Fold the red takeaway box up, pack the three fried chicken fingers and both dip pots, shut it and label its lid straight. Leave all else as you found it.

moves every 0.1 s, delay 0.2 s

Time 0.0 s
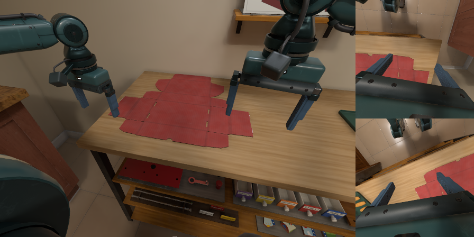C539 R543557315501600500409501541110e599514267 L442575348500600500408500540110e387519297 E523539

hold
R500498500 L500498500
R500493500e500493500 L500493500e500493500
R500485500e500485500 L500485500e500485500
R500479500e500479500 L500478500e500479500
R500474500e499477500 L500474500e500477500
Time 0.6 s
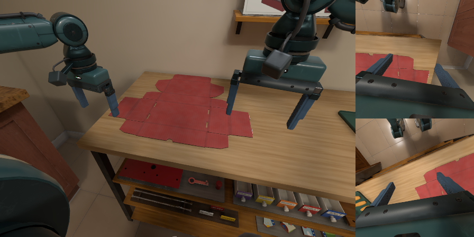C539 R543557315501600500409501541110e599514267 L442575348500600500408500540110e387520297 E523539

R499474500e499477500 L500475500e500477500
R500476500e499477500 L500476500e500477500
R500479500e500478500 L500479500e500478500
R500479500e500478500 L500478500e500478500
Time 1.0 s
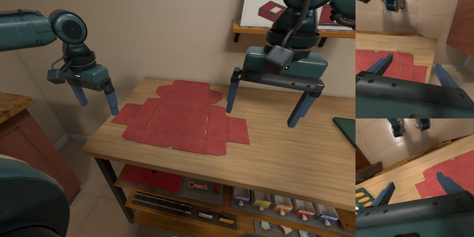C539 R543556315500600500409501541110e599514267 L442573348500600500408500540110e387520297 E523539

R500479500e500479500 L500479500e500478500
R500479500e500479500 L500479500e500479500
R500479500e500479500 L500479500e500479500
R500479500e500479500 L500479500e500479500
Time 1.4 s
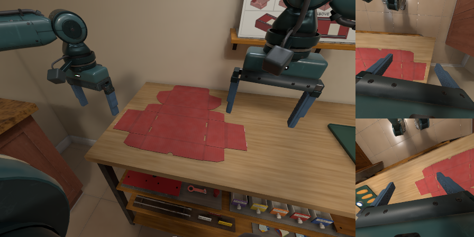C539 R543556315501600500409501541110e599514267 L442573348500600500408500540110e387519297 E523539

R500481500e501480500 L500481500e500480500
R500485500e501482500 L500486500e499481500
Re501489500 L500493500e499488500
R500498500
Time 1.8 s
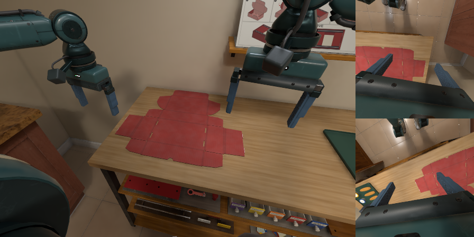C539 R543556315501600500409501541110e599514267 L442574348500600500408500540110e387520297 E523539

R500500500
hold
hold
hold
R498500500500501501500
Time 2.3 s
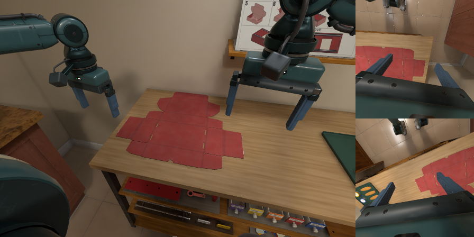C539 R543557315501600500409501541110e599514267 L442575348500600500408500540110e387519297 E523539

R495501499500502503500
R490501498499503506500
R486501498498504510500e503502499
R481501498498506513500e504502498
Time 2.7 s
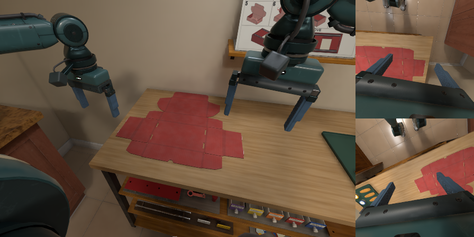C539 R542558315498600500409498542110e599514267 L442575348500600500408500540110e387519297 E523539

R477500496497509515500e505504498
R473498495495511518500e506506498
R469494496494513521500e506507498
R466491496492515524500e507507497
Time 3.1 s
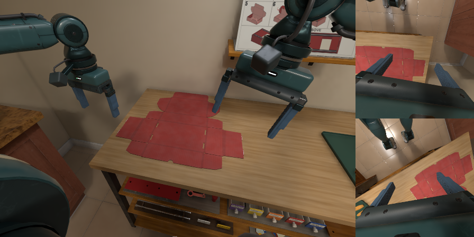C539 R533558314478597497417482552110e601516266 L442575348500600500408500540110e387519297 E523539

R464485496489517526500e508509497
R465479498486520528500e509509496
R466473501484522530500e509511496
R469467505480524531500e511514495
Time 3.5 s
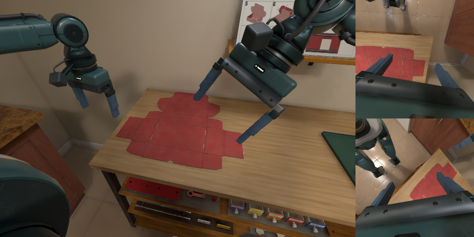C539 R518553312444583495441465573110e604518265 L442575348500600500408500540110e387519297 E523539

R474461510477525533500e510513495
R482457516473526534500e510511494
R491455523469527535500e511513493
R500455530466528536500e511515493
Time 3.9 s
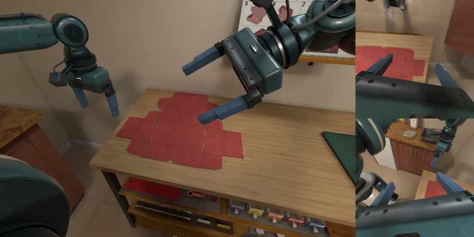C539 R506538315412548502488474596110e607523263 L442575348500600500408500540110e387519297 E523539

R511459536463528537500e511514492
R523466542461528537500
R534475546458528537500
R543487548457527538500
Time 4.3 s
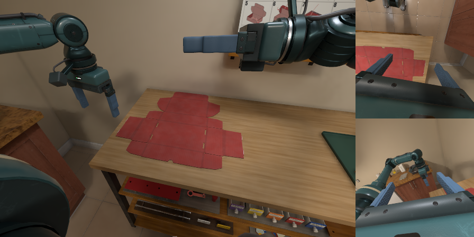C539 R507520329404504528528530591110e612528260 L442575348500600500408500540110e387519297 E523539

R550502547456527538500
R556517544456527538500
R559531538456527537500
R559544529456527536500e509515489
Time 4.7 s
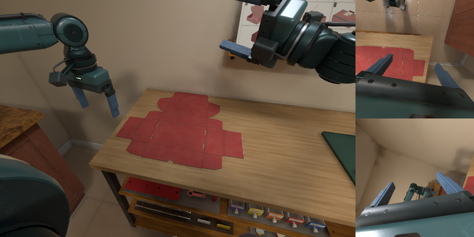C539 R527517349428487568521590538110e616534256 L442575348500600500408500540110e387519297 E523539

R558555519456528535500e507515491
R553565507457528533500e508513490
R549570495458528530500e507510490
R546574482458529530500
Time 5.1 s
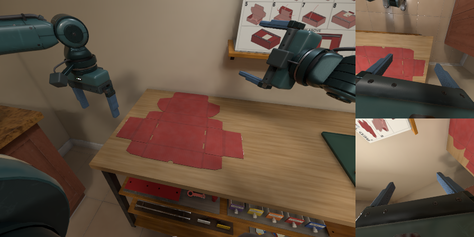C539 R551539359464512593471593477110e620541252 L442576348500600500408500540110e387520297 E523539

R544574470460531531500
R540572459462533529500
R535567452464533525500
R528558448466531521500
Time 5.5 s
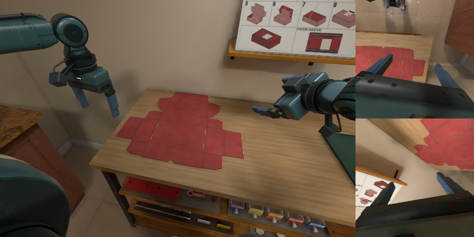C539 R571569349489555582421545459110e623545246 L442575348500600500408500540110e387519297 E523539

R522551445468530517500e505512485
R518543444471528513500e504511486
R514535445473526510500e504510486
R511527449476523507500e504506487
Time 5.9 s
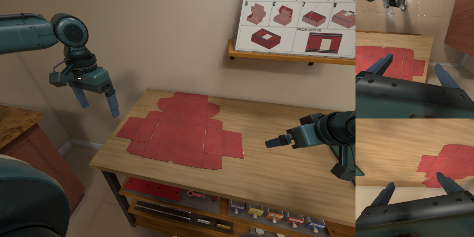C539 R582593326498587550401504490110e626551238 L442575348500600500408500540110e387519297 E523539

R509521454479519505500e503507488
R507516459481516503500
R505511465484514502500
R504508472487511501500
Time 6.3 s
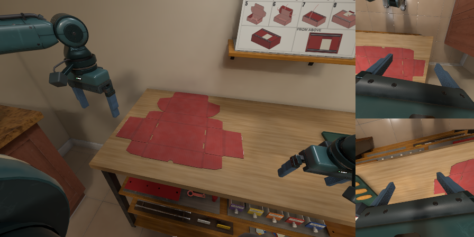C539 R586604304500598519403496523110e628554232 L442575348500600500408500540110e387519297 E523539

R503505479490508501500
R502503486494505500500
R501501493497502500500
hold
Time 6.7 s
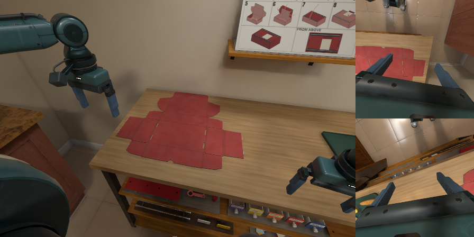C539 R587607293500600502407499538110e628555229 L442575348500600500408500540110e387519297 E523539

hold
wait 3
L499501500
L497502499500498500500
L495503499500497499500
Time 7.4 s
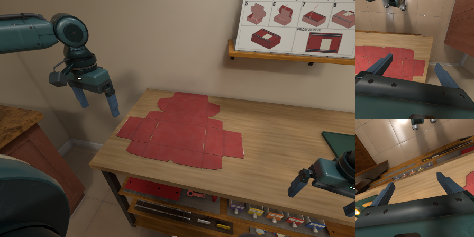C539 R587607292500600500408500539110e628555229 L442575348500600500408500540110e387519297 E523539

L493505499500496499500e495506495
L491507498499495499500e494506494
L490509497499493498500e493509493
L490511497499492497500e492513492
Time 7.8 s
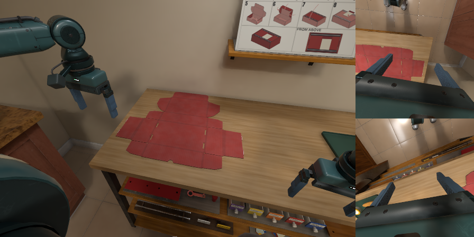C539 R587607292500600500408500539110e628555229 L440576348500600500407500537110e386521296 E523539

L492514496499492497500e492515492
L494516495498492497500e492518493
L496518494497493496500e494521496
L500521494497493496500e494523496
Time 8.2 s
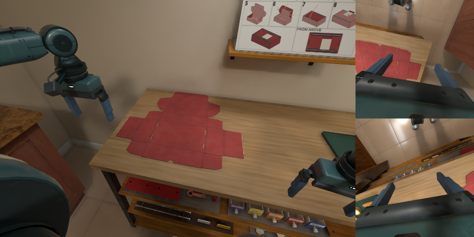C539 R587607292500600500408500539110e628555229 L436581347504600499404505526110e382526292 E523539

L505522494497494495500e496525498
L511523494496495495500e498526500
L516523494496496495500e501528505
Re499502501 L521523493496497496500e503528508
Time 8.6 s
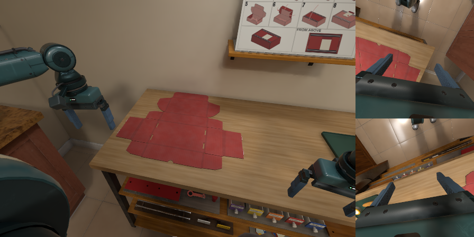C539 R587607292500600500408500539110e628555229 L436590344511599495402512516110e380536291 E523539

L527521494497499496500e507527511
L533519494497500496500e510524515
L536517493497502497500e513520518
L536514494498504498500e516519520
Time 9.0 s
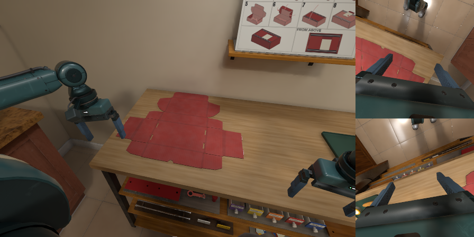C539 R587607292500600500408500539110e628556229 L444599342518598491402519510110e381548294 E523539

L538512494499505499500e518515522
L538509494500505500500e520511523
L536506494501506501500e520505523
L533504493502506503500e521502523
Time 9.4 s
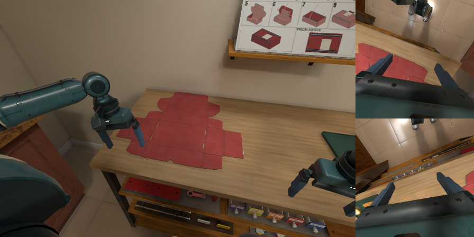C539 R587607292500600500408500539110e628556229 L460605339521597486404522514110e388556302 E523539

L530502494503507504500e522498523
L527501495503507504500e521496521
L524500496504506504500e519491519
L519500497505505505500e518490517
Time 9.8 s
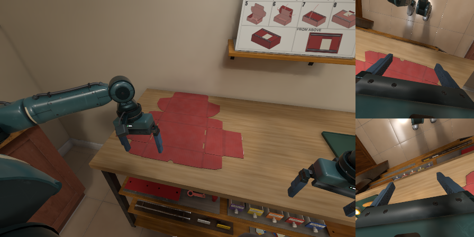C539 R587607292500600500408500539110e628556229 L474607336516598487405518524110e397557312 E523539

L516499498505505505500e517490515
L512499499504505505500e515487513
L509498500504504504500e515487511
L507498501504503504500e513489509
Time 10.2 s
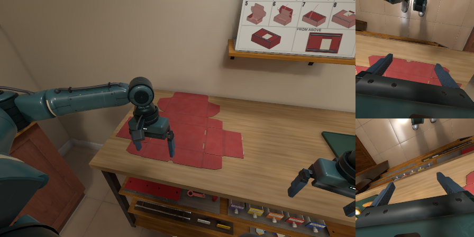C539 R587607292500600500408500539110e628556229 L483607334508599493406510532110e406553320 E523539

L506499500504503503500e511491507
L504499501503502503500e507493505
L502499500502501502500e504495503
hold
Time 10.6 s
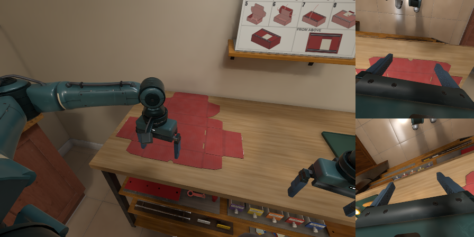C539 R587607292500600500408500539110e628556229 L486607334502600498407502538110e411549324 E523539

L500500500
hold
hold
hold
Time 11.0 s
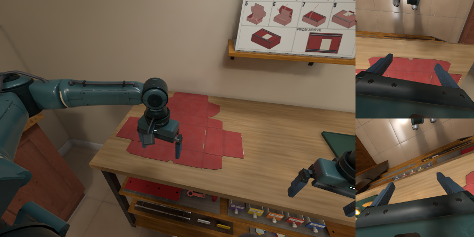C539 R587607292500600500408500539110e628556229 L487607334500600500408500539110e413547325 E523539

E488502
E463507
E434513
E418517
E423516
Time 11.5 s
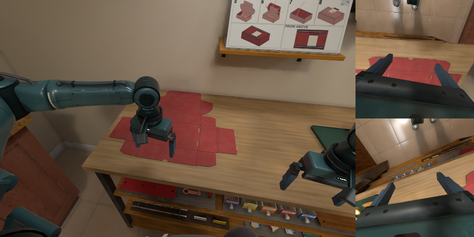C540 R582606299500600500405500531110e628555239 L478606333500600500405500531110e405547317 E518540

E448511
hold
hold
hold
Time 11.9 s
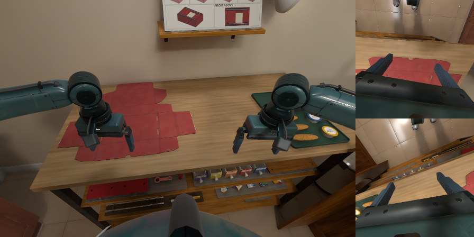C544 R558605321500600500400500502110e619554277 L449605323500600500400500502110e383546287 E501544

hold
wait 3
B503504502
B508510506
B513517511
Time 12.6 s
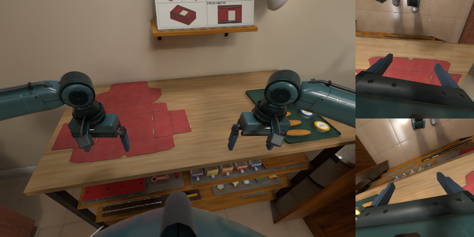C544 R556605322500600500400500500110e618554279 L447605322500600500400500500110e382546284 E500544

B518523515
B522528519
B525532521
B527534522
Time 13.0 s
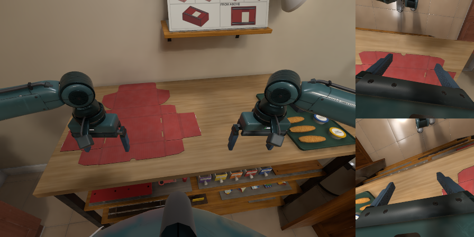C544 R556605322500600500400500500110e620554277 L447605322500600500400500500110e384546284 E500544

R500500500 B528535523
B527535523
B525533521
B522529519
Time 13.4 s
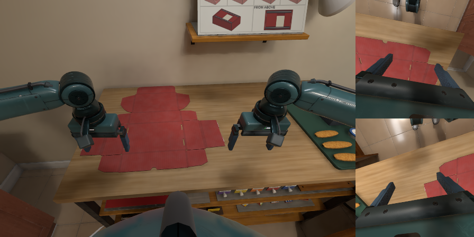C544 R556605322500600500400500500110e620554276 L447605322500600500400500500110e385546284 E500544

B519524516
B514518512
B509511507
hold
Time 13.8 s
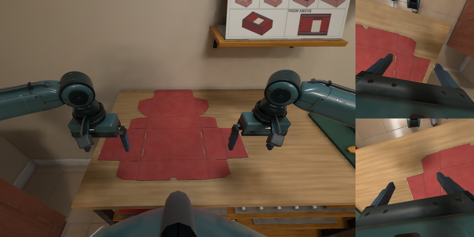C544 R556605322500600500400500500110e620554278 L447605322500600500400500500110e384546284 E500544

hold
hold
hold
hold
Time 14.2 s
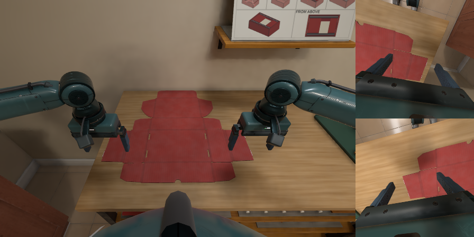C544 R556605322500600500400500500110e618554279 L447605322500600500400500500110e382546284 E500544

hold
hold
R500507500500500500484 L500507500500500500484
R500514500500500501469 L499514500500500499469
R500517500 L499517500
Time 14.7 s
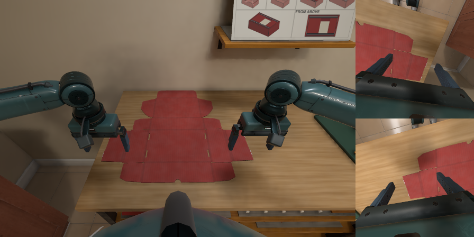C544 R556605322500600500400500500110e618554279 L447605322500600500400500500110e382546284 E500544

R500516500500500501462 L499516500500500499467
R499516499500500501500 L499516499
R500516500500500501465 L499516499500500499469
R500517499500500501500 L499516500
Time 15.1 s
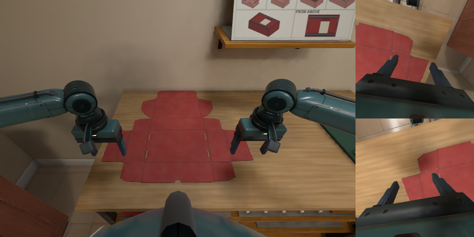C544 R556611322499600500400499500082e618556278 L447611322501600500400501500078e382548284 E500544

R500517499501500501467 L499517500500500499471
R500517500 L499516499
R500516500500500501469 L499516499501500499474
R499516500 L499516500501500499500
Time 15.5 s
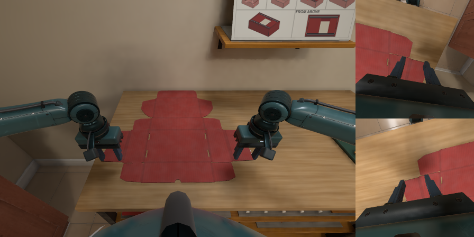C544 R556619321497600500400497500046e618559277 L446618322503600500400503500042e382551283 E500544

R500516500500501501472 L500516500500500499476
R500516500 L500516500500500499500
R500515499500500501500 L499515499500500499500
R499510499 L499509500500500499500
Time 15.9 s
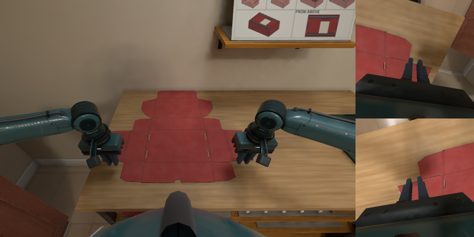C544 R556626321496600500400496500010e618562276 L446625321504600500400504500007e382554282 E500544

hold
L500500500
hold
R500501500 L500501500
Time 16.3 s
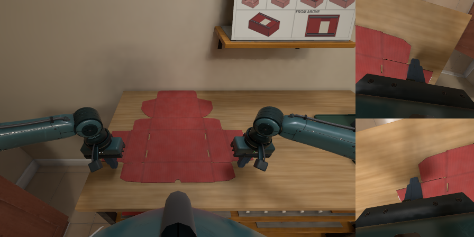C544 R556630321495600500400495500000e618564276 L446629321505600500400505500000e382556282 E500544

R500507500 L501508500
R499514500 L501515500
R499517500 L501517500e503503503
R498517499 L501516500
R497510499 L503510500
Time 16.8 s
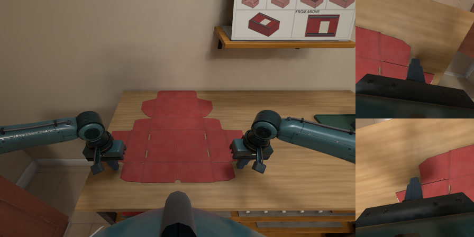C544 R556634321495600500400495500000e617565276 L446633321505600500400505500000e383557282 E500544

R495503500 L505504499
R493503500 L507504499
R492503500 L509503499
R493498499 L509499499
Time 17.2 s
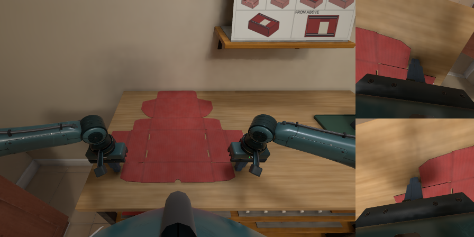C544 R555637321496600500400496500000e616567277 L446636322504600500400504500000e384558284 E500544

R494493499 L506493499
R497487500e502492502 L503488500
R496485500 L505486500
R495486500 L506486500
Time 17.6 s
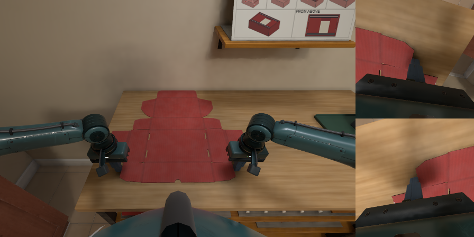C544 R553635321496600500400496500000e615567277 L448634321504600500400504500000e385558284 E500544

R493486500 L507485501
R488483500 L511482500
R484480500 L516479500
R478480499 L522480500
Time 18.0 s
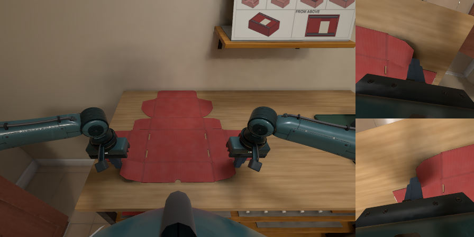C544 R552629321496600500400496501000e616564278 L450628321504600500400504500000e384556285 E500544

R475484499 L525484500
R472489499 L528489500
R471495499 L529495500
R470500499 L530501501
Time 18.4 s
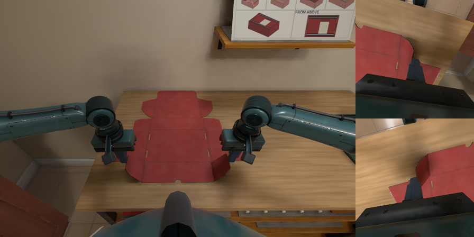C544 R544620321496600500400496501000e612563283 L457620322504600500400504500000e388554289 E500544

R471506499 L529505501e521503517
R474511499 L526504501
R478516500 L523506501
R479513501 L521510501
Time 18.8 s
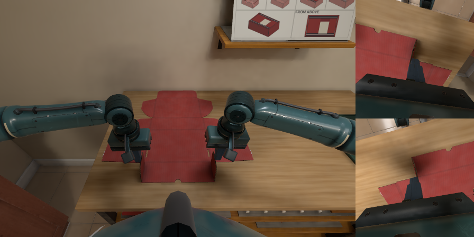C544 R532618321495600500400495501000e605564290 L470620321505600500400505500000e396555296 E500544

R482514500 L517514500
R488519499 L512519500
R493522500e494508500 L507523500
R498523500e498507498 L502524500
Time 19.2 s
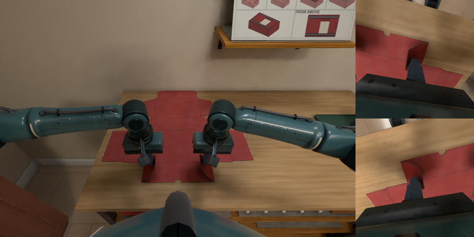C544 R524625321495600500400495500000e597568294 L478624321505600500400505500000e403558300 E500544

R502522501e501507496 L498522500
R503515500 L497514500
hold
hold
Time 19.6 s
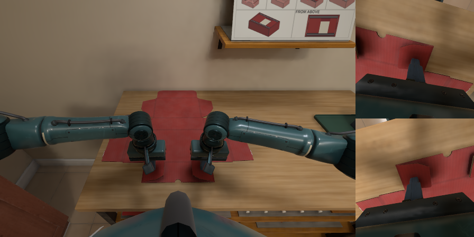C544 R523634321495600500400495500000e596572293 L478634321505600500400505500000e405563300 E500544

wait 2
R502498500 L498498501
R508480500 L492481501
R514461501 L485462501
R522454503 L477454502e478472493
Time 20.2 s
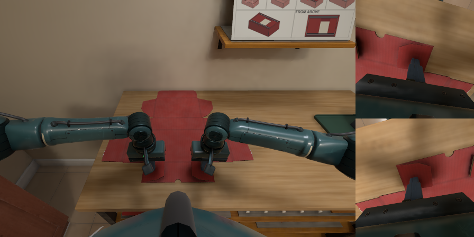C544 R524634321495600500400495500000e596572293 L478633321506600499400506500000e405563300 E500544

R529460506 L471459505
R533472517 L467471516
R533484528 L466484528
R531496538 L468497537
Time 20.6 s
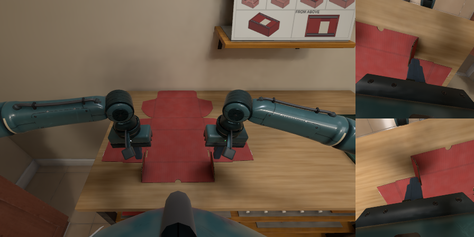C544 R534616323495600500400495500000e604564291 L467615323506600500400506500000e396553297 E500544

R528505543 L471505542
R526509545e495496506 L473509544
R523509546e491495509 L476509545
R517509548501500500500 L482509547
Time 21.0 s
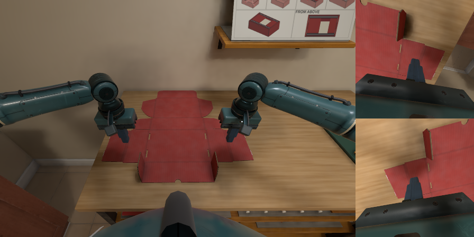C544 R548615339495600500400495501000e607560289 L454614340505600500400505500000e392551294 E500544

R511510550 L488510549
R507511551 L493511550
R504513550501500500500 L496513549
R502522542 L498522542
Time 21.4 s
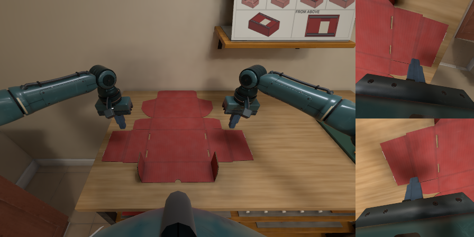C544 R555619359495600499400495500000e600560295 L447618360505600499400505500000e399553299 E500544

R500531534 L499530534
R500525520 L500524521
R499511508
hold
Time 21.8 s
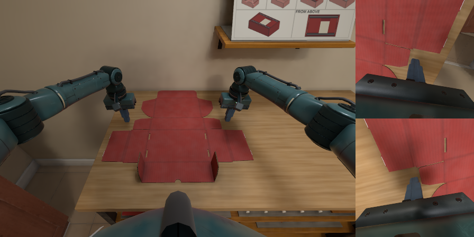C544 R556629376494600499400494500000e582561304 L446628376505600499400505500000e417557307 E500544

hold
L500501500
hold
R500503500 L500503500
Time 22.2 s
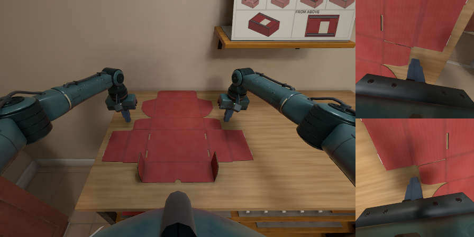C544 R556630377495600500400495500000e578562305 L446629377505600500400505500000e421558308 E500544

R500509500 L501509501
R499515501 L501516501
R499518501 L502518501
R498515501 L502515501
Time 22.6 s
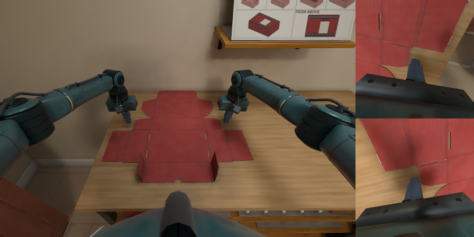C544 R556632377495600500400495500000e577563305 L446632377505600500400505500000e422559308 E500544

R497508500 L504508500
R495503500 L505502500
R493503500 L506502500
R491501500 L507500501
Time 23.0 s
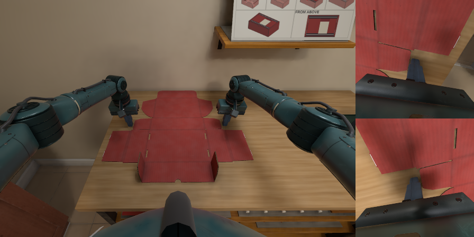C544 R556637377495600500400495500000e574565306 L447636378505600500400505500000e425562308 E500544

R492496500 L506495501e499493501
R496491500 L503489500
R496486500 L504485500
R495485500 L504486499
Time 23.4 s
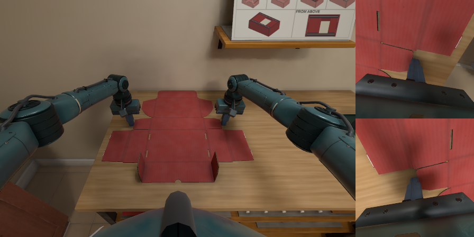C544 R554636377496600500400496500000e573565305 L449635378504600500400504500000e426561308 E500544

R494486500 L505487500
R491485500 L508486500
R487481500 L513481500
R482479500e498488504 L518479501
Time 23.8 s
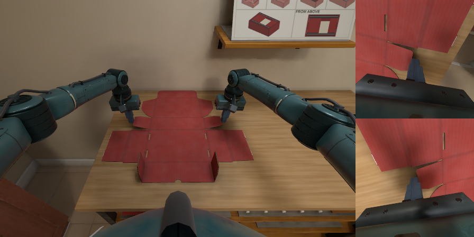C544 R553630377496600500400496500000e576563306 L450630377504600500400504500000e423558308 E500544

R478481500 L522481501
R474485500 L525485501
R472490499 L528490501
R470496499 L529495501
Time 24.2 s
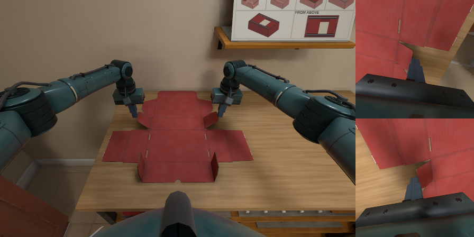C544 R547622378496600501400496501000e575559307 L456621378504600500400504500000e425555310 E500544

R470502499 L530501501
R471507499 L528507501
R474513500 L525512501
R478517500 L522516501
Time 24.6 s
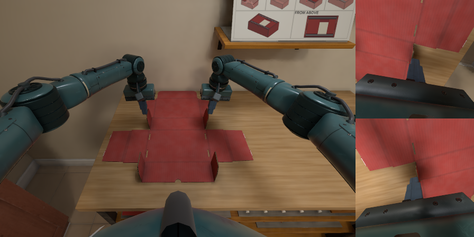C544 R535618378495600501400495501000e569557309 L468617378505600500400505500000e431553312 E500544

R479514500 L520513501
R484515499500500500500 L516515499
R489520499 L511520500
R495523500 L505523501
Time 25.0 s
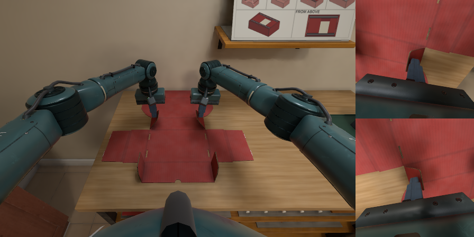C544 R525624377495600500400495500000e560559309 L477623378505600500400505500000e440555312 E500544

R500524501 L500523500
R502521500 L498520500
R502511500 L497512500
hold
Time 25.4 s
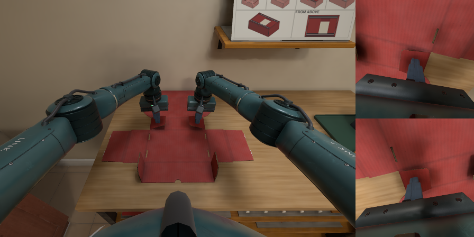C544 R524633377495600500400495500000e552562308 L479633377505600500400505500000e448560310 E500544

hold
hold
hold
R503493500 L499492500
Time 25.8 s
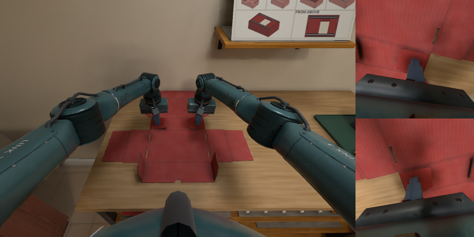C544 R524635377495600500400495500000e551563308 L478634377505600500400505500000e449561310 E500544

R510473500 L495473500
R519456499e542483505 L494457497e465477505
R527452497 L498453491e466476504
R535461491 L504463485e473482501
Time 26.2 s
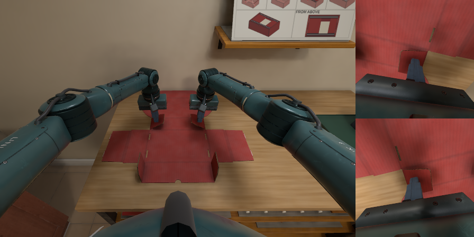C544 R527628377495600500400495500000e556562308 L477627377505600500400505500000e444559310 E500544

R542476485 L510477481e480488500
R547491479 L514491477500500501500
R548502474 L518501476500500502500
R548506473 L519506476499500502500
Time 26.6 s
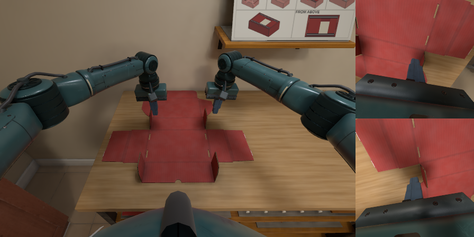C544 R542614372495600501400495500000e578556307 L479613371505600500400505500000e432551312 E500544

R547508472 L519508476499500502500
R546510473 L518510476500500502500
R545514473e537501470 L519515476500500502500
R539522475 L519523477
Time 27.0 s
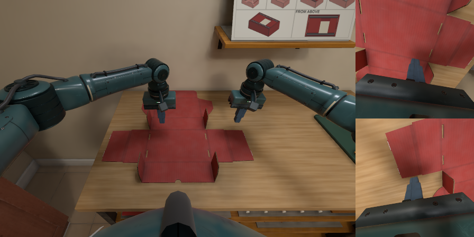C544 R563616360495600500400495501000e600558296 L487615360502600500400502500000e430551311 E500544

R527534479 L518536480
R515537485 L514538485
R507522492 L507523492
R502506498
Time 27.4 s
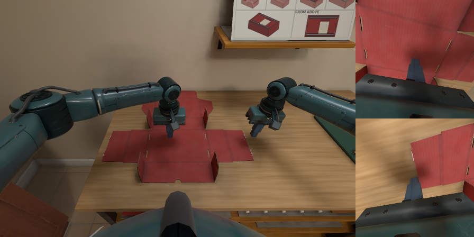C544 R577628350495600500400495500000e612561284 L495627351500600500400500500000e432557311 E500544

L500500500
hold
R500502500 L500503501
R500508500 L501509500
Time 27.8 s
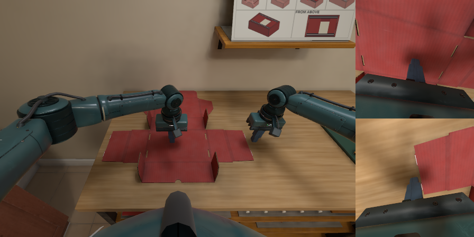C544 R578631349495600500400495500000e613563282 L496631349500600500400500500000e434560310 E500544

R499514500 L501514499
R499516500 L500516500e505504500
R498513499 L500514500
R497507499 L500509500
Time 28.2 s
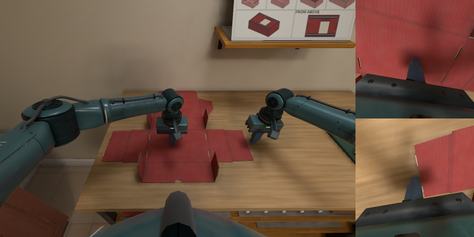C544 R577635349495600500400495500000e612564283 L496635349500600500400500500000e435562309 E500544

R495503501
R494503501
R492500501500500501500
R493494501500500504500
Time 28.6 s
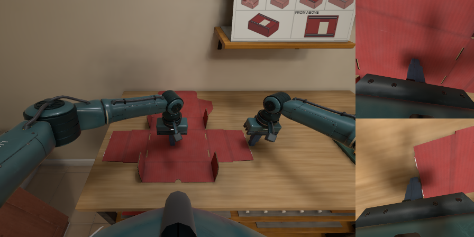C544 R577637349495600500400495501000e611565283 L496636350500600500400500500000e435562310 E500544

R496487501500500507500
R495483501500500513500
R493484501500499517500
R492486501500499519500
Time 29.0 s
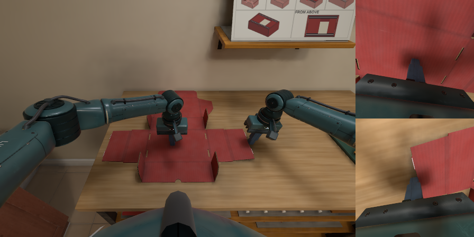C544 R575634349489599500401489501000e612565283 L496636350500600500400500500000e435562310 E500544

R491489501500500519500
R490491501500500519500e505501493
R489491501500499519500
R488492501500499519500
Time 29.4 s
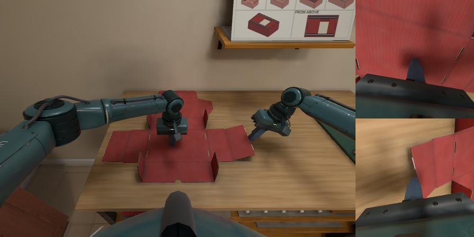C544 R573628349463593500407463501000e615565279 L496636350500600500400500500000e435562310 E500544

R487493501500500519500
R487494501500500519500
R485493501500500517500
R481493501500500512500
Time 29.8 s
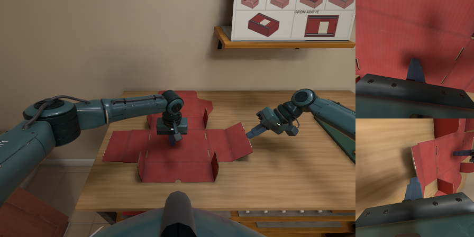C544 R569624349440580501420440500000e616567276 L496636350500600500400500500000e435562310 E500544

R480497501500500508500
R483508501
R487519501
R489526501
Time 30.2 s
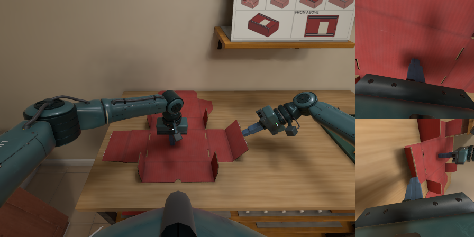C544 R563621349428569501431428500000e615570276 L496636350500600500400500500000e435562310 E500544

R492521502500500499500
R492521501
R492515501499500499500
R492499501
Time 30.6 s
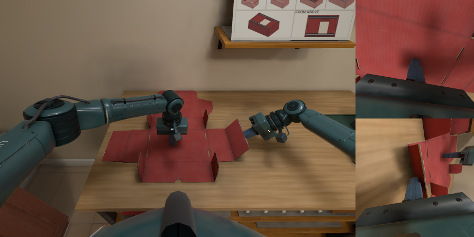C544 R560630349428570501430428500000e612573277 L496636350500600500400500500000e435562310 E500544

R491485501
R488480501e505490501
R485479501500499500500
R482478501
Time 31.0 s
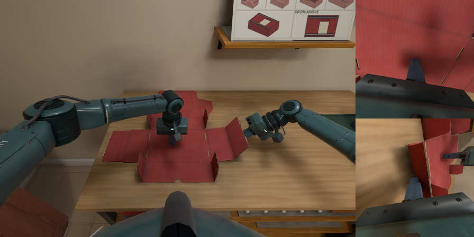C544 R557629349429571501429429501000e612574277 L496636350500600500400500500000e435562310 E500544

R479478500
R475479500
R474481500
R473484500
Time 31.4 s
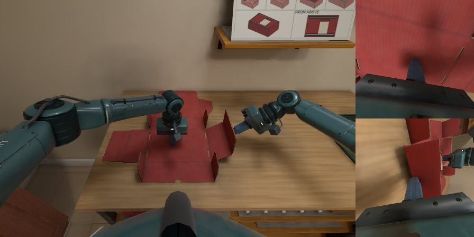C544 R550619349429571500429429500000e613570279 L496636350500600500400500500000e435562310 E500544

R471487500
R470490500
R480490501501499498510
R505486501504496494507
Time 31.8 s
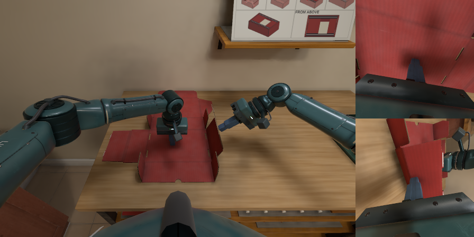C544 R538613349429571500429429500000e611569281 L496636350500600500400500500000e435562310 E500544

R523482501506493490512
R524478501507491489500
R514475501508490490512e505480504
R507473501508489491500e502480506
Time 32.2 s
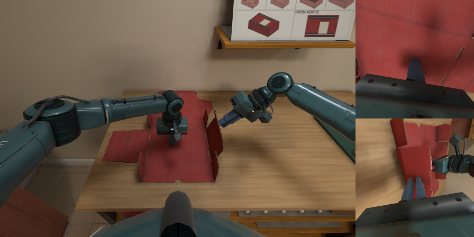C544 R541606349437578500423437491011e611566283 L496636350500600500400500500000e435562310 E500544

R502476501506490493500
R500487501503494496500
hold
R500501501500500500500
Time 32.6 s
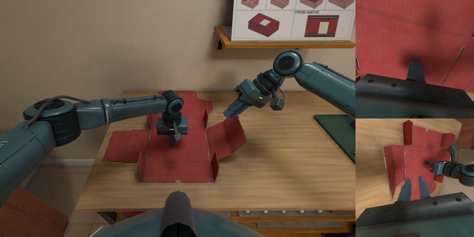C544 R544596349447585500418449473020e612558285 L496636350500600500400500500000e435562310 E500544

hold
R498500502501498499508 L500503499500503500510
R495497501504492496500 L499488499500508501509
R491494501506488493511 L497474497500512500516
R491494499506489493500 L494467494500515500500
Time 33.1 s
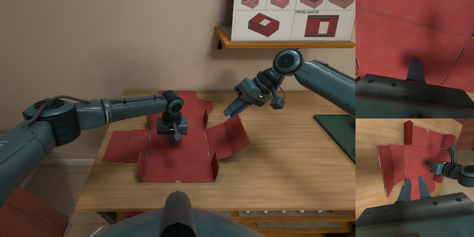C544 R543595349448585500418450472021e612557286 L496636350500600500400500502001e435562310 E500544

R491496499505491495503 L491473489499517500513
R493499500504493496500 L490478487499518500500
R493500501503494496504 L489481486500518500511
R493500500503494496500 L488482484500518500500
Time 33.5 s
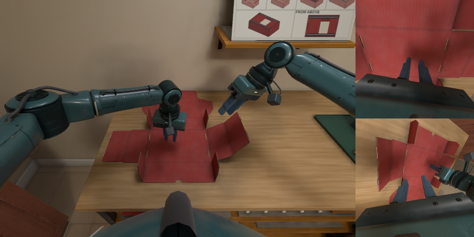C544 R540593349455589500420460455035e609556289 L494624347500600500403500523025e430556310 E500544

R492500500503493496507 L488484483499518500511e481486497
R491501500503491495500 L488485483499518500500e481487496
R489503500503489494506 L488488482500519501509
R487505499504489494500 L488490482500519500500
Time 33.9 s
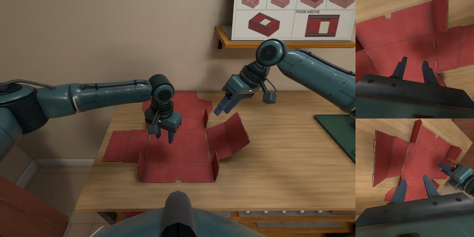C544 R537593349461592500423467446046e606555292 L489616340500600500412500548045e421551309 E500544

R485506499503489495507 L488493481499518500509
R485506500503489495500 L488495481499518500500
R484506500503490494506 L488496481499518501509
R484506500504490494500 L488497481500518501500
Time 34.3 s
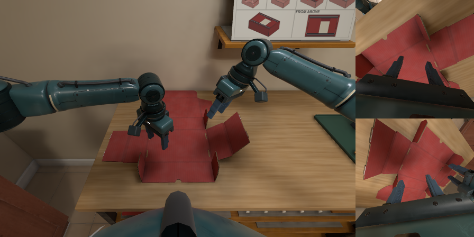C544 R531594349469595498430476432059e600554296 L483612332500600500429500570062e413548307 E500544

R484506500503489494507 L488497482500518500508
R485507500503489494500 L488499485499518500500
R484508500503489494507 L489500489499518500506
R484512500504488494500 L489502492499519500500
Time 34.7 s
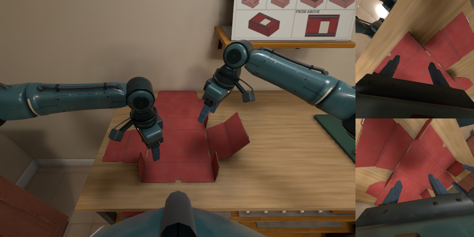C544 R525597349477597498441485421072e593553301 L478610324500600501450499587079e406547304 E500544

R485515500503487494506 L489504494500519500506
R486521500502487495500e484502506 L489506496500518500500e491498494
R488525500502487496507 L491507498500517500505
R490528500501487496500 L492508500500516500500
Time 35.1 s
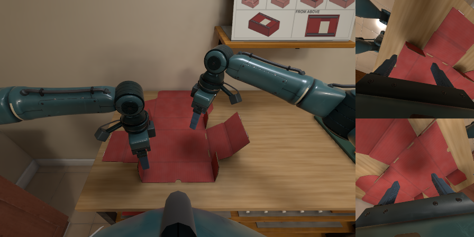C544 R518602349486599499455493411085e586554305 L473611321500600500476500597091e401547301 E500544

R490532500501486496509 L494512500500513500500
R488536500501484496500 L495517499
R487539500502483495509 L497520499
R487540500502483495500 L498522500500500500500
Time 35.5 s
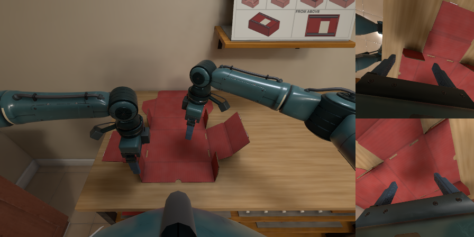C544 R513613349493600499473497404101e579557306 L470614320500600500499500600096e399547299 E500544

R489533500502485496500 L499520500
R494518500501492498500 L500511500
hold
R500500500500500500500
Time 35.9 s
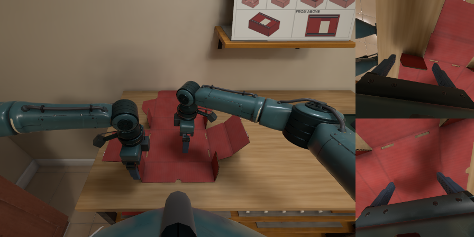C544 R508629349500600500497500400110e570563307 L469623320500600500500500600096e399552299 E500544

hold
L500500501
R500503500 L500501501
R501511500 L501504502
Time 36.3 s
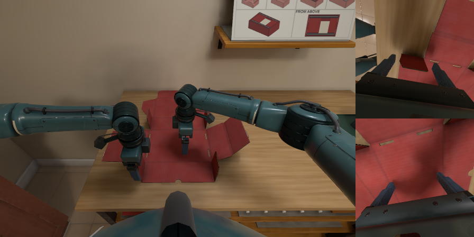C544 R507631349500600500500500400110e569564307 L469624320500600500500500600096e399552299 E500544

R500518500 L502507502
R500520500 L502508503
R500517500 L501507504
R500513500 L501504506
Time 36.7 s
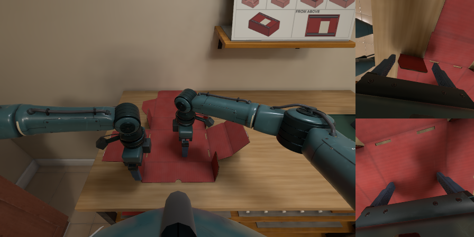C544 R507636349500600500499500400110e568566306 L469626321500600500500500600096e399553299 E500544

L500501509
L500495509
L500490508
L500489510
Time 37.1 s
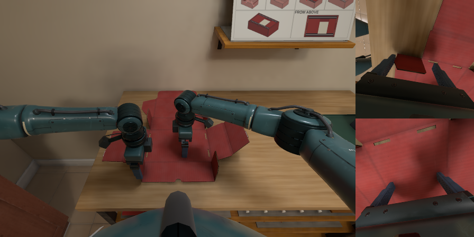C544 R507636350500600500499500400110e567567307 L470627323500600500500500600097e401554300 E500544

L499490511
L499491512
L499491513e503491503
L500492514
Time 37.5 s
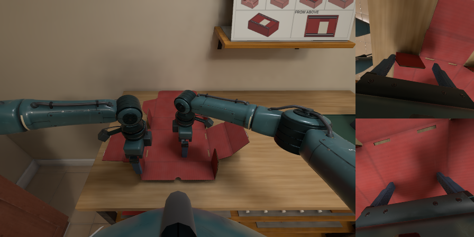C544 R507636350500600500499500400110e567567307 L470622326500600499501501600098e401552301 E500544

L500492517
R501513499 L500490523
L499489529
L499492532
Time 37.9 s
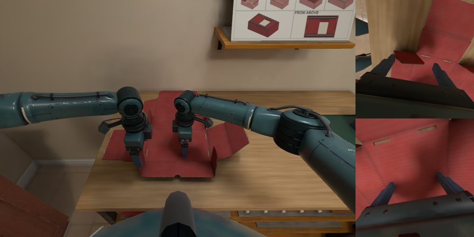C544 R507636350500600500499500400110e566567307 L470619330500600499501501600098e402550302 E500544

L499497532
L499501533
L499506532
L499510531
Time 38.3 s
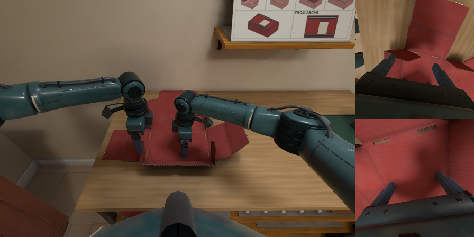C544 R507636350500600500499500400110e566567307 L470615342500600499501501600097e406548304 E500544

R501506499 L499512525
R501490498500499500500e506493502 L499509515
R501471498e510483504
R500457499e510478505
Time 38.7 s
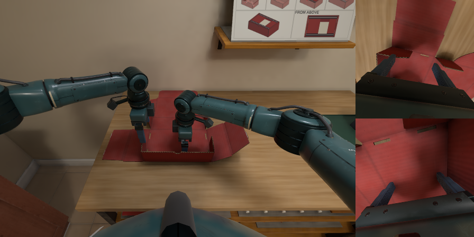C544 R507636349500600500499500400110e567567306 L470617352500600499500501600096e412549306 E500544

R500456498499500500500
R500459494
R499468488
R499490478
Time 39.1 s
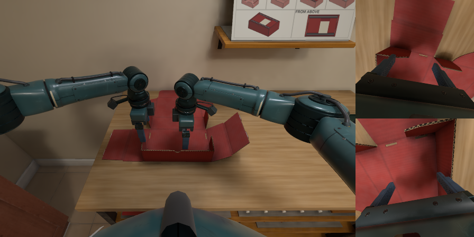C544 R507619348500600499499499400110e570559308 L470617352500600499500501600096e412550306 E500544

R499513476499500500500
R500532487
R499541499
R499544504e493518496
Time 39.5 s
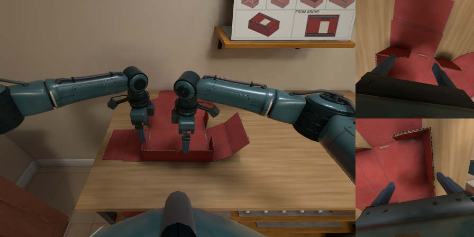C544 R507617340500600499499499400110e574558308 L470617352500600500500500600096e412550307 E500544

R500539504e493514497
R500527503
R500517501
R500513501
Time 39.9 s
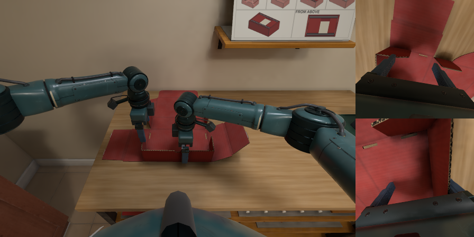C544 R507634341500600498499498400110e572565306 L470617352500600500500500600096e412550306 E500544

R501513500 L500498504500500500505
R501513500 L500486514499500500500e507490504
L500479526498500500504
L499485538497500500500
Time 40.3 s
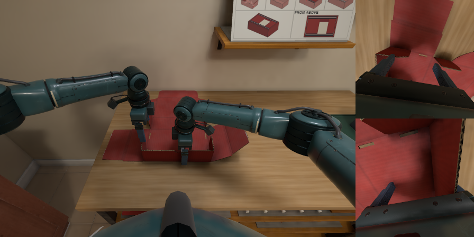C544 R507636342500600501499501400109e571567306 L470616354500600500500500600101e412550307 E500544

L500496543497500500504
L500502538497500500500
L500504532497500500500
L500509527
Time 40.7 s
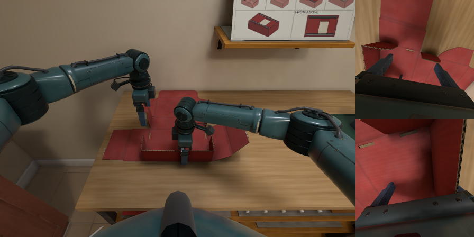C544 R507636342500600502499502400109e571567306 L470610369500600496500504600108e424547311 E500544

L500526516
L499538507
L499529503
L500511502500500500500
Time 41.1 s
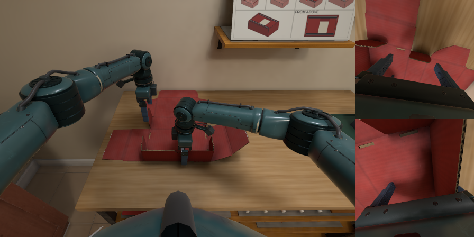C544 R507636342500600502499502400109e571567306 L470617377500600493500507600108e440550313 E500544

hold
hold
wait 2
L500502503
L500503504
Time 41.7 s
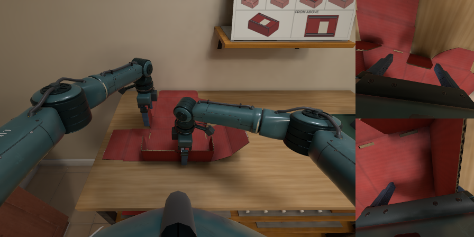C544 R507636342500600502499502400109e571567306 L470622377500600493500507600108e443554313 E500544

hold
hold
hold
L500506502500501500500
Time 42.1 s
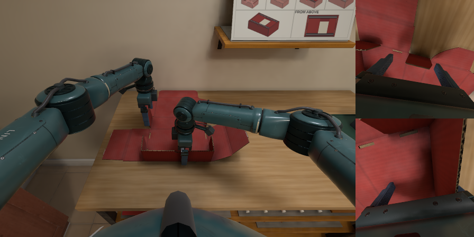C544 R507636342500600502499502400109e571567306 L470622378500600493500507600108e445554312 E500544

L501510501
L501509498499501500500
L501505494
L500498493
L499493493500500500500e476491500
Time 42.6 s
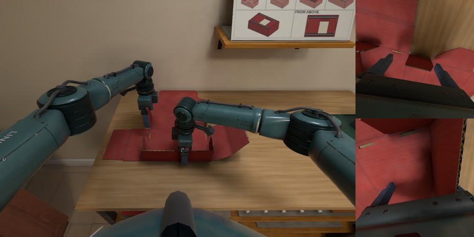C544 R507636342500600502499502400109e571567306 L470624377500600493502507600108e445555312 E500544

L500490491
L500491489
L500492487
L500493486
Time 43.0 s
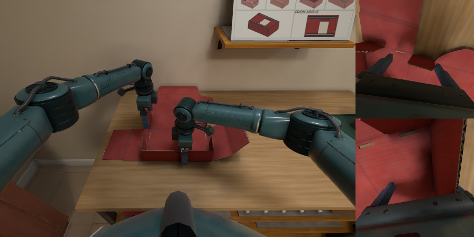C544 R507636342500600502499502400109e571567306 L470621374500600495502505600110e435552312 E500544

L500494482
L500495477
L499497473
L499500472497500500490
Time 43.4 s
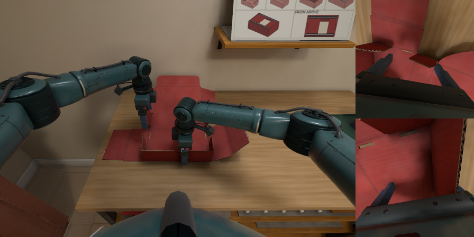C544 R507636342500600502499502400109e571567306 L470617369500600496502504600110e427550311 E500544

L499505474498500500500
L499510476500500501480
L499514480501500500500
L499516485501500500484e489502495
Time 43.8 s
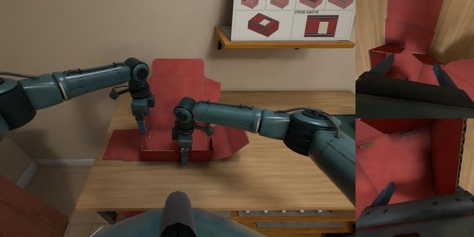C544 R507636342500600502499502400109e571567306 L470614358500600497502503600101e416548309 E500544

L499515491
R501508499 L500512495
R502490497497500500500
R503468494498501500500 L499511497
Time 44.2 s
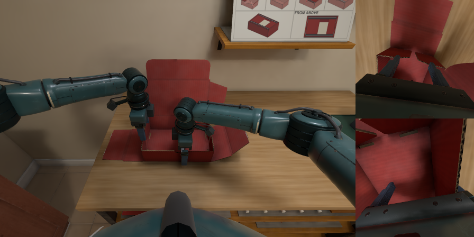C544 R507637342500600502499502400109e571567306 L470617352500600502502498600075e411549307 E500544

R504450494
R507448495498501500495
R511454498498503501500
R515462501499506502490e519480499
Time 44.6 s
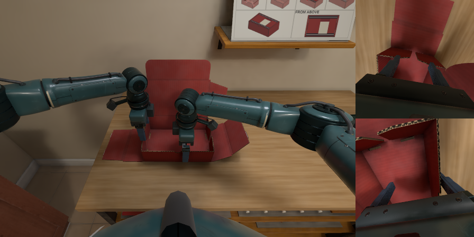C544 R508625340500600501498501400110e575562306 L470617351500600501502499600075e411549306 E500544

R520473504499511504500
R523482506498515505490
R526487507497517506500
R526488507498517506491
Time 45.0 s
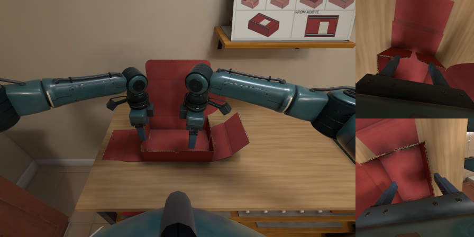C544 R514608339497600500489500401096e583554306 L470617351500600501502499600075e411549306 E500544

R527488508498517506500
R527489508498518507491
R528491507497518507500
R528494505496516507490
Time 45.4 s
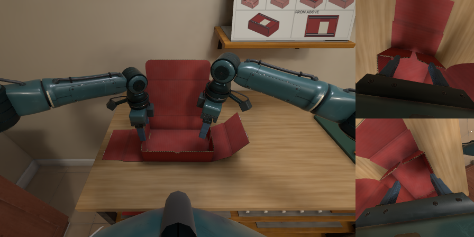C544 R525602342488599500464495407078e594554301 L470617351500600501502499600075e411549306 E500544

R529497505495516507500
R531499505495516508491
R531499504495516508500
R531499504495516508491
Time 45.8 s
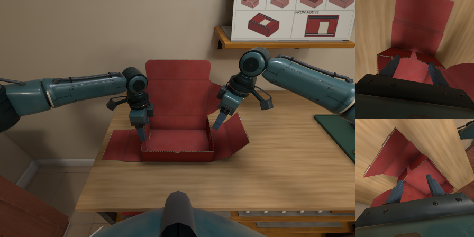C544 R537599344477597499443486419060e605554294 L470617351500600501502499600075e411549306 E500544

R531499505495515508500e519499481
R531500505495515508490e518498481
R528502505494516508500e515500482
R525505504494516508491
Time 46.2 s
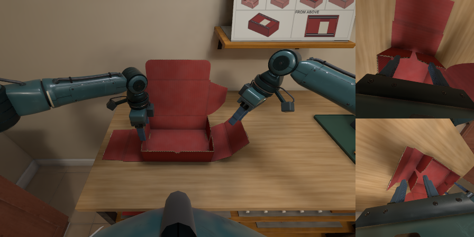C544 R551599345465594499428473436043e613555285 L470617351500600501502499600075e411549306 E500544

R521509503493515508500
R518512503491514508492
R515515504490514508500
R513516504491514508492
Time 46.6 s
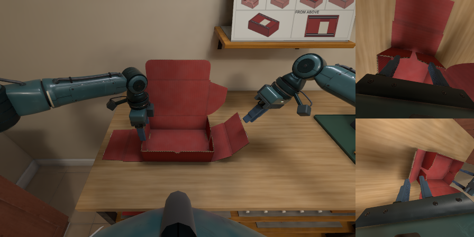C544 R562600346454589501420459457025e619555278 L470617351500600501502499600075e411549306 E500544

R513516503491514508500
R512516503491514508491
R509516503491514508500
R503516503491513508500
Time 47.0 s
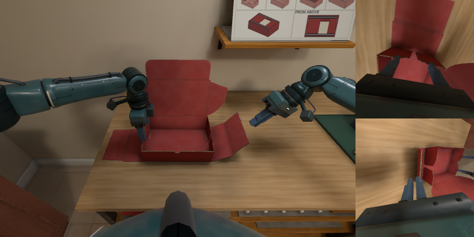C544 R568606347443582500419444480008e620559276 L470617351500600501502499600075e411549306 E500544

R490525503494508508500
R479534503498503508500
R482526502
hold
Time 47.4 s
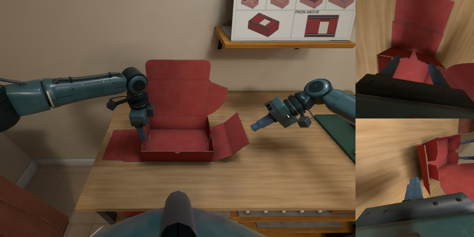C544 R569614348434575501425434501000e619563275 L470617351500600501502499600075e411549306 E500544

hold
R501500500500500500500
R499501501 L499511498499500500495
R491503501500500501500e499499502
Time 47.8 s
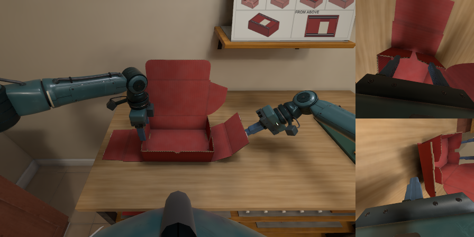C544 R564621348431572501428431501000e617567276 L470617351500600501502499600075e411549306 E500544

R482504501 L499510498499500500491
R478505501500500501500 L499509498
R478504501500500501512
R480497500
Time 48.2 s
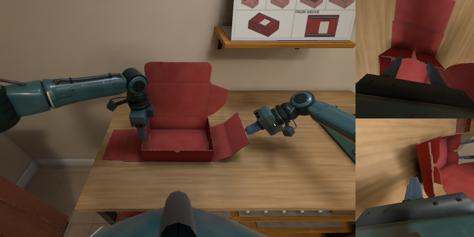C544 R561621348430571502429430501000e616567276 L470617351500600500502500600064e411549306 E500544

R483488500500500500524
R483486501
R481488501500500500519
R478490501
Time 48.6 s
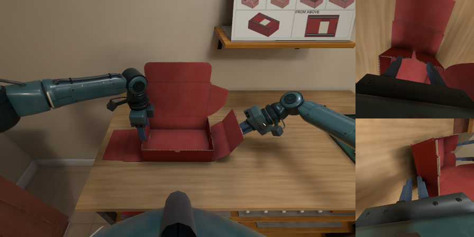C544 R552620349429571502429429501019e615568278 L470617351500600500502500600064e411549306 E500544

R476492501500500501511
R473495500
R472498500
R470500500e490500512
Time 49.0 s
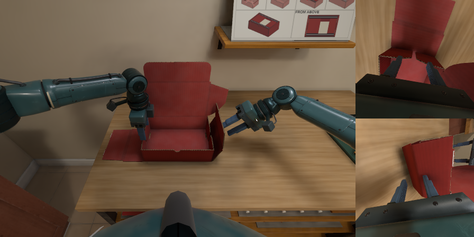C544 R543616349429571502429429501044e613567280 L470618351500600500502500600064e411549306 E500544

R472502501499500498500
R481504501499500492500
R491507500500500486497
R496508500500500482500
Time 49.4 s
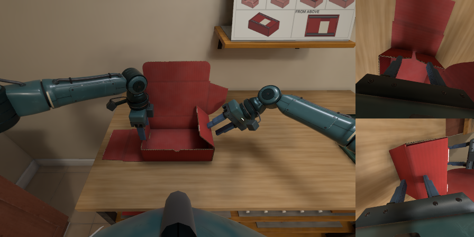C544 R532615349430571502429430502044e609567285 L470617351500600501502499600064e411549306 E500544

R498508500499500481495
R499509499499500481500
R500509499499500481500
R501510499499500481500
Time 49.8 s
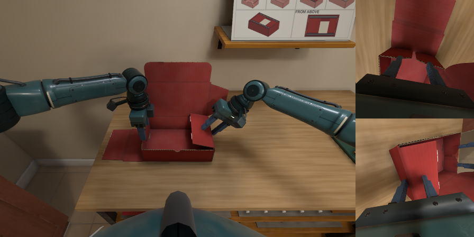C544 R529617349448585501415448502040e605563291 L470617351501600501502499600064e411549306 E500544

R501510500499500480495
R501512500499500480500
R502515500500500481496
R502516500501500482500
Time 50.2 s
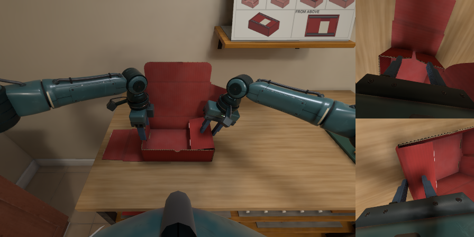C544 R529619349473596501404473502036e598559297 L470617351501600501502499600064e411549306 E500544

R503516499504500484497e483494510
R505513500509500487500e494495504
R506512500514500490496
R507511500516499491500
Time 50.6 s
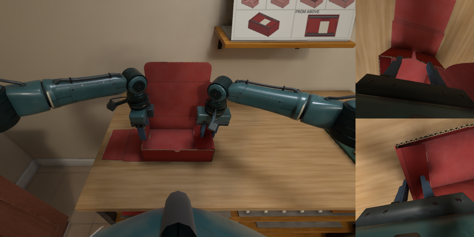C544 R530624349498600504400498502030e589556302 L470617351501600500502500600064e411549306 E500544

R507510500516498491497
R507508500516498491500
R508509499515498490492
R510511499515498489490
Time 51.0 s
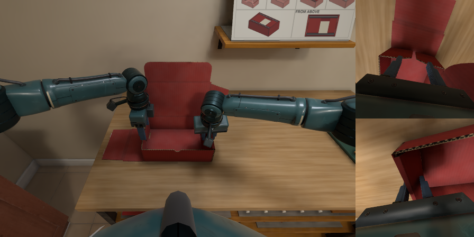C544 R531626349511596526401511501027e590556302 L470617351501600500502500600064e411549306 E500544

R511513499514499489490
R512517499508500490490
R512522500
R512526500
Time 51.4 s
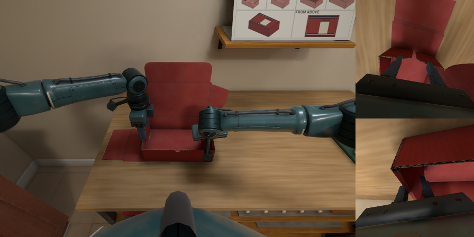C544 R531626350518586548402520501030e591557302 L470617351501600501502499600064e411549306 E500544

R513529500
R513533500
R513534500496502494490
R513529500496502494477e495508500
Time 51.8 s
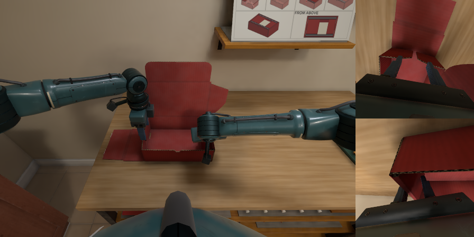C544 R531627351518583553402521501033e590558303 L470617352501600501502499600064e411549307 E500544

R511522500497501495500e495504501
hold
R504517500
hold
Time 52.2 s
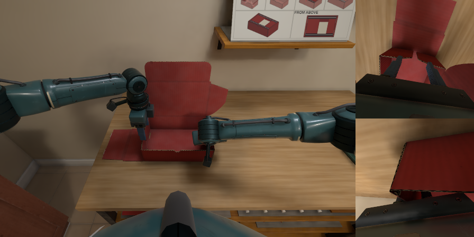C544 R533631351520584551403523502022e590559303 L470617351500600501502499600064e411549307 E500544

hold
hold
hold
R504516500498502495504
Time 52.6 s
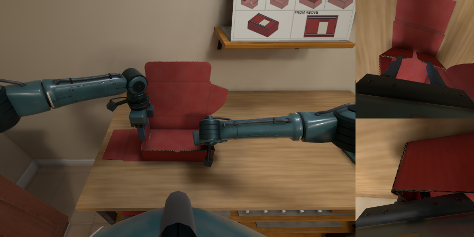C544 R533631351519584551402522501021e590559302 L470617351500600501502499600064e411549307 E500544

hold
R503516500499501495506
hold
R503515500499501497508
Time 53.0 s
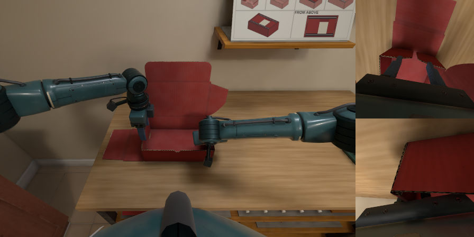C544 R534632351520584551403523501022e590559302 L470617351500600501502499600064e411549307 E500544

hold
R504515501500501497509
R504515501500501497490
R505514501
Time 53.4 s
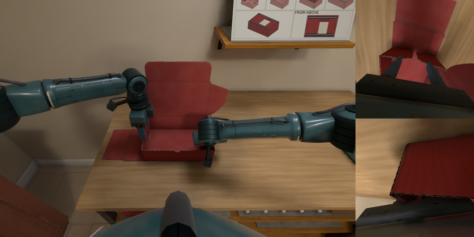C544 R534632350521584550403524501024e589559302 L470617351500600501502499600064e411549307 E500544

hold
R505514501500501497503
hold
hold
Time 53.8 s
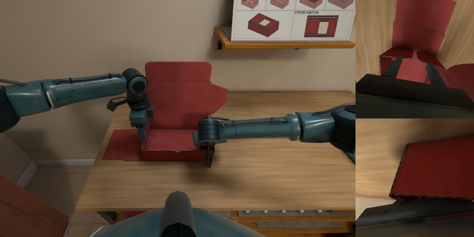C544 R534633350521584549403523501024e589559302 L470617351501600501502499600064e411549307 E500544

hold
hold
hold
R499504501496502504514 L496497501499492501503
R494497501490503508529 L493486502499484500496
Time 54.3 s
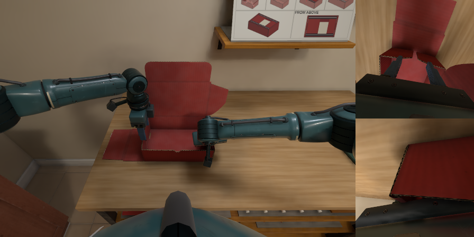C544 R534633350522585548403525501027e589559303 L470617351500600501502499600063e411549307 E500544

R492494502487503508500 L490482503500481500500
R491496499486502507540 L486486500501481500484
R489500499485502507540 L481493499500481500500
R488503500485502506540 L479497499500481500490
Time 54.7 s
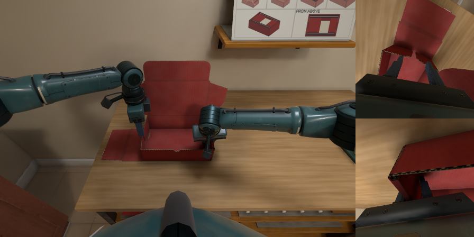C544 R531631349515593533401515501026e590558302 L466612351500600500480500598055e409547305 E500544

R487504500484501506540 L477500499500480500500
R488505499485501506540 L476501498500480500491e485497491
R486507499488501505540 L476502499500481500500
R485510500492501504538 L476503499500481500494
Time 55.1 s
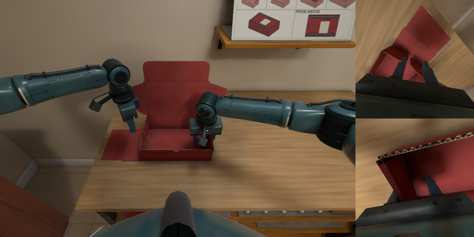C544 R526633349506599511400506501057e585560303 L457611350500600500453500588036e402546302 E500544

R490509500495500502500 L476506500500481500500
L476507501500481500493
L476508501500481500500
R500500501 L476509500500481500494
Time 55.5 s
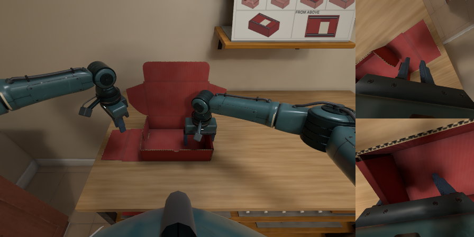C544 R522636349502600499400502502093e579563305 L447613350500600500430500571022e396546297 E500544

L476509500500481500500
L477510501500481500495
L479511501500481500500
L481514501500481500500e494502494
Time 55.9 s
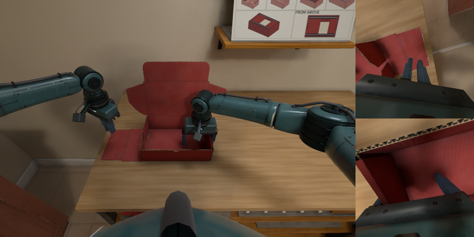C544 R522636349502600500400502502100e579563305 L437616351500600500413500549009e391548293 E500544

L484519501500481498500
L486523502500481497494
L487526501500481497500
L489524501500483497500
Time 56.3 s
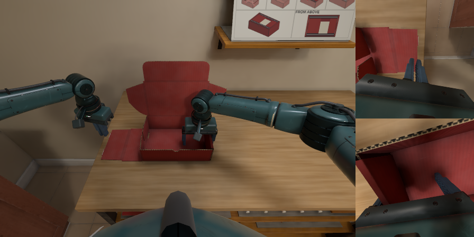C544 R522636349502600500400502502100e579563305 L429623351502600500402502522002e388549291 E500544

L494515501500490498500
L498505501500496500500
hold
hold
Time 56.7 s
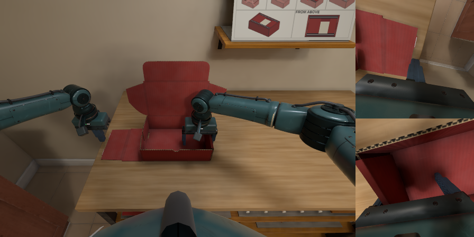C544 R522636349502600500400502502100e579563305 L425631352505600500400505502000e388554289 E500544

hold
hold
L500500499
L501499498
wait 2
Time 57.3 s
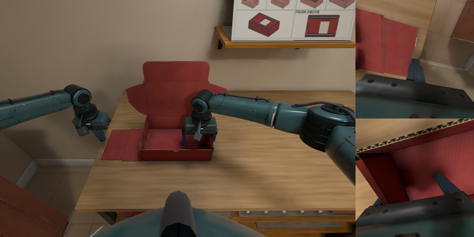C544 R522636349502600500400502502100e579563305 L425631352505600500400505502000e388554289 E500544

hold
R499503501 L498507500
R498506502 L498513501
R498508502 L498516501
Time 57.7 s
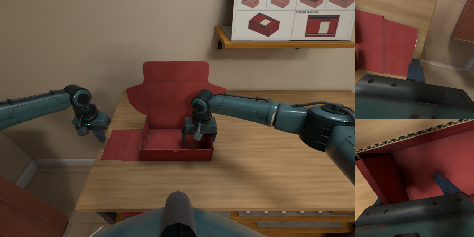C544 R522636349502600500400502502100e579563305 L425630351505600500400505502000e388554289 E500544

R498511502 L498515502500499500500
R499511501500500499500 L501510501
R500511501 L504505501
L506503501
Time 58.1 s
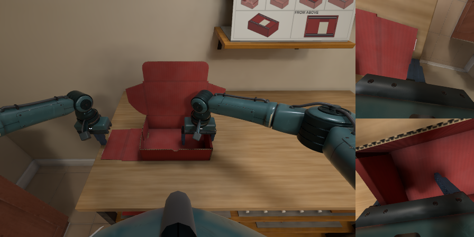C544 R520637351500600500400500501099e578563305 L425637352505600500400505501000e389556290 E500544

L508502501
L508496501500501496500
L508490501500501493500
L510484501499501487500
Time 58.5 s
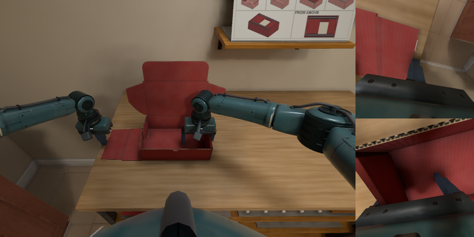C544 R521637351499600500400499501098e578564305 L425636352504600500400504500000e389557290 E500544

L512483501499501483500e491496491
Re494499502 L513486501500500480500e491499491
L513490501500500480500
L514492500500501480500
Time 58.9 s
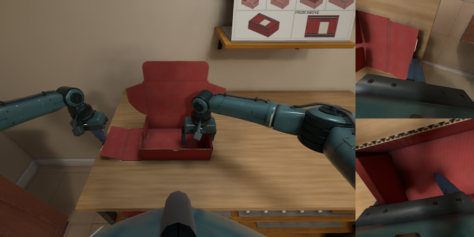C544 R521636351499600500400499500098e578564305 L427630352521598500402521501000e386555288 E500544

L515492500500501480500
L516493500500501480500
L516495500500501481500
L517496500499501481500
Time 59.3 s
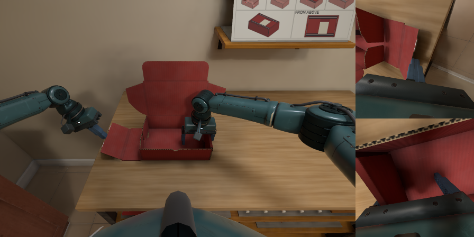C544 R521637351499600500400499500099e578563306 L429625352547588500412547501000e383557284 E500544

L518497500499501482500
L521497500499501486500
L523498500499500490500
L520508500
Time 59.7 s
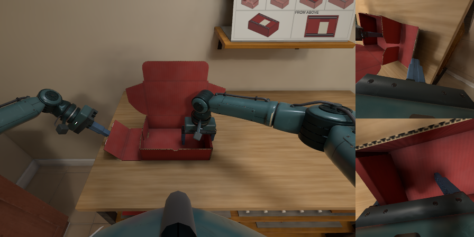C544 R521637351499600500400499500099e578563306 L434622352567574500426567501000e383561282 E500544

L514519500
L509520502e506505504
L508521502
L508521501500501501500
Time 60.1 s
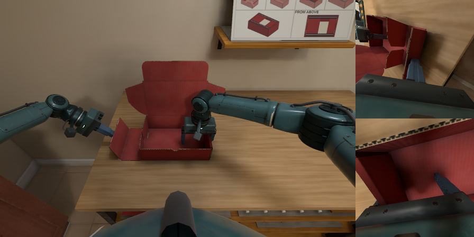C544 R520636351499600500400499500099e578562306 L441625352572570499430572500000e385565282 E500544

L508519501500501502500
L508505501
L510490500500500500500
L512482500
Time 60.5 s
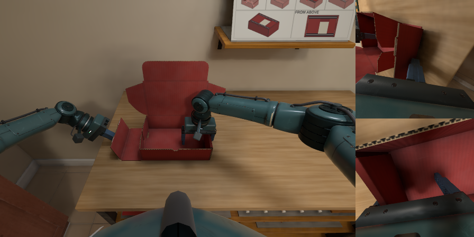C544 R521637351499600500400499500099e578563306 L443632352571571499429571501000e388567284 E500544

L513481500500500500513
L514482500
L515483500499501500525
L517485500499501499500
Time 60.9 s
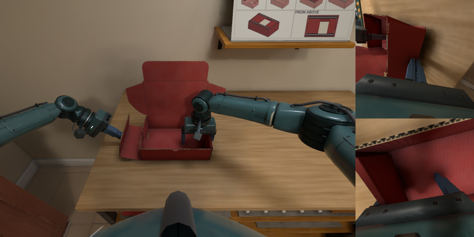C544 R521637351499600500400499500099e578563306 L447625352570571500429570501006e386565284 E500544

L519487500500501499520
L521489501
L524490501500500500510e504494508
L527491501
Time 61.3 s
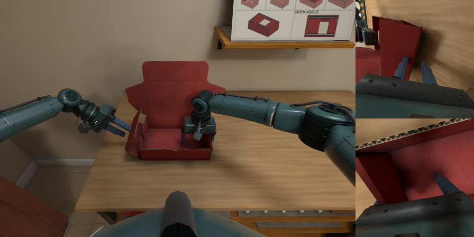C544 R520637351499600500400499500099e578563306 L454618352571571500429571501039e386563285 E500544

L529494501
L530497501
L529500501499501501500
L519503501499501508500
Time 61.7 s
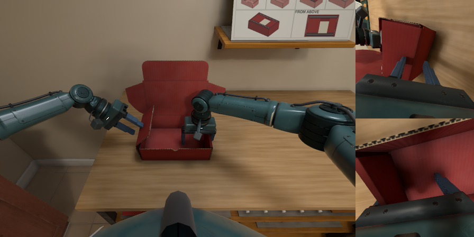C544 R520636351499600500400499500099e578562306 L465614351571571500429571501045e389561288 E500544

L508506501500500515497
L503507501500500518500
L503508501500500518496e513484515
L503508501500500518500e515485515
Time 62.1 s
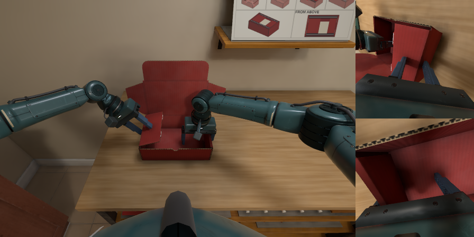C544 R521636351499600500400499500099e578562306 L471615352560580500420560501043e393559293 E500544

L502509501500500518497e518487516
L502510501499500518500e520488516
L502511501499500518495
L501512501500500518500
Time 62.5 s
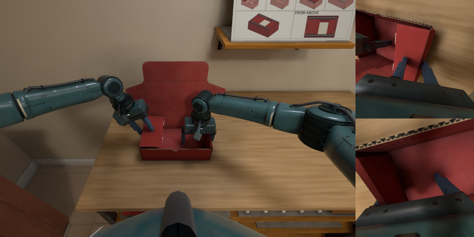C544 R521637351499600500400499500099e578563306 L472618352535594500406535501039e399552299 E500544

L502515501500501518495
L501516501501500516500
L500516501504500514496
L498516501509500511500
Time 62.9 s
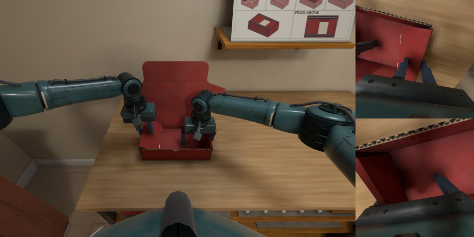C544 R521637351499600500400499501099e578563306 L471621352509600501400508501033e409548306 E500544

L497514501514501509495
L496513501516501507500
L496511500516502507496e499496500
L494511499516502509500
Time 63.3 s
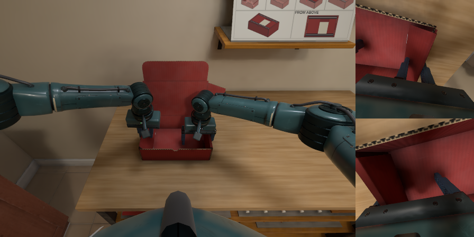C544 R521637351499600500400499500099e578563306 L470625352493598517400492501029e413547308 E500544

L494512499515503510490
L493512499514503510493
R502509500500501497488 L494512498513503509500
R505506500 L496514498508501507500
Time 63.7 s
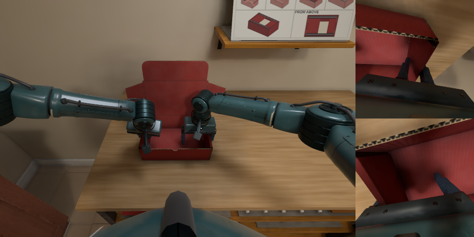C544 R520636351499600500400499500099e578562306 L468626353483590541402481502024e413545308 E500544

R508501500500501497474 L496517499
R513497500 L497519499499500502504
R511494500500500498479 L497519500
R509491501 L498520500
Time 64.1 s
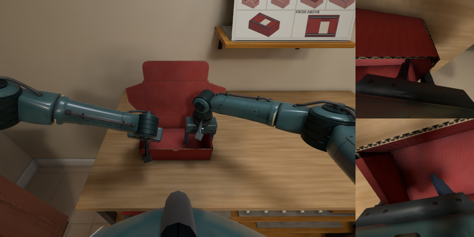C544 R522636350500600500400500501076e579562305 L468628352479584551403475501026e415546308 E500544

R508491501499500500500 L497520500498499502506
L498517500
L498515500499500502505
R500501502500500500500 L498514500500500502500
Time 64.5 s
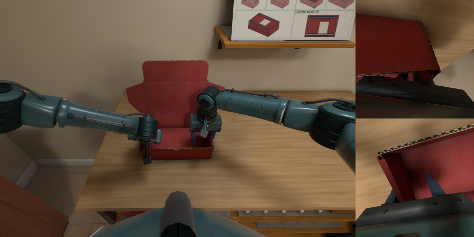C544 R526632350500600500400500501060e583560305 L467631353480584550403476501025e415549308 E500544

L498514500500500502490
hold
hold
hold
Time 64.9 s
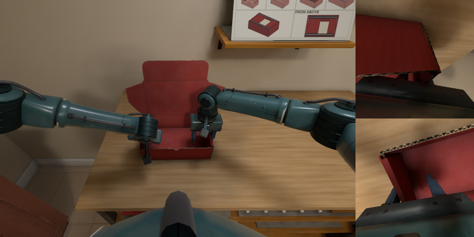C544 R526632350500600500400500501060e583560305 L467631353480584550403476501024e415549308 E500544

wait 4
R501503503
hold
hold
hold
R501501501500500500494
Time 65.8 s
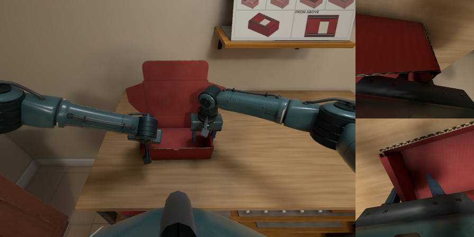C544 R526632351500600500400500501060e583560305 L467631353480584550403476501024e415549308 E500544

R503501501500500500488 L497514501
R504500502
R504500502499500500491 L496515501500500503510
R504500502
R504500502500500500493 L496515501501500503496
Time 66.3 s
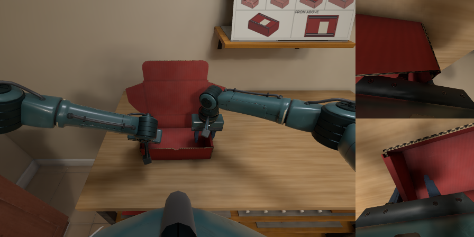C544 R527632351500600501400500501048e584560305 L467631353480584550403476501024e415549308 E500544

R504499501 L496514501501500502490
R504500501500500500493 L495514501501500502497
R504500502
R504500502500500500493
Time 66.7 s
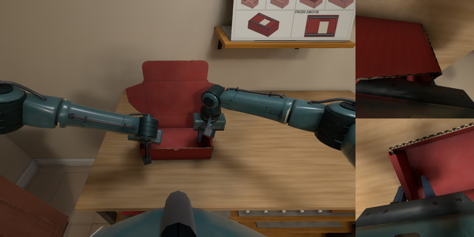C544 R529631351500600500400500501034e585560304 L467632352480585549403476502027e415549308 E500544

R504500501
R504500501 L494513501
R502500502499500500500
hold
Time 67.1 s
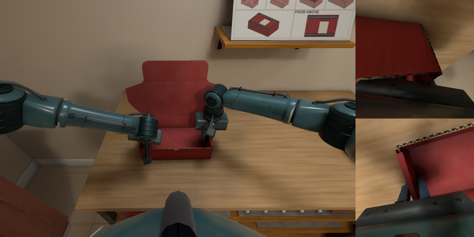C544 R531631351500600501400500501019e587559303 L467632352479585549403475502029e415549308 E500544

hold
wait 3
R499502500
hold
hold
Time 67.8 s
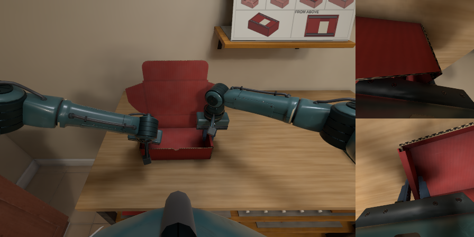C544 R531631351500600500400500501019e587559303 L467632352479585549403475502029e415549308 E500544

hold
L496509501502499501496
L497505500502499501492e503500501
L498501499
L500499499
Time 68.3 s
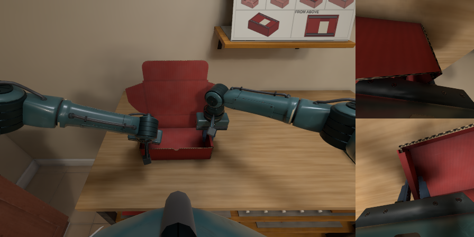C544 R531631350500600500400500501019e587559303 L467632352479585549403475502028e415549308 E500544

R500500500 L500500499
L499503501502500502495
L498506502
L498509502
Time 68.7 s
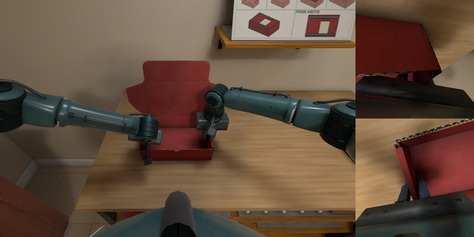C544 R531631350500600500400500501019e587559303 L468631351479585549403476501025e416548308 E500544

L497510502502500502500
L497512502502500502490
hold
hold
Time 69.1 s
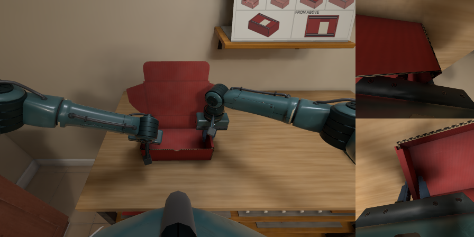C544 R531631350500600500400500501019e587559303 L468632352480585549403476501025e416549308 E500544

hold
hold
L497513502
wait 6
L497513502502500503505
hold
L496513502502500503509
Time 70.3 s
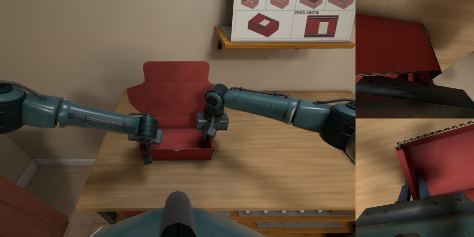C544 R531631351500600500400500501019e587559303 L468632352480585549403477501024e415549308 E500544

hold
L496513502501500502510
L495513502
L495513502
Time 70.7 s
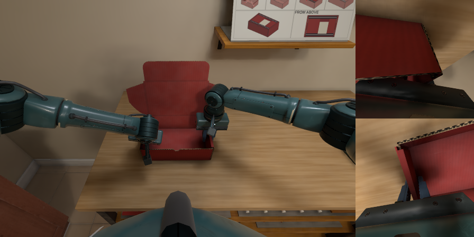C544 R531631351500600500400500501019e587559303 L467632352479584549403475501026e416549308 E500544

hold
hold
hold
hold
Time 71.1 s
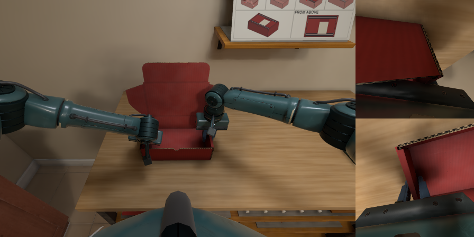C544 R531631351500600500400500501019e587559303 L467632352479585549403475502036e416549308 E500544

L496511502502500501493
hold
hold
hold
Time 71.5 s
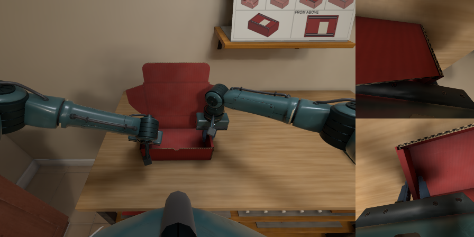C544 R531631351500600500400500501019e587559303 L467633352478585549403475502035e416549308 E500544

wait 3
R500490502500500500513 L498508502500499496497
R500478503500499500524 L500504501497499491496
R503468501 L501500502496499488500
R505464498500499500521e511480499 L502496501495498488496
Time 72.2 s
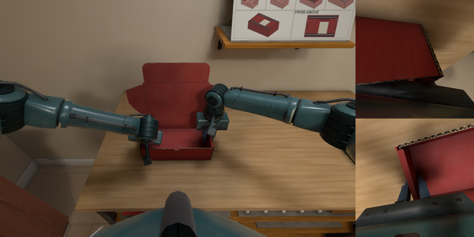C544 R531630350500600500400500501020e587559303 L467633352480586548403477501027e415549308 E500544

R509458496 L504492500495498488497e486494494
R511458493 L505491500495499489500
R507473495 L503494500497500493500
L501498500499500497500
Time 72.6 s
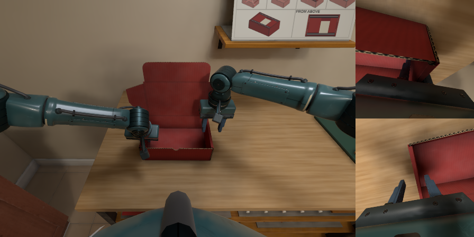C544 R534614350500600501400500500050e592551302 L469631351494591540400494500022e409548305 E500544

hold
hold
hold
hold
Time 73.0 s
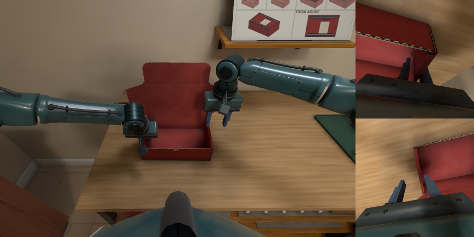C544 R535607349500600500400500500050e594548301 L470629351500593537400500500022e407547304 E500544

hold
hold
R501500499 L499501500
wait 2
L500501500
hold
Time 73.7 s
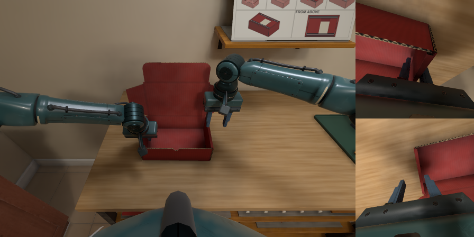C544 R536607348500600500400500500050e594548301 L469629351500593538400500500022e407547304 E500544

L500500500500500500489
L500500500
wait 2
L500500500500500500494
L500500500500500500494
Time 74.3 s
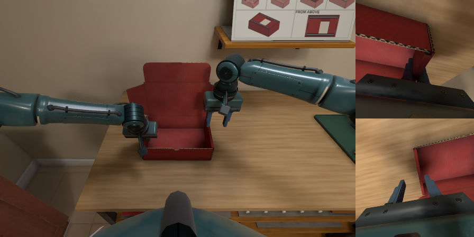C544 R536607348500600500400500500050e594548301 L469630351500593538400500500011e406547304 E500544

L500500500500500500495
L500500500500499500495
L500500500500499500495
L500500500500500501500
hold
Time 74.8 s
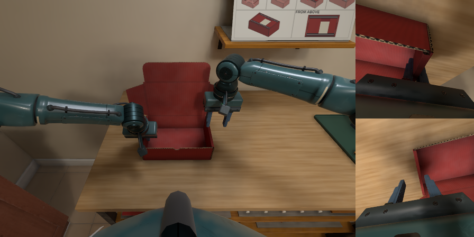C544 R536607348500600500400500500050e594548301 L469629351500593538400501500009e406548304 E500544

L500495500
L500490500
L500487500
L500488500
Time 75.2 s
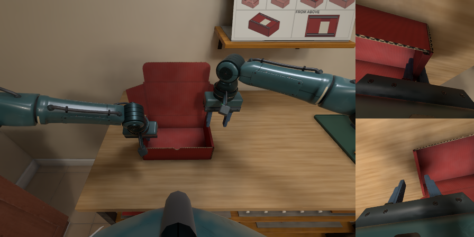C544 R535607348500600500400500500050e594548301 L469629351500593538400500500009e406547304 E500544

L500492500500500499500
hold
hold
hold
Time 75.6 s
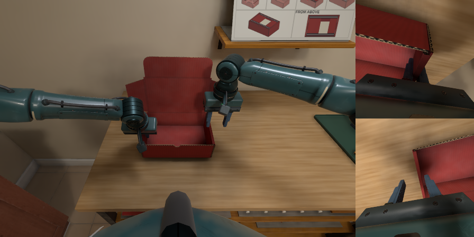C544 R535607348500600500400500500050e594548301 L469624351499593537400499500009e406545304 E500544

hold
hold
L501499500
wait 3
B500499500
B500497500
R500499500 B500494500
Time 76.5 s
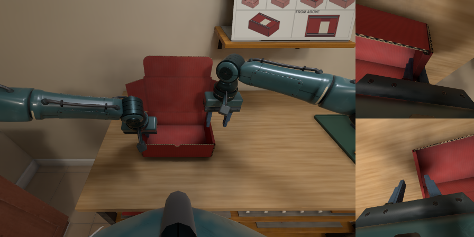C544 R536607348500600500400500500050e594548301 L470624351500593537400500500009e406545304 E500544

B500491500
R500500500 B500488500
B500486500
B500483500
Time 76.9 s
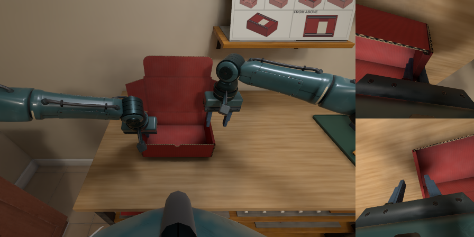C544 R536607348500600500400500500050e594548301 L470624351500593537400500500009e406545304 E500544

B500480500
B499477501
B499474501
B500472500
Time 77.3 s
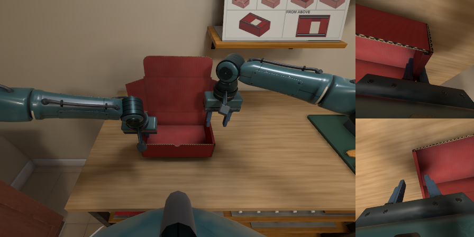C544 R535607348500600500400500500050e594548301 L470624351500593537400500500009e406545304 E500544

B500470500
B500469500
B500467501
B500465501
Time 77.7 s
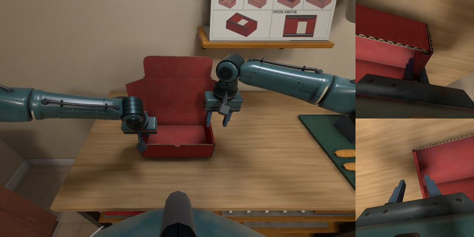C544 R535607348500600500400500500050e594548301 L470624351500593537400500500009e406545304 E500544

B500463501
B500462500
B500461500
B500461500
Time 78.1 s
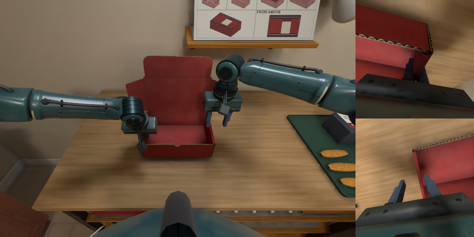C544 R535607348500600500400500500050e594548301 L470624351500593537400500500009e406545304 E500544

B499460501
B499460501
L500499500 B500459501
B500460500
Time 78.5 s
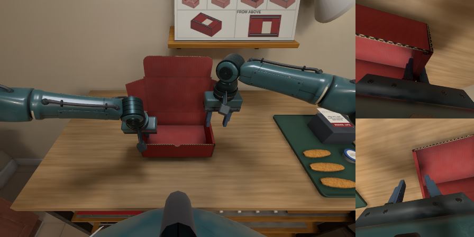C544 R535607348500600500400500500050e594548301 L470624351500593537400500500009e406545304 E500544

B500460500
B500461500
B500461501
B500462501
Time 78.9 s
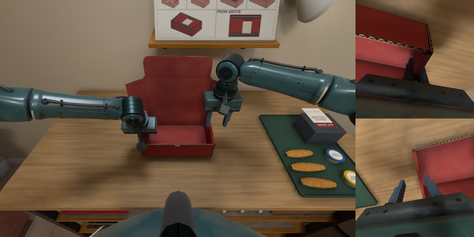C544 R535607348500600500400500500050e594548301 L469624351500593537400500500009e406545303 E500544

B500464500
B500466500
B499467500
B499469501
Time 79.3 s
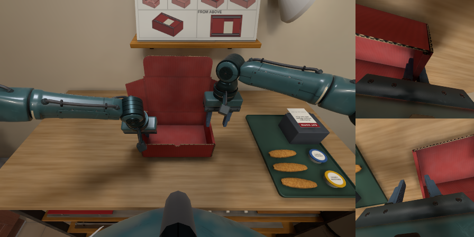C544 R535607348500600500400500500050e594548301 L469624351500593537400500500009e405545304 E500544

B500471501
B500473500
L500500500500500499500 B500475500
B500478500
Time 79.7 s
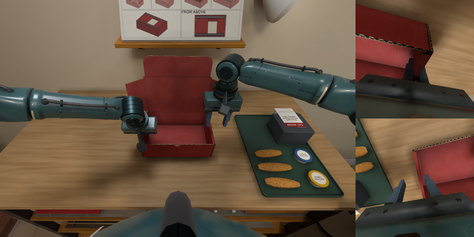C544 R535607348500600500400500500050e594548301 L469624352500593537400500500009e405545304 E500544

B500481500
B500484500
B500486501
B500489501
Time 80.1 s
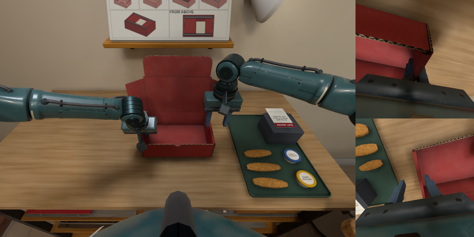C544 R535607348500600500400500500050e594548301 L469624351500593537400500500009e405545304 E500544

B500492500
B500495500
hold
hold
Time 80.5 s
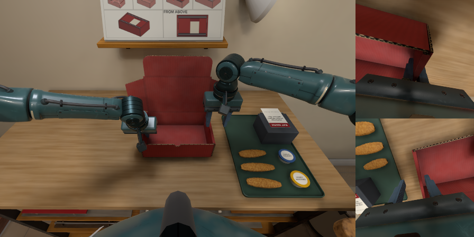C544 R535607348500600500400500500050e594548301 L469624351500593537400500500009e405545304 E500544

hold
R506499495500492500500 L499501490
R513499490500484500500 L499502481500501500500
R515499488500481500500 L499503476500502500500
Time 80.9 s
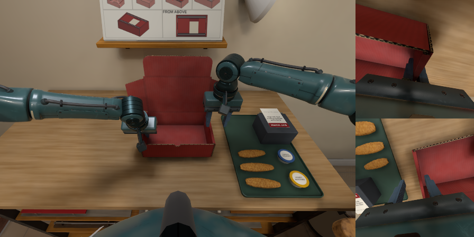C544 R535607348500600500400500500050e594548301 L470624351500593537400500500009e406545304 E500544

R515499488500481500500 L498504478500502499500
R515499488500481500500 L498511483
R515499488500481500500 L499516489500501500510
R515499489500481499500 L501512495500501501505
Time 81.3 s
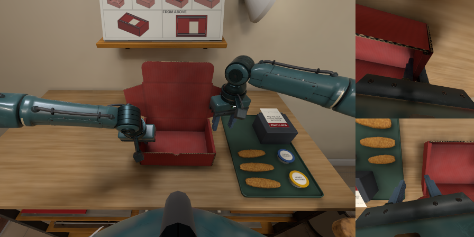C544 R541607344500600500403500475050e600547297 L469625343501593538400500502009e402546301 E500544

R515499489500481499500 L501504499500500500517
R515499488500481500500
R515499488500481500500e514495488 L499497500499500500510
R515499488500481500500 L500479500494500500500e499483501
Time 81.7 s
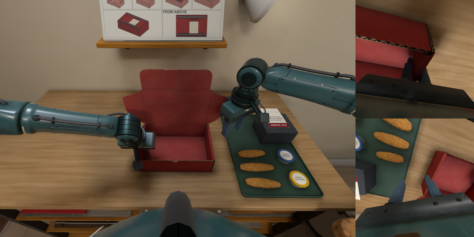C544 R547606339500600500414500448050e607547293 L469629340501593538400500503019e402548301 E500544

R514498489500481500500 L499460500489500500500e498472501
R514499489500482500500e507500492 L496453499487501500500e495471498
R513499490500482499500e512496488 L492457498487503500500
R512499490500481499500e511498488 L489470498491509501500
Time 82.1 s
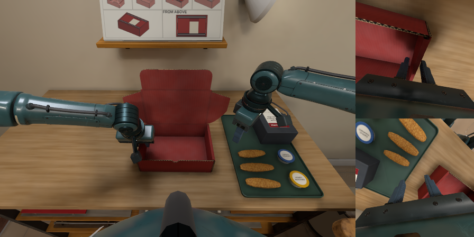C544 R554605334499600500432500426050e613546287 L468621340501595530400500503029e401542301 E500544

R512500490500481500500e510499488 L487483498495515502500
R513500490500481500500 L484489497497517502500
R515501489500481500500 L480490496497517502500
R517503487500481499500 L479489497498518502500
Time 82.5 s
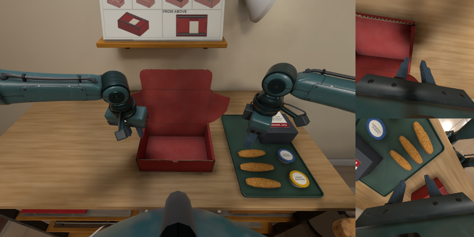C544 R559605329500600500455500411050e617545282 L464608339502598517401499516029e397535298 E500544

R518506486500481499500 L479489497498518502500
R516511488500482500500 L479489496497518502500
R512517490500484500500 L479489496497518502500
R508532494500490500500 L479490496497518502500
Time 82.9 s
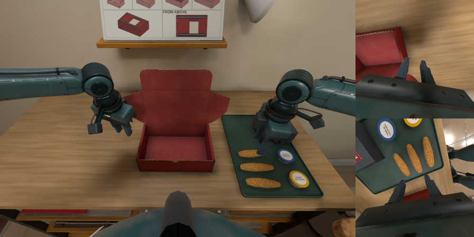C544 R566606324500600500482500402050e622545275 L455603338503599514409498541029e391533293 E500544

R505542497 L479490496497518502500
R503531498 L479489497498518502500
L479489497498518502500
R499501500 L479489496497518502500e492495489
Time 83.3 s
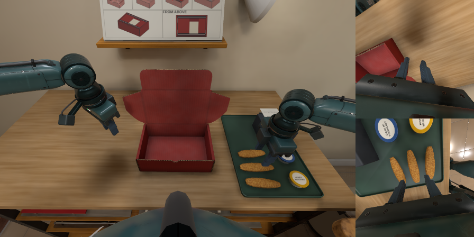C544 R570619321500600500498500400050e624549271 L446599336504600509423497564029e385532287 E500544

L479490496497517502500e493495490
L478489497497517502500e492497489
L478489497497518502500e493499490
L478489496497518502500e493497489
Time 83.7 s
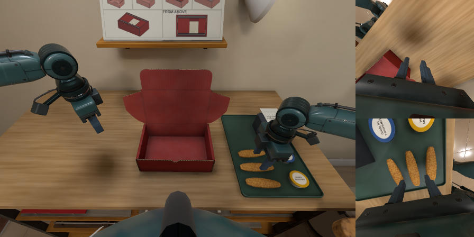C544 R570622320500600500498500400050e624550271 L437594335503600504442498582029e381531282 E500544

L481490496498517502500
L488494498499510501500
hold
hold
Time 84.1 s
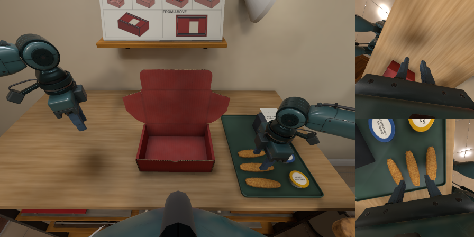C544 R570622320500600500498500400050e624550271 L428589334501600500465500594029e378530278 E500544

hold
R503509501 L500500500
R505519502 L500500500500501500500
R504525501
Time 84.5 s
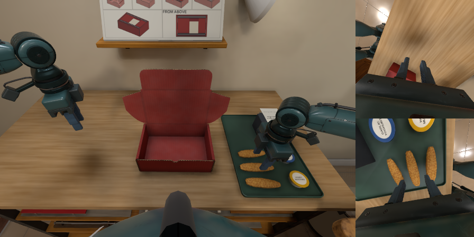C544 R570622320500600500498500400050e624550271 L427589333500600500468500595029e378530277 E500544

R502524501e497504504
R501521500
R501516500
R500510500
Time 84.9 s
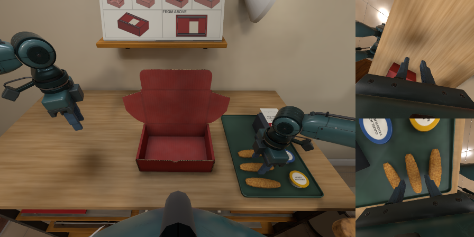C544 R571631321500600500498500400050e623552272 L427589333500600500469500595029e378530277 E500544

R500503501
hold
R500500499500500500497
hold
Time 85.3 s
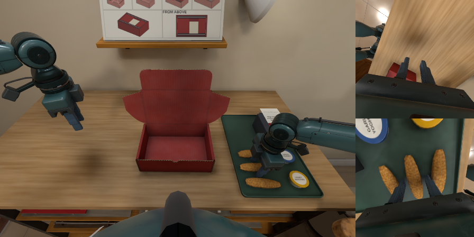C544 R571636321500600500498500400050e622554273 L427589333500600500469500595029e378530277 E500544

R500500500500500500497
R500500500500500500497
R500500500500500500497
R500500500500500500497
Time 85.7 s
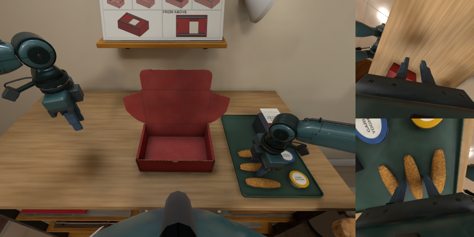C544 R571636321500600500498500400046e623554273 L427589333500600500469500595029e378530277 E500544

R500500500500500500497
R500500500500500500497
R500500500500500500497
R500500500500500500497
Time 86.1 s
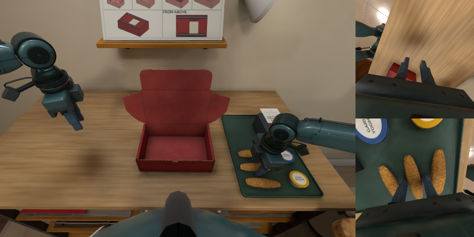C544 R571636321500600500498500400040e623554273 L427589334500600500469500595029e378530277 E500544

R500500500500500500497
R500500500500500500497
hold
R500500500500500500497
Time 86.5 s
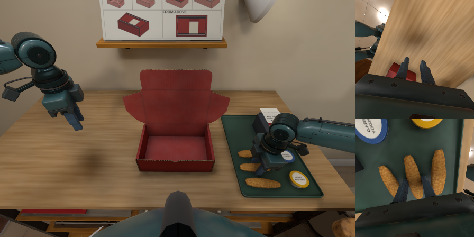C544 R571636321500600500498500400034e623554273 L427589334500600500469500595029e378530277 E500544

R500500500500500500497
R500500500500500500497
R500499500500500500497
R500495500
R500487500500500500497
R500471500
R500459500
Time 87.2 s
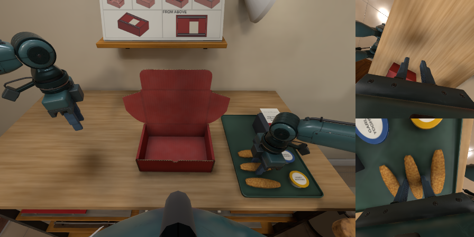C544 R571634321500600500498500400033e623553272 L427589333500600500469500595029e378530277 E500544

R500470500
hold
R500500500
hold
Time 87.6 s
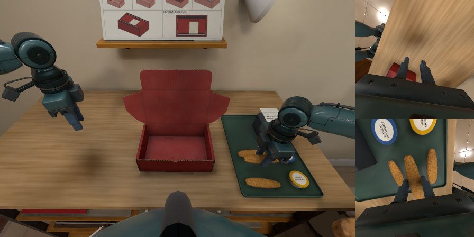C544 R571622321500600500498500400033e625549271 L427589334500600500469500595029e378530277 E500544

R500496500
R497478500
R492460501500501500500
R484462503500507500500
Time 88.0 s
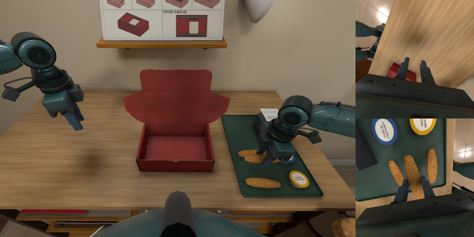C544 R571620321500600500498500400033e624549270 L427589333500600500469500595029e378530277 E500544

R475475505500514500500
R465487507499518500500e482496528
R459493509499519500500e475497534
R460496508499519500500
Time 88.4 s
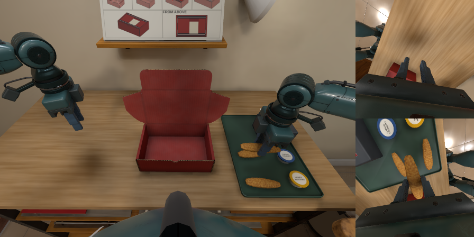C544 R563607323500600500484500401033e623546274 L427589334500600500469500595029e378530277 E500544

R463498507500518500500
R464500507500518501500
R464501507500519501500
R462502507500520500500
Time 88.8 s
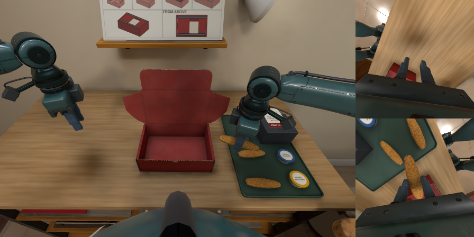C544 R546605326500600500458500409033e612545287 L427589334500600500469500595029e378530277 E500544

R461501508500520500500
R460501508500520500500
R460501508500519501500e467500519
R460502508500519501500
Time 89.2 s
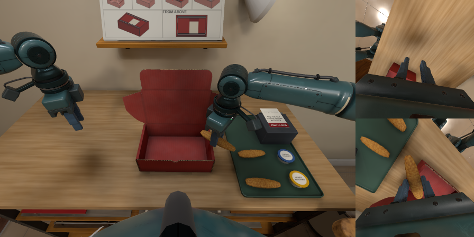C544 R530606330500600500433500426033e600547298 L427589334500600500469500595029e378530277 E500544

R460501508500519500500
R460502507500520500500
R461501508500520500500
R461501508500519501500
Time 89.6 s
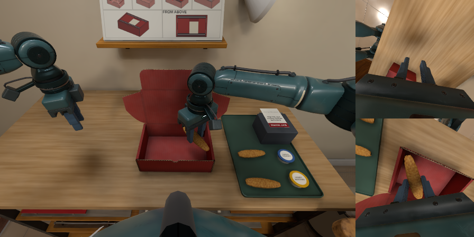C544 R513606333501600499415500447033e585548306 L427589333500600500469500595029e378530277 E500544

R460502508500519501500
R460502508501519500500
R462502508501519500500
R468503506500519500500e466499501
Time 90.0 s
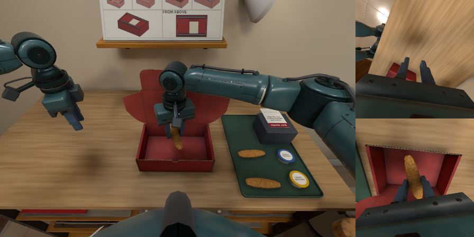C544 R496607337500600499403500474033e568550310 L427589333500600500469500595029e378530277 E500544

R474508505500518500500
R479523505500512501500
R483541504
R490551502
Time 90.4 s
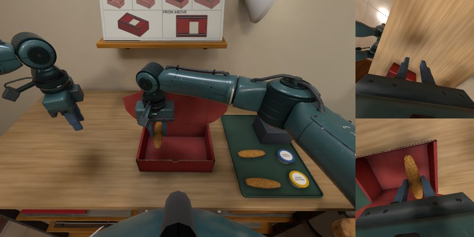C544 R483610340501600500400501501033e553550311 L427589334500600500469500595029e378530277 E500544

R496552501501500500500
R500537500
R501520500
R500511500e499502499
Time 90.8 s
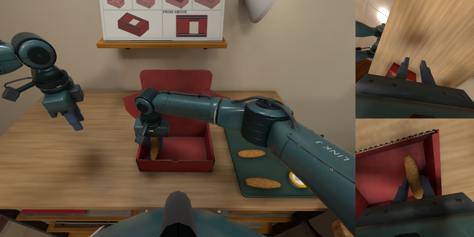C544 R479631341500600499400500503033e546561308 L427589333500600500469500595029e378530277 E500544

R500509500500500500509
R500505500
R501502500
hold
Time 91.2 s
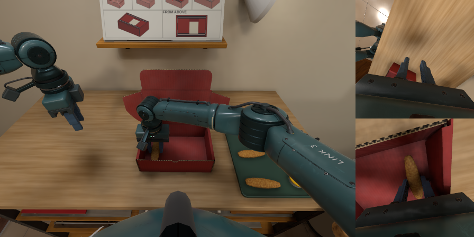C544 R479636341500600500400500503033e545563307 L427589334500600500469500595029e378530277 E500544

hold
hold
hold
hold
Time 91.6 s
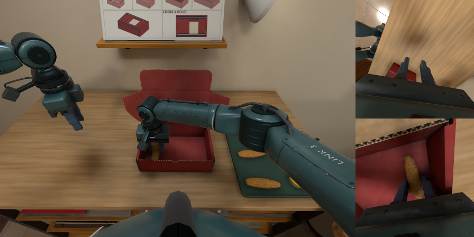C544 R480636341500600500400500503038e545564307 L427589334500600500469500595029e378530277 E500544

R500498500
R500489500
R500478500
R500468500
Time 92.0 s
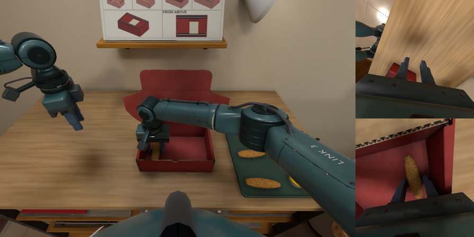C544 R480635341500600500400500503042e545564307 L427589333500600500469500595029e378530277 E500544

R499462500
R499458500
R503460499500498500500e506478506
R516474499500492500500e519484505
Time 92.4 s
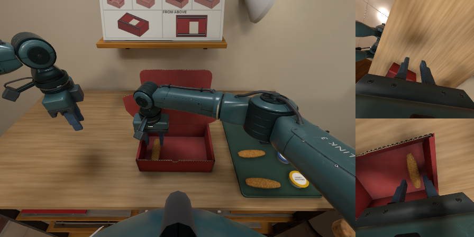C544 R479621341500600500400500503042e547558309 L427589334500600500469500595029e378530277 E500544

R529489498500485500503e532493503
R536496498500482500500e538497501
R537497498500481500500e536496500 L500500500
R536497498500481500500
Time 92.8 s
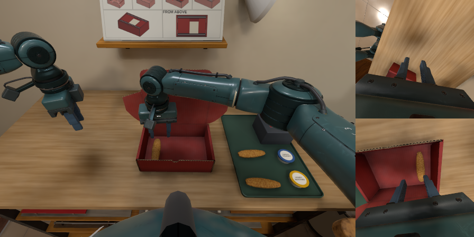C544 R488611340500600500401500488045e555552310 L427589334500600500469500595029e378530277 E500544

R536497498500481499500
R537496498500481499500
R537496498500481500503
R537497498500482500500
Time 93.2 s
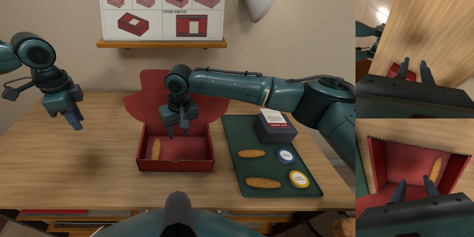C544 R503610339500600501408500461045e571550309 L427589333500600500469500595029e378530277 E500544

R536497498500482499504
R536496498500481499500
R536496498500481500500
R537497498500481500500e531493485
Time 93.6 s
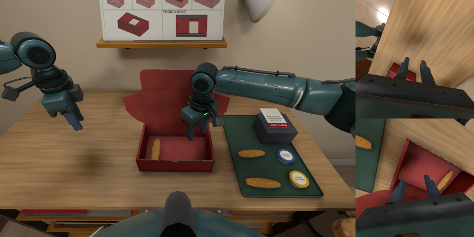C544 R519608338500600501422500437049e585549305 L427589333500600500469500595029e378530277 E500544

R537497498500482499503
R537496498500482499500
R536497497499481500500
R533497498500481500500
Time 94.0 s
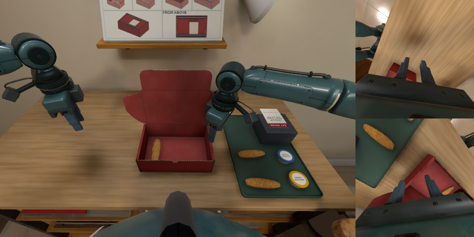C544 R535607337500600501442500418052e598547299 L427589333500600500469500595029e378530277 E500544

R530498498500481500500
R532499498500482499500
R536500498500482499504
R539503498500482500500
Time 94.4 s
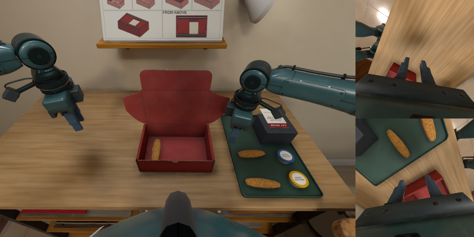C544 R549606336499600500467500405052e608546292 L427589333500600500469500595029e378530277 E500544

R539506498500482500500
R533511498500482500500e516500481
R526518499500484499500e512501485
R518532500501491499500e505508492
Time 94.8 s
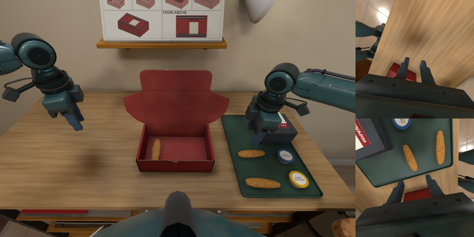C544 R565608334500600500493500400056e617546282 L427589333500600500469500595029e377530277 E500544

R512541500e501514496
R506530499e500508499
R502511500500500500500e500503500
hold
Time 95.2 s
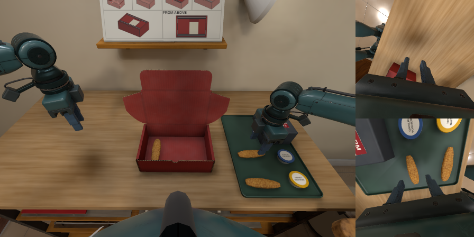C544 R572621334500600500505500400056e620549278 L427589334500600500469500595029e377530277 E500544

hold
hold
hold
R499510502
R499520504500499500500
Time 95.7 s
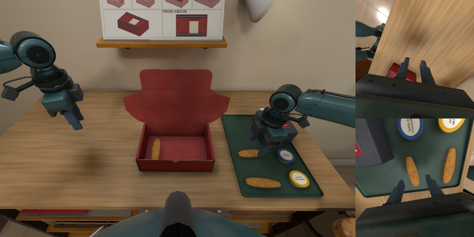C544 R572621334500600500505500400056e620549278 L427589334500600500469500595029e378530277 E500544

R500525504
R500523503
R500520501
R500517500
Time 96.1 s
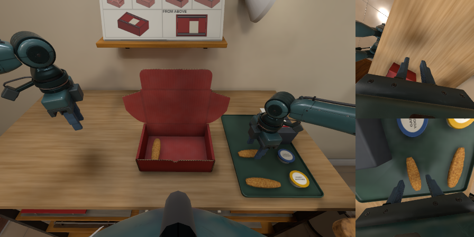C544 R572630335500600500506500400056e618552280 L427589333500600500469500595029e378530277 E500544

R500510500
hold
hold
R500500500500500500497
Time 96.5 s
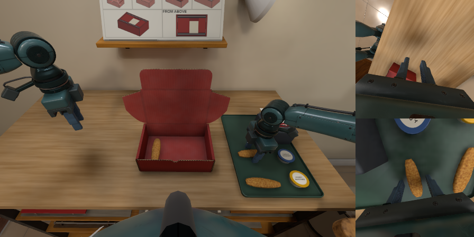C544 R572635335500600500506500400056e617555280 L427589333500600500469500595029e378530277 E500544

hold
R500500500500500500497
R500500500500500500497
R500500500500500500497
R500500500500500500497
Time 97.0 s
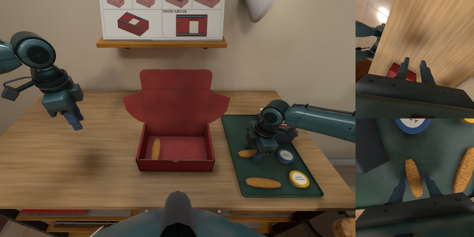C544 R572635335500600500506500400052e617555280 L427589333500600500469500595029e378530277 E500544

R500500500500500500497
R500500500500500500497
R500500500500500500497
R500500500500500500497
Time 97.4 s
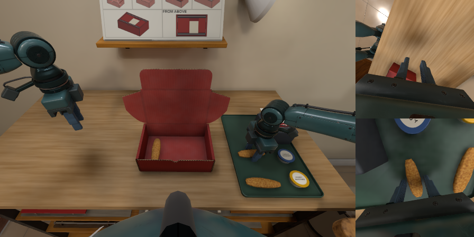C544 R572635335500600500506500400046e617555280 L427589333500600500469500595029e378530277 E500544

R500500500500500500497
R500500500500500500497
R500500500500500500497
R500500500500500500497
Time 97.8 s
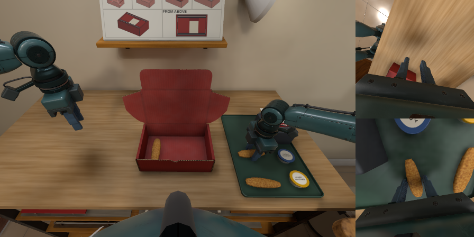C544 R572635335500600500506500400040e617555281 L427589333500600500469500595029e378530277 E500544

R500500500500500500497
R500500500500500500497
hold
R500500500500500500497
R500500500500500500497
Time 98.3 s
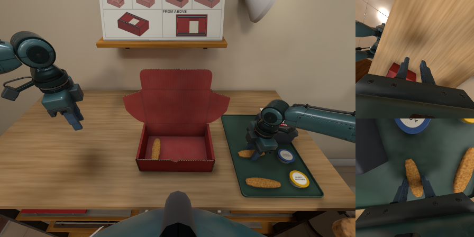C544 R572635335500600500506500400033e617555281 L427589333500600500469500595029e378530277 E500544

R500500500500500500497
R500499500
R500495500500500500497
R500487500
R500471500
R500459500
R500469500
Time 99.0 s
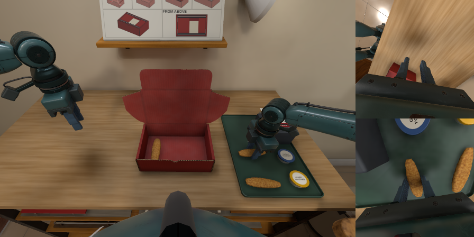C544 R572633335500600500506500400033e617554280 L427589333500600500469500595029e378530277 E500544

hold
hold
hold
R497478500e500489502
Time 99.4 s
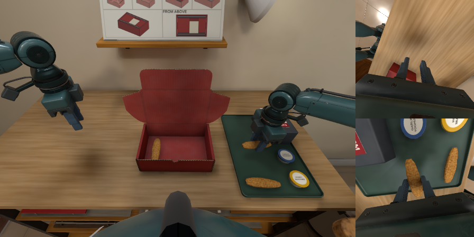C544 R572621335500600500506500400033e619550279 L427589334500600500469500595029e378530277 E500544

R493459500500501500500e500482503
R487460501500507500500
R480476500500513500500
R473487501500517500500
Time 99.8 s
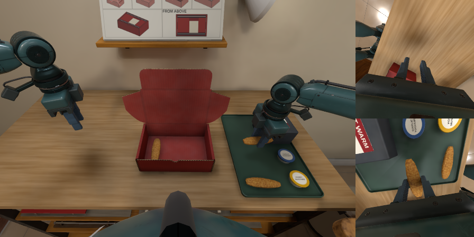C544 R570613336500600500505500400033e619546279 L427588333500600500469500595029e378530277 E500544

R467492502499518500500
R465495502499518501500
R465497502500518501500
R469500501500519500500
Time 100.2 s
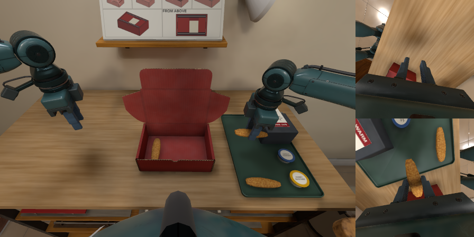C544 R560605336500600500483500402033e615544285 L427588334500600500469500595029e378530277 E500544

R472501501500519500500
R472501501500519500500
R469501502500519501500e480500515
R468501502500519501500e477499516
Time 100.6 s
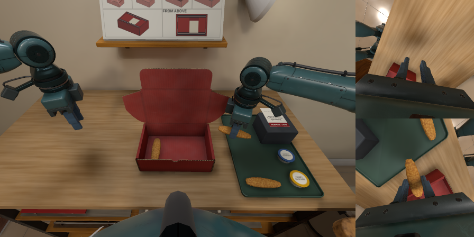C544 R546605337500600500456500410033e607545293 L427588333500600500469500595029e378530277 E500544

R468502502500519500500
R468502501500518500500
R468501501500518500500
R467501501499519501500
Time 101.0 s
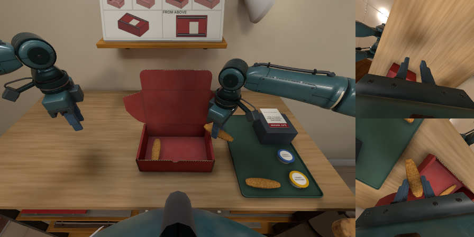C544 R533606338500600500433500426033e597546300 L427589333500600500469500595029e378530277 E500544

R467501502499519501500
R468502502500519500500
R468502501500519500500
R468501501500519500500
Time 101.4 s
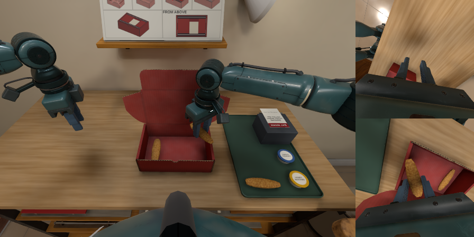C544 R519607339500600499415499447033e586548305 L427589333500600500469500595029e378530277 E500544

R468501502500518500500e472499507
R468502502500518500500
R469502501500519501500
R474503501500519501500
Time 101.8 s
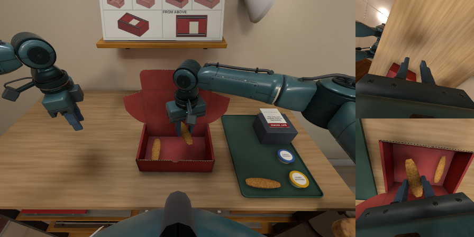C544 R505607340500600499404500473033e574549309 L427589333500600500469500595029e378530277 E500544

R480508501500517500500
R483525501500511500500
R486541501
R492551501e487523496
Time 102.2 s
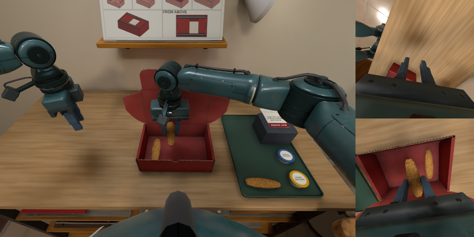C544 R494609340500600499400500499033e563550310 L427589334500600500469500595029e378530277 E500544

R497550500
R500535500
R500519500
R500511501
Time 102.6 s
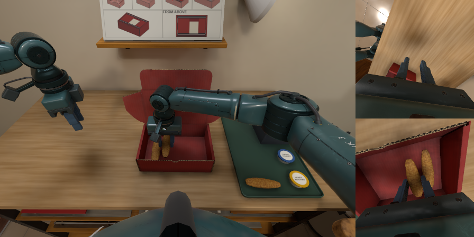C544 R490629340500600499400500503033e557560309 L427589333500600500469500595029e378530277 E500544

R500510500501500500509
hold
R500506500
hold
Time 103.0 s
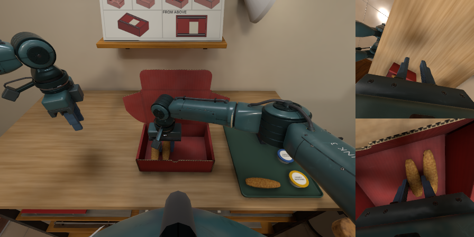C544 R490634341499600500400499503038e556563308 L427589334500600500469500595029e377530277 E500544

R500497500
R500488500
R500478500
R500468500
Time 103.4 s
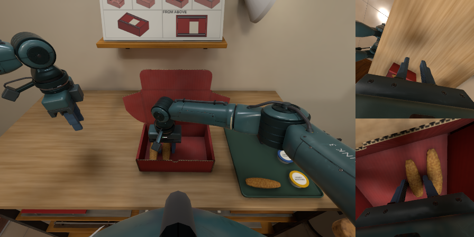C544 R490635340500600500400500503042e556564308 L427589333500600500469500595029e378530277 E500544

R501461500e506480505
R500458500e505476505
R502461498499498500500
R515474494499492500500
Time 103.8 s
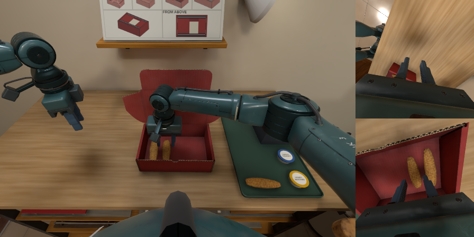C544 R490623341500600501400500503042e558557309 L427589333500600500469500595029e378530277 E500544

R529488489500486500503
R536496486500482499500
R536496486500481499500
R536496486500481500500
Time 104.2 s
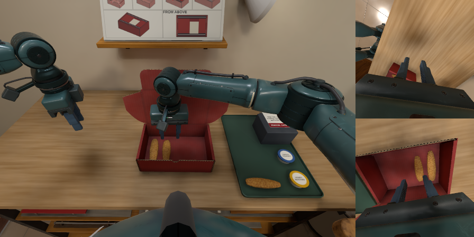C544 R496611338500600500400500492043e566552310 L427589333500600500469500595029e378530277 E500544

R536497487500482500500e538493490
R536497487500482500500
R536496486500481499500
R536496485499481499500
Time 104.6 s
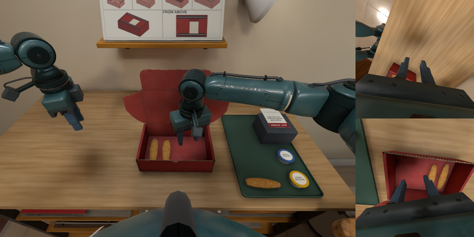C544 R511610332500600501406500465045e582550306 L427589333500600500469500595029e378530277 E500544

R536496486499482500503
R536496487500482500500
R536496487500482499500
R536497486500482499500
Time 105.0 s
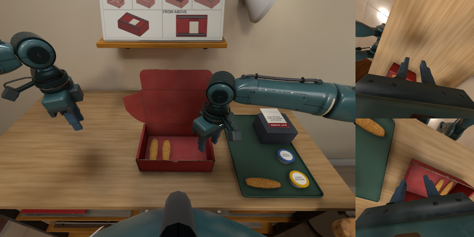C544 R527608326500600500420500441047e597548299 L427589333500600500469500595029e378530277 E500544

R535497486500482500500
R533497487500481500500e528493474
R531497488500481499503
R531498488500482499500
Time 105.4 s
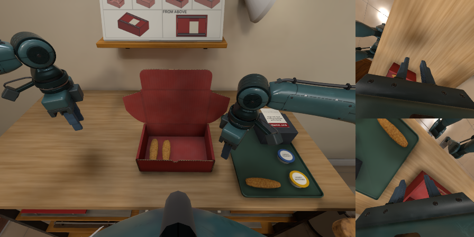C544 R542606319500600500438500421048e611547289 L427589333500600500469500595029e378530277 E500544

R532500487500483499500
R536503486500483500500
R538506486500482500500
R534511487500483499500
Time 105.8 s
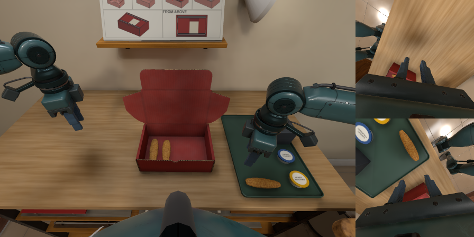C544 R555605314500600500462500408051e621544277 L427589333500600500469500595029e378530277 E500544

R526519490500485499500
R517533494499491500500
R511541497
R506529498
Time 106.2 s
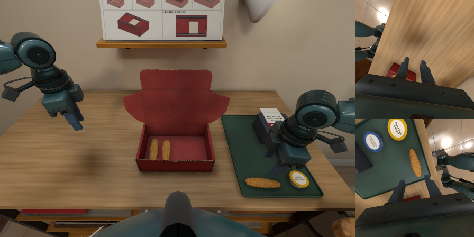C544 R569610308500600500485500401051e628545263 L427589334500600500469500595029e378530277 E500544

R502510499501500499500
hold
R499500500500500500500
hold
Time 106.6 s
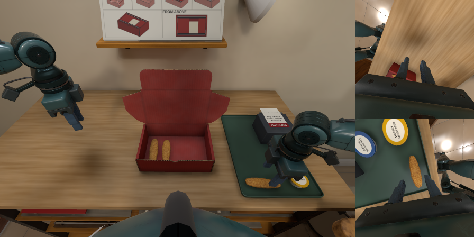C544 R572622307500600500488500401051e629548261 L427589333500600500469500595029e377530277 E500544

R500502500
R499509500
R497518500e497502507
R497524500
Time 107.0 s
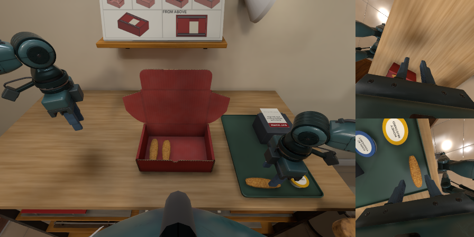C544 R572622307500600500489500401051e629548261 L427589333500600500469500595029e378530277 E500544

R498524501
R499521500
R500516500
R500509500
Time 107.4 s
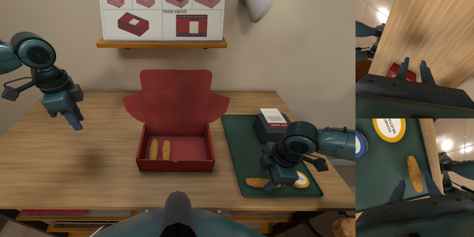C544 R571631307500600500489500401051e627550264 L427589333500600500469500595029e378530277 E500544

hold
hold
R500500500500499500497
hold
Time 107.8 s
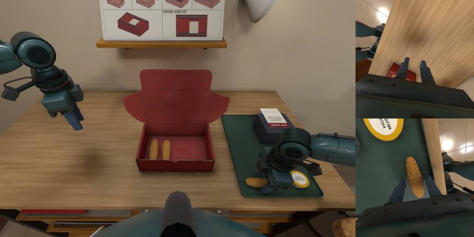C544 R571635307500600500489500401051e627552265 L427589333500600500469500595029e378530277 E500544

R500500500500500500497
hold
R500500500500500500497
hold
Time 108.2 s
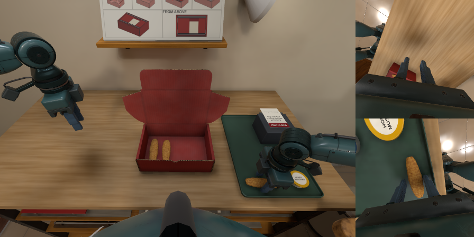C544 R571635307500600500489500401045e627552265 L427589333500600500469500595029e378530277 E500544

R500500500500500500497
hold
R500500500500500500497
hold
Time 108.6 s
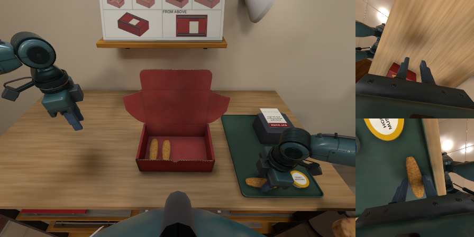C544 R571635307500600500489500401039e627552265 L427589333500600500469500595029e378530277 E500544

R500500500500500500497
hold
R500500500500500500497
hold
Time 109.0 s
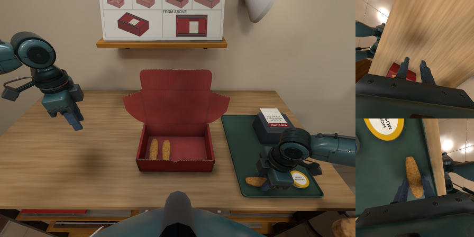C544 R571635307500600500489500401034e627552265 L427589333500600500469500595029e378530277 E500544

R500499500500500500497
R500495500500500500497
R500488500500500500497
R500471500
R500459499500500500497
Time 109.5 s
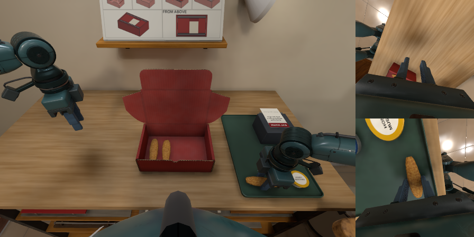C544 R571634307500600500489500401032e627552265 L427589333500600500469500595029e378530277 E500544

R500470499
hold
R500500500
hold
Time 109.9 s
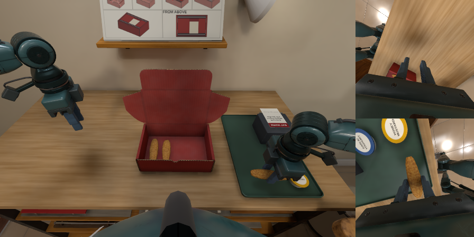C544 R571621307500600500489500401032e629548262 L427589334500600500469500595029e378530277 E500544

R500496500
R498478501
R494461502500501500500
R487463506500507500500
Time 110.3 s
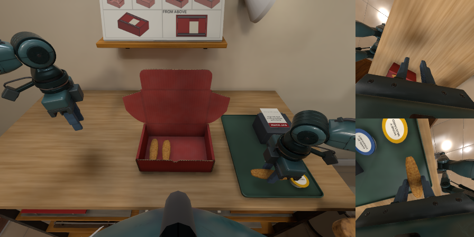C544 R571620307500600500489500401032e629547262 L427589333500600500469500595029e378530277 E500544

R481475508500513500500
R473486513500516500500e486497529
R468492515499518500500e481498535
R467496515499518500500e480498534
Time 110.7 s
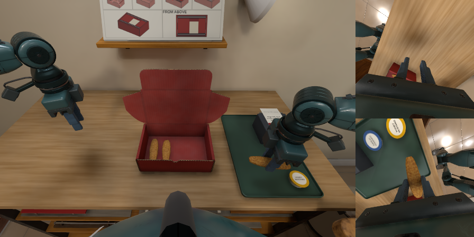C544 R565607310500600500477500403032e627545266 L427589333500600500469500595029e378530277 E500544

R470498513500518500500e480501529
R472500512500518500500e481504525
R472501512500519501500e479504524
R471502513500519501500e477502524
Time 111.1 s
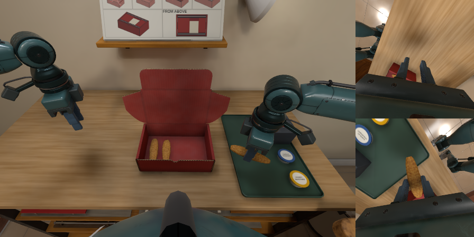C544 R552605316501600500452500412032e619544280 L427589333500600500469500595029e378530277 E500544

R470501514500518500500
R469501514500518500500
R469501513500519501500
R469501513500519501500
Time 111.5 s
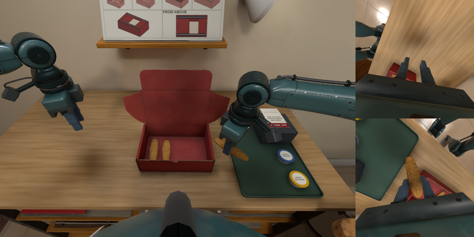C544 R539606322501600499430500429032e609545291 L427589333500600500469500595029e378530277 E500544

R469502514500518500500
R469502514500518500500
R469501514501518500500
R470501514501518500500
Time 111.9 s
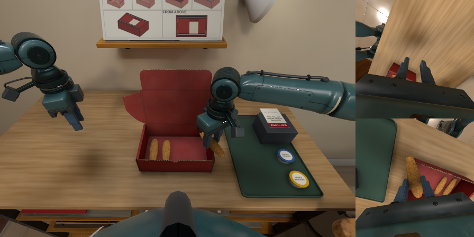C544 R526607328500600499413500451032e597547300 L427589333500600500469500595029e378530277 E500544

R470501514500519500500
R470502513500519501500e470500511
R470502513500518501500
R475504511500518500500
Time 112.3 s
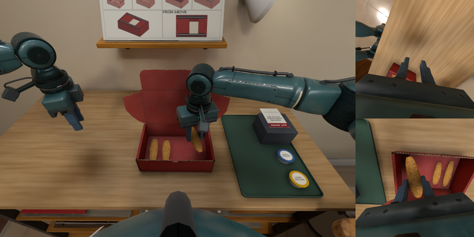C544 R513607334501600499403500477032e584549306 L427589333500600500469500595029e378530277 E500544

R480509509500516500500
R485525507501510500500
R488541506
R493550504
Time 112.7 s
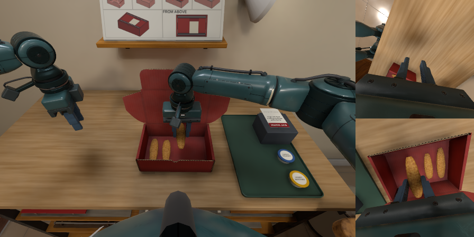C544 R503610339500600499400500501032e573550309 L427589334500600500469500595029e378530277 E500544

R497549502500500501500e492522496
R500536500
R500519500
R500511500
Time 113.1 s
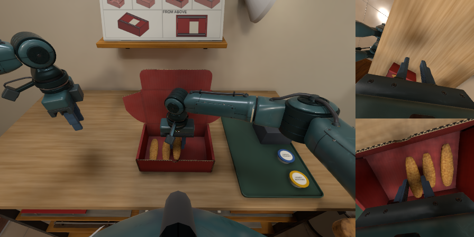C544 R500631340500600499400500503032e567559308 L427589333500600500469500595029e378530277 E500544

R501509500500500500509
R501506500
hold
hold
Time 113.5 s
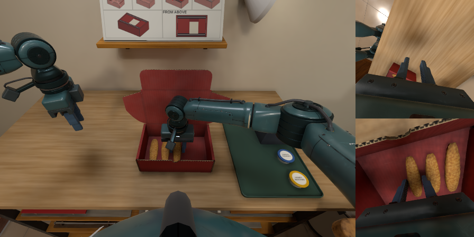C544 R501636340500600499400500503041e566563308 L427589333500600500469500595029e378530277 E500544

R500498500
R500489500
R500478500
R500468500
R500461499
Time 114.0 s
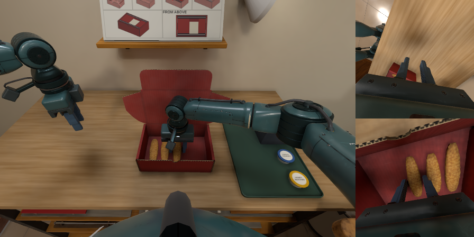C544 R501634340500600500400500503041e566562308 L427589333500600500469500595029e378530277 E500544

R500458499e505478504
R503461499500500500504e508476503
R521473499e521484499
R541487497500500500504
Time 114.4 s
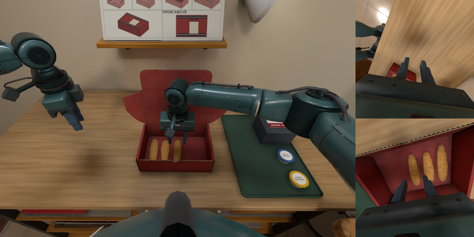C544 R500618340500600500400500503041e569555309 L427589333500600500469500595029e378530277 E500544

R552494496
R553495495500500500503
R552495495
R552495496500500499504e542492479
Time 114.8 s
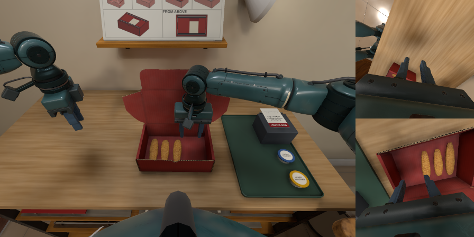C544 R515610339500600500400499503049e583550306 L427589333500600500469500595029e377530277 E500544

R552495496
R552494496499500500504
R552494496
R552495496500500500504
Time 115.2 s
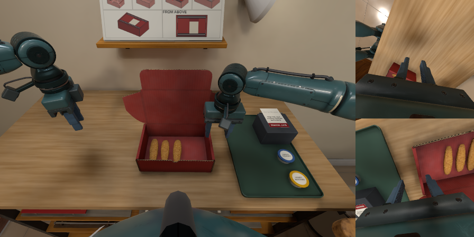C544 R537608337500600501400500503056e601548297 L427589334500600500469500595029e378530277 E500544

R552496496
R552497496500500499503
R552498496e523494471
R552500496500500499504e522494469
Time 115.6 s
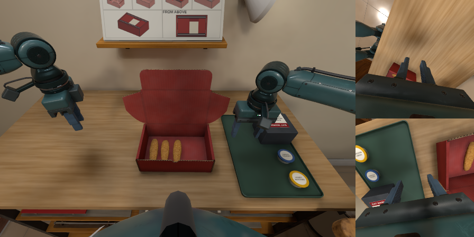C544 R559606335499600500400499503064e615546284 L427589333500600500469500595029e378530277 E500544

R553502496e519496470
R552504496500500500504
R550509496
R545518497
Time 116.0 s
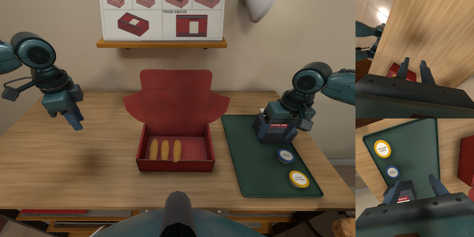C544 R582606332500600500400500503071e625544271 L427589333500600500469500595029e378530277 E500544

R532532498
R517540499
R507529499
R502511500
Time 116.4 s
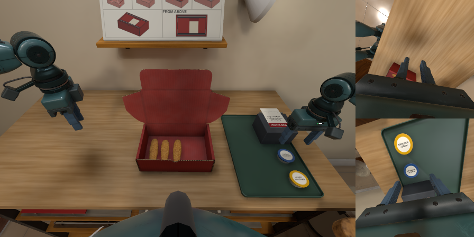C544 R600613331499600500400499503075e629546262 L427589334500600500469500595029e377530277 E500544

hold
hold
hold
hold
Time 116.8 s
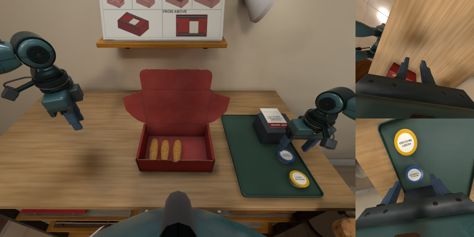C544 R602621331500600500400500503075e628548262 L427589334500600500469500595029e378530277 E500544

R500499500
hold
R500499500
hold
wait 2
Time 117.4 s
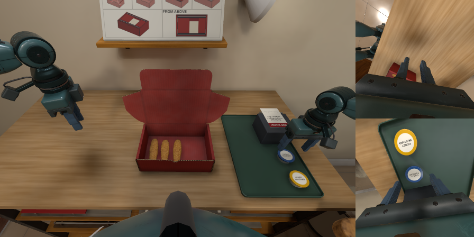C544 R602621331500600500400500503075e628548262 L427589333500600500469500595029e378530277 E500544

R500510501500500500503
R500520502
R500525502
R500524502
R500521501e497504505
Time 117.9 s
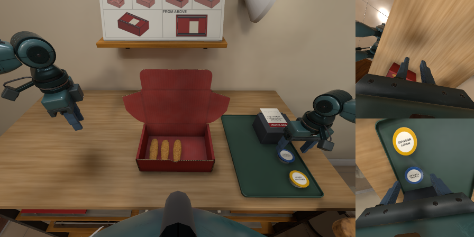C544 R602625331500600500400500503078e628549263 L427589334500600500469500595029e378530277 E500544

R499516500e497502506
R500509500
hold
hold
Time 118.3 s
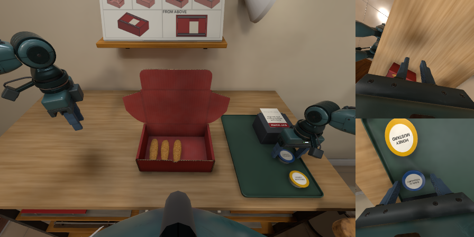C544 R602634331500600500400500503078e627551266 L427589334500600500469500595029e378530277 E500544

R500500500500500500497
hold
R500500500500500500497
R500500500500500500497
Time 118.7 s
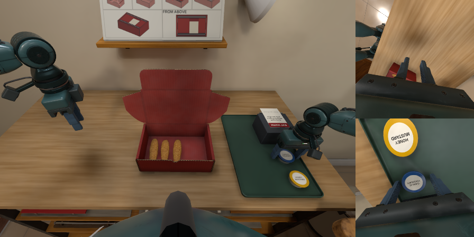C544 R602634331500600500400500503075e626551266 L427589333500600500469500595029e378530277 E500544

R500500500500500500497
R500500500500500500497
R500500500500500500497
R500500500500500500497
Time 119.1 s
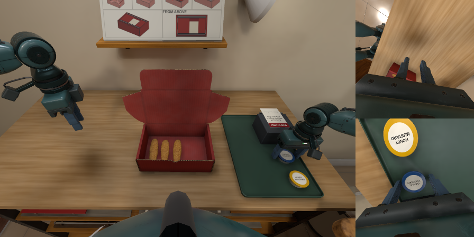C544 R602634331500600500400500503069e626551266 L427589333500600500469500595029e378530277 E500544

R500500500500500500497
R500500500500500500497
R500500500500500500497
R500500500500500500497
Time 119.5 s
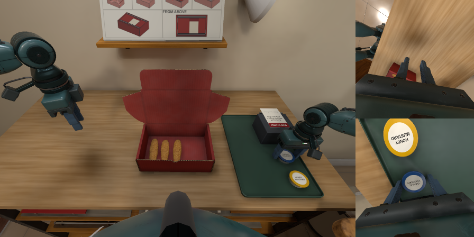C544 R602634331500600500400500503063e626551266 L427589333500600500469500595029e378530277 E500544

R500500500500500500497
R500500500500500500497
R500500500500500500497
R500500500500500500497
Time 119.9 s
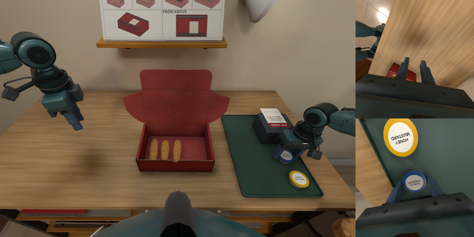C544 R602634331500600500400500503058e626551266 L427589333500600500469500595029e378530277 E500544

R500500500500500500497
hold
R500499500500500500497
R500495500
R500487500
R500471500
R500459500
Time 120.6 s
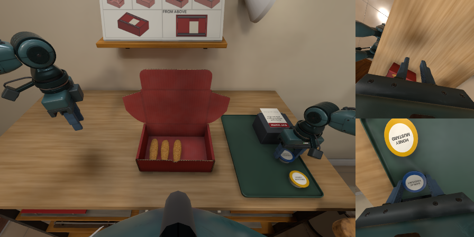C544 R602633331500600500400500503057e627551266 L427589333500600500469500595029e378530277 E500544

R500470499
R500489499
hold
hold
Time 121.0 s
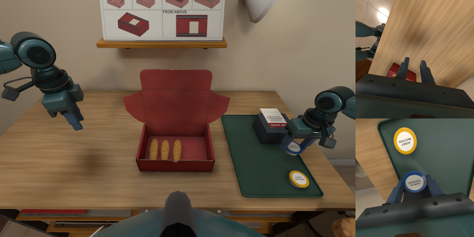C544 R602620331500600500400500503057e628547263 L427589334500600500469500595029e378530277 E500544

hold
hold
R500501500
hold
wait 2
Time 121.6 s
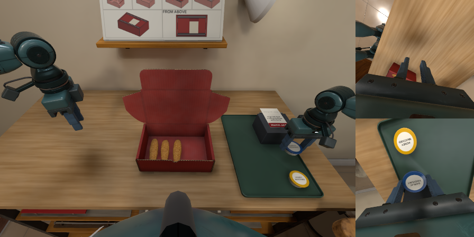C544 R602621331500600500400500503057e628547263 L427589333500600500469500595029e378530277 E500544

R497478500
R490458500
R474461499
R459477498
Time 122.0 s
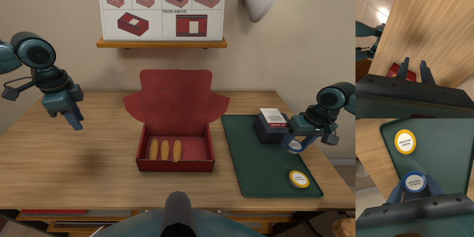C544 R601615331500600500400500503057e628547263 L427589333500600500469500595029e377530277 E500544

R449489499e490496522
R446494499
R445497499
R445498498
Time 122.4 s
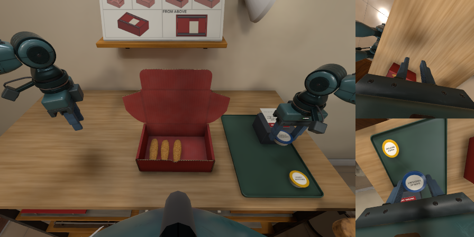C544 R583605331500600500400500503057e626544268 L427589333500600500469500595029e378530277 E500544

R445500498
R445501499
R445502499e471503532
R446502499e468502531
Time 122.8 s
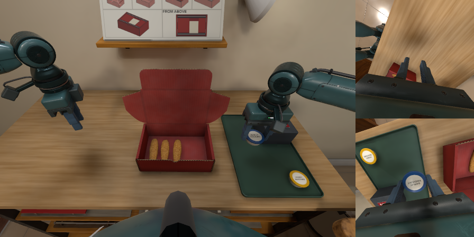C544 R560605331500600500400500503057e618545281 L427589334500600500469500595029e378530277 E500544

R446502499e465502530
R446503499499500501500e461503529
R446504499
R449509498
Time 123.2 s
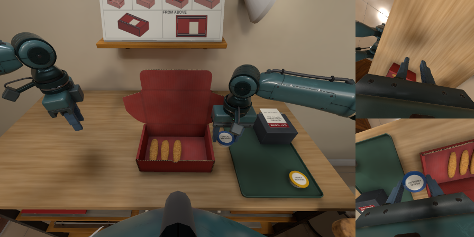C544 R536606331500600500400500503057e605547294 L427589333500600500469500595029e378530277 E500544

R462525498
R477541500
R490551501
R497551500e493522498
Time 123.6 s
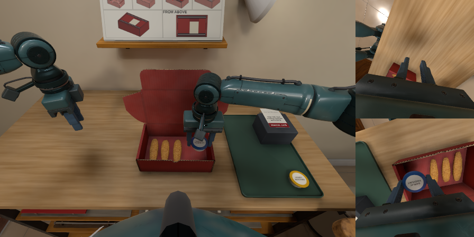C544 R518614330500600499400500503057e589551304 L427589334500600500469500595029e378530277 E500544

R501537500
R501519500
R501511500
R500509500500500500512
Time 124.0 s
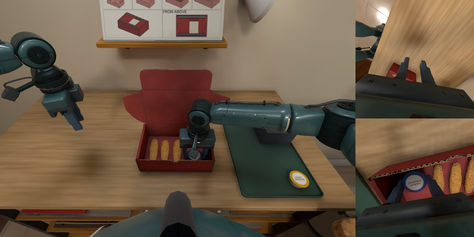C544 R516632330500600500400500503057e585560304 L427589333500600500469500595029e378530277 E500544

R500506500
hold
hold
R500498500
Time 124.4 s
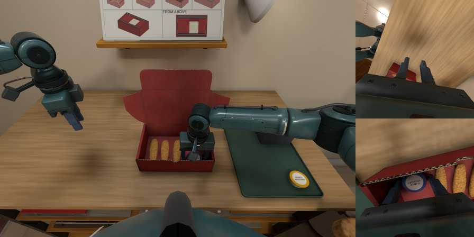C544 R516635330500600500400500503069e584562303 L427589333500600500469500595029e378530277 E500544

R500490500
R500479500
R500468500
R501461500
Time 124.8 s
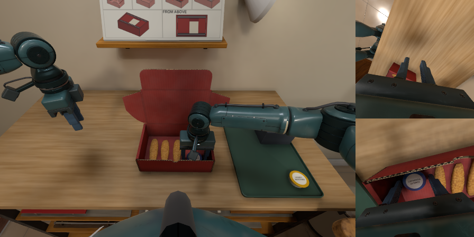C544 R516632330500600500400500503069e584561303 L427589333500600500469500595029e378530277 E500544

R500458500
R503460499e505478502
R520473495
R539486490500500500503
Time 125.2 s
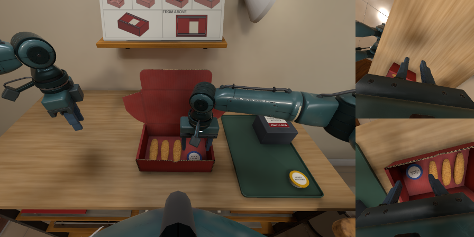C544 R516615330500600500400500503069e586554304 L427589333500600500469500595029e378530277 E500544

R549493488
R550494488
R549495488
R549495488500500499500e537492468
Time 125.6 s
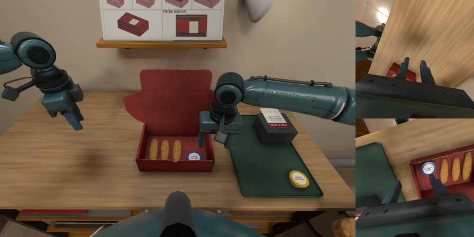C544 R532609326499600500400499503072e599549298 L427589333500600500469500595029e377530277 E500544

R549494488e534490466
R549494489500500499503
R550496488
R549497488
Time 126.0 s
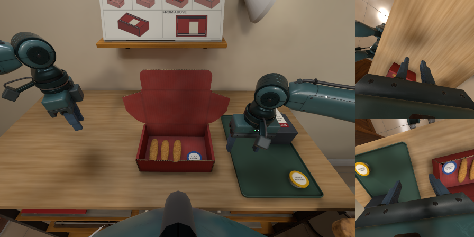C544 R553607321500600500400500503072e616546284 L427589333500600500469500595029e378530277 E500544

R549499488
R550501488
R550502488
R549504489500500500503
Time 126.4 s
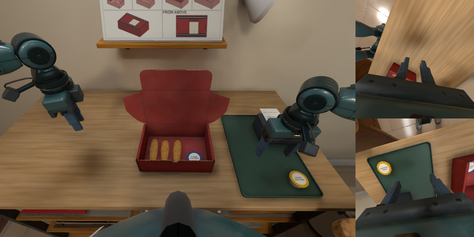C544 R574606316500600500400500503075e627545266 L427589333500600500469500595029e378530277 E500544

R547510489
R543519490
R529532494
R516539497
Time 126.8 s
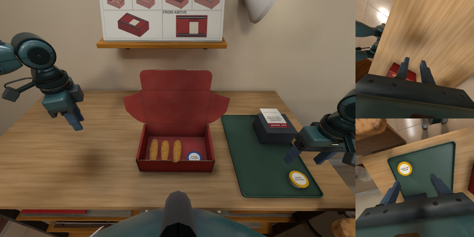C544 R595609310499600500400499503078e633543248 L427589333500600500469500595029e378530277 E500544

R506528499
hold
hold
hold
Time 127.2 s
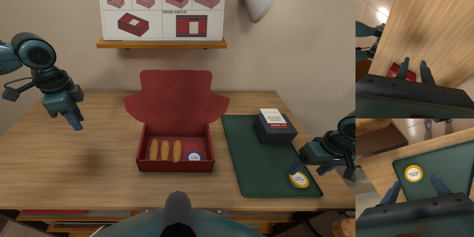C544 R601621309500600500400500503078e633544244 L427589333500600500469500595029e377530277 E500544

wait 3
R500499501
hold
R500500500
hold
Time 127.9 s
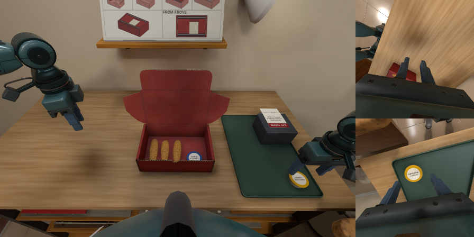C544 R601621309500600500400500503078e633544245 L427589333500600500469500595029e378530277 E500544

R500502500
R501510500
R501519500
R501524500
R501524500
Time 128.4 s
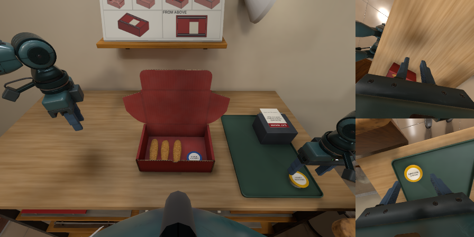C544 R601623309500600500400500503078e633545245 L427589334500600500469500595029e378530277 E500544

R500520500
R500516500
R500510500
hold
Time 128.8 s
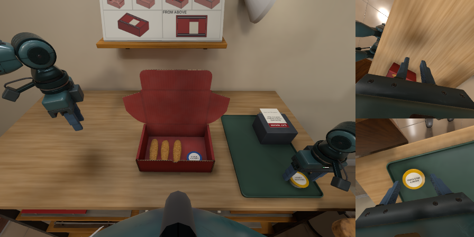C544 R601632309500600500400500503078e633547248 L427589333500600500469500595029e378530277 E500544

hold
R500499500500500500497
hold
R500500500500500500497
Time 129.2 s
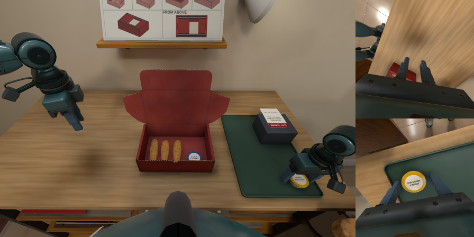C544 R601635309500600500400500503078e633548249 L427589333500600500469500595029e378530277 E500544

R500500500500500500497
R500500500500500500497
R500500500500500500497
R500500500500500500497
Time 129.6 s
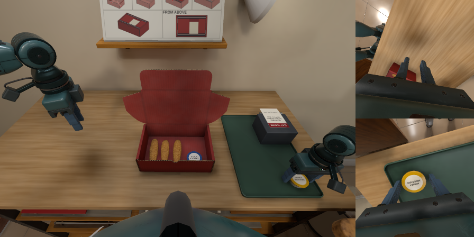C544 R601635309500600500400500503071e633548248 L427589333500600500469500595029e378530277 E500544

R500500500500500500497
R500500500500500500497
R500500500500500500497
R500500500500500500497
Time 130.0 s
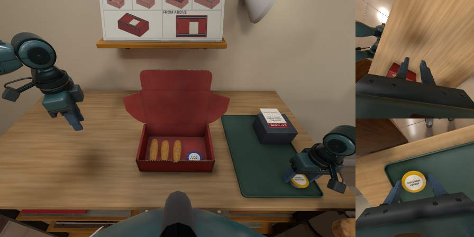C544 R601635309500600500400500503065e633548248 L427589333500600500469500595029e378530277 E500544

R500500500500500500497
R500500500500500500497
R500500500500500500497
R500500500500500500497
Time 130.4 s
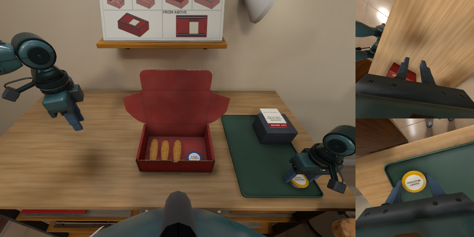C544 R601635309500600500400500503059e633548248 L427589333500600500469500595029e378530277 E500544

R500500500500500500497
hold
R500500500500500500497
R500499500
R500495500
R500488500
R500472500
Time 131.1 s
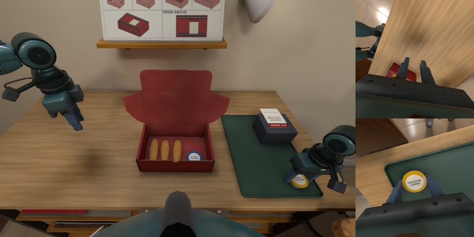C544 R601634309500600500400500503057e633547248 L427589333500600500469500595029e378530277 E500544

R500459500
R500470500
R500489499
hold
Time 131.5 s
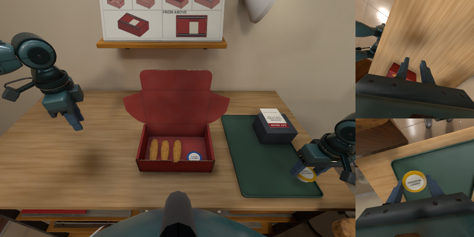C544 R601622309500600500400500503057e633545245 L427589334500600500469500595029e378530277 E500544

hold
R497479501
R492460502
R477462505501500500500
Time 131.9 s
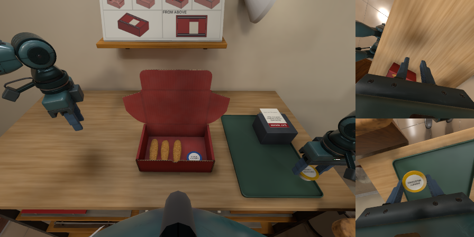C544 R601620309500600500400500503057e633544244 L427589333500600500469500595029e378530277 E500544

R462476509501500500500e496499524
R452488512501500500500e493500536
R449494513501500500500
R449497513502500500500
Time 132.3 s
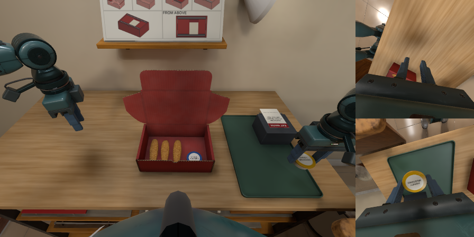C544 R590607312500600501400500503057e633544248 L427590334500600500469500595029e378530277 E500544

R449497514
R450499517502500500500
R452500521
R453501523502500501500e470502543
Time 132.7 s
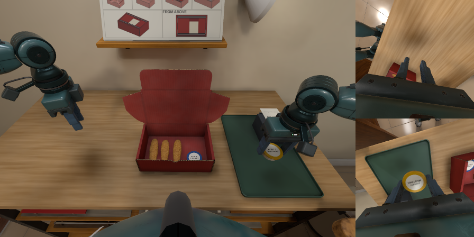C544 R568605318500600504400500503057e627544266 L427589334500600500469500595029e378530277 E500544

R453501525
R453501525502500500500
R453502525502500500500
R454502525
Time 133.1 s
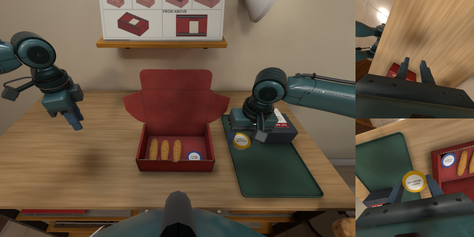C544 R548605329500600506400500503057e615545285 L427589333500600500469500595029e378530277 E500544

R454502526502500501500
R454504525e457501525
R457510524502500500500
R469525518502499500500
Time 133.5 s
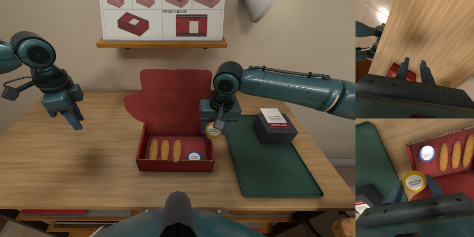C544 R528606340500600508400500503057e597548299 L427589333500600500469500595029e378530277 E500544

R483541510
R494550505
R499550502
R501536500e496515498
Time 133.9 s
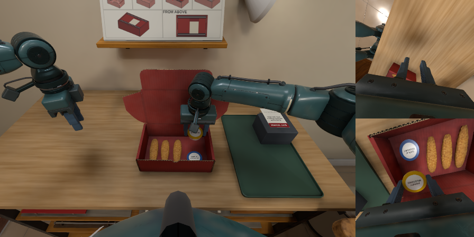C544 R517619346501600510400500503057e583552306 L427589333500600500469500595029e378530277 E500544

R501520500
R501511500
R501510499500501500512
R501506500
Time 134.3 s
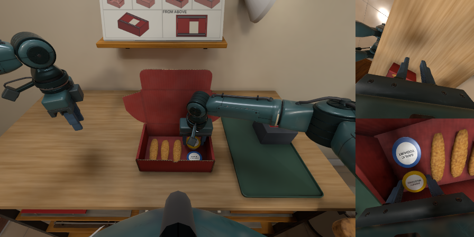C544 R516632346500599510400500502057e580559305 L427589333500600500469500595029e378530277 E500544

hold
hold
R500498500
R500489500
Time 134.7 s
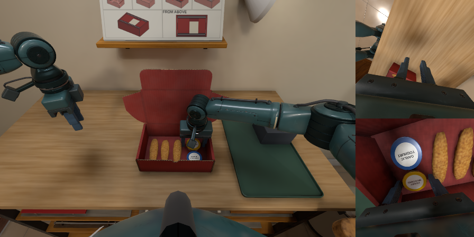C544 R517634346500599510400500503069e580561305 L427589333500600500469500595029e378530277 E500544

R500478500
R500468500
R500461500
R500458500e504478503
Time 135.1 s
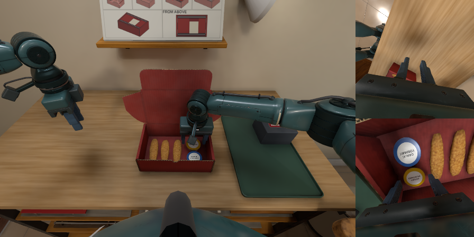C544 R517628346500599510400500503069e581559305 L427589333500600500469500595029e378530277 E500544

R501459498500498500497e505478502
R506465494500492499500e510481499 L503496503500501500500
R510471490499485499497e515484496 L506492507500503500500
R513474488499482498500 L508490509500504500500
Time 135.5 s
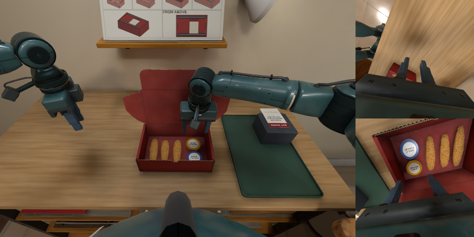C544 R517611346500599510400500501066e583551306 L427589334500600500469500595029e378530277 E500544

R513475488499482498497 L509490509500505500500
R514474489499482498500 L509490510500505500500
R515474491499481498497 L510489511500505500500
R515477494499481498500 L511489510500504500500
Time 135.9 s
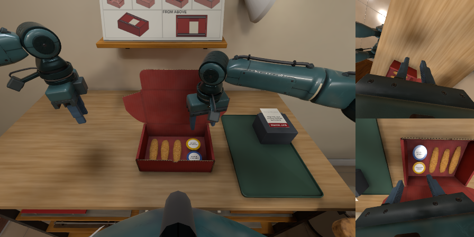C544 R522599341500600509403502475060e590544304 L431585337500600500475500597029e380528281 E500544

R514480497498482499497 L510490510500504500500
R514481500498482499500 L510490510500504500500
R515482501498482499497 L512490511500504500500
R516482503498482499500 L513489511500504500500
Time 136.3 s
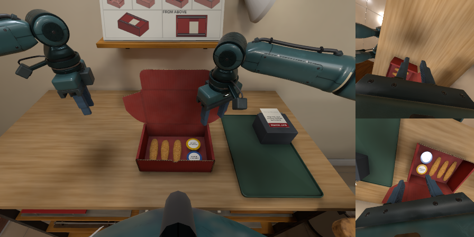C544 R529589339499600507414503450054e595540301 L435580342500600500481500598029e384526285 E500544

R516482504497482499497 L514489512500504500500
R515482504497482499500 L514489512501504500500
R514483504498482499497e505490496 L513490512501504500500
R513485506498482499500 L513491511500504500500
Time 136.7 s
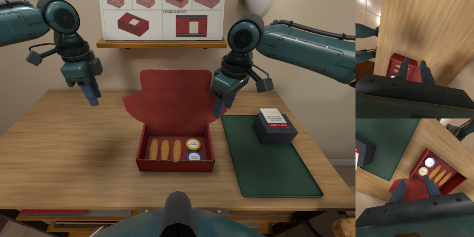C544 R535582340499600503430502428048e599537299 L441576347500600500487500599029e390524290 E500544

R511488509498482499497 L514493512500503500500
R507491514499482501500 L516497513500503499500
R504494517501482502497 L517499514500504497500
R502497520502481503500 L517501514501504497500e514498509
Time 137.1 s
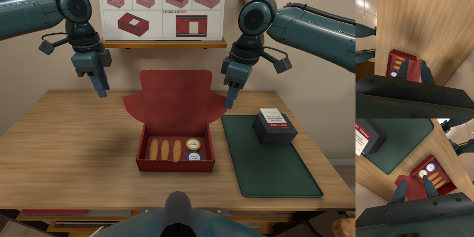C544 R540576343499600500452500412042e600533298 L447572352501600500492500600029e396523295 E500544

R500499522502481503497 L516502513501504497500
R498500520501482503500 L515503511501504497500
R498502518501483503497 L513506510500504496500
R498509518501486502500 L512513510500503497500
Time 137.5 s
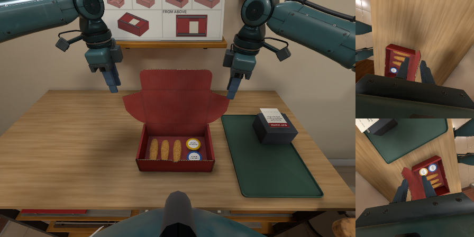C544 R541574352495600501478500403036e597534299 L454572357505600500498500600029e402522299 E500544

R499515517501489501497 L512517510501502498500
R499512511501494501500 L509513507
hold
L500500500500500500500
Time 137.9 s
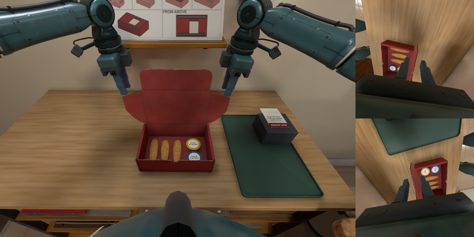C544 R541579359492600500497500400030e593536302 L459578361509600500503500600029e407525302 E500544

hold
hold
R500511501500500500496 L500511500500500500497
R500521501500500500494e502506499 L500521500500500500495
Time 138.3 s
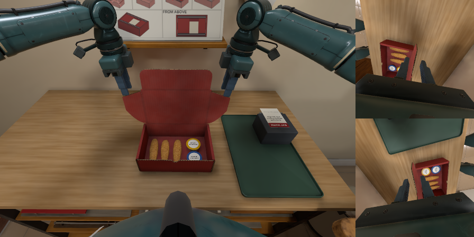C544 R540579359491600500497500400030e593537302 L459578361509600500503500600029e407526303 E500544

R500527501 L500526501
R500524501 L500524502
R500515500 L500515501
R500505500 L500506500
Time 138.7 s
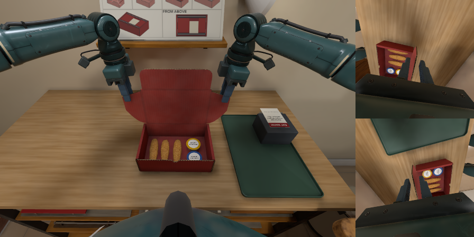C544 R540587359491600500497500400024e594539302 L459587362509600500503500600024e407529303 E500544

hold
R500500500500500500488 L500500500500500500488
R500500500
hold
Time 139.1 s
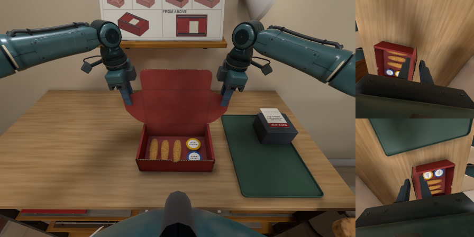C544 R540590359491600500497500400024e594541302 L459589362509600500503500600024e407531304 E500544

hold
R500500500500500500488 L500500499500500500488
hold
hold
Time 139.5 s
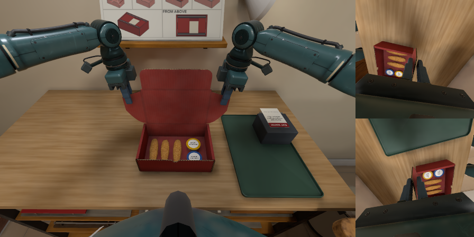C544 R540590359491600500497500400008e594541302 L459589362509600500503500600008e407531304 E500544

R500500500
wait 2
R500500499500502500500 L500500500500499500500
R500500497500508500500 L500500498500492500500e498494498
R500500494500515500500 L500500494501485500500
R499500492501519500500 L501500492501481500500
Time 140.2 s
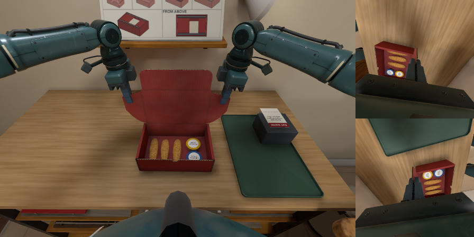C544 R540590359491600500496500400002e594541302 L460589362509600500502500600002e407531304 E500544

R498500491501520500500 L501500491501480500500
R498500492501519500500 L502500492501481500500
R497500492501519500500 L502500492501481500500
R497500491501519501500 L503500491502480499500
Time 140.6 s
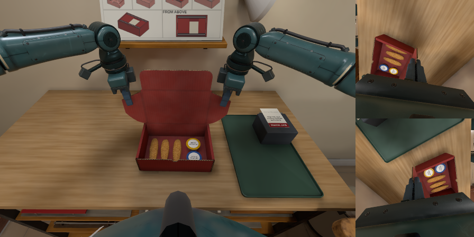C544 R540590356492600504472501404002e597541300 L460590359509600504477498597002e404529302 E500544

R496500491502520501500 L503501491502480499500
R496501491502520501500 L504501491502481499500
R495501491502520501500e505496497 L504501491503481499500
R495501491502519501500e504497497 L505502491503481499500e496494496
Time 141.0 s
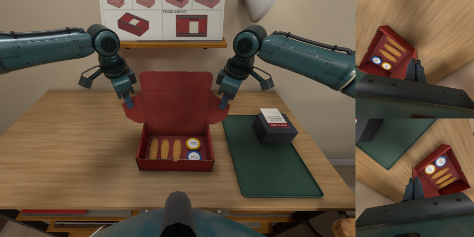C544 R539590352493599509446504416002e599542299 L461590355508599509451496587002e401529300 E500544

R495501491503519501500e503500498 L505502491504481499500e499494498
R494502492503519502500e502501498 L506502492504481498500e498497498
R493502492504519502500 L506503492504481498500e498497498
R493502492504519502500 L506503492505481498500
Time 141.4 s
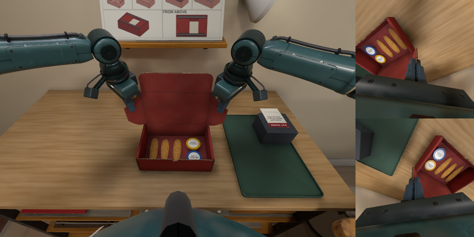C544 R537591349495599516425506435002e601541297 L463590351506599515429494570002e399527299 E500544

R493503492504518503500 L506503492505481497500
R493503492504518503500 L507503492505482497500
R493503492504518504500 L507504493505482497500
R493504492505518504500 L507504493506482496500
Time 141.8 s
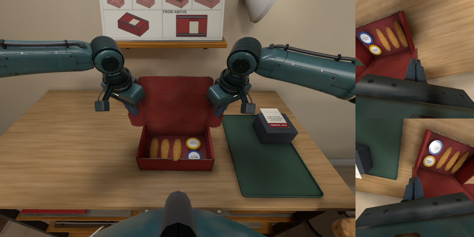C544 R534592345497597524409507458002e602542297 L465591347505597523412493547002e398526298 E500544

R492504493505518504500 L507505493506482496500
R492504494505518505500 L507505494506482496500
R492505494505518505500 L507505494507482495500
R492505494506517505500 L507505494507483495500
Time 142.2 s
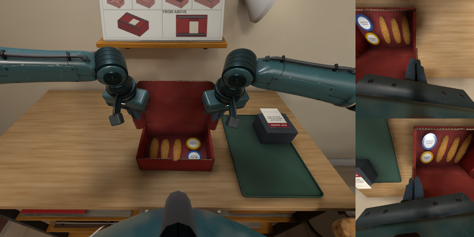C544 R531593342500595533401505484002e601544297 L468593344503595532402496522002e399526298 E500544

R493505494506515505500 L507506494508484495500
R496508492509509504500 L504509493510490497500e504503503
R499511490513503501500 L501511491513497499500
R500512489514499499500 L499513490514502501500
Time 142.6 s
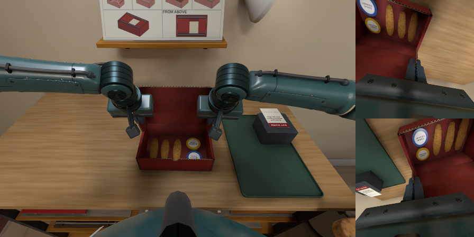C544 R528595340502591542400498510002e599547298 L471595342501591542400503496002e400528299 E500544

R501513490514497498500e505509496 L498513491514503502500
R502513492513496498500e503508496 L498514492514503503500
R502512492512497498500e502509497 L498513492513503503510
R501507495507498499500 L498508495507502503507
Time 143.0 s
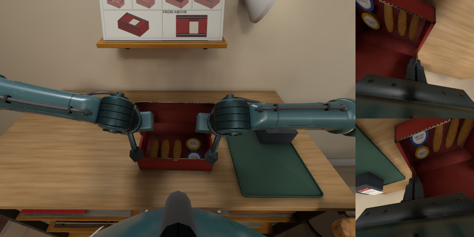C544 R527600336503580561401496510002e601551297 L471599338502580560400505497002e399532299 E500544

R500503498 L499503498502501502511
L500500501500501501500
L500499499499501501500
L499493492496500501500
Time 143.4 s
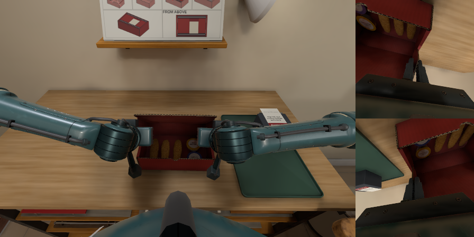C544 R528603334503572570400498506002e601554296 L471603336502572570400502501012e400535300 E500544

L499486484493500500500
L500483480492500500500e495483495
L500484481492500500500e497484495
L500491489e498490497
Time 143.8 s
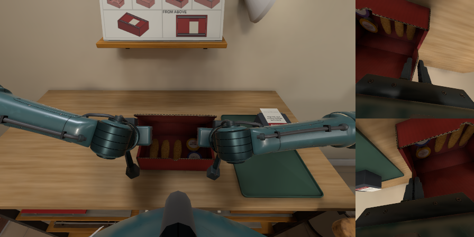C544 R528603334502572570400498506002e601554296 L470600332502575566400501501017e399533299 E500544

L500497496
L500500500
hold
hold
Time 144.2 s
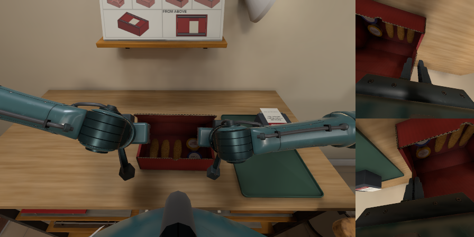C544 R528603334503572570400498506002e601553296 L470595327502580560400501501017e398528298 E500544

hold
hold
L499500501
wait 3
L502494495492501501505
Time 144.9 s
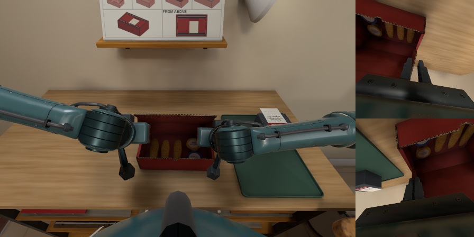C544 R528603334503572570400498506002e601553296 L470595327502580560400501501017e398528298 E500544

L504487489485502501514
L507480485482502500500
L510475484482501500517
L514466486484500500500
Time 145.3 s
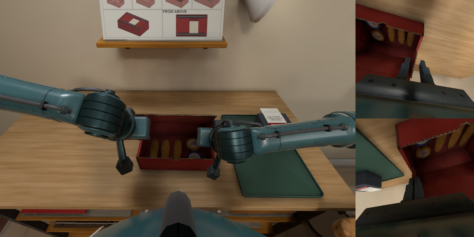C544 R528603334503572570400498506002e601553296 L471592324502587549400500503030e397525297 E500544

L518459490487500501515
L521458499489500501500e520476505
L523462509491500500516e523479506
L525474521494500500500
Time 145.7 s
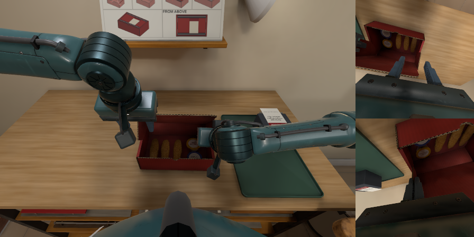C544 R528603334503572570400498506002e601553296 L477576319501596529400500504054e401517297 E500544

L526490530496500500507
L523511533
R499501500499500500510 L517527530
R499501500499500500507 L509529518
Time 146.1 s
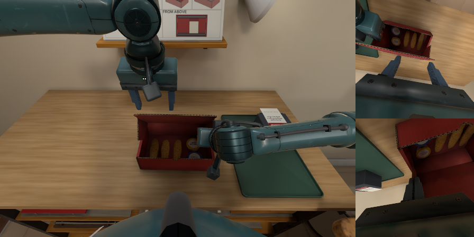C544 R528603334503572570400498506002e601554296 L488568329501598521400500503070e413512301 E500544

R499501500499500500515 L503523505
L500512499
R500499500 L499505498
hold
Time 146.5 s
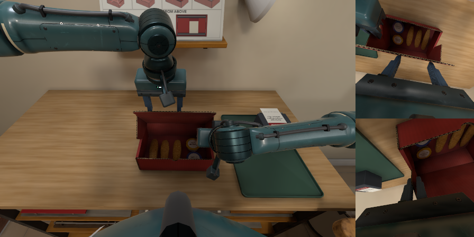C544 R528603334503572569400498506014e601554296 L492578335501598521400500503070e419518306 E500544

R500498499
R500492493498499500500
R500486487497499500500
R501483484496500499500
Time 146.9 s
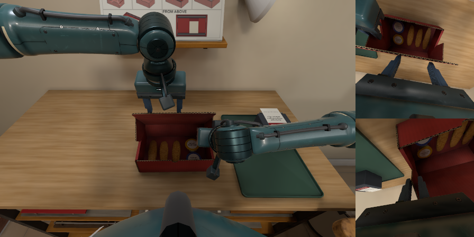C544 R528603333503572569400498506017e601553296 L491579335501598521400500503070e418518306 E500544

R503483484495499498497
R514485487493494495500
R527488490492489492496 L500502498
R531490496492486491500e531481474 L501510489498500500500
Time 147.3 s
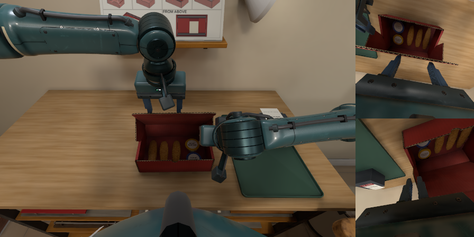C544 R529595327502577564400500503014e602550296 L491579335501598521400500503070e418518306 E500544

R528492503493485490500e526482476 L501520479495500500500
R522495508493485490500e519487481 L500526475494500500500
R519497512493485491496e514491485 L501528476495501500500
R517498516493485491500e509490489 L503528477495501501500
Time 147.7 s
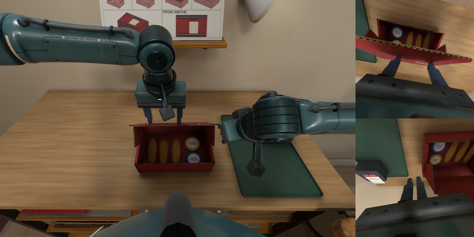C544 R541592326502583555403514482010e613543287 L491584329501599517400500503070e418520306 E500544

R516500520493484491495 L504529478495500501500
R513501523494484491500 L504530480495500500500e506511504
R510503525495484491500 L504531481495500500500e508514505
R505504527496483492500 L505531483496500500500e507516505
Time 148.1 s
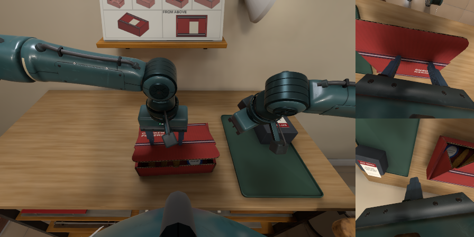C544 R548591333501589546412522459000e618539282 L493596319501600510400500503070e419525308 E500544

R501506529497483493500 L506532485496500500500
R498508532497483493500 L507533486495501500500
R497508534497482492500 L506530488496501500500
R496509534497482492500 L504519493498500500500
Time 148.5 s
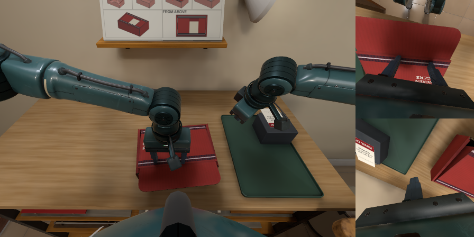C544 R550593345501591541427528437000e615538284 L495609312500600503400500503070e422532310 E500544

R495509533497482492500 L501507497499500501500
R492509530497483493500
R487510527498483493500
R475513524499483493500e469500521
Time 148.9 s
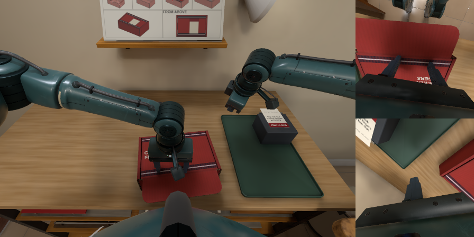C544 R548597360501593536450531419000e608539292 L496616309500600500400500504070e425537311 E500544

R462516522500484494500
R453516519500485495500
R451518513500485495500
R450519507501487495500
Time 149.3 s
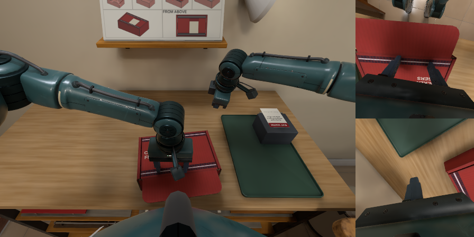C544 R536603370501594534474533409000e594540302 L496615309500600500400500504070e425537311 E500544

R452523502501489496500
R455527495500492497500
R460531489500495498500e468514504
R475533490e479515501
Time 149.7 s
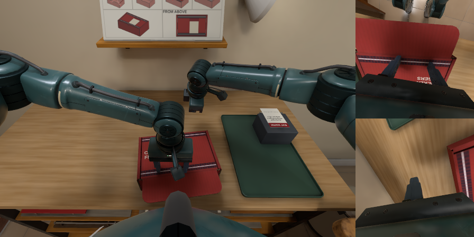C544 R515612373501594534493534406000e576545309 L496615309500600500400500504070e425537311 E500544

R491531494e491514499
R500520497
hold
R500500500
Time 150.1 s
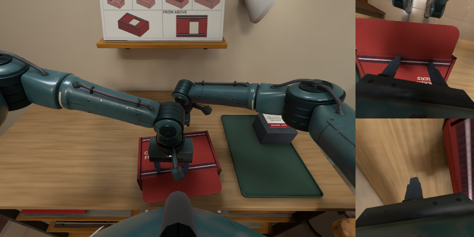C544 R507626369502594534496534406000e566552310 L496616309500600500400500504069e425537311 E500544

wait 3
L500503502
L499503505500502500500
L497503511500503500500
L496503517500504501500
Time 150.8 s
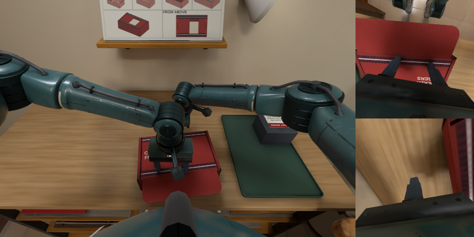C544 R507626369502594534496534406000e566552310 L496616309500600500400500504069e425537311 E500544

L495503519500505501500
L494503520501505501500
L494503520501505501500
L494503519501505501500
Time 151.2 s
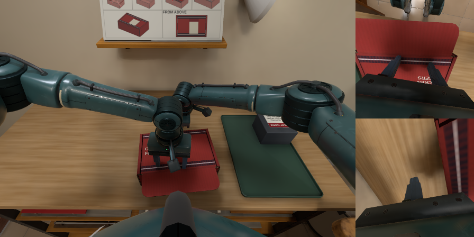C544 R507626369502594534496534406000e566552310 L495616314501600499401501510070e423538311 E500544

L494503519501504501500
L494503518501504501500
L496503513
hold
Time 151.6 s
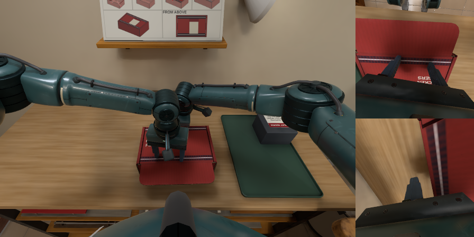C544 R507626369502594534496534406000e565552310 L494616321501600499402501518070e423538311 E500544

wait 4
R500501501
hold
hold
hold
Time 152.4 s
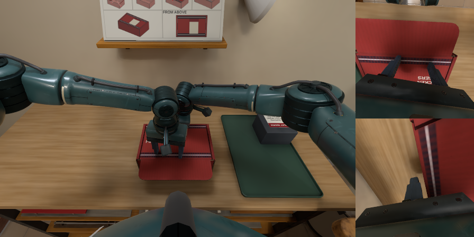C544 R507626369502594534496534406000e565552310 L493616324501600499402501520070e422539311 E500544

R499508500500498500500
R497514500500497500500
R498517501
R499515504 L498502503
R500510504 L498497503e501494500
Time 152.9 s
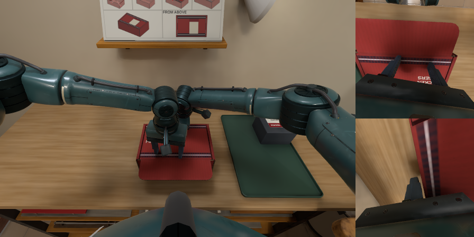C544 R506630369501594534499534406000e565554310 L493616324501600499402501520070e422539311 E500544

L499492502501498501500
L505490493501493500500
L511491484500487500500
L511494476500487500500
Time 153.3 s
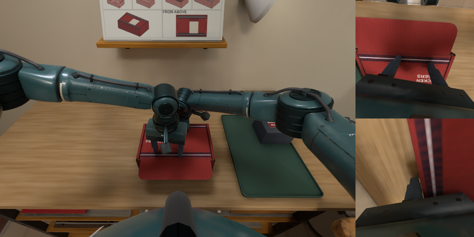C544 R506632370500594533499533406000e563556310 L493614324500600500402500518070e423537310 E500544

L508498472500490500500
L504507472
L501515475e504503501
L500519485500500500500e503508501
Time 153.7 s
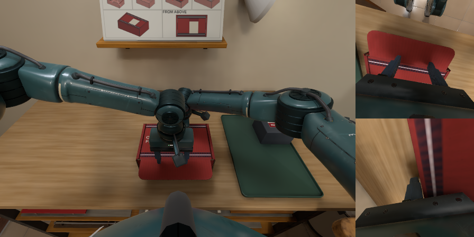C544 R506632370500594533499533406000e563556310 L497612313500600500400500501070e425535311 E500544

L500519495e502511501
L500519502e503511502
L499520504e504510502
L499516503
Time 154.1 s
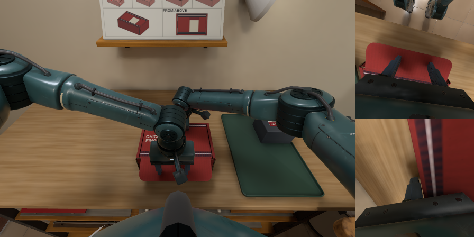C544 R506631370501594533499533406000e564556310 L497617308501600501400501501070e426537311 E500544

R501503501 L499509500499500501505
R501500500 L499493495502500501500
R501496499 L500481488504500501506
R501492497 L500475483506500501500
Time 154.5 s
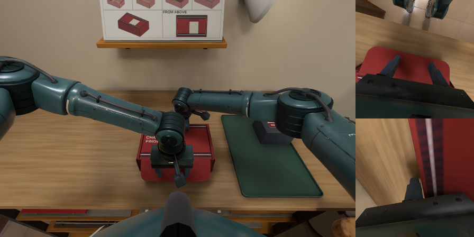C544 R506632370501594533499533406000e563556310 L497622308501600501400501501075e426540312 E500544

R500489496 L500477480508500501500
R500485495 L500493479507500500500
R500483495 L500508481505500500500
R500489496 L500511488
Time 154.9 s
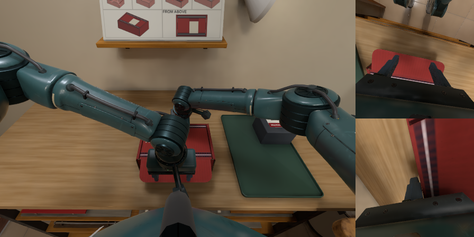C544 R506628368501594534499534406000e565554310 L497612301500599511400500501080e427534311 E500544

hold
R500500500
L500500500
L500502500
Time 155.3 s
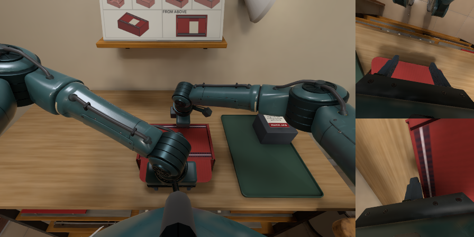C544 R506625367501594534499534406000e567552310 L497616296501599514400500501080e430536312 E500544

L500512501
L500521503e504511501
L500522508e503508501
L499517514e500507500
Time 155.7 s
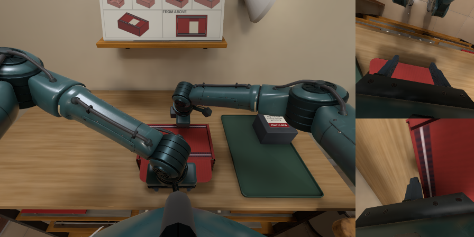C544 R506625367501594534499534406000e567552310 L497619297500599514400500501080e430537312 E500544

L500506519
L500496521
L500489523
L500486523
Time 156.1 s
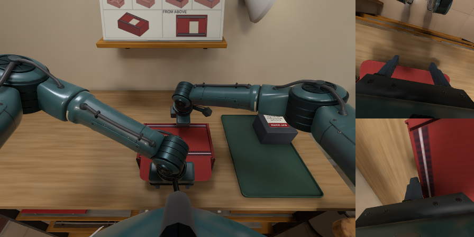C544 R506625367501594534499534406000e567552310 L497624302500599513400500501080e430540312 E500544

L500485523
L500485522
L500486522
L500488523
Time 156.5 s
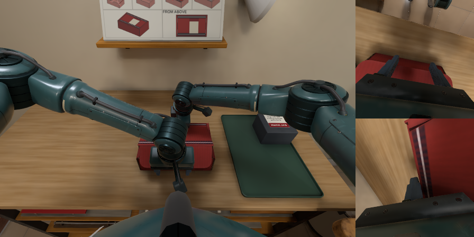C544 R506625367501594534499534406000e567552310 L497619310500599513400500501080e428537311 E500544

L500492524e499492499
R499503498e500499500 L500495524e501495500
R500509500e498500500 L500497517
R500514502e497505499
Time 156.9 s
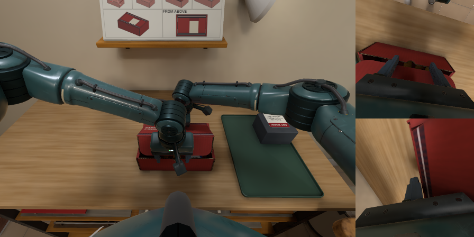C544 R506623367501594533499533406000e567551310 L497615319500599513400500502080e427534311 E500544

R500519504
R500520505
hold
R501511501
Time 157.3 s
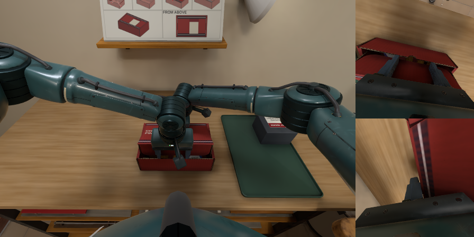C544 R506628369501594533499533406000e565553310 L497616322500599513400500502080e427534311 E500544

hold
hold
R501509500
L500492498501499500493
L500480490502499500500
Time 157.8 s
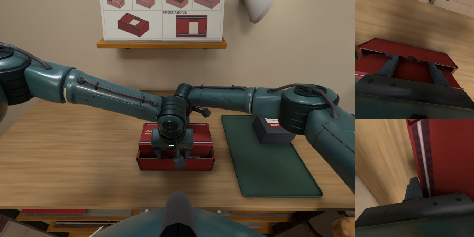C544 R506628369500595532499532405000e564554310 L497616322500599513400500502080e427534312 E500544

L500471492503499500489
L500467504504499500500
L500478515504500500492
L500497523504500500500
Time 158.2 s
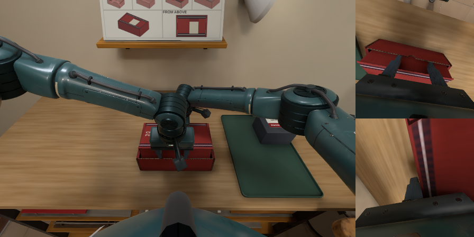C544 R506629369500595533499533405000e564554310 L497609319500599516400500501068e426530311 E500544

R502499500500500500500 L500514518
R504486500498500500500 L500519508
R506474501496500500500 L500518501499500500500
R505468500495499500500 L500518498e504509502
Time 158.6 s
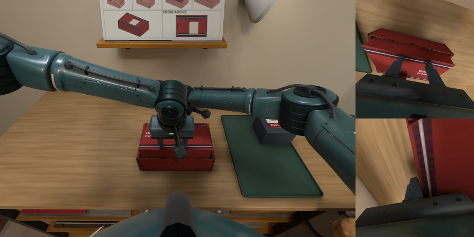C544 R506629369500595532499532405000e565554310 L497606326500598520400500501060e426529310 E500544

R506469500494500500500 L500519499499500500500e505509502
R506470500494500500500 L500520499499500500500e502508501
R507476499494504501510e503487501 L500515499499500500500
R507486496496512503508 L500507499499500500500
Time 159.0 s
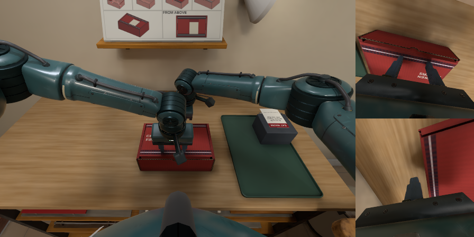C544 R508617369500597525499525403000e567548310 L497614326500598519400500501060e427534311 E500544

R511493493497518504513 L500494499498500500491
R516497489497519504500 L500478499496500500500
R520495485497519503512 L491468508497500500489
R523494480498519503500 L475474522
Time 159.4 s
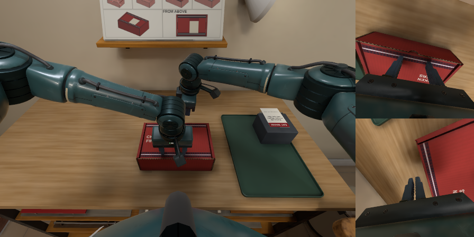C544 R512609367500598519483519403007e570544310 L497616325501599517400501501056e427534311 E500544

R527494477498519503506 L464482532499500501495
R530495475497519503500 L461485535
R533495472497519503506 L461484536500500500496e476494490
R534495470497519503500 L460484535e478495490
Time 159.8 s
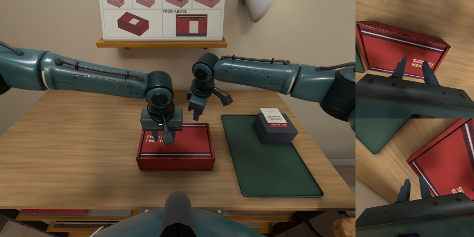C544 R522607359500599516456515411025e583543307 L488605334500599514400500501040e418529308 E500544

R535495469497519502507 L469488527e484496492
R536495468497520502500 L485495513
R538495467497520502506
R538495467497519502500e536495470
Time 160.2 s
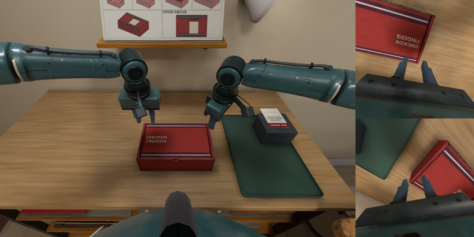C544 R536605346500599513432509427038e599542299 L473599348501599514400500501036e409528304 E500544

R536495467497519502506 L500500500
R535495468497519502500
R534496469496519501506
R532496471496520501500
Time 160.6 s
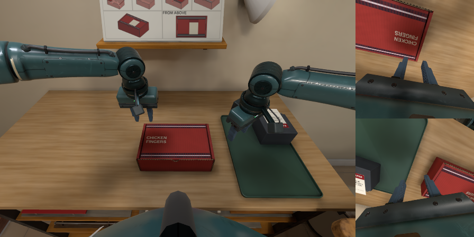C544 R551603332500600510414505449050e614541286 L472600349500599514400500501036e409528304 E500544

R529497473497520501507
R526497476497519501500
R523497479497519501506
R519498483497519501500
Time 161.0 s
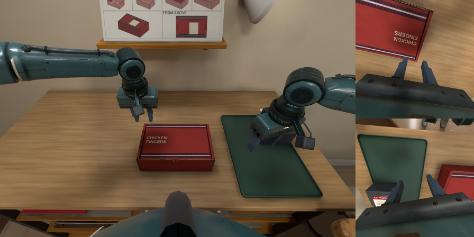C544 R565601319500600505403501476063e625541271 L472600349500599514400500501036e409528304 E500544

R514499487497519500506
R509499491497519500500
R505499495498515500500 L500500500
R502500498499508500500
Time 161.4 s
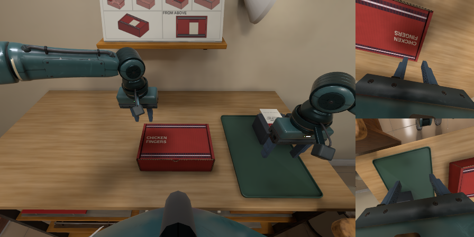C544 R573600311500600501400500505076e629541261 L472600349500599514400500501036e409528304 E500544

hold
hold
B500500501
B500500507
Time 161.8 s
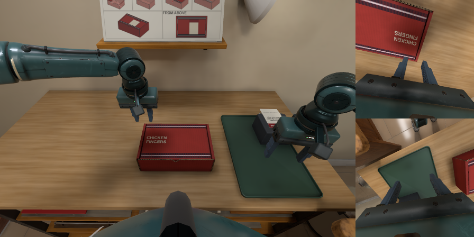C544 R574600310500600500402500519075e630541260 L472600349500599514400500501036e409528304 E500544

B500500519
R500500500 B499500533
B499500546
B499500557
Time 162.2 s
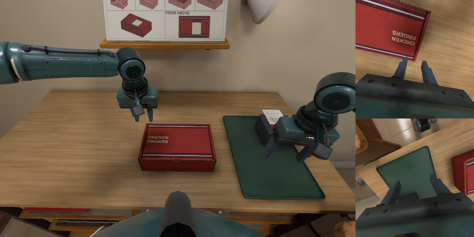C544 R574600310500600500402500519075e630541260 L472600349500599514400500501036e409528304 E500544

B499500566
B499500572
B499500575
B499501576
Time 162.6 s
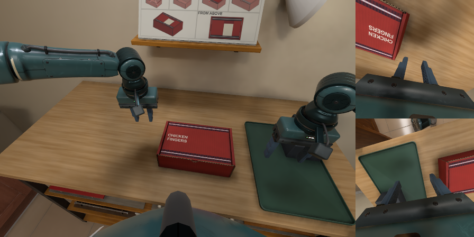C544 R574600310500600500402500519075e630541260 L472600349500599514400500501036e409528304 E500544

B499501574
B499500569
B499500562
B499500552
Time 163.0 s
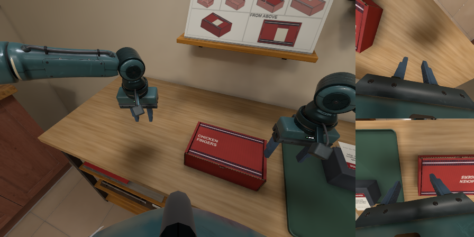C544 R574600310500600500402500519075e630541260 L472600349500599514400500501036e409528304 E500544

B499500540
B500500527
B500500514
hold
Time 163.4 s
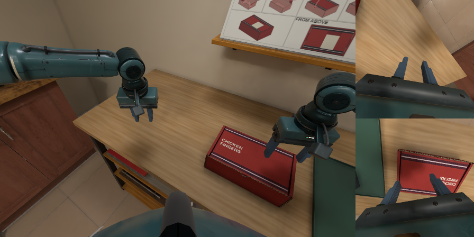C544 R574600310500600500402500519075e630541260 L472600349500599514400500501036e409528304 E500544

hold
hold
hold
R501500496499508500500
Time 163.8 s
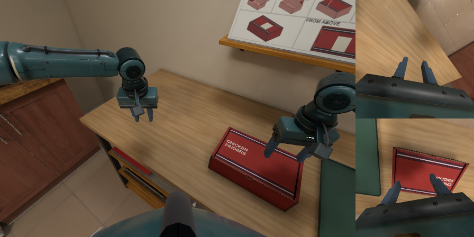C544 R574600310500600500402500519075e630541260 L472600349500599514400500501036e409528304 E500544

R504501492499515499500
R506501490499518499500
R508501490498519499500
R511501491498519498500
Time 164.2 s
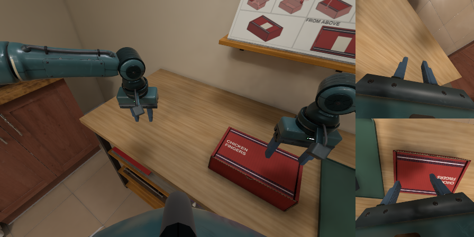C544 R575600308500600499404501529075e630541258 L472600349500599514400500501036e409528304 E500544

R514501491498518498500
R517500491498518498500
R519500490497518498500
R522500491497518497500
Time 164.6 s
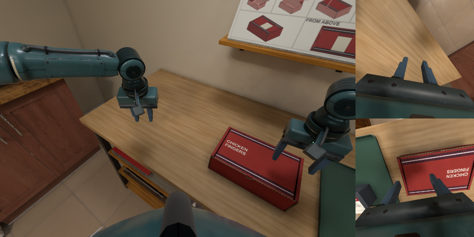C544 R579601304502600496416504554075e632541254 L472600349500599514400500501036e409528304 E500544

R524501491497518496500
R527501491497518496500
R529501492497518495500
R532500492496518495500
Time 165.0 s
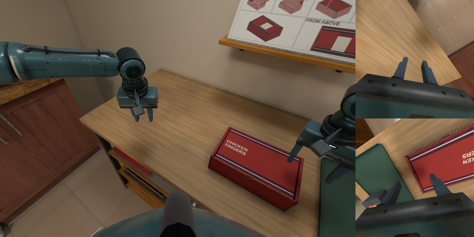C544 R588601300505599491434510574075e633541247 L472600349500599514400500501036e409528304 E500544

R534501492496517494500
R536501492495517494500
R537501492495517493500
R539501493495516492500
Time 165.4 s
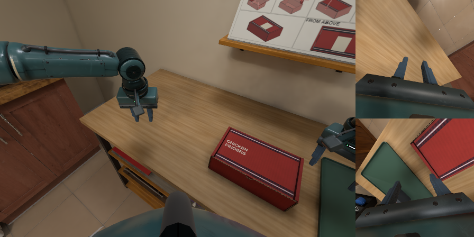C544 R602601296509598484457518588075e634541240 L472600349500599514400500501036e409528304 E500544

R541502493495516491500
R542502494495515491500
R544502495495515490500
R544502496494514490500
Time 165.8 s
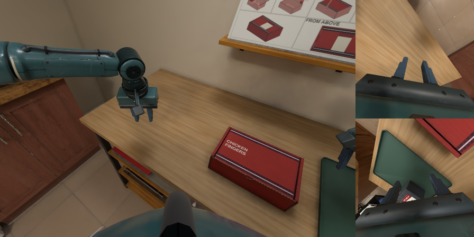C544 R618602293515595474482529594075e634541237 L472600349500599514400500501036e409528304 E500544

R544503497494513489500
R543504498493513488500
R542504499493512487500
R541505501493511487500
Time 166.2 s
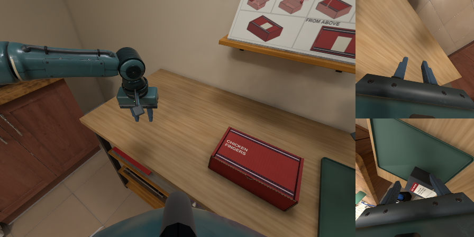C544 R637603291521590462507537592075e634541238 L472600349500599514400500501036e409528304 E500544

R540505501492510486500e497503524
R538506503491509486500e495503528
R535506505491508486500e493504533
R532508506491507485500e490508534
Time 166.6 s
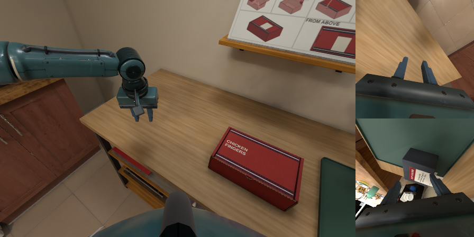C544 R655605290529580447530544584075e633543246 L472600349500599514400500501036e409528304 E500544

R527507507491506486500
R516505505495503491500
hold
R501501501500499499500
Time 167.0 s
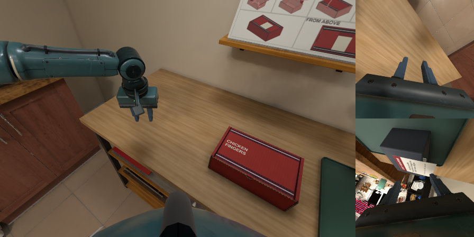C544 R669607292537565433549547573075e629546261 L472599349500599514400500501036e409528304 E500544

hold
hold
R506504501
R512508501500499500500
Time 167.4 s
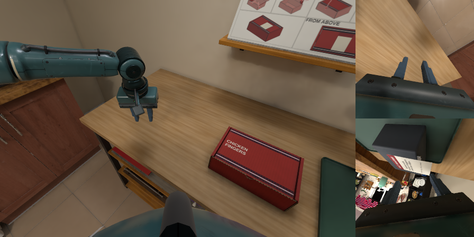C544 R670608293539562432551547572075e628547263 L472599349500599514400500501036e409528304 E500544

R510513499500498500500
R504515496
R498516493
R495515492
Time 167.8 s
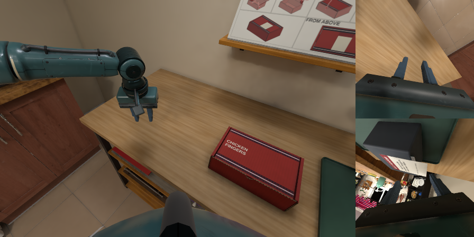C544 R674611293540562433550547573075e628548264 L472599349500599514400500501036e409528304 E500544

R494515492
R495514492
R497509495
hold
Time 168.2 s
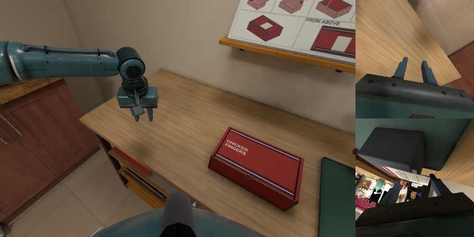C544 R672617290540562433550547573075e628550262 L472599349500599514400500501036e409528304 E500544

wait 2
R500500500
R500499500
R500495500
R500490500
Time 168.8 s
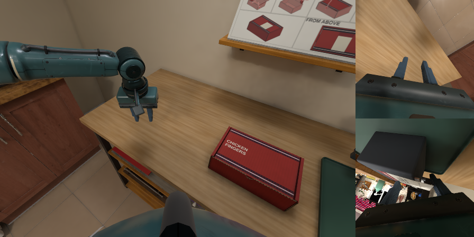C544 R671620288540562433549547573076e628550262 L472599349500599514400500501036e409528304 E500544

R500487500
R500486499
R499486498
R498487497
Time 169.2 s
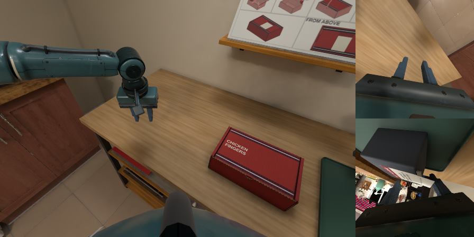C544 R671616288540562433549547573075e629549260 L472599349500599514400500501036e409528304 E500544

R498488496
R497489496500501500489
R499494499
R501498502500500500481
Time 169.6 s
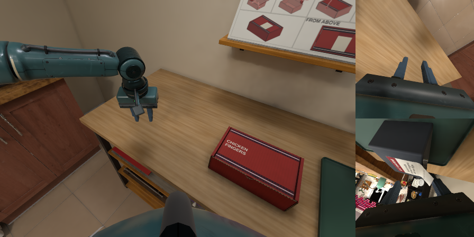C544 R671610287540562433549547573075e630547257 L472599349500599514400500501036e409528304 E500544

R502501504
R503502504500500500487
R503502504
R503501503500500500487
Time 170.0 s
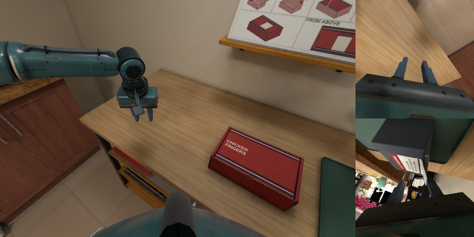C544 R671609288540563433550546573054e631546257 L472599349500599514400500501036e409528304 E500544

R502501504
R502501504500500500487
R503502504
R503502504500500500487
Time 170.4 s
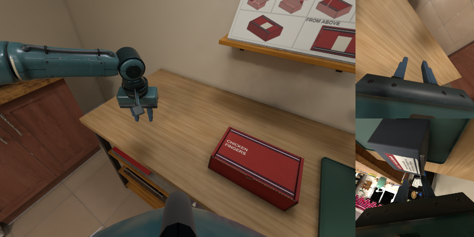C544 R672610289540563433550546573033e630547259 L472599349500599514400500501036e409528304 E500544

R502501504
R502501504500500500487
R503501503
R503501503
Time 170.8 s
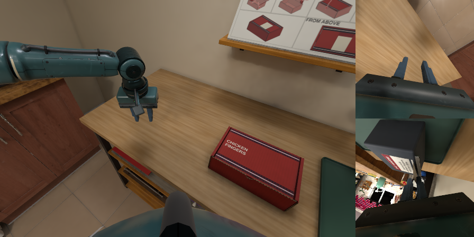C544 R673610291540563433550547573011e629548261 L472599349500599514400500501036e409528304 E500544

hold
hold
hold
hold
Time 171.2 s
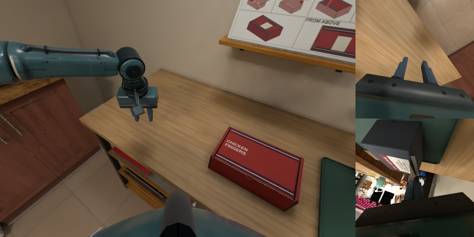C544 R674611292540563433550547573000e628549263 L472599349500599514400500501036e409528304 E500544

R499495499502500498500
R498490497505500497500
R497488496506500496500
R497488495506500496500
R494486492507500496500
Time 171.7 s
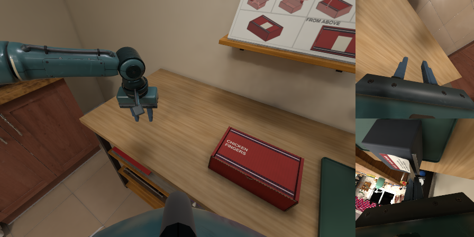C544 R674609291541564435551543575000e629547260 L472599349500599514400500501036e409528304 E500544

R492485487507500495500
R491485485507500495500
R491485485506500495500
R490486485506501496500
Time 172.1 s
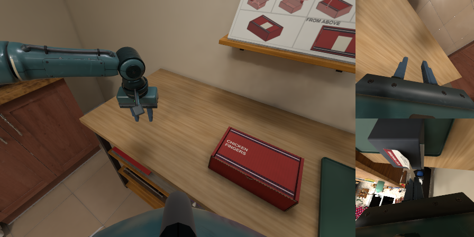C544 R671603288546567442553532579000e633544249 L472599349500599514400500501036e409528304 E500544

R490486484505501497500
R490486484504500497500
R490486484504500497500
R489486484504500497500
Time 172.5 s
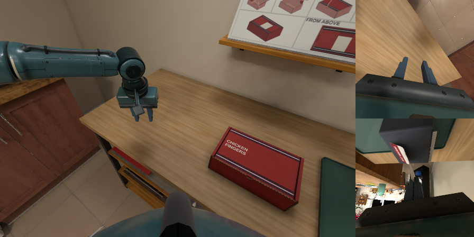C544 R667597282550569448555521581000e634542237 L472599349500599514400500501036e409528304 E500544

R490487485504501498500
R494492490502501499500
hold
R500500500500500500500
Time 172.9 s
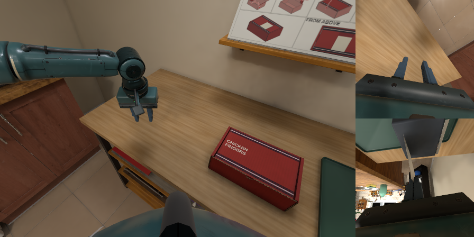C544 R662591275553570452556513582000e634540227 L472599349500599514400500501036e409528304 E500544

hold
R500500500
hold
hold
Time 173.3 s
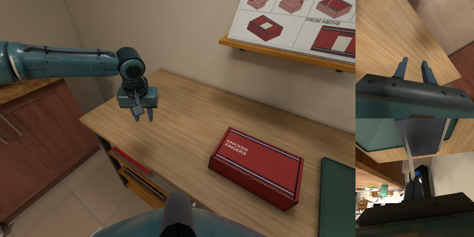C544 R662590274553570453556513582000e634540225 L472599349500599514400500501036e409528304 E500544

R496497505499494506500
R493493509497489511500
R490491511497487514500
R489491512498486514500
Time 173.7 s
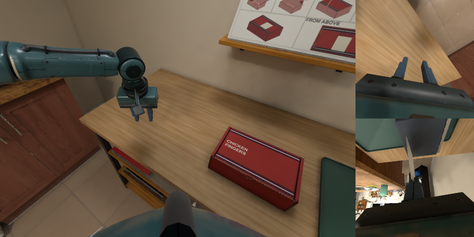C544 R661590275552572454553515584000e634540225 L472599349500599514400500501036e409528304 E500544

R488491512498486513500
R487492511498486513500
R486493512499485513500
R485494512499485512500
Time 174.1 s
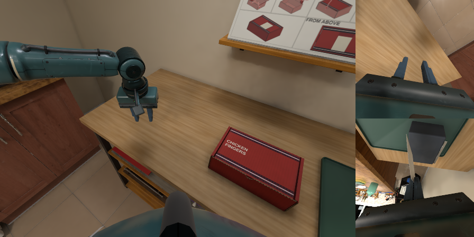C544 R657586280546580461531527591000e634540226 L472599349500599514400500501036e409528304 E500544

R484494512499485512500
R483494511500485512500
R482494512500484511500
R482495512500484511500
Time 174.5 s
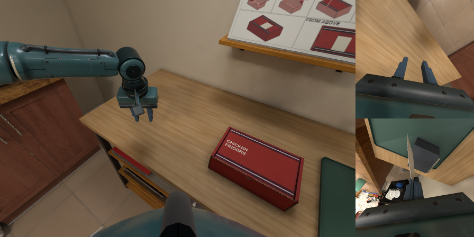C544 R650583285538587469505532595000e634540227 L472599349500599514400500501036e409528304 E500544

R481496512501484511500
R480496512502484510500
R478496512502483510500
R478496512502483509500
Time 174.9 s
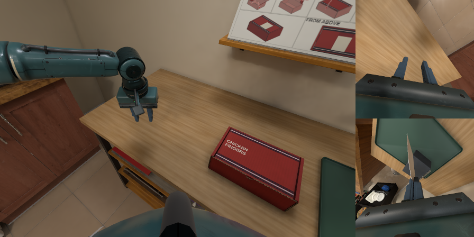C544 R642581290529593477477529593000e634540228 L472599349500599514400500501036e409528304 E500544

R478497512502483509500
R477497512503483509500
R476497512504483508500
R475497512504483508500
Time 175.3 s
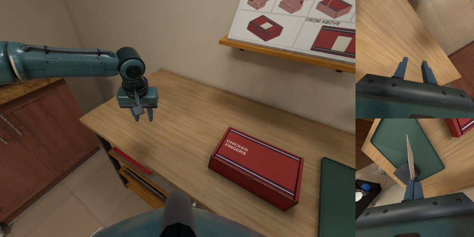C544 R633579295520597486451522584000e634540230 L472599349500599514400500501036e409528304 E500544

R475498512504482508500
R475499512504482507500
R474499512505483506500
R473499512506483506500
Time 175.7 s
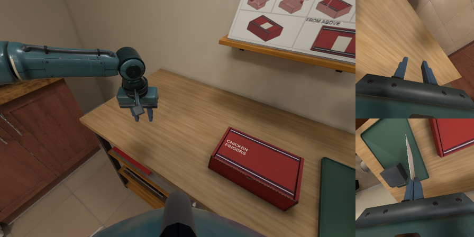C544 R623578301510599496429510570000e634539231 L472599349500599514400500501036e409528304 E500544

R473500511506482506500
R473500511506482506500
R472500512507482505500
R472500512507483505500
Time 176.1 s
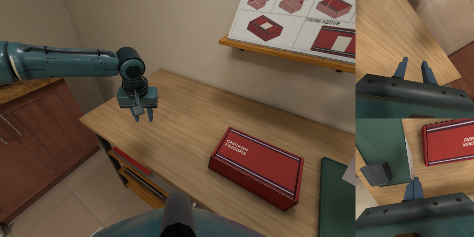C544 R611578306501600506413498549000e634539233 L472599349500599514400500501036e409528304 E500544

R472500511507483504500
R472501511508483504500
R471501510509483504500
R472501510509483503500
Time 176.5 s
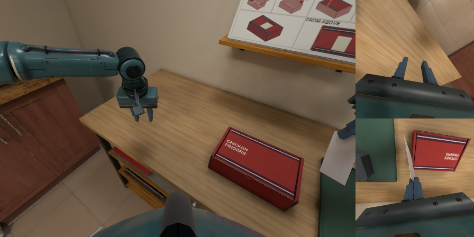C544 R600578311492599515404488524000e634539236 L472599349500599514400500501036e409528304 E500544

R471501510509483502500
R471501511510483502500
R471501510510483502500
R471501509510484502500
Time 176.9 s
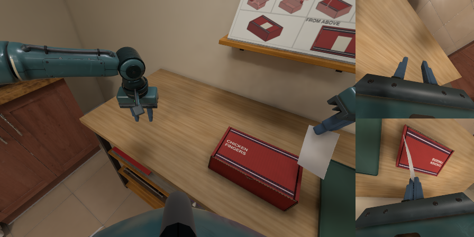C544 R587579316483596524402483497000e634539238 L472599349500599514400500501036e409528304 E500544

R471501509511484501500e499498507
R471500509512484501500e499496508 Le500498499
R471500509512484501500
R472499509512485500500
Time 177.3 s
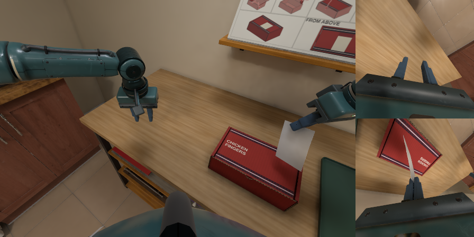C544 R575579320473591533406483471000e634540242 L472600349500599514400500501036e409528304 E500544

R472499508512485500500
R472498508513485499500
R472498507513486499500
R472498507513486499500
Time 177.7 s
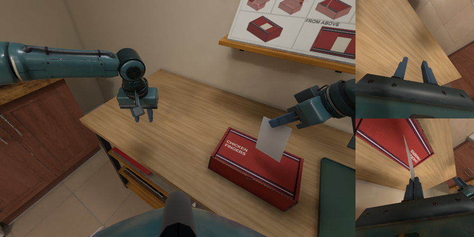C544 R562579324465584541416490447000e633540246 L472600349500599514400500501036e409528304 E500544

R473498507514486498500
R473499506514487498500e496498513 Le500501500
R473499505514487498500
R474500506515488498500
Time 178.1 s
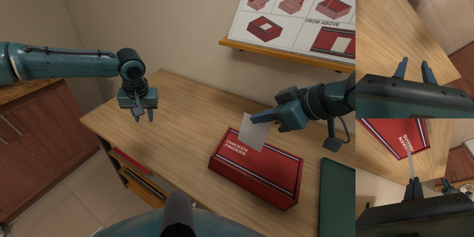C544 R551579327457576548429504430000e632540252 L472600349500599514400500501036e409528304 E500544

R474502505515488497500
R475504505515488497500
R476506505515489497500
R476508504516490496500
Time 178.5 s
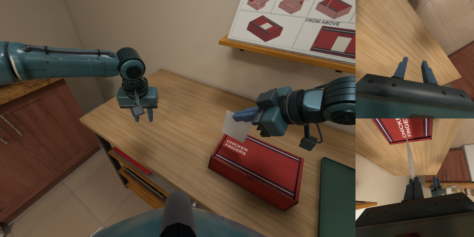C544 R539579329450567555443523421000e630540259 L472600349500599514400500501036e409528304 E500544

R476509503516490496500
R477511503516490496500
R478512503517491496500
R479513503517491496500
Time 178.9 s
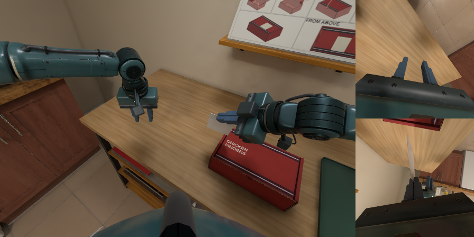C544 R529582331444556561458544421000e627544266 L472600349500599514400500501036e409528304 E500544

R480514502517492495500
R480515502517492495500 L503500500
R481514501518493495500 L515498503498500500500
R482514500518494494500 L529496507497501500497
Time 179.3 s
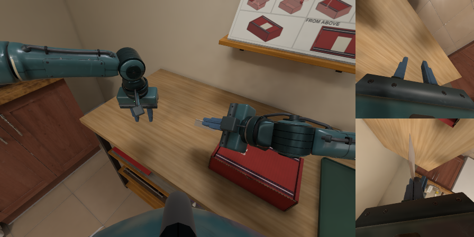C544 R519587333439545565472565429000e623553272 L472600349500599514400500501036e409528304 E500544

R483514500518494494500 L537496508497501500500
R484514500518494495500 L537495508497501500500
R484513499518495495500e489523502 L536495508496501500500
R485513498518496494500 L537495508496501500497
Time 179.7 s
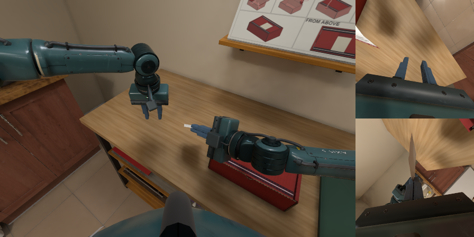C544 R511594333435533569485583447000e618564275 L482599351500599511400500502033e418529308 E500544

R486512497518496494500 L537496508497501499500
R488511497517497494500 L534495507497501499500e537501504
R493506498511498496500 L521497504
R498502499 L507499502
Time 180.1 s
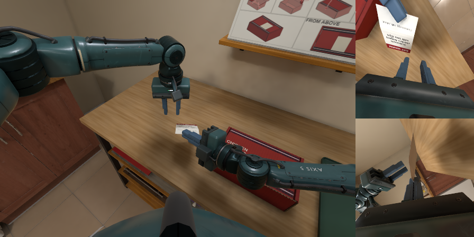C544 R505599332432519571496595470000e613574275 L498596354500600505400500503030e435531312 E500544

hold
hold
hold
hold
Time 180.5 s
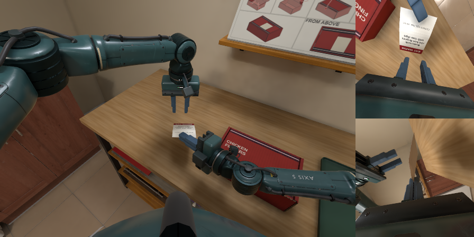C544 R503601331432515572500598479000e612577274 L503596355500600503400500504030e441531312 E500544

R500499500
hold
hold
hold
B500500497
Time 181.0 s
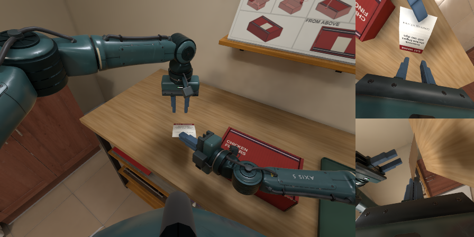C544 R503601331432515572500598479000e612577274 L503596355501600503400500504030e441531312 E500544

B500500487
B501499473
B502499459
R501500500 B502499447
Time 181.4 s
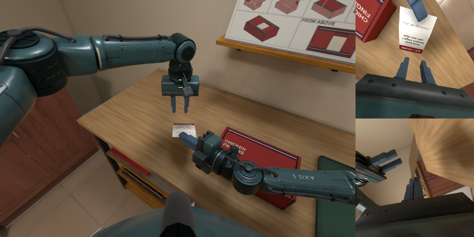C544 R503601331432515572500598479000e612577276 L503596355501600503400501504030e440531312 E500544

B502499437
B503498430
B503498426
L501500500 B503498425
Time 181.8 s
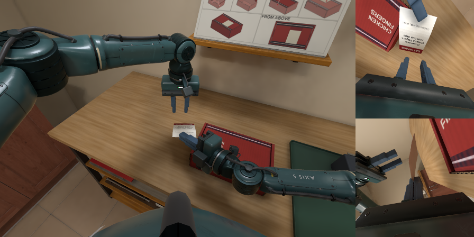C544 R503601331432515572500598479000e611577277 L503596355501600503400501504030e439531311 E500544

B503498426
B502498430
B502499437
B502499447
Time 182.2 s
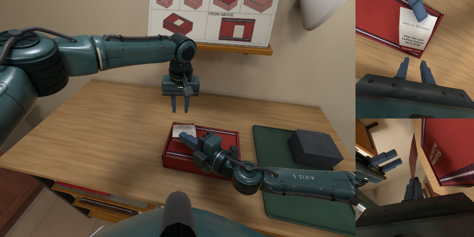C544 R503601331432515572500598479000e610577277 L503596355500600503400500504030e439531311 E500544

B502499458
B501499472
B500500486
hold
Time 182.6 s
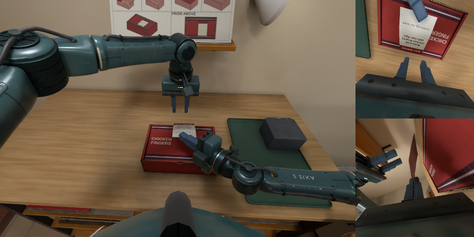C544 R503601331432515572500598479000e611577276 L503596355500600503400500504030e440531312 E500544

hold
hold
hold
R500505498 L503508496
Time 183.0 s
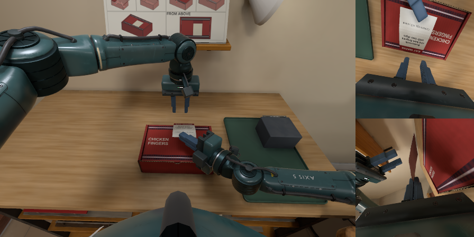C544 R503601331432515572500598479000e612577274 L503596355501600503400500504030e441531312 E500544

R500511496 L505515492
R500513495 L506519491
R500513495 L506519491
R500514495 L505519492500500501500
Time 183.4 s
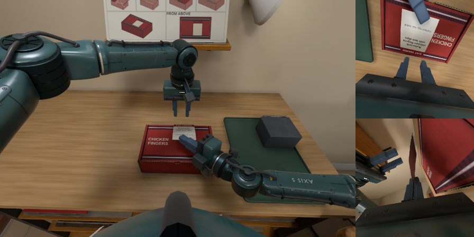C544 R503604330432515572500598479000e612578273 L505600353501600503400500504030e441532312 E500544

R500515495 L503520492
R500515495 L502520493
R500514495 L502520493
R500509497 L501518496
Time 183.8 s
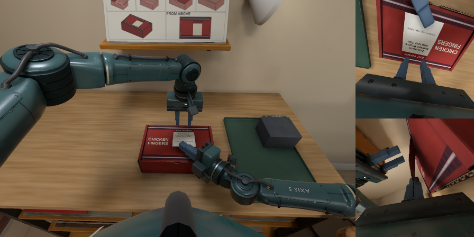C544 R503610328432515572500598479000e611582271 L507608349500600503400500504030e442536313 E500544

L501516499e503506500
L500515500e502504500
R500500500500500500513 L500513500
R500499500 L500508500
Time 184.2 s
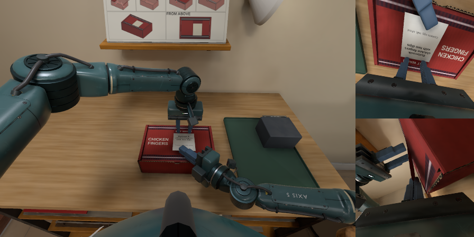C544 R503613327432515572500598479000e610584269 L507616348500600503400500504030e443540313 E500544

hold
R500499501
R501499499
R503499493
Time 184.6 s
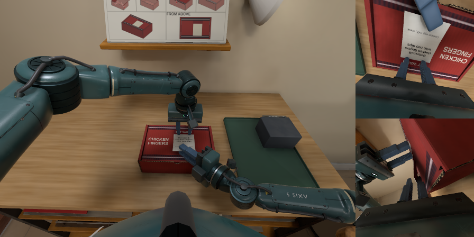C544 R503612327432515572500598479013e610584269 L507617348500600503400500504030e444541313 E500544

R505499487500500500503
R507498484
R506499484e508496492
R504499490
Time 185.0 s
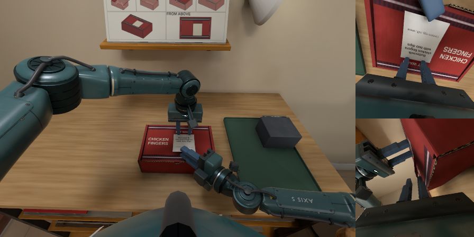C544 R504612323432515572500598479016e612584267 L507617348500600503400500504030e443541313 E500544

hold
hold
hold
hold
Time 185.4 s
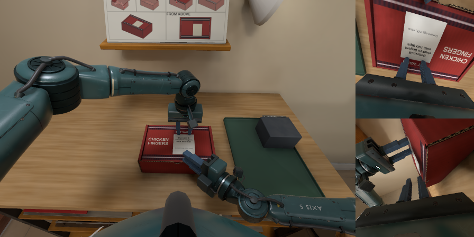C544 R506611320432515572499598479016e614583265 L507618348500600503400500504030e443541313 E500544

hold
hold
hold
R499501501
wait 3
R516489493496503501510 L499498500
R533478488493506502519 L499492497
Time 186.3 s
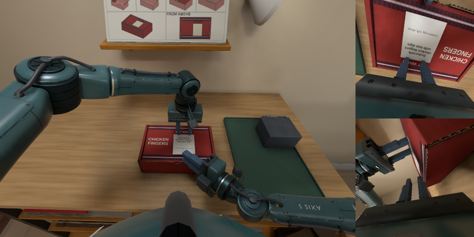C544 R505611320432515572499598479016e614583265 L507618348500600503400500504030e443541313 E500544

R542473495492508502500 L500491482
R542473508493508502514 L500497468
R540474520493507502500 L499508476
R537475527494507503508 L499514491500500500500
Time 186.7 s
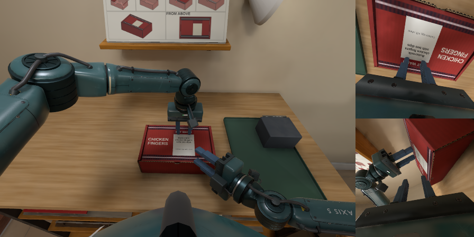C544 R516604317437519575496596472035e622574259 L507615345500600503400500504030e441539313 E500544

R532476533495507503500 L499511500
R527476537495507502509 L500505500
R520476541495507502500 L500498500
R513477541495507503500e498486517 L500492496e499491500
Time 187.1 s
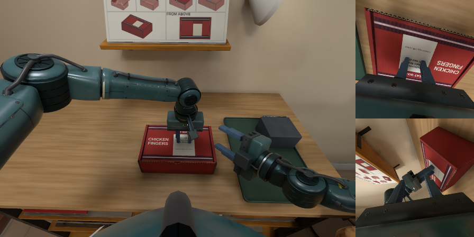C544 R532593327444524579489593464051e629560254 L507618339500600504400500504030e439540313 E500544

R506485526 L499491482e493488499
L499497469e492491499
L500507476
L500514491
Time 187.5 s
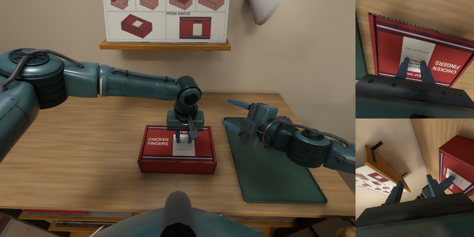C544 R539585342450528582483590459060e629554258 L506616335500600503400500504030e438537312 E500544

L500512499
L499504500
L499494500
L497480500
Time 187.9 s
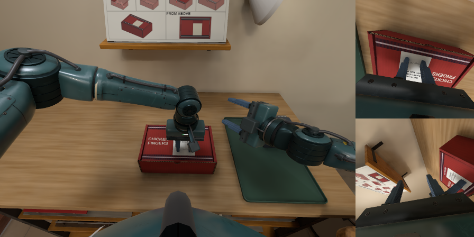C544 R539584342450528582483590459060e629554259 L506618329500600504400500504030e437538313 E500544

R500499500 L485466502
L471462503500500500508
L457471505502500500500e458479489
L449483506503500500512e452484485
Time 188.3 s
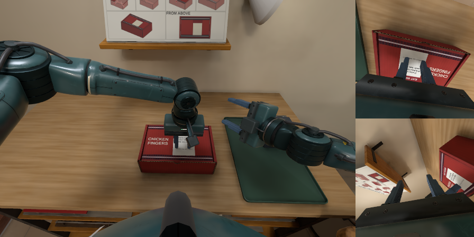C544 R539584342450528582483590459060e629554259 L504610329500600504400500504030e433533312 E500544

L445491506503500500500e451491482
L445493506503500500507e453495479
L444494506503500500500e453497475
L445493506503500500507e457499473
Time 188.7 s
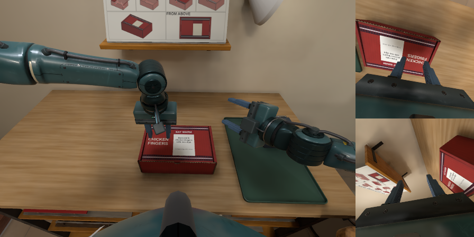C544 R539584342450528582483590459060e629554259 L483601332501600508400500504046e414527306 E500544

L444493506503500501500e459499470
L448494505503500501500
L468496503
L488499501
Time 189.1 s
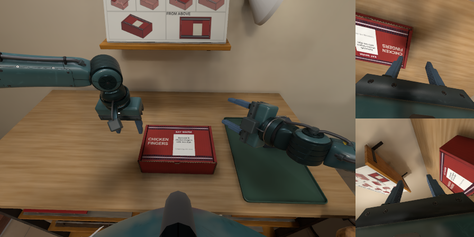C544 R539584342450528582483590459060e629554259 L460598335501599513400500504060e394526295 E500544

hold
hold
hold
hold
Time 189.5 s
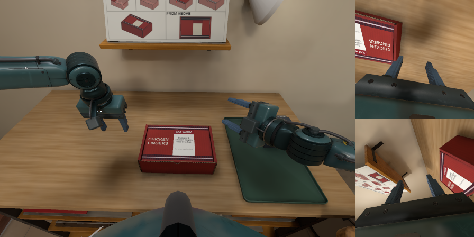C544 R539584342450528582483590459060e629554259 L451597336501599514400500504060e388527290 E500544

hold
hold
hold
hold
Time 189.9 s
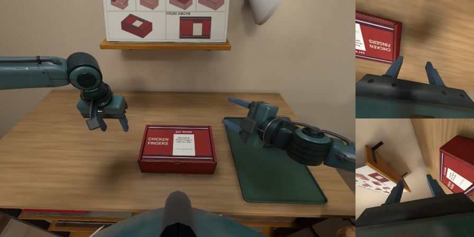C544 R539584342450528582483590459060e629554259 L451597336500599514400500504060e389527290 E500544

hold
hold
hold
hold
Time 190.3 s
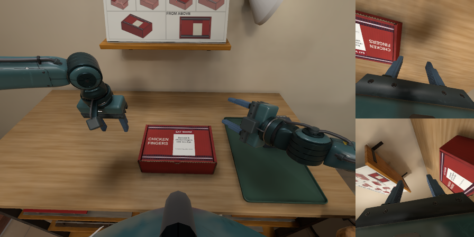C544 R539584342450528582483590459060e629554259 L451597336500599514400500504060e389527290 E500544

done
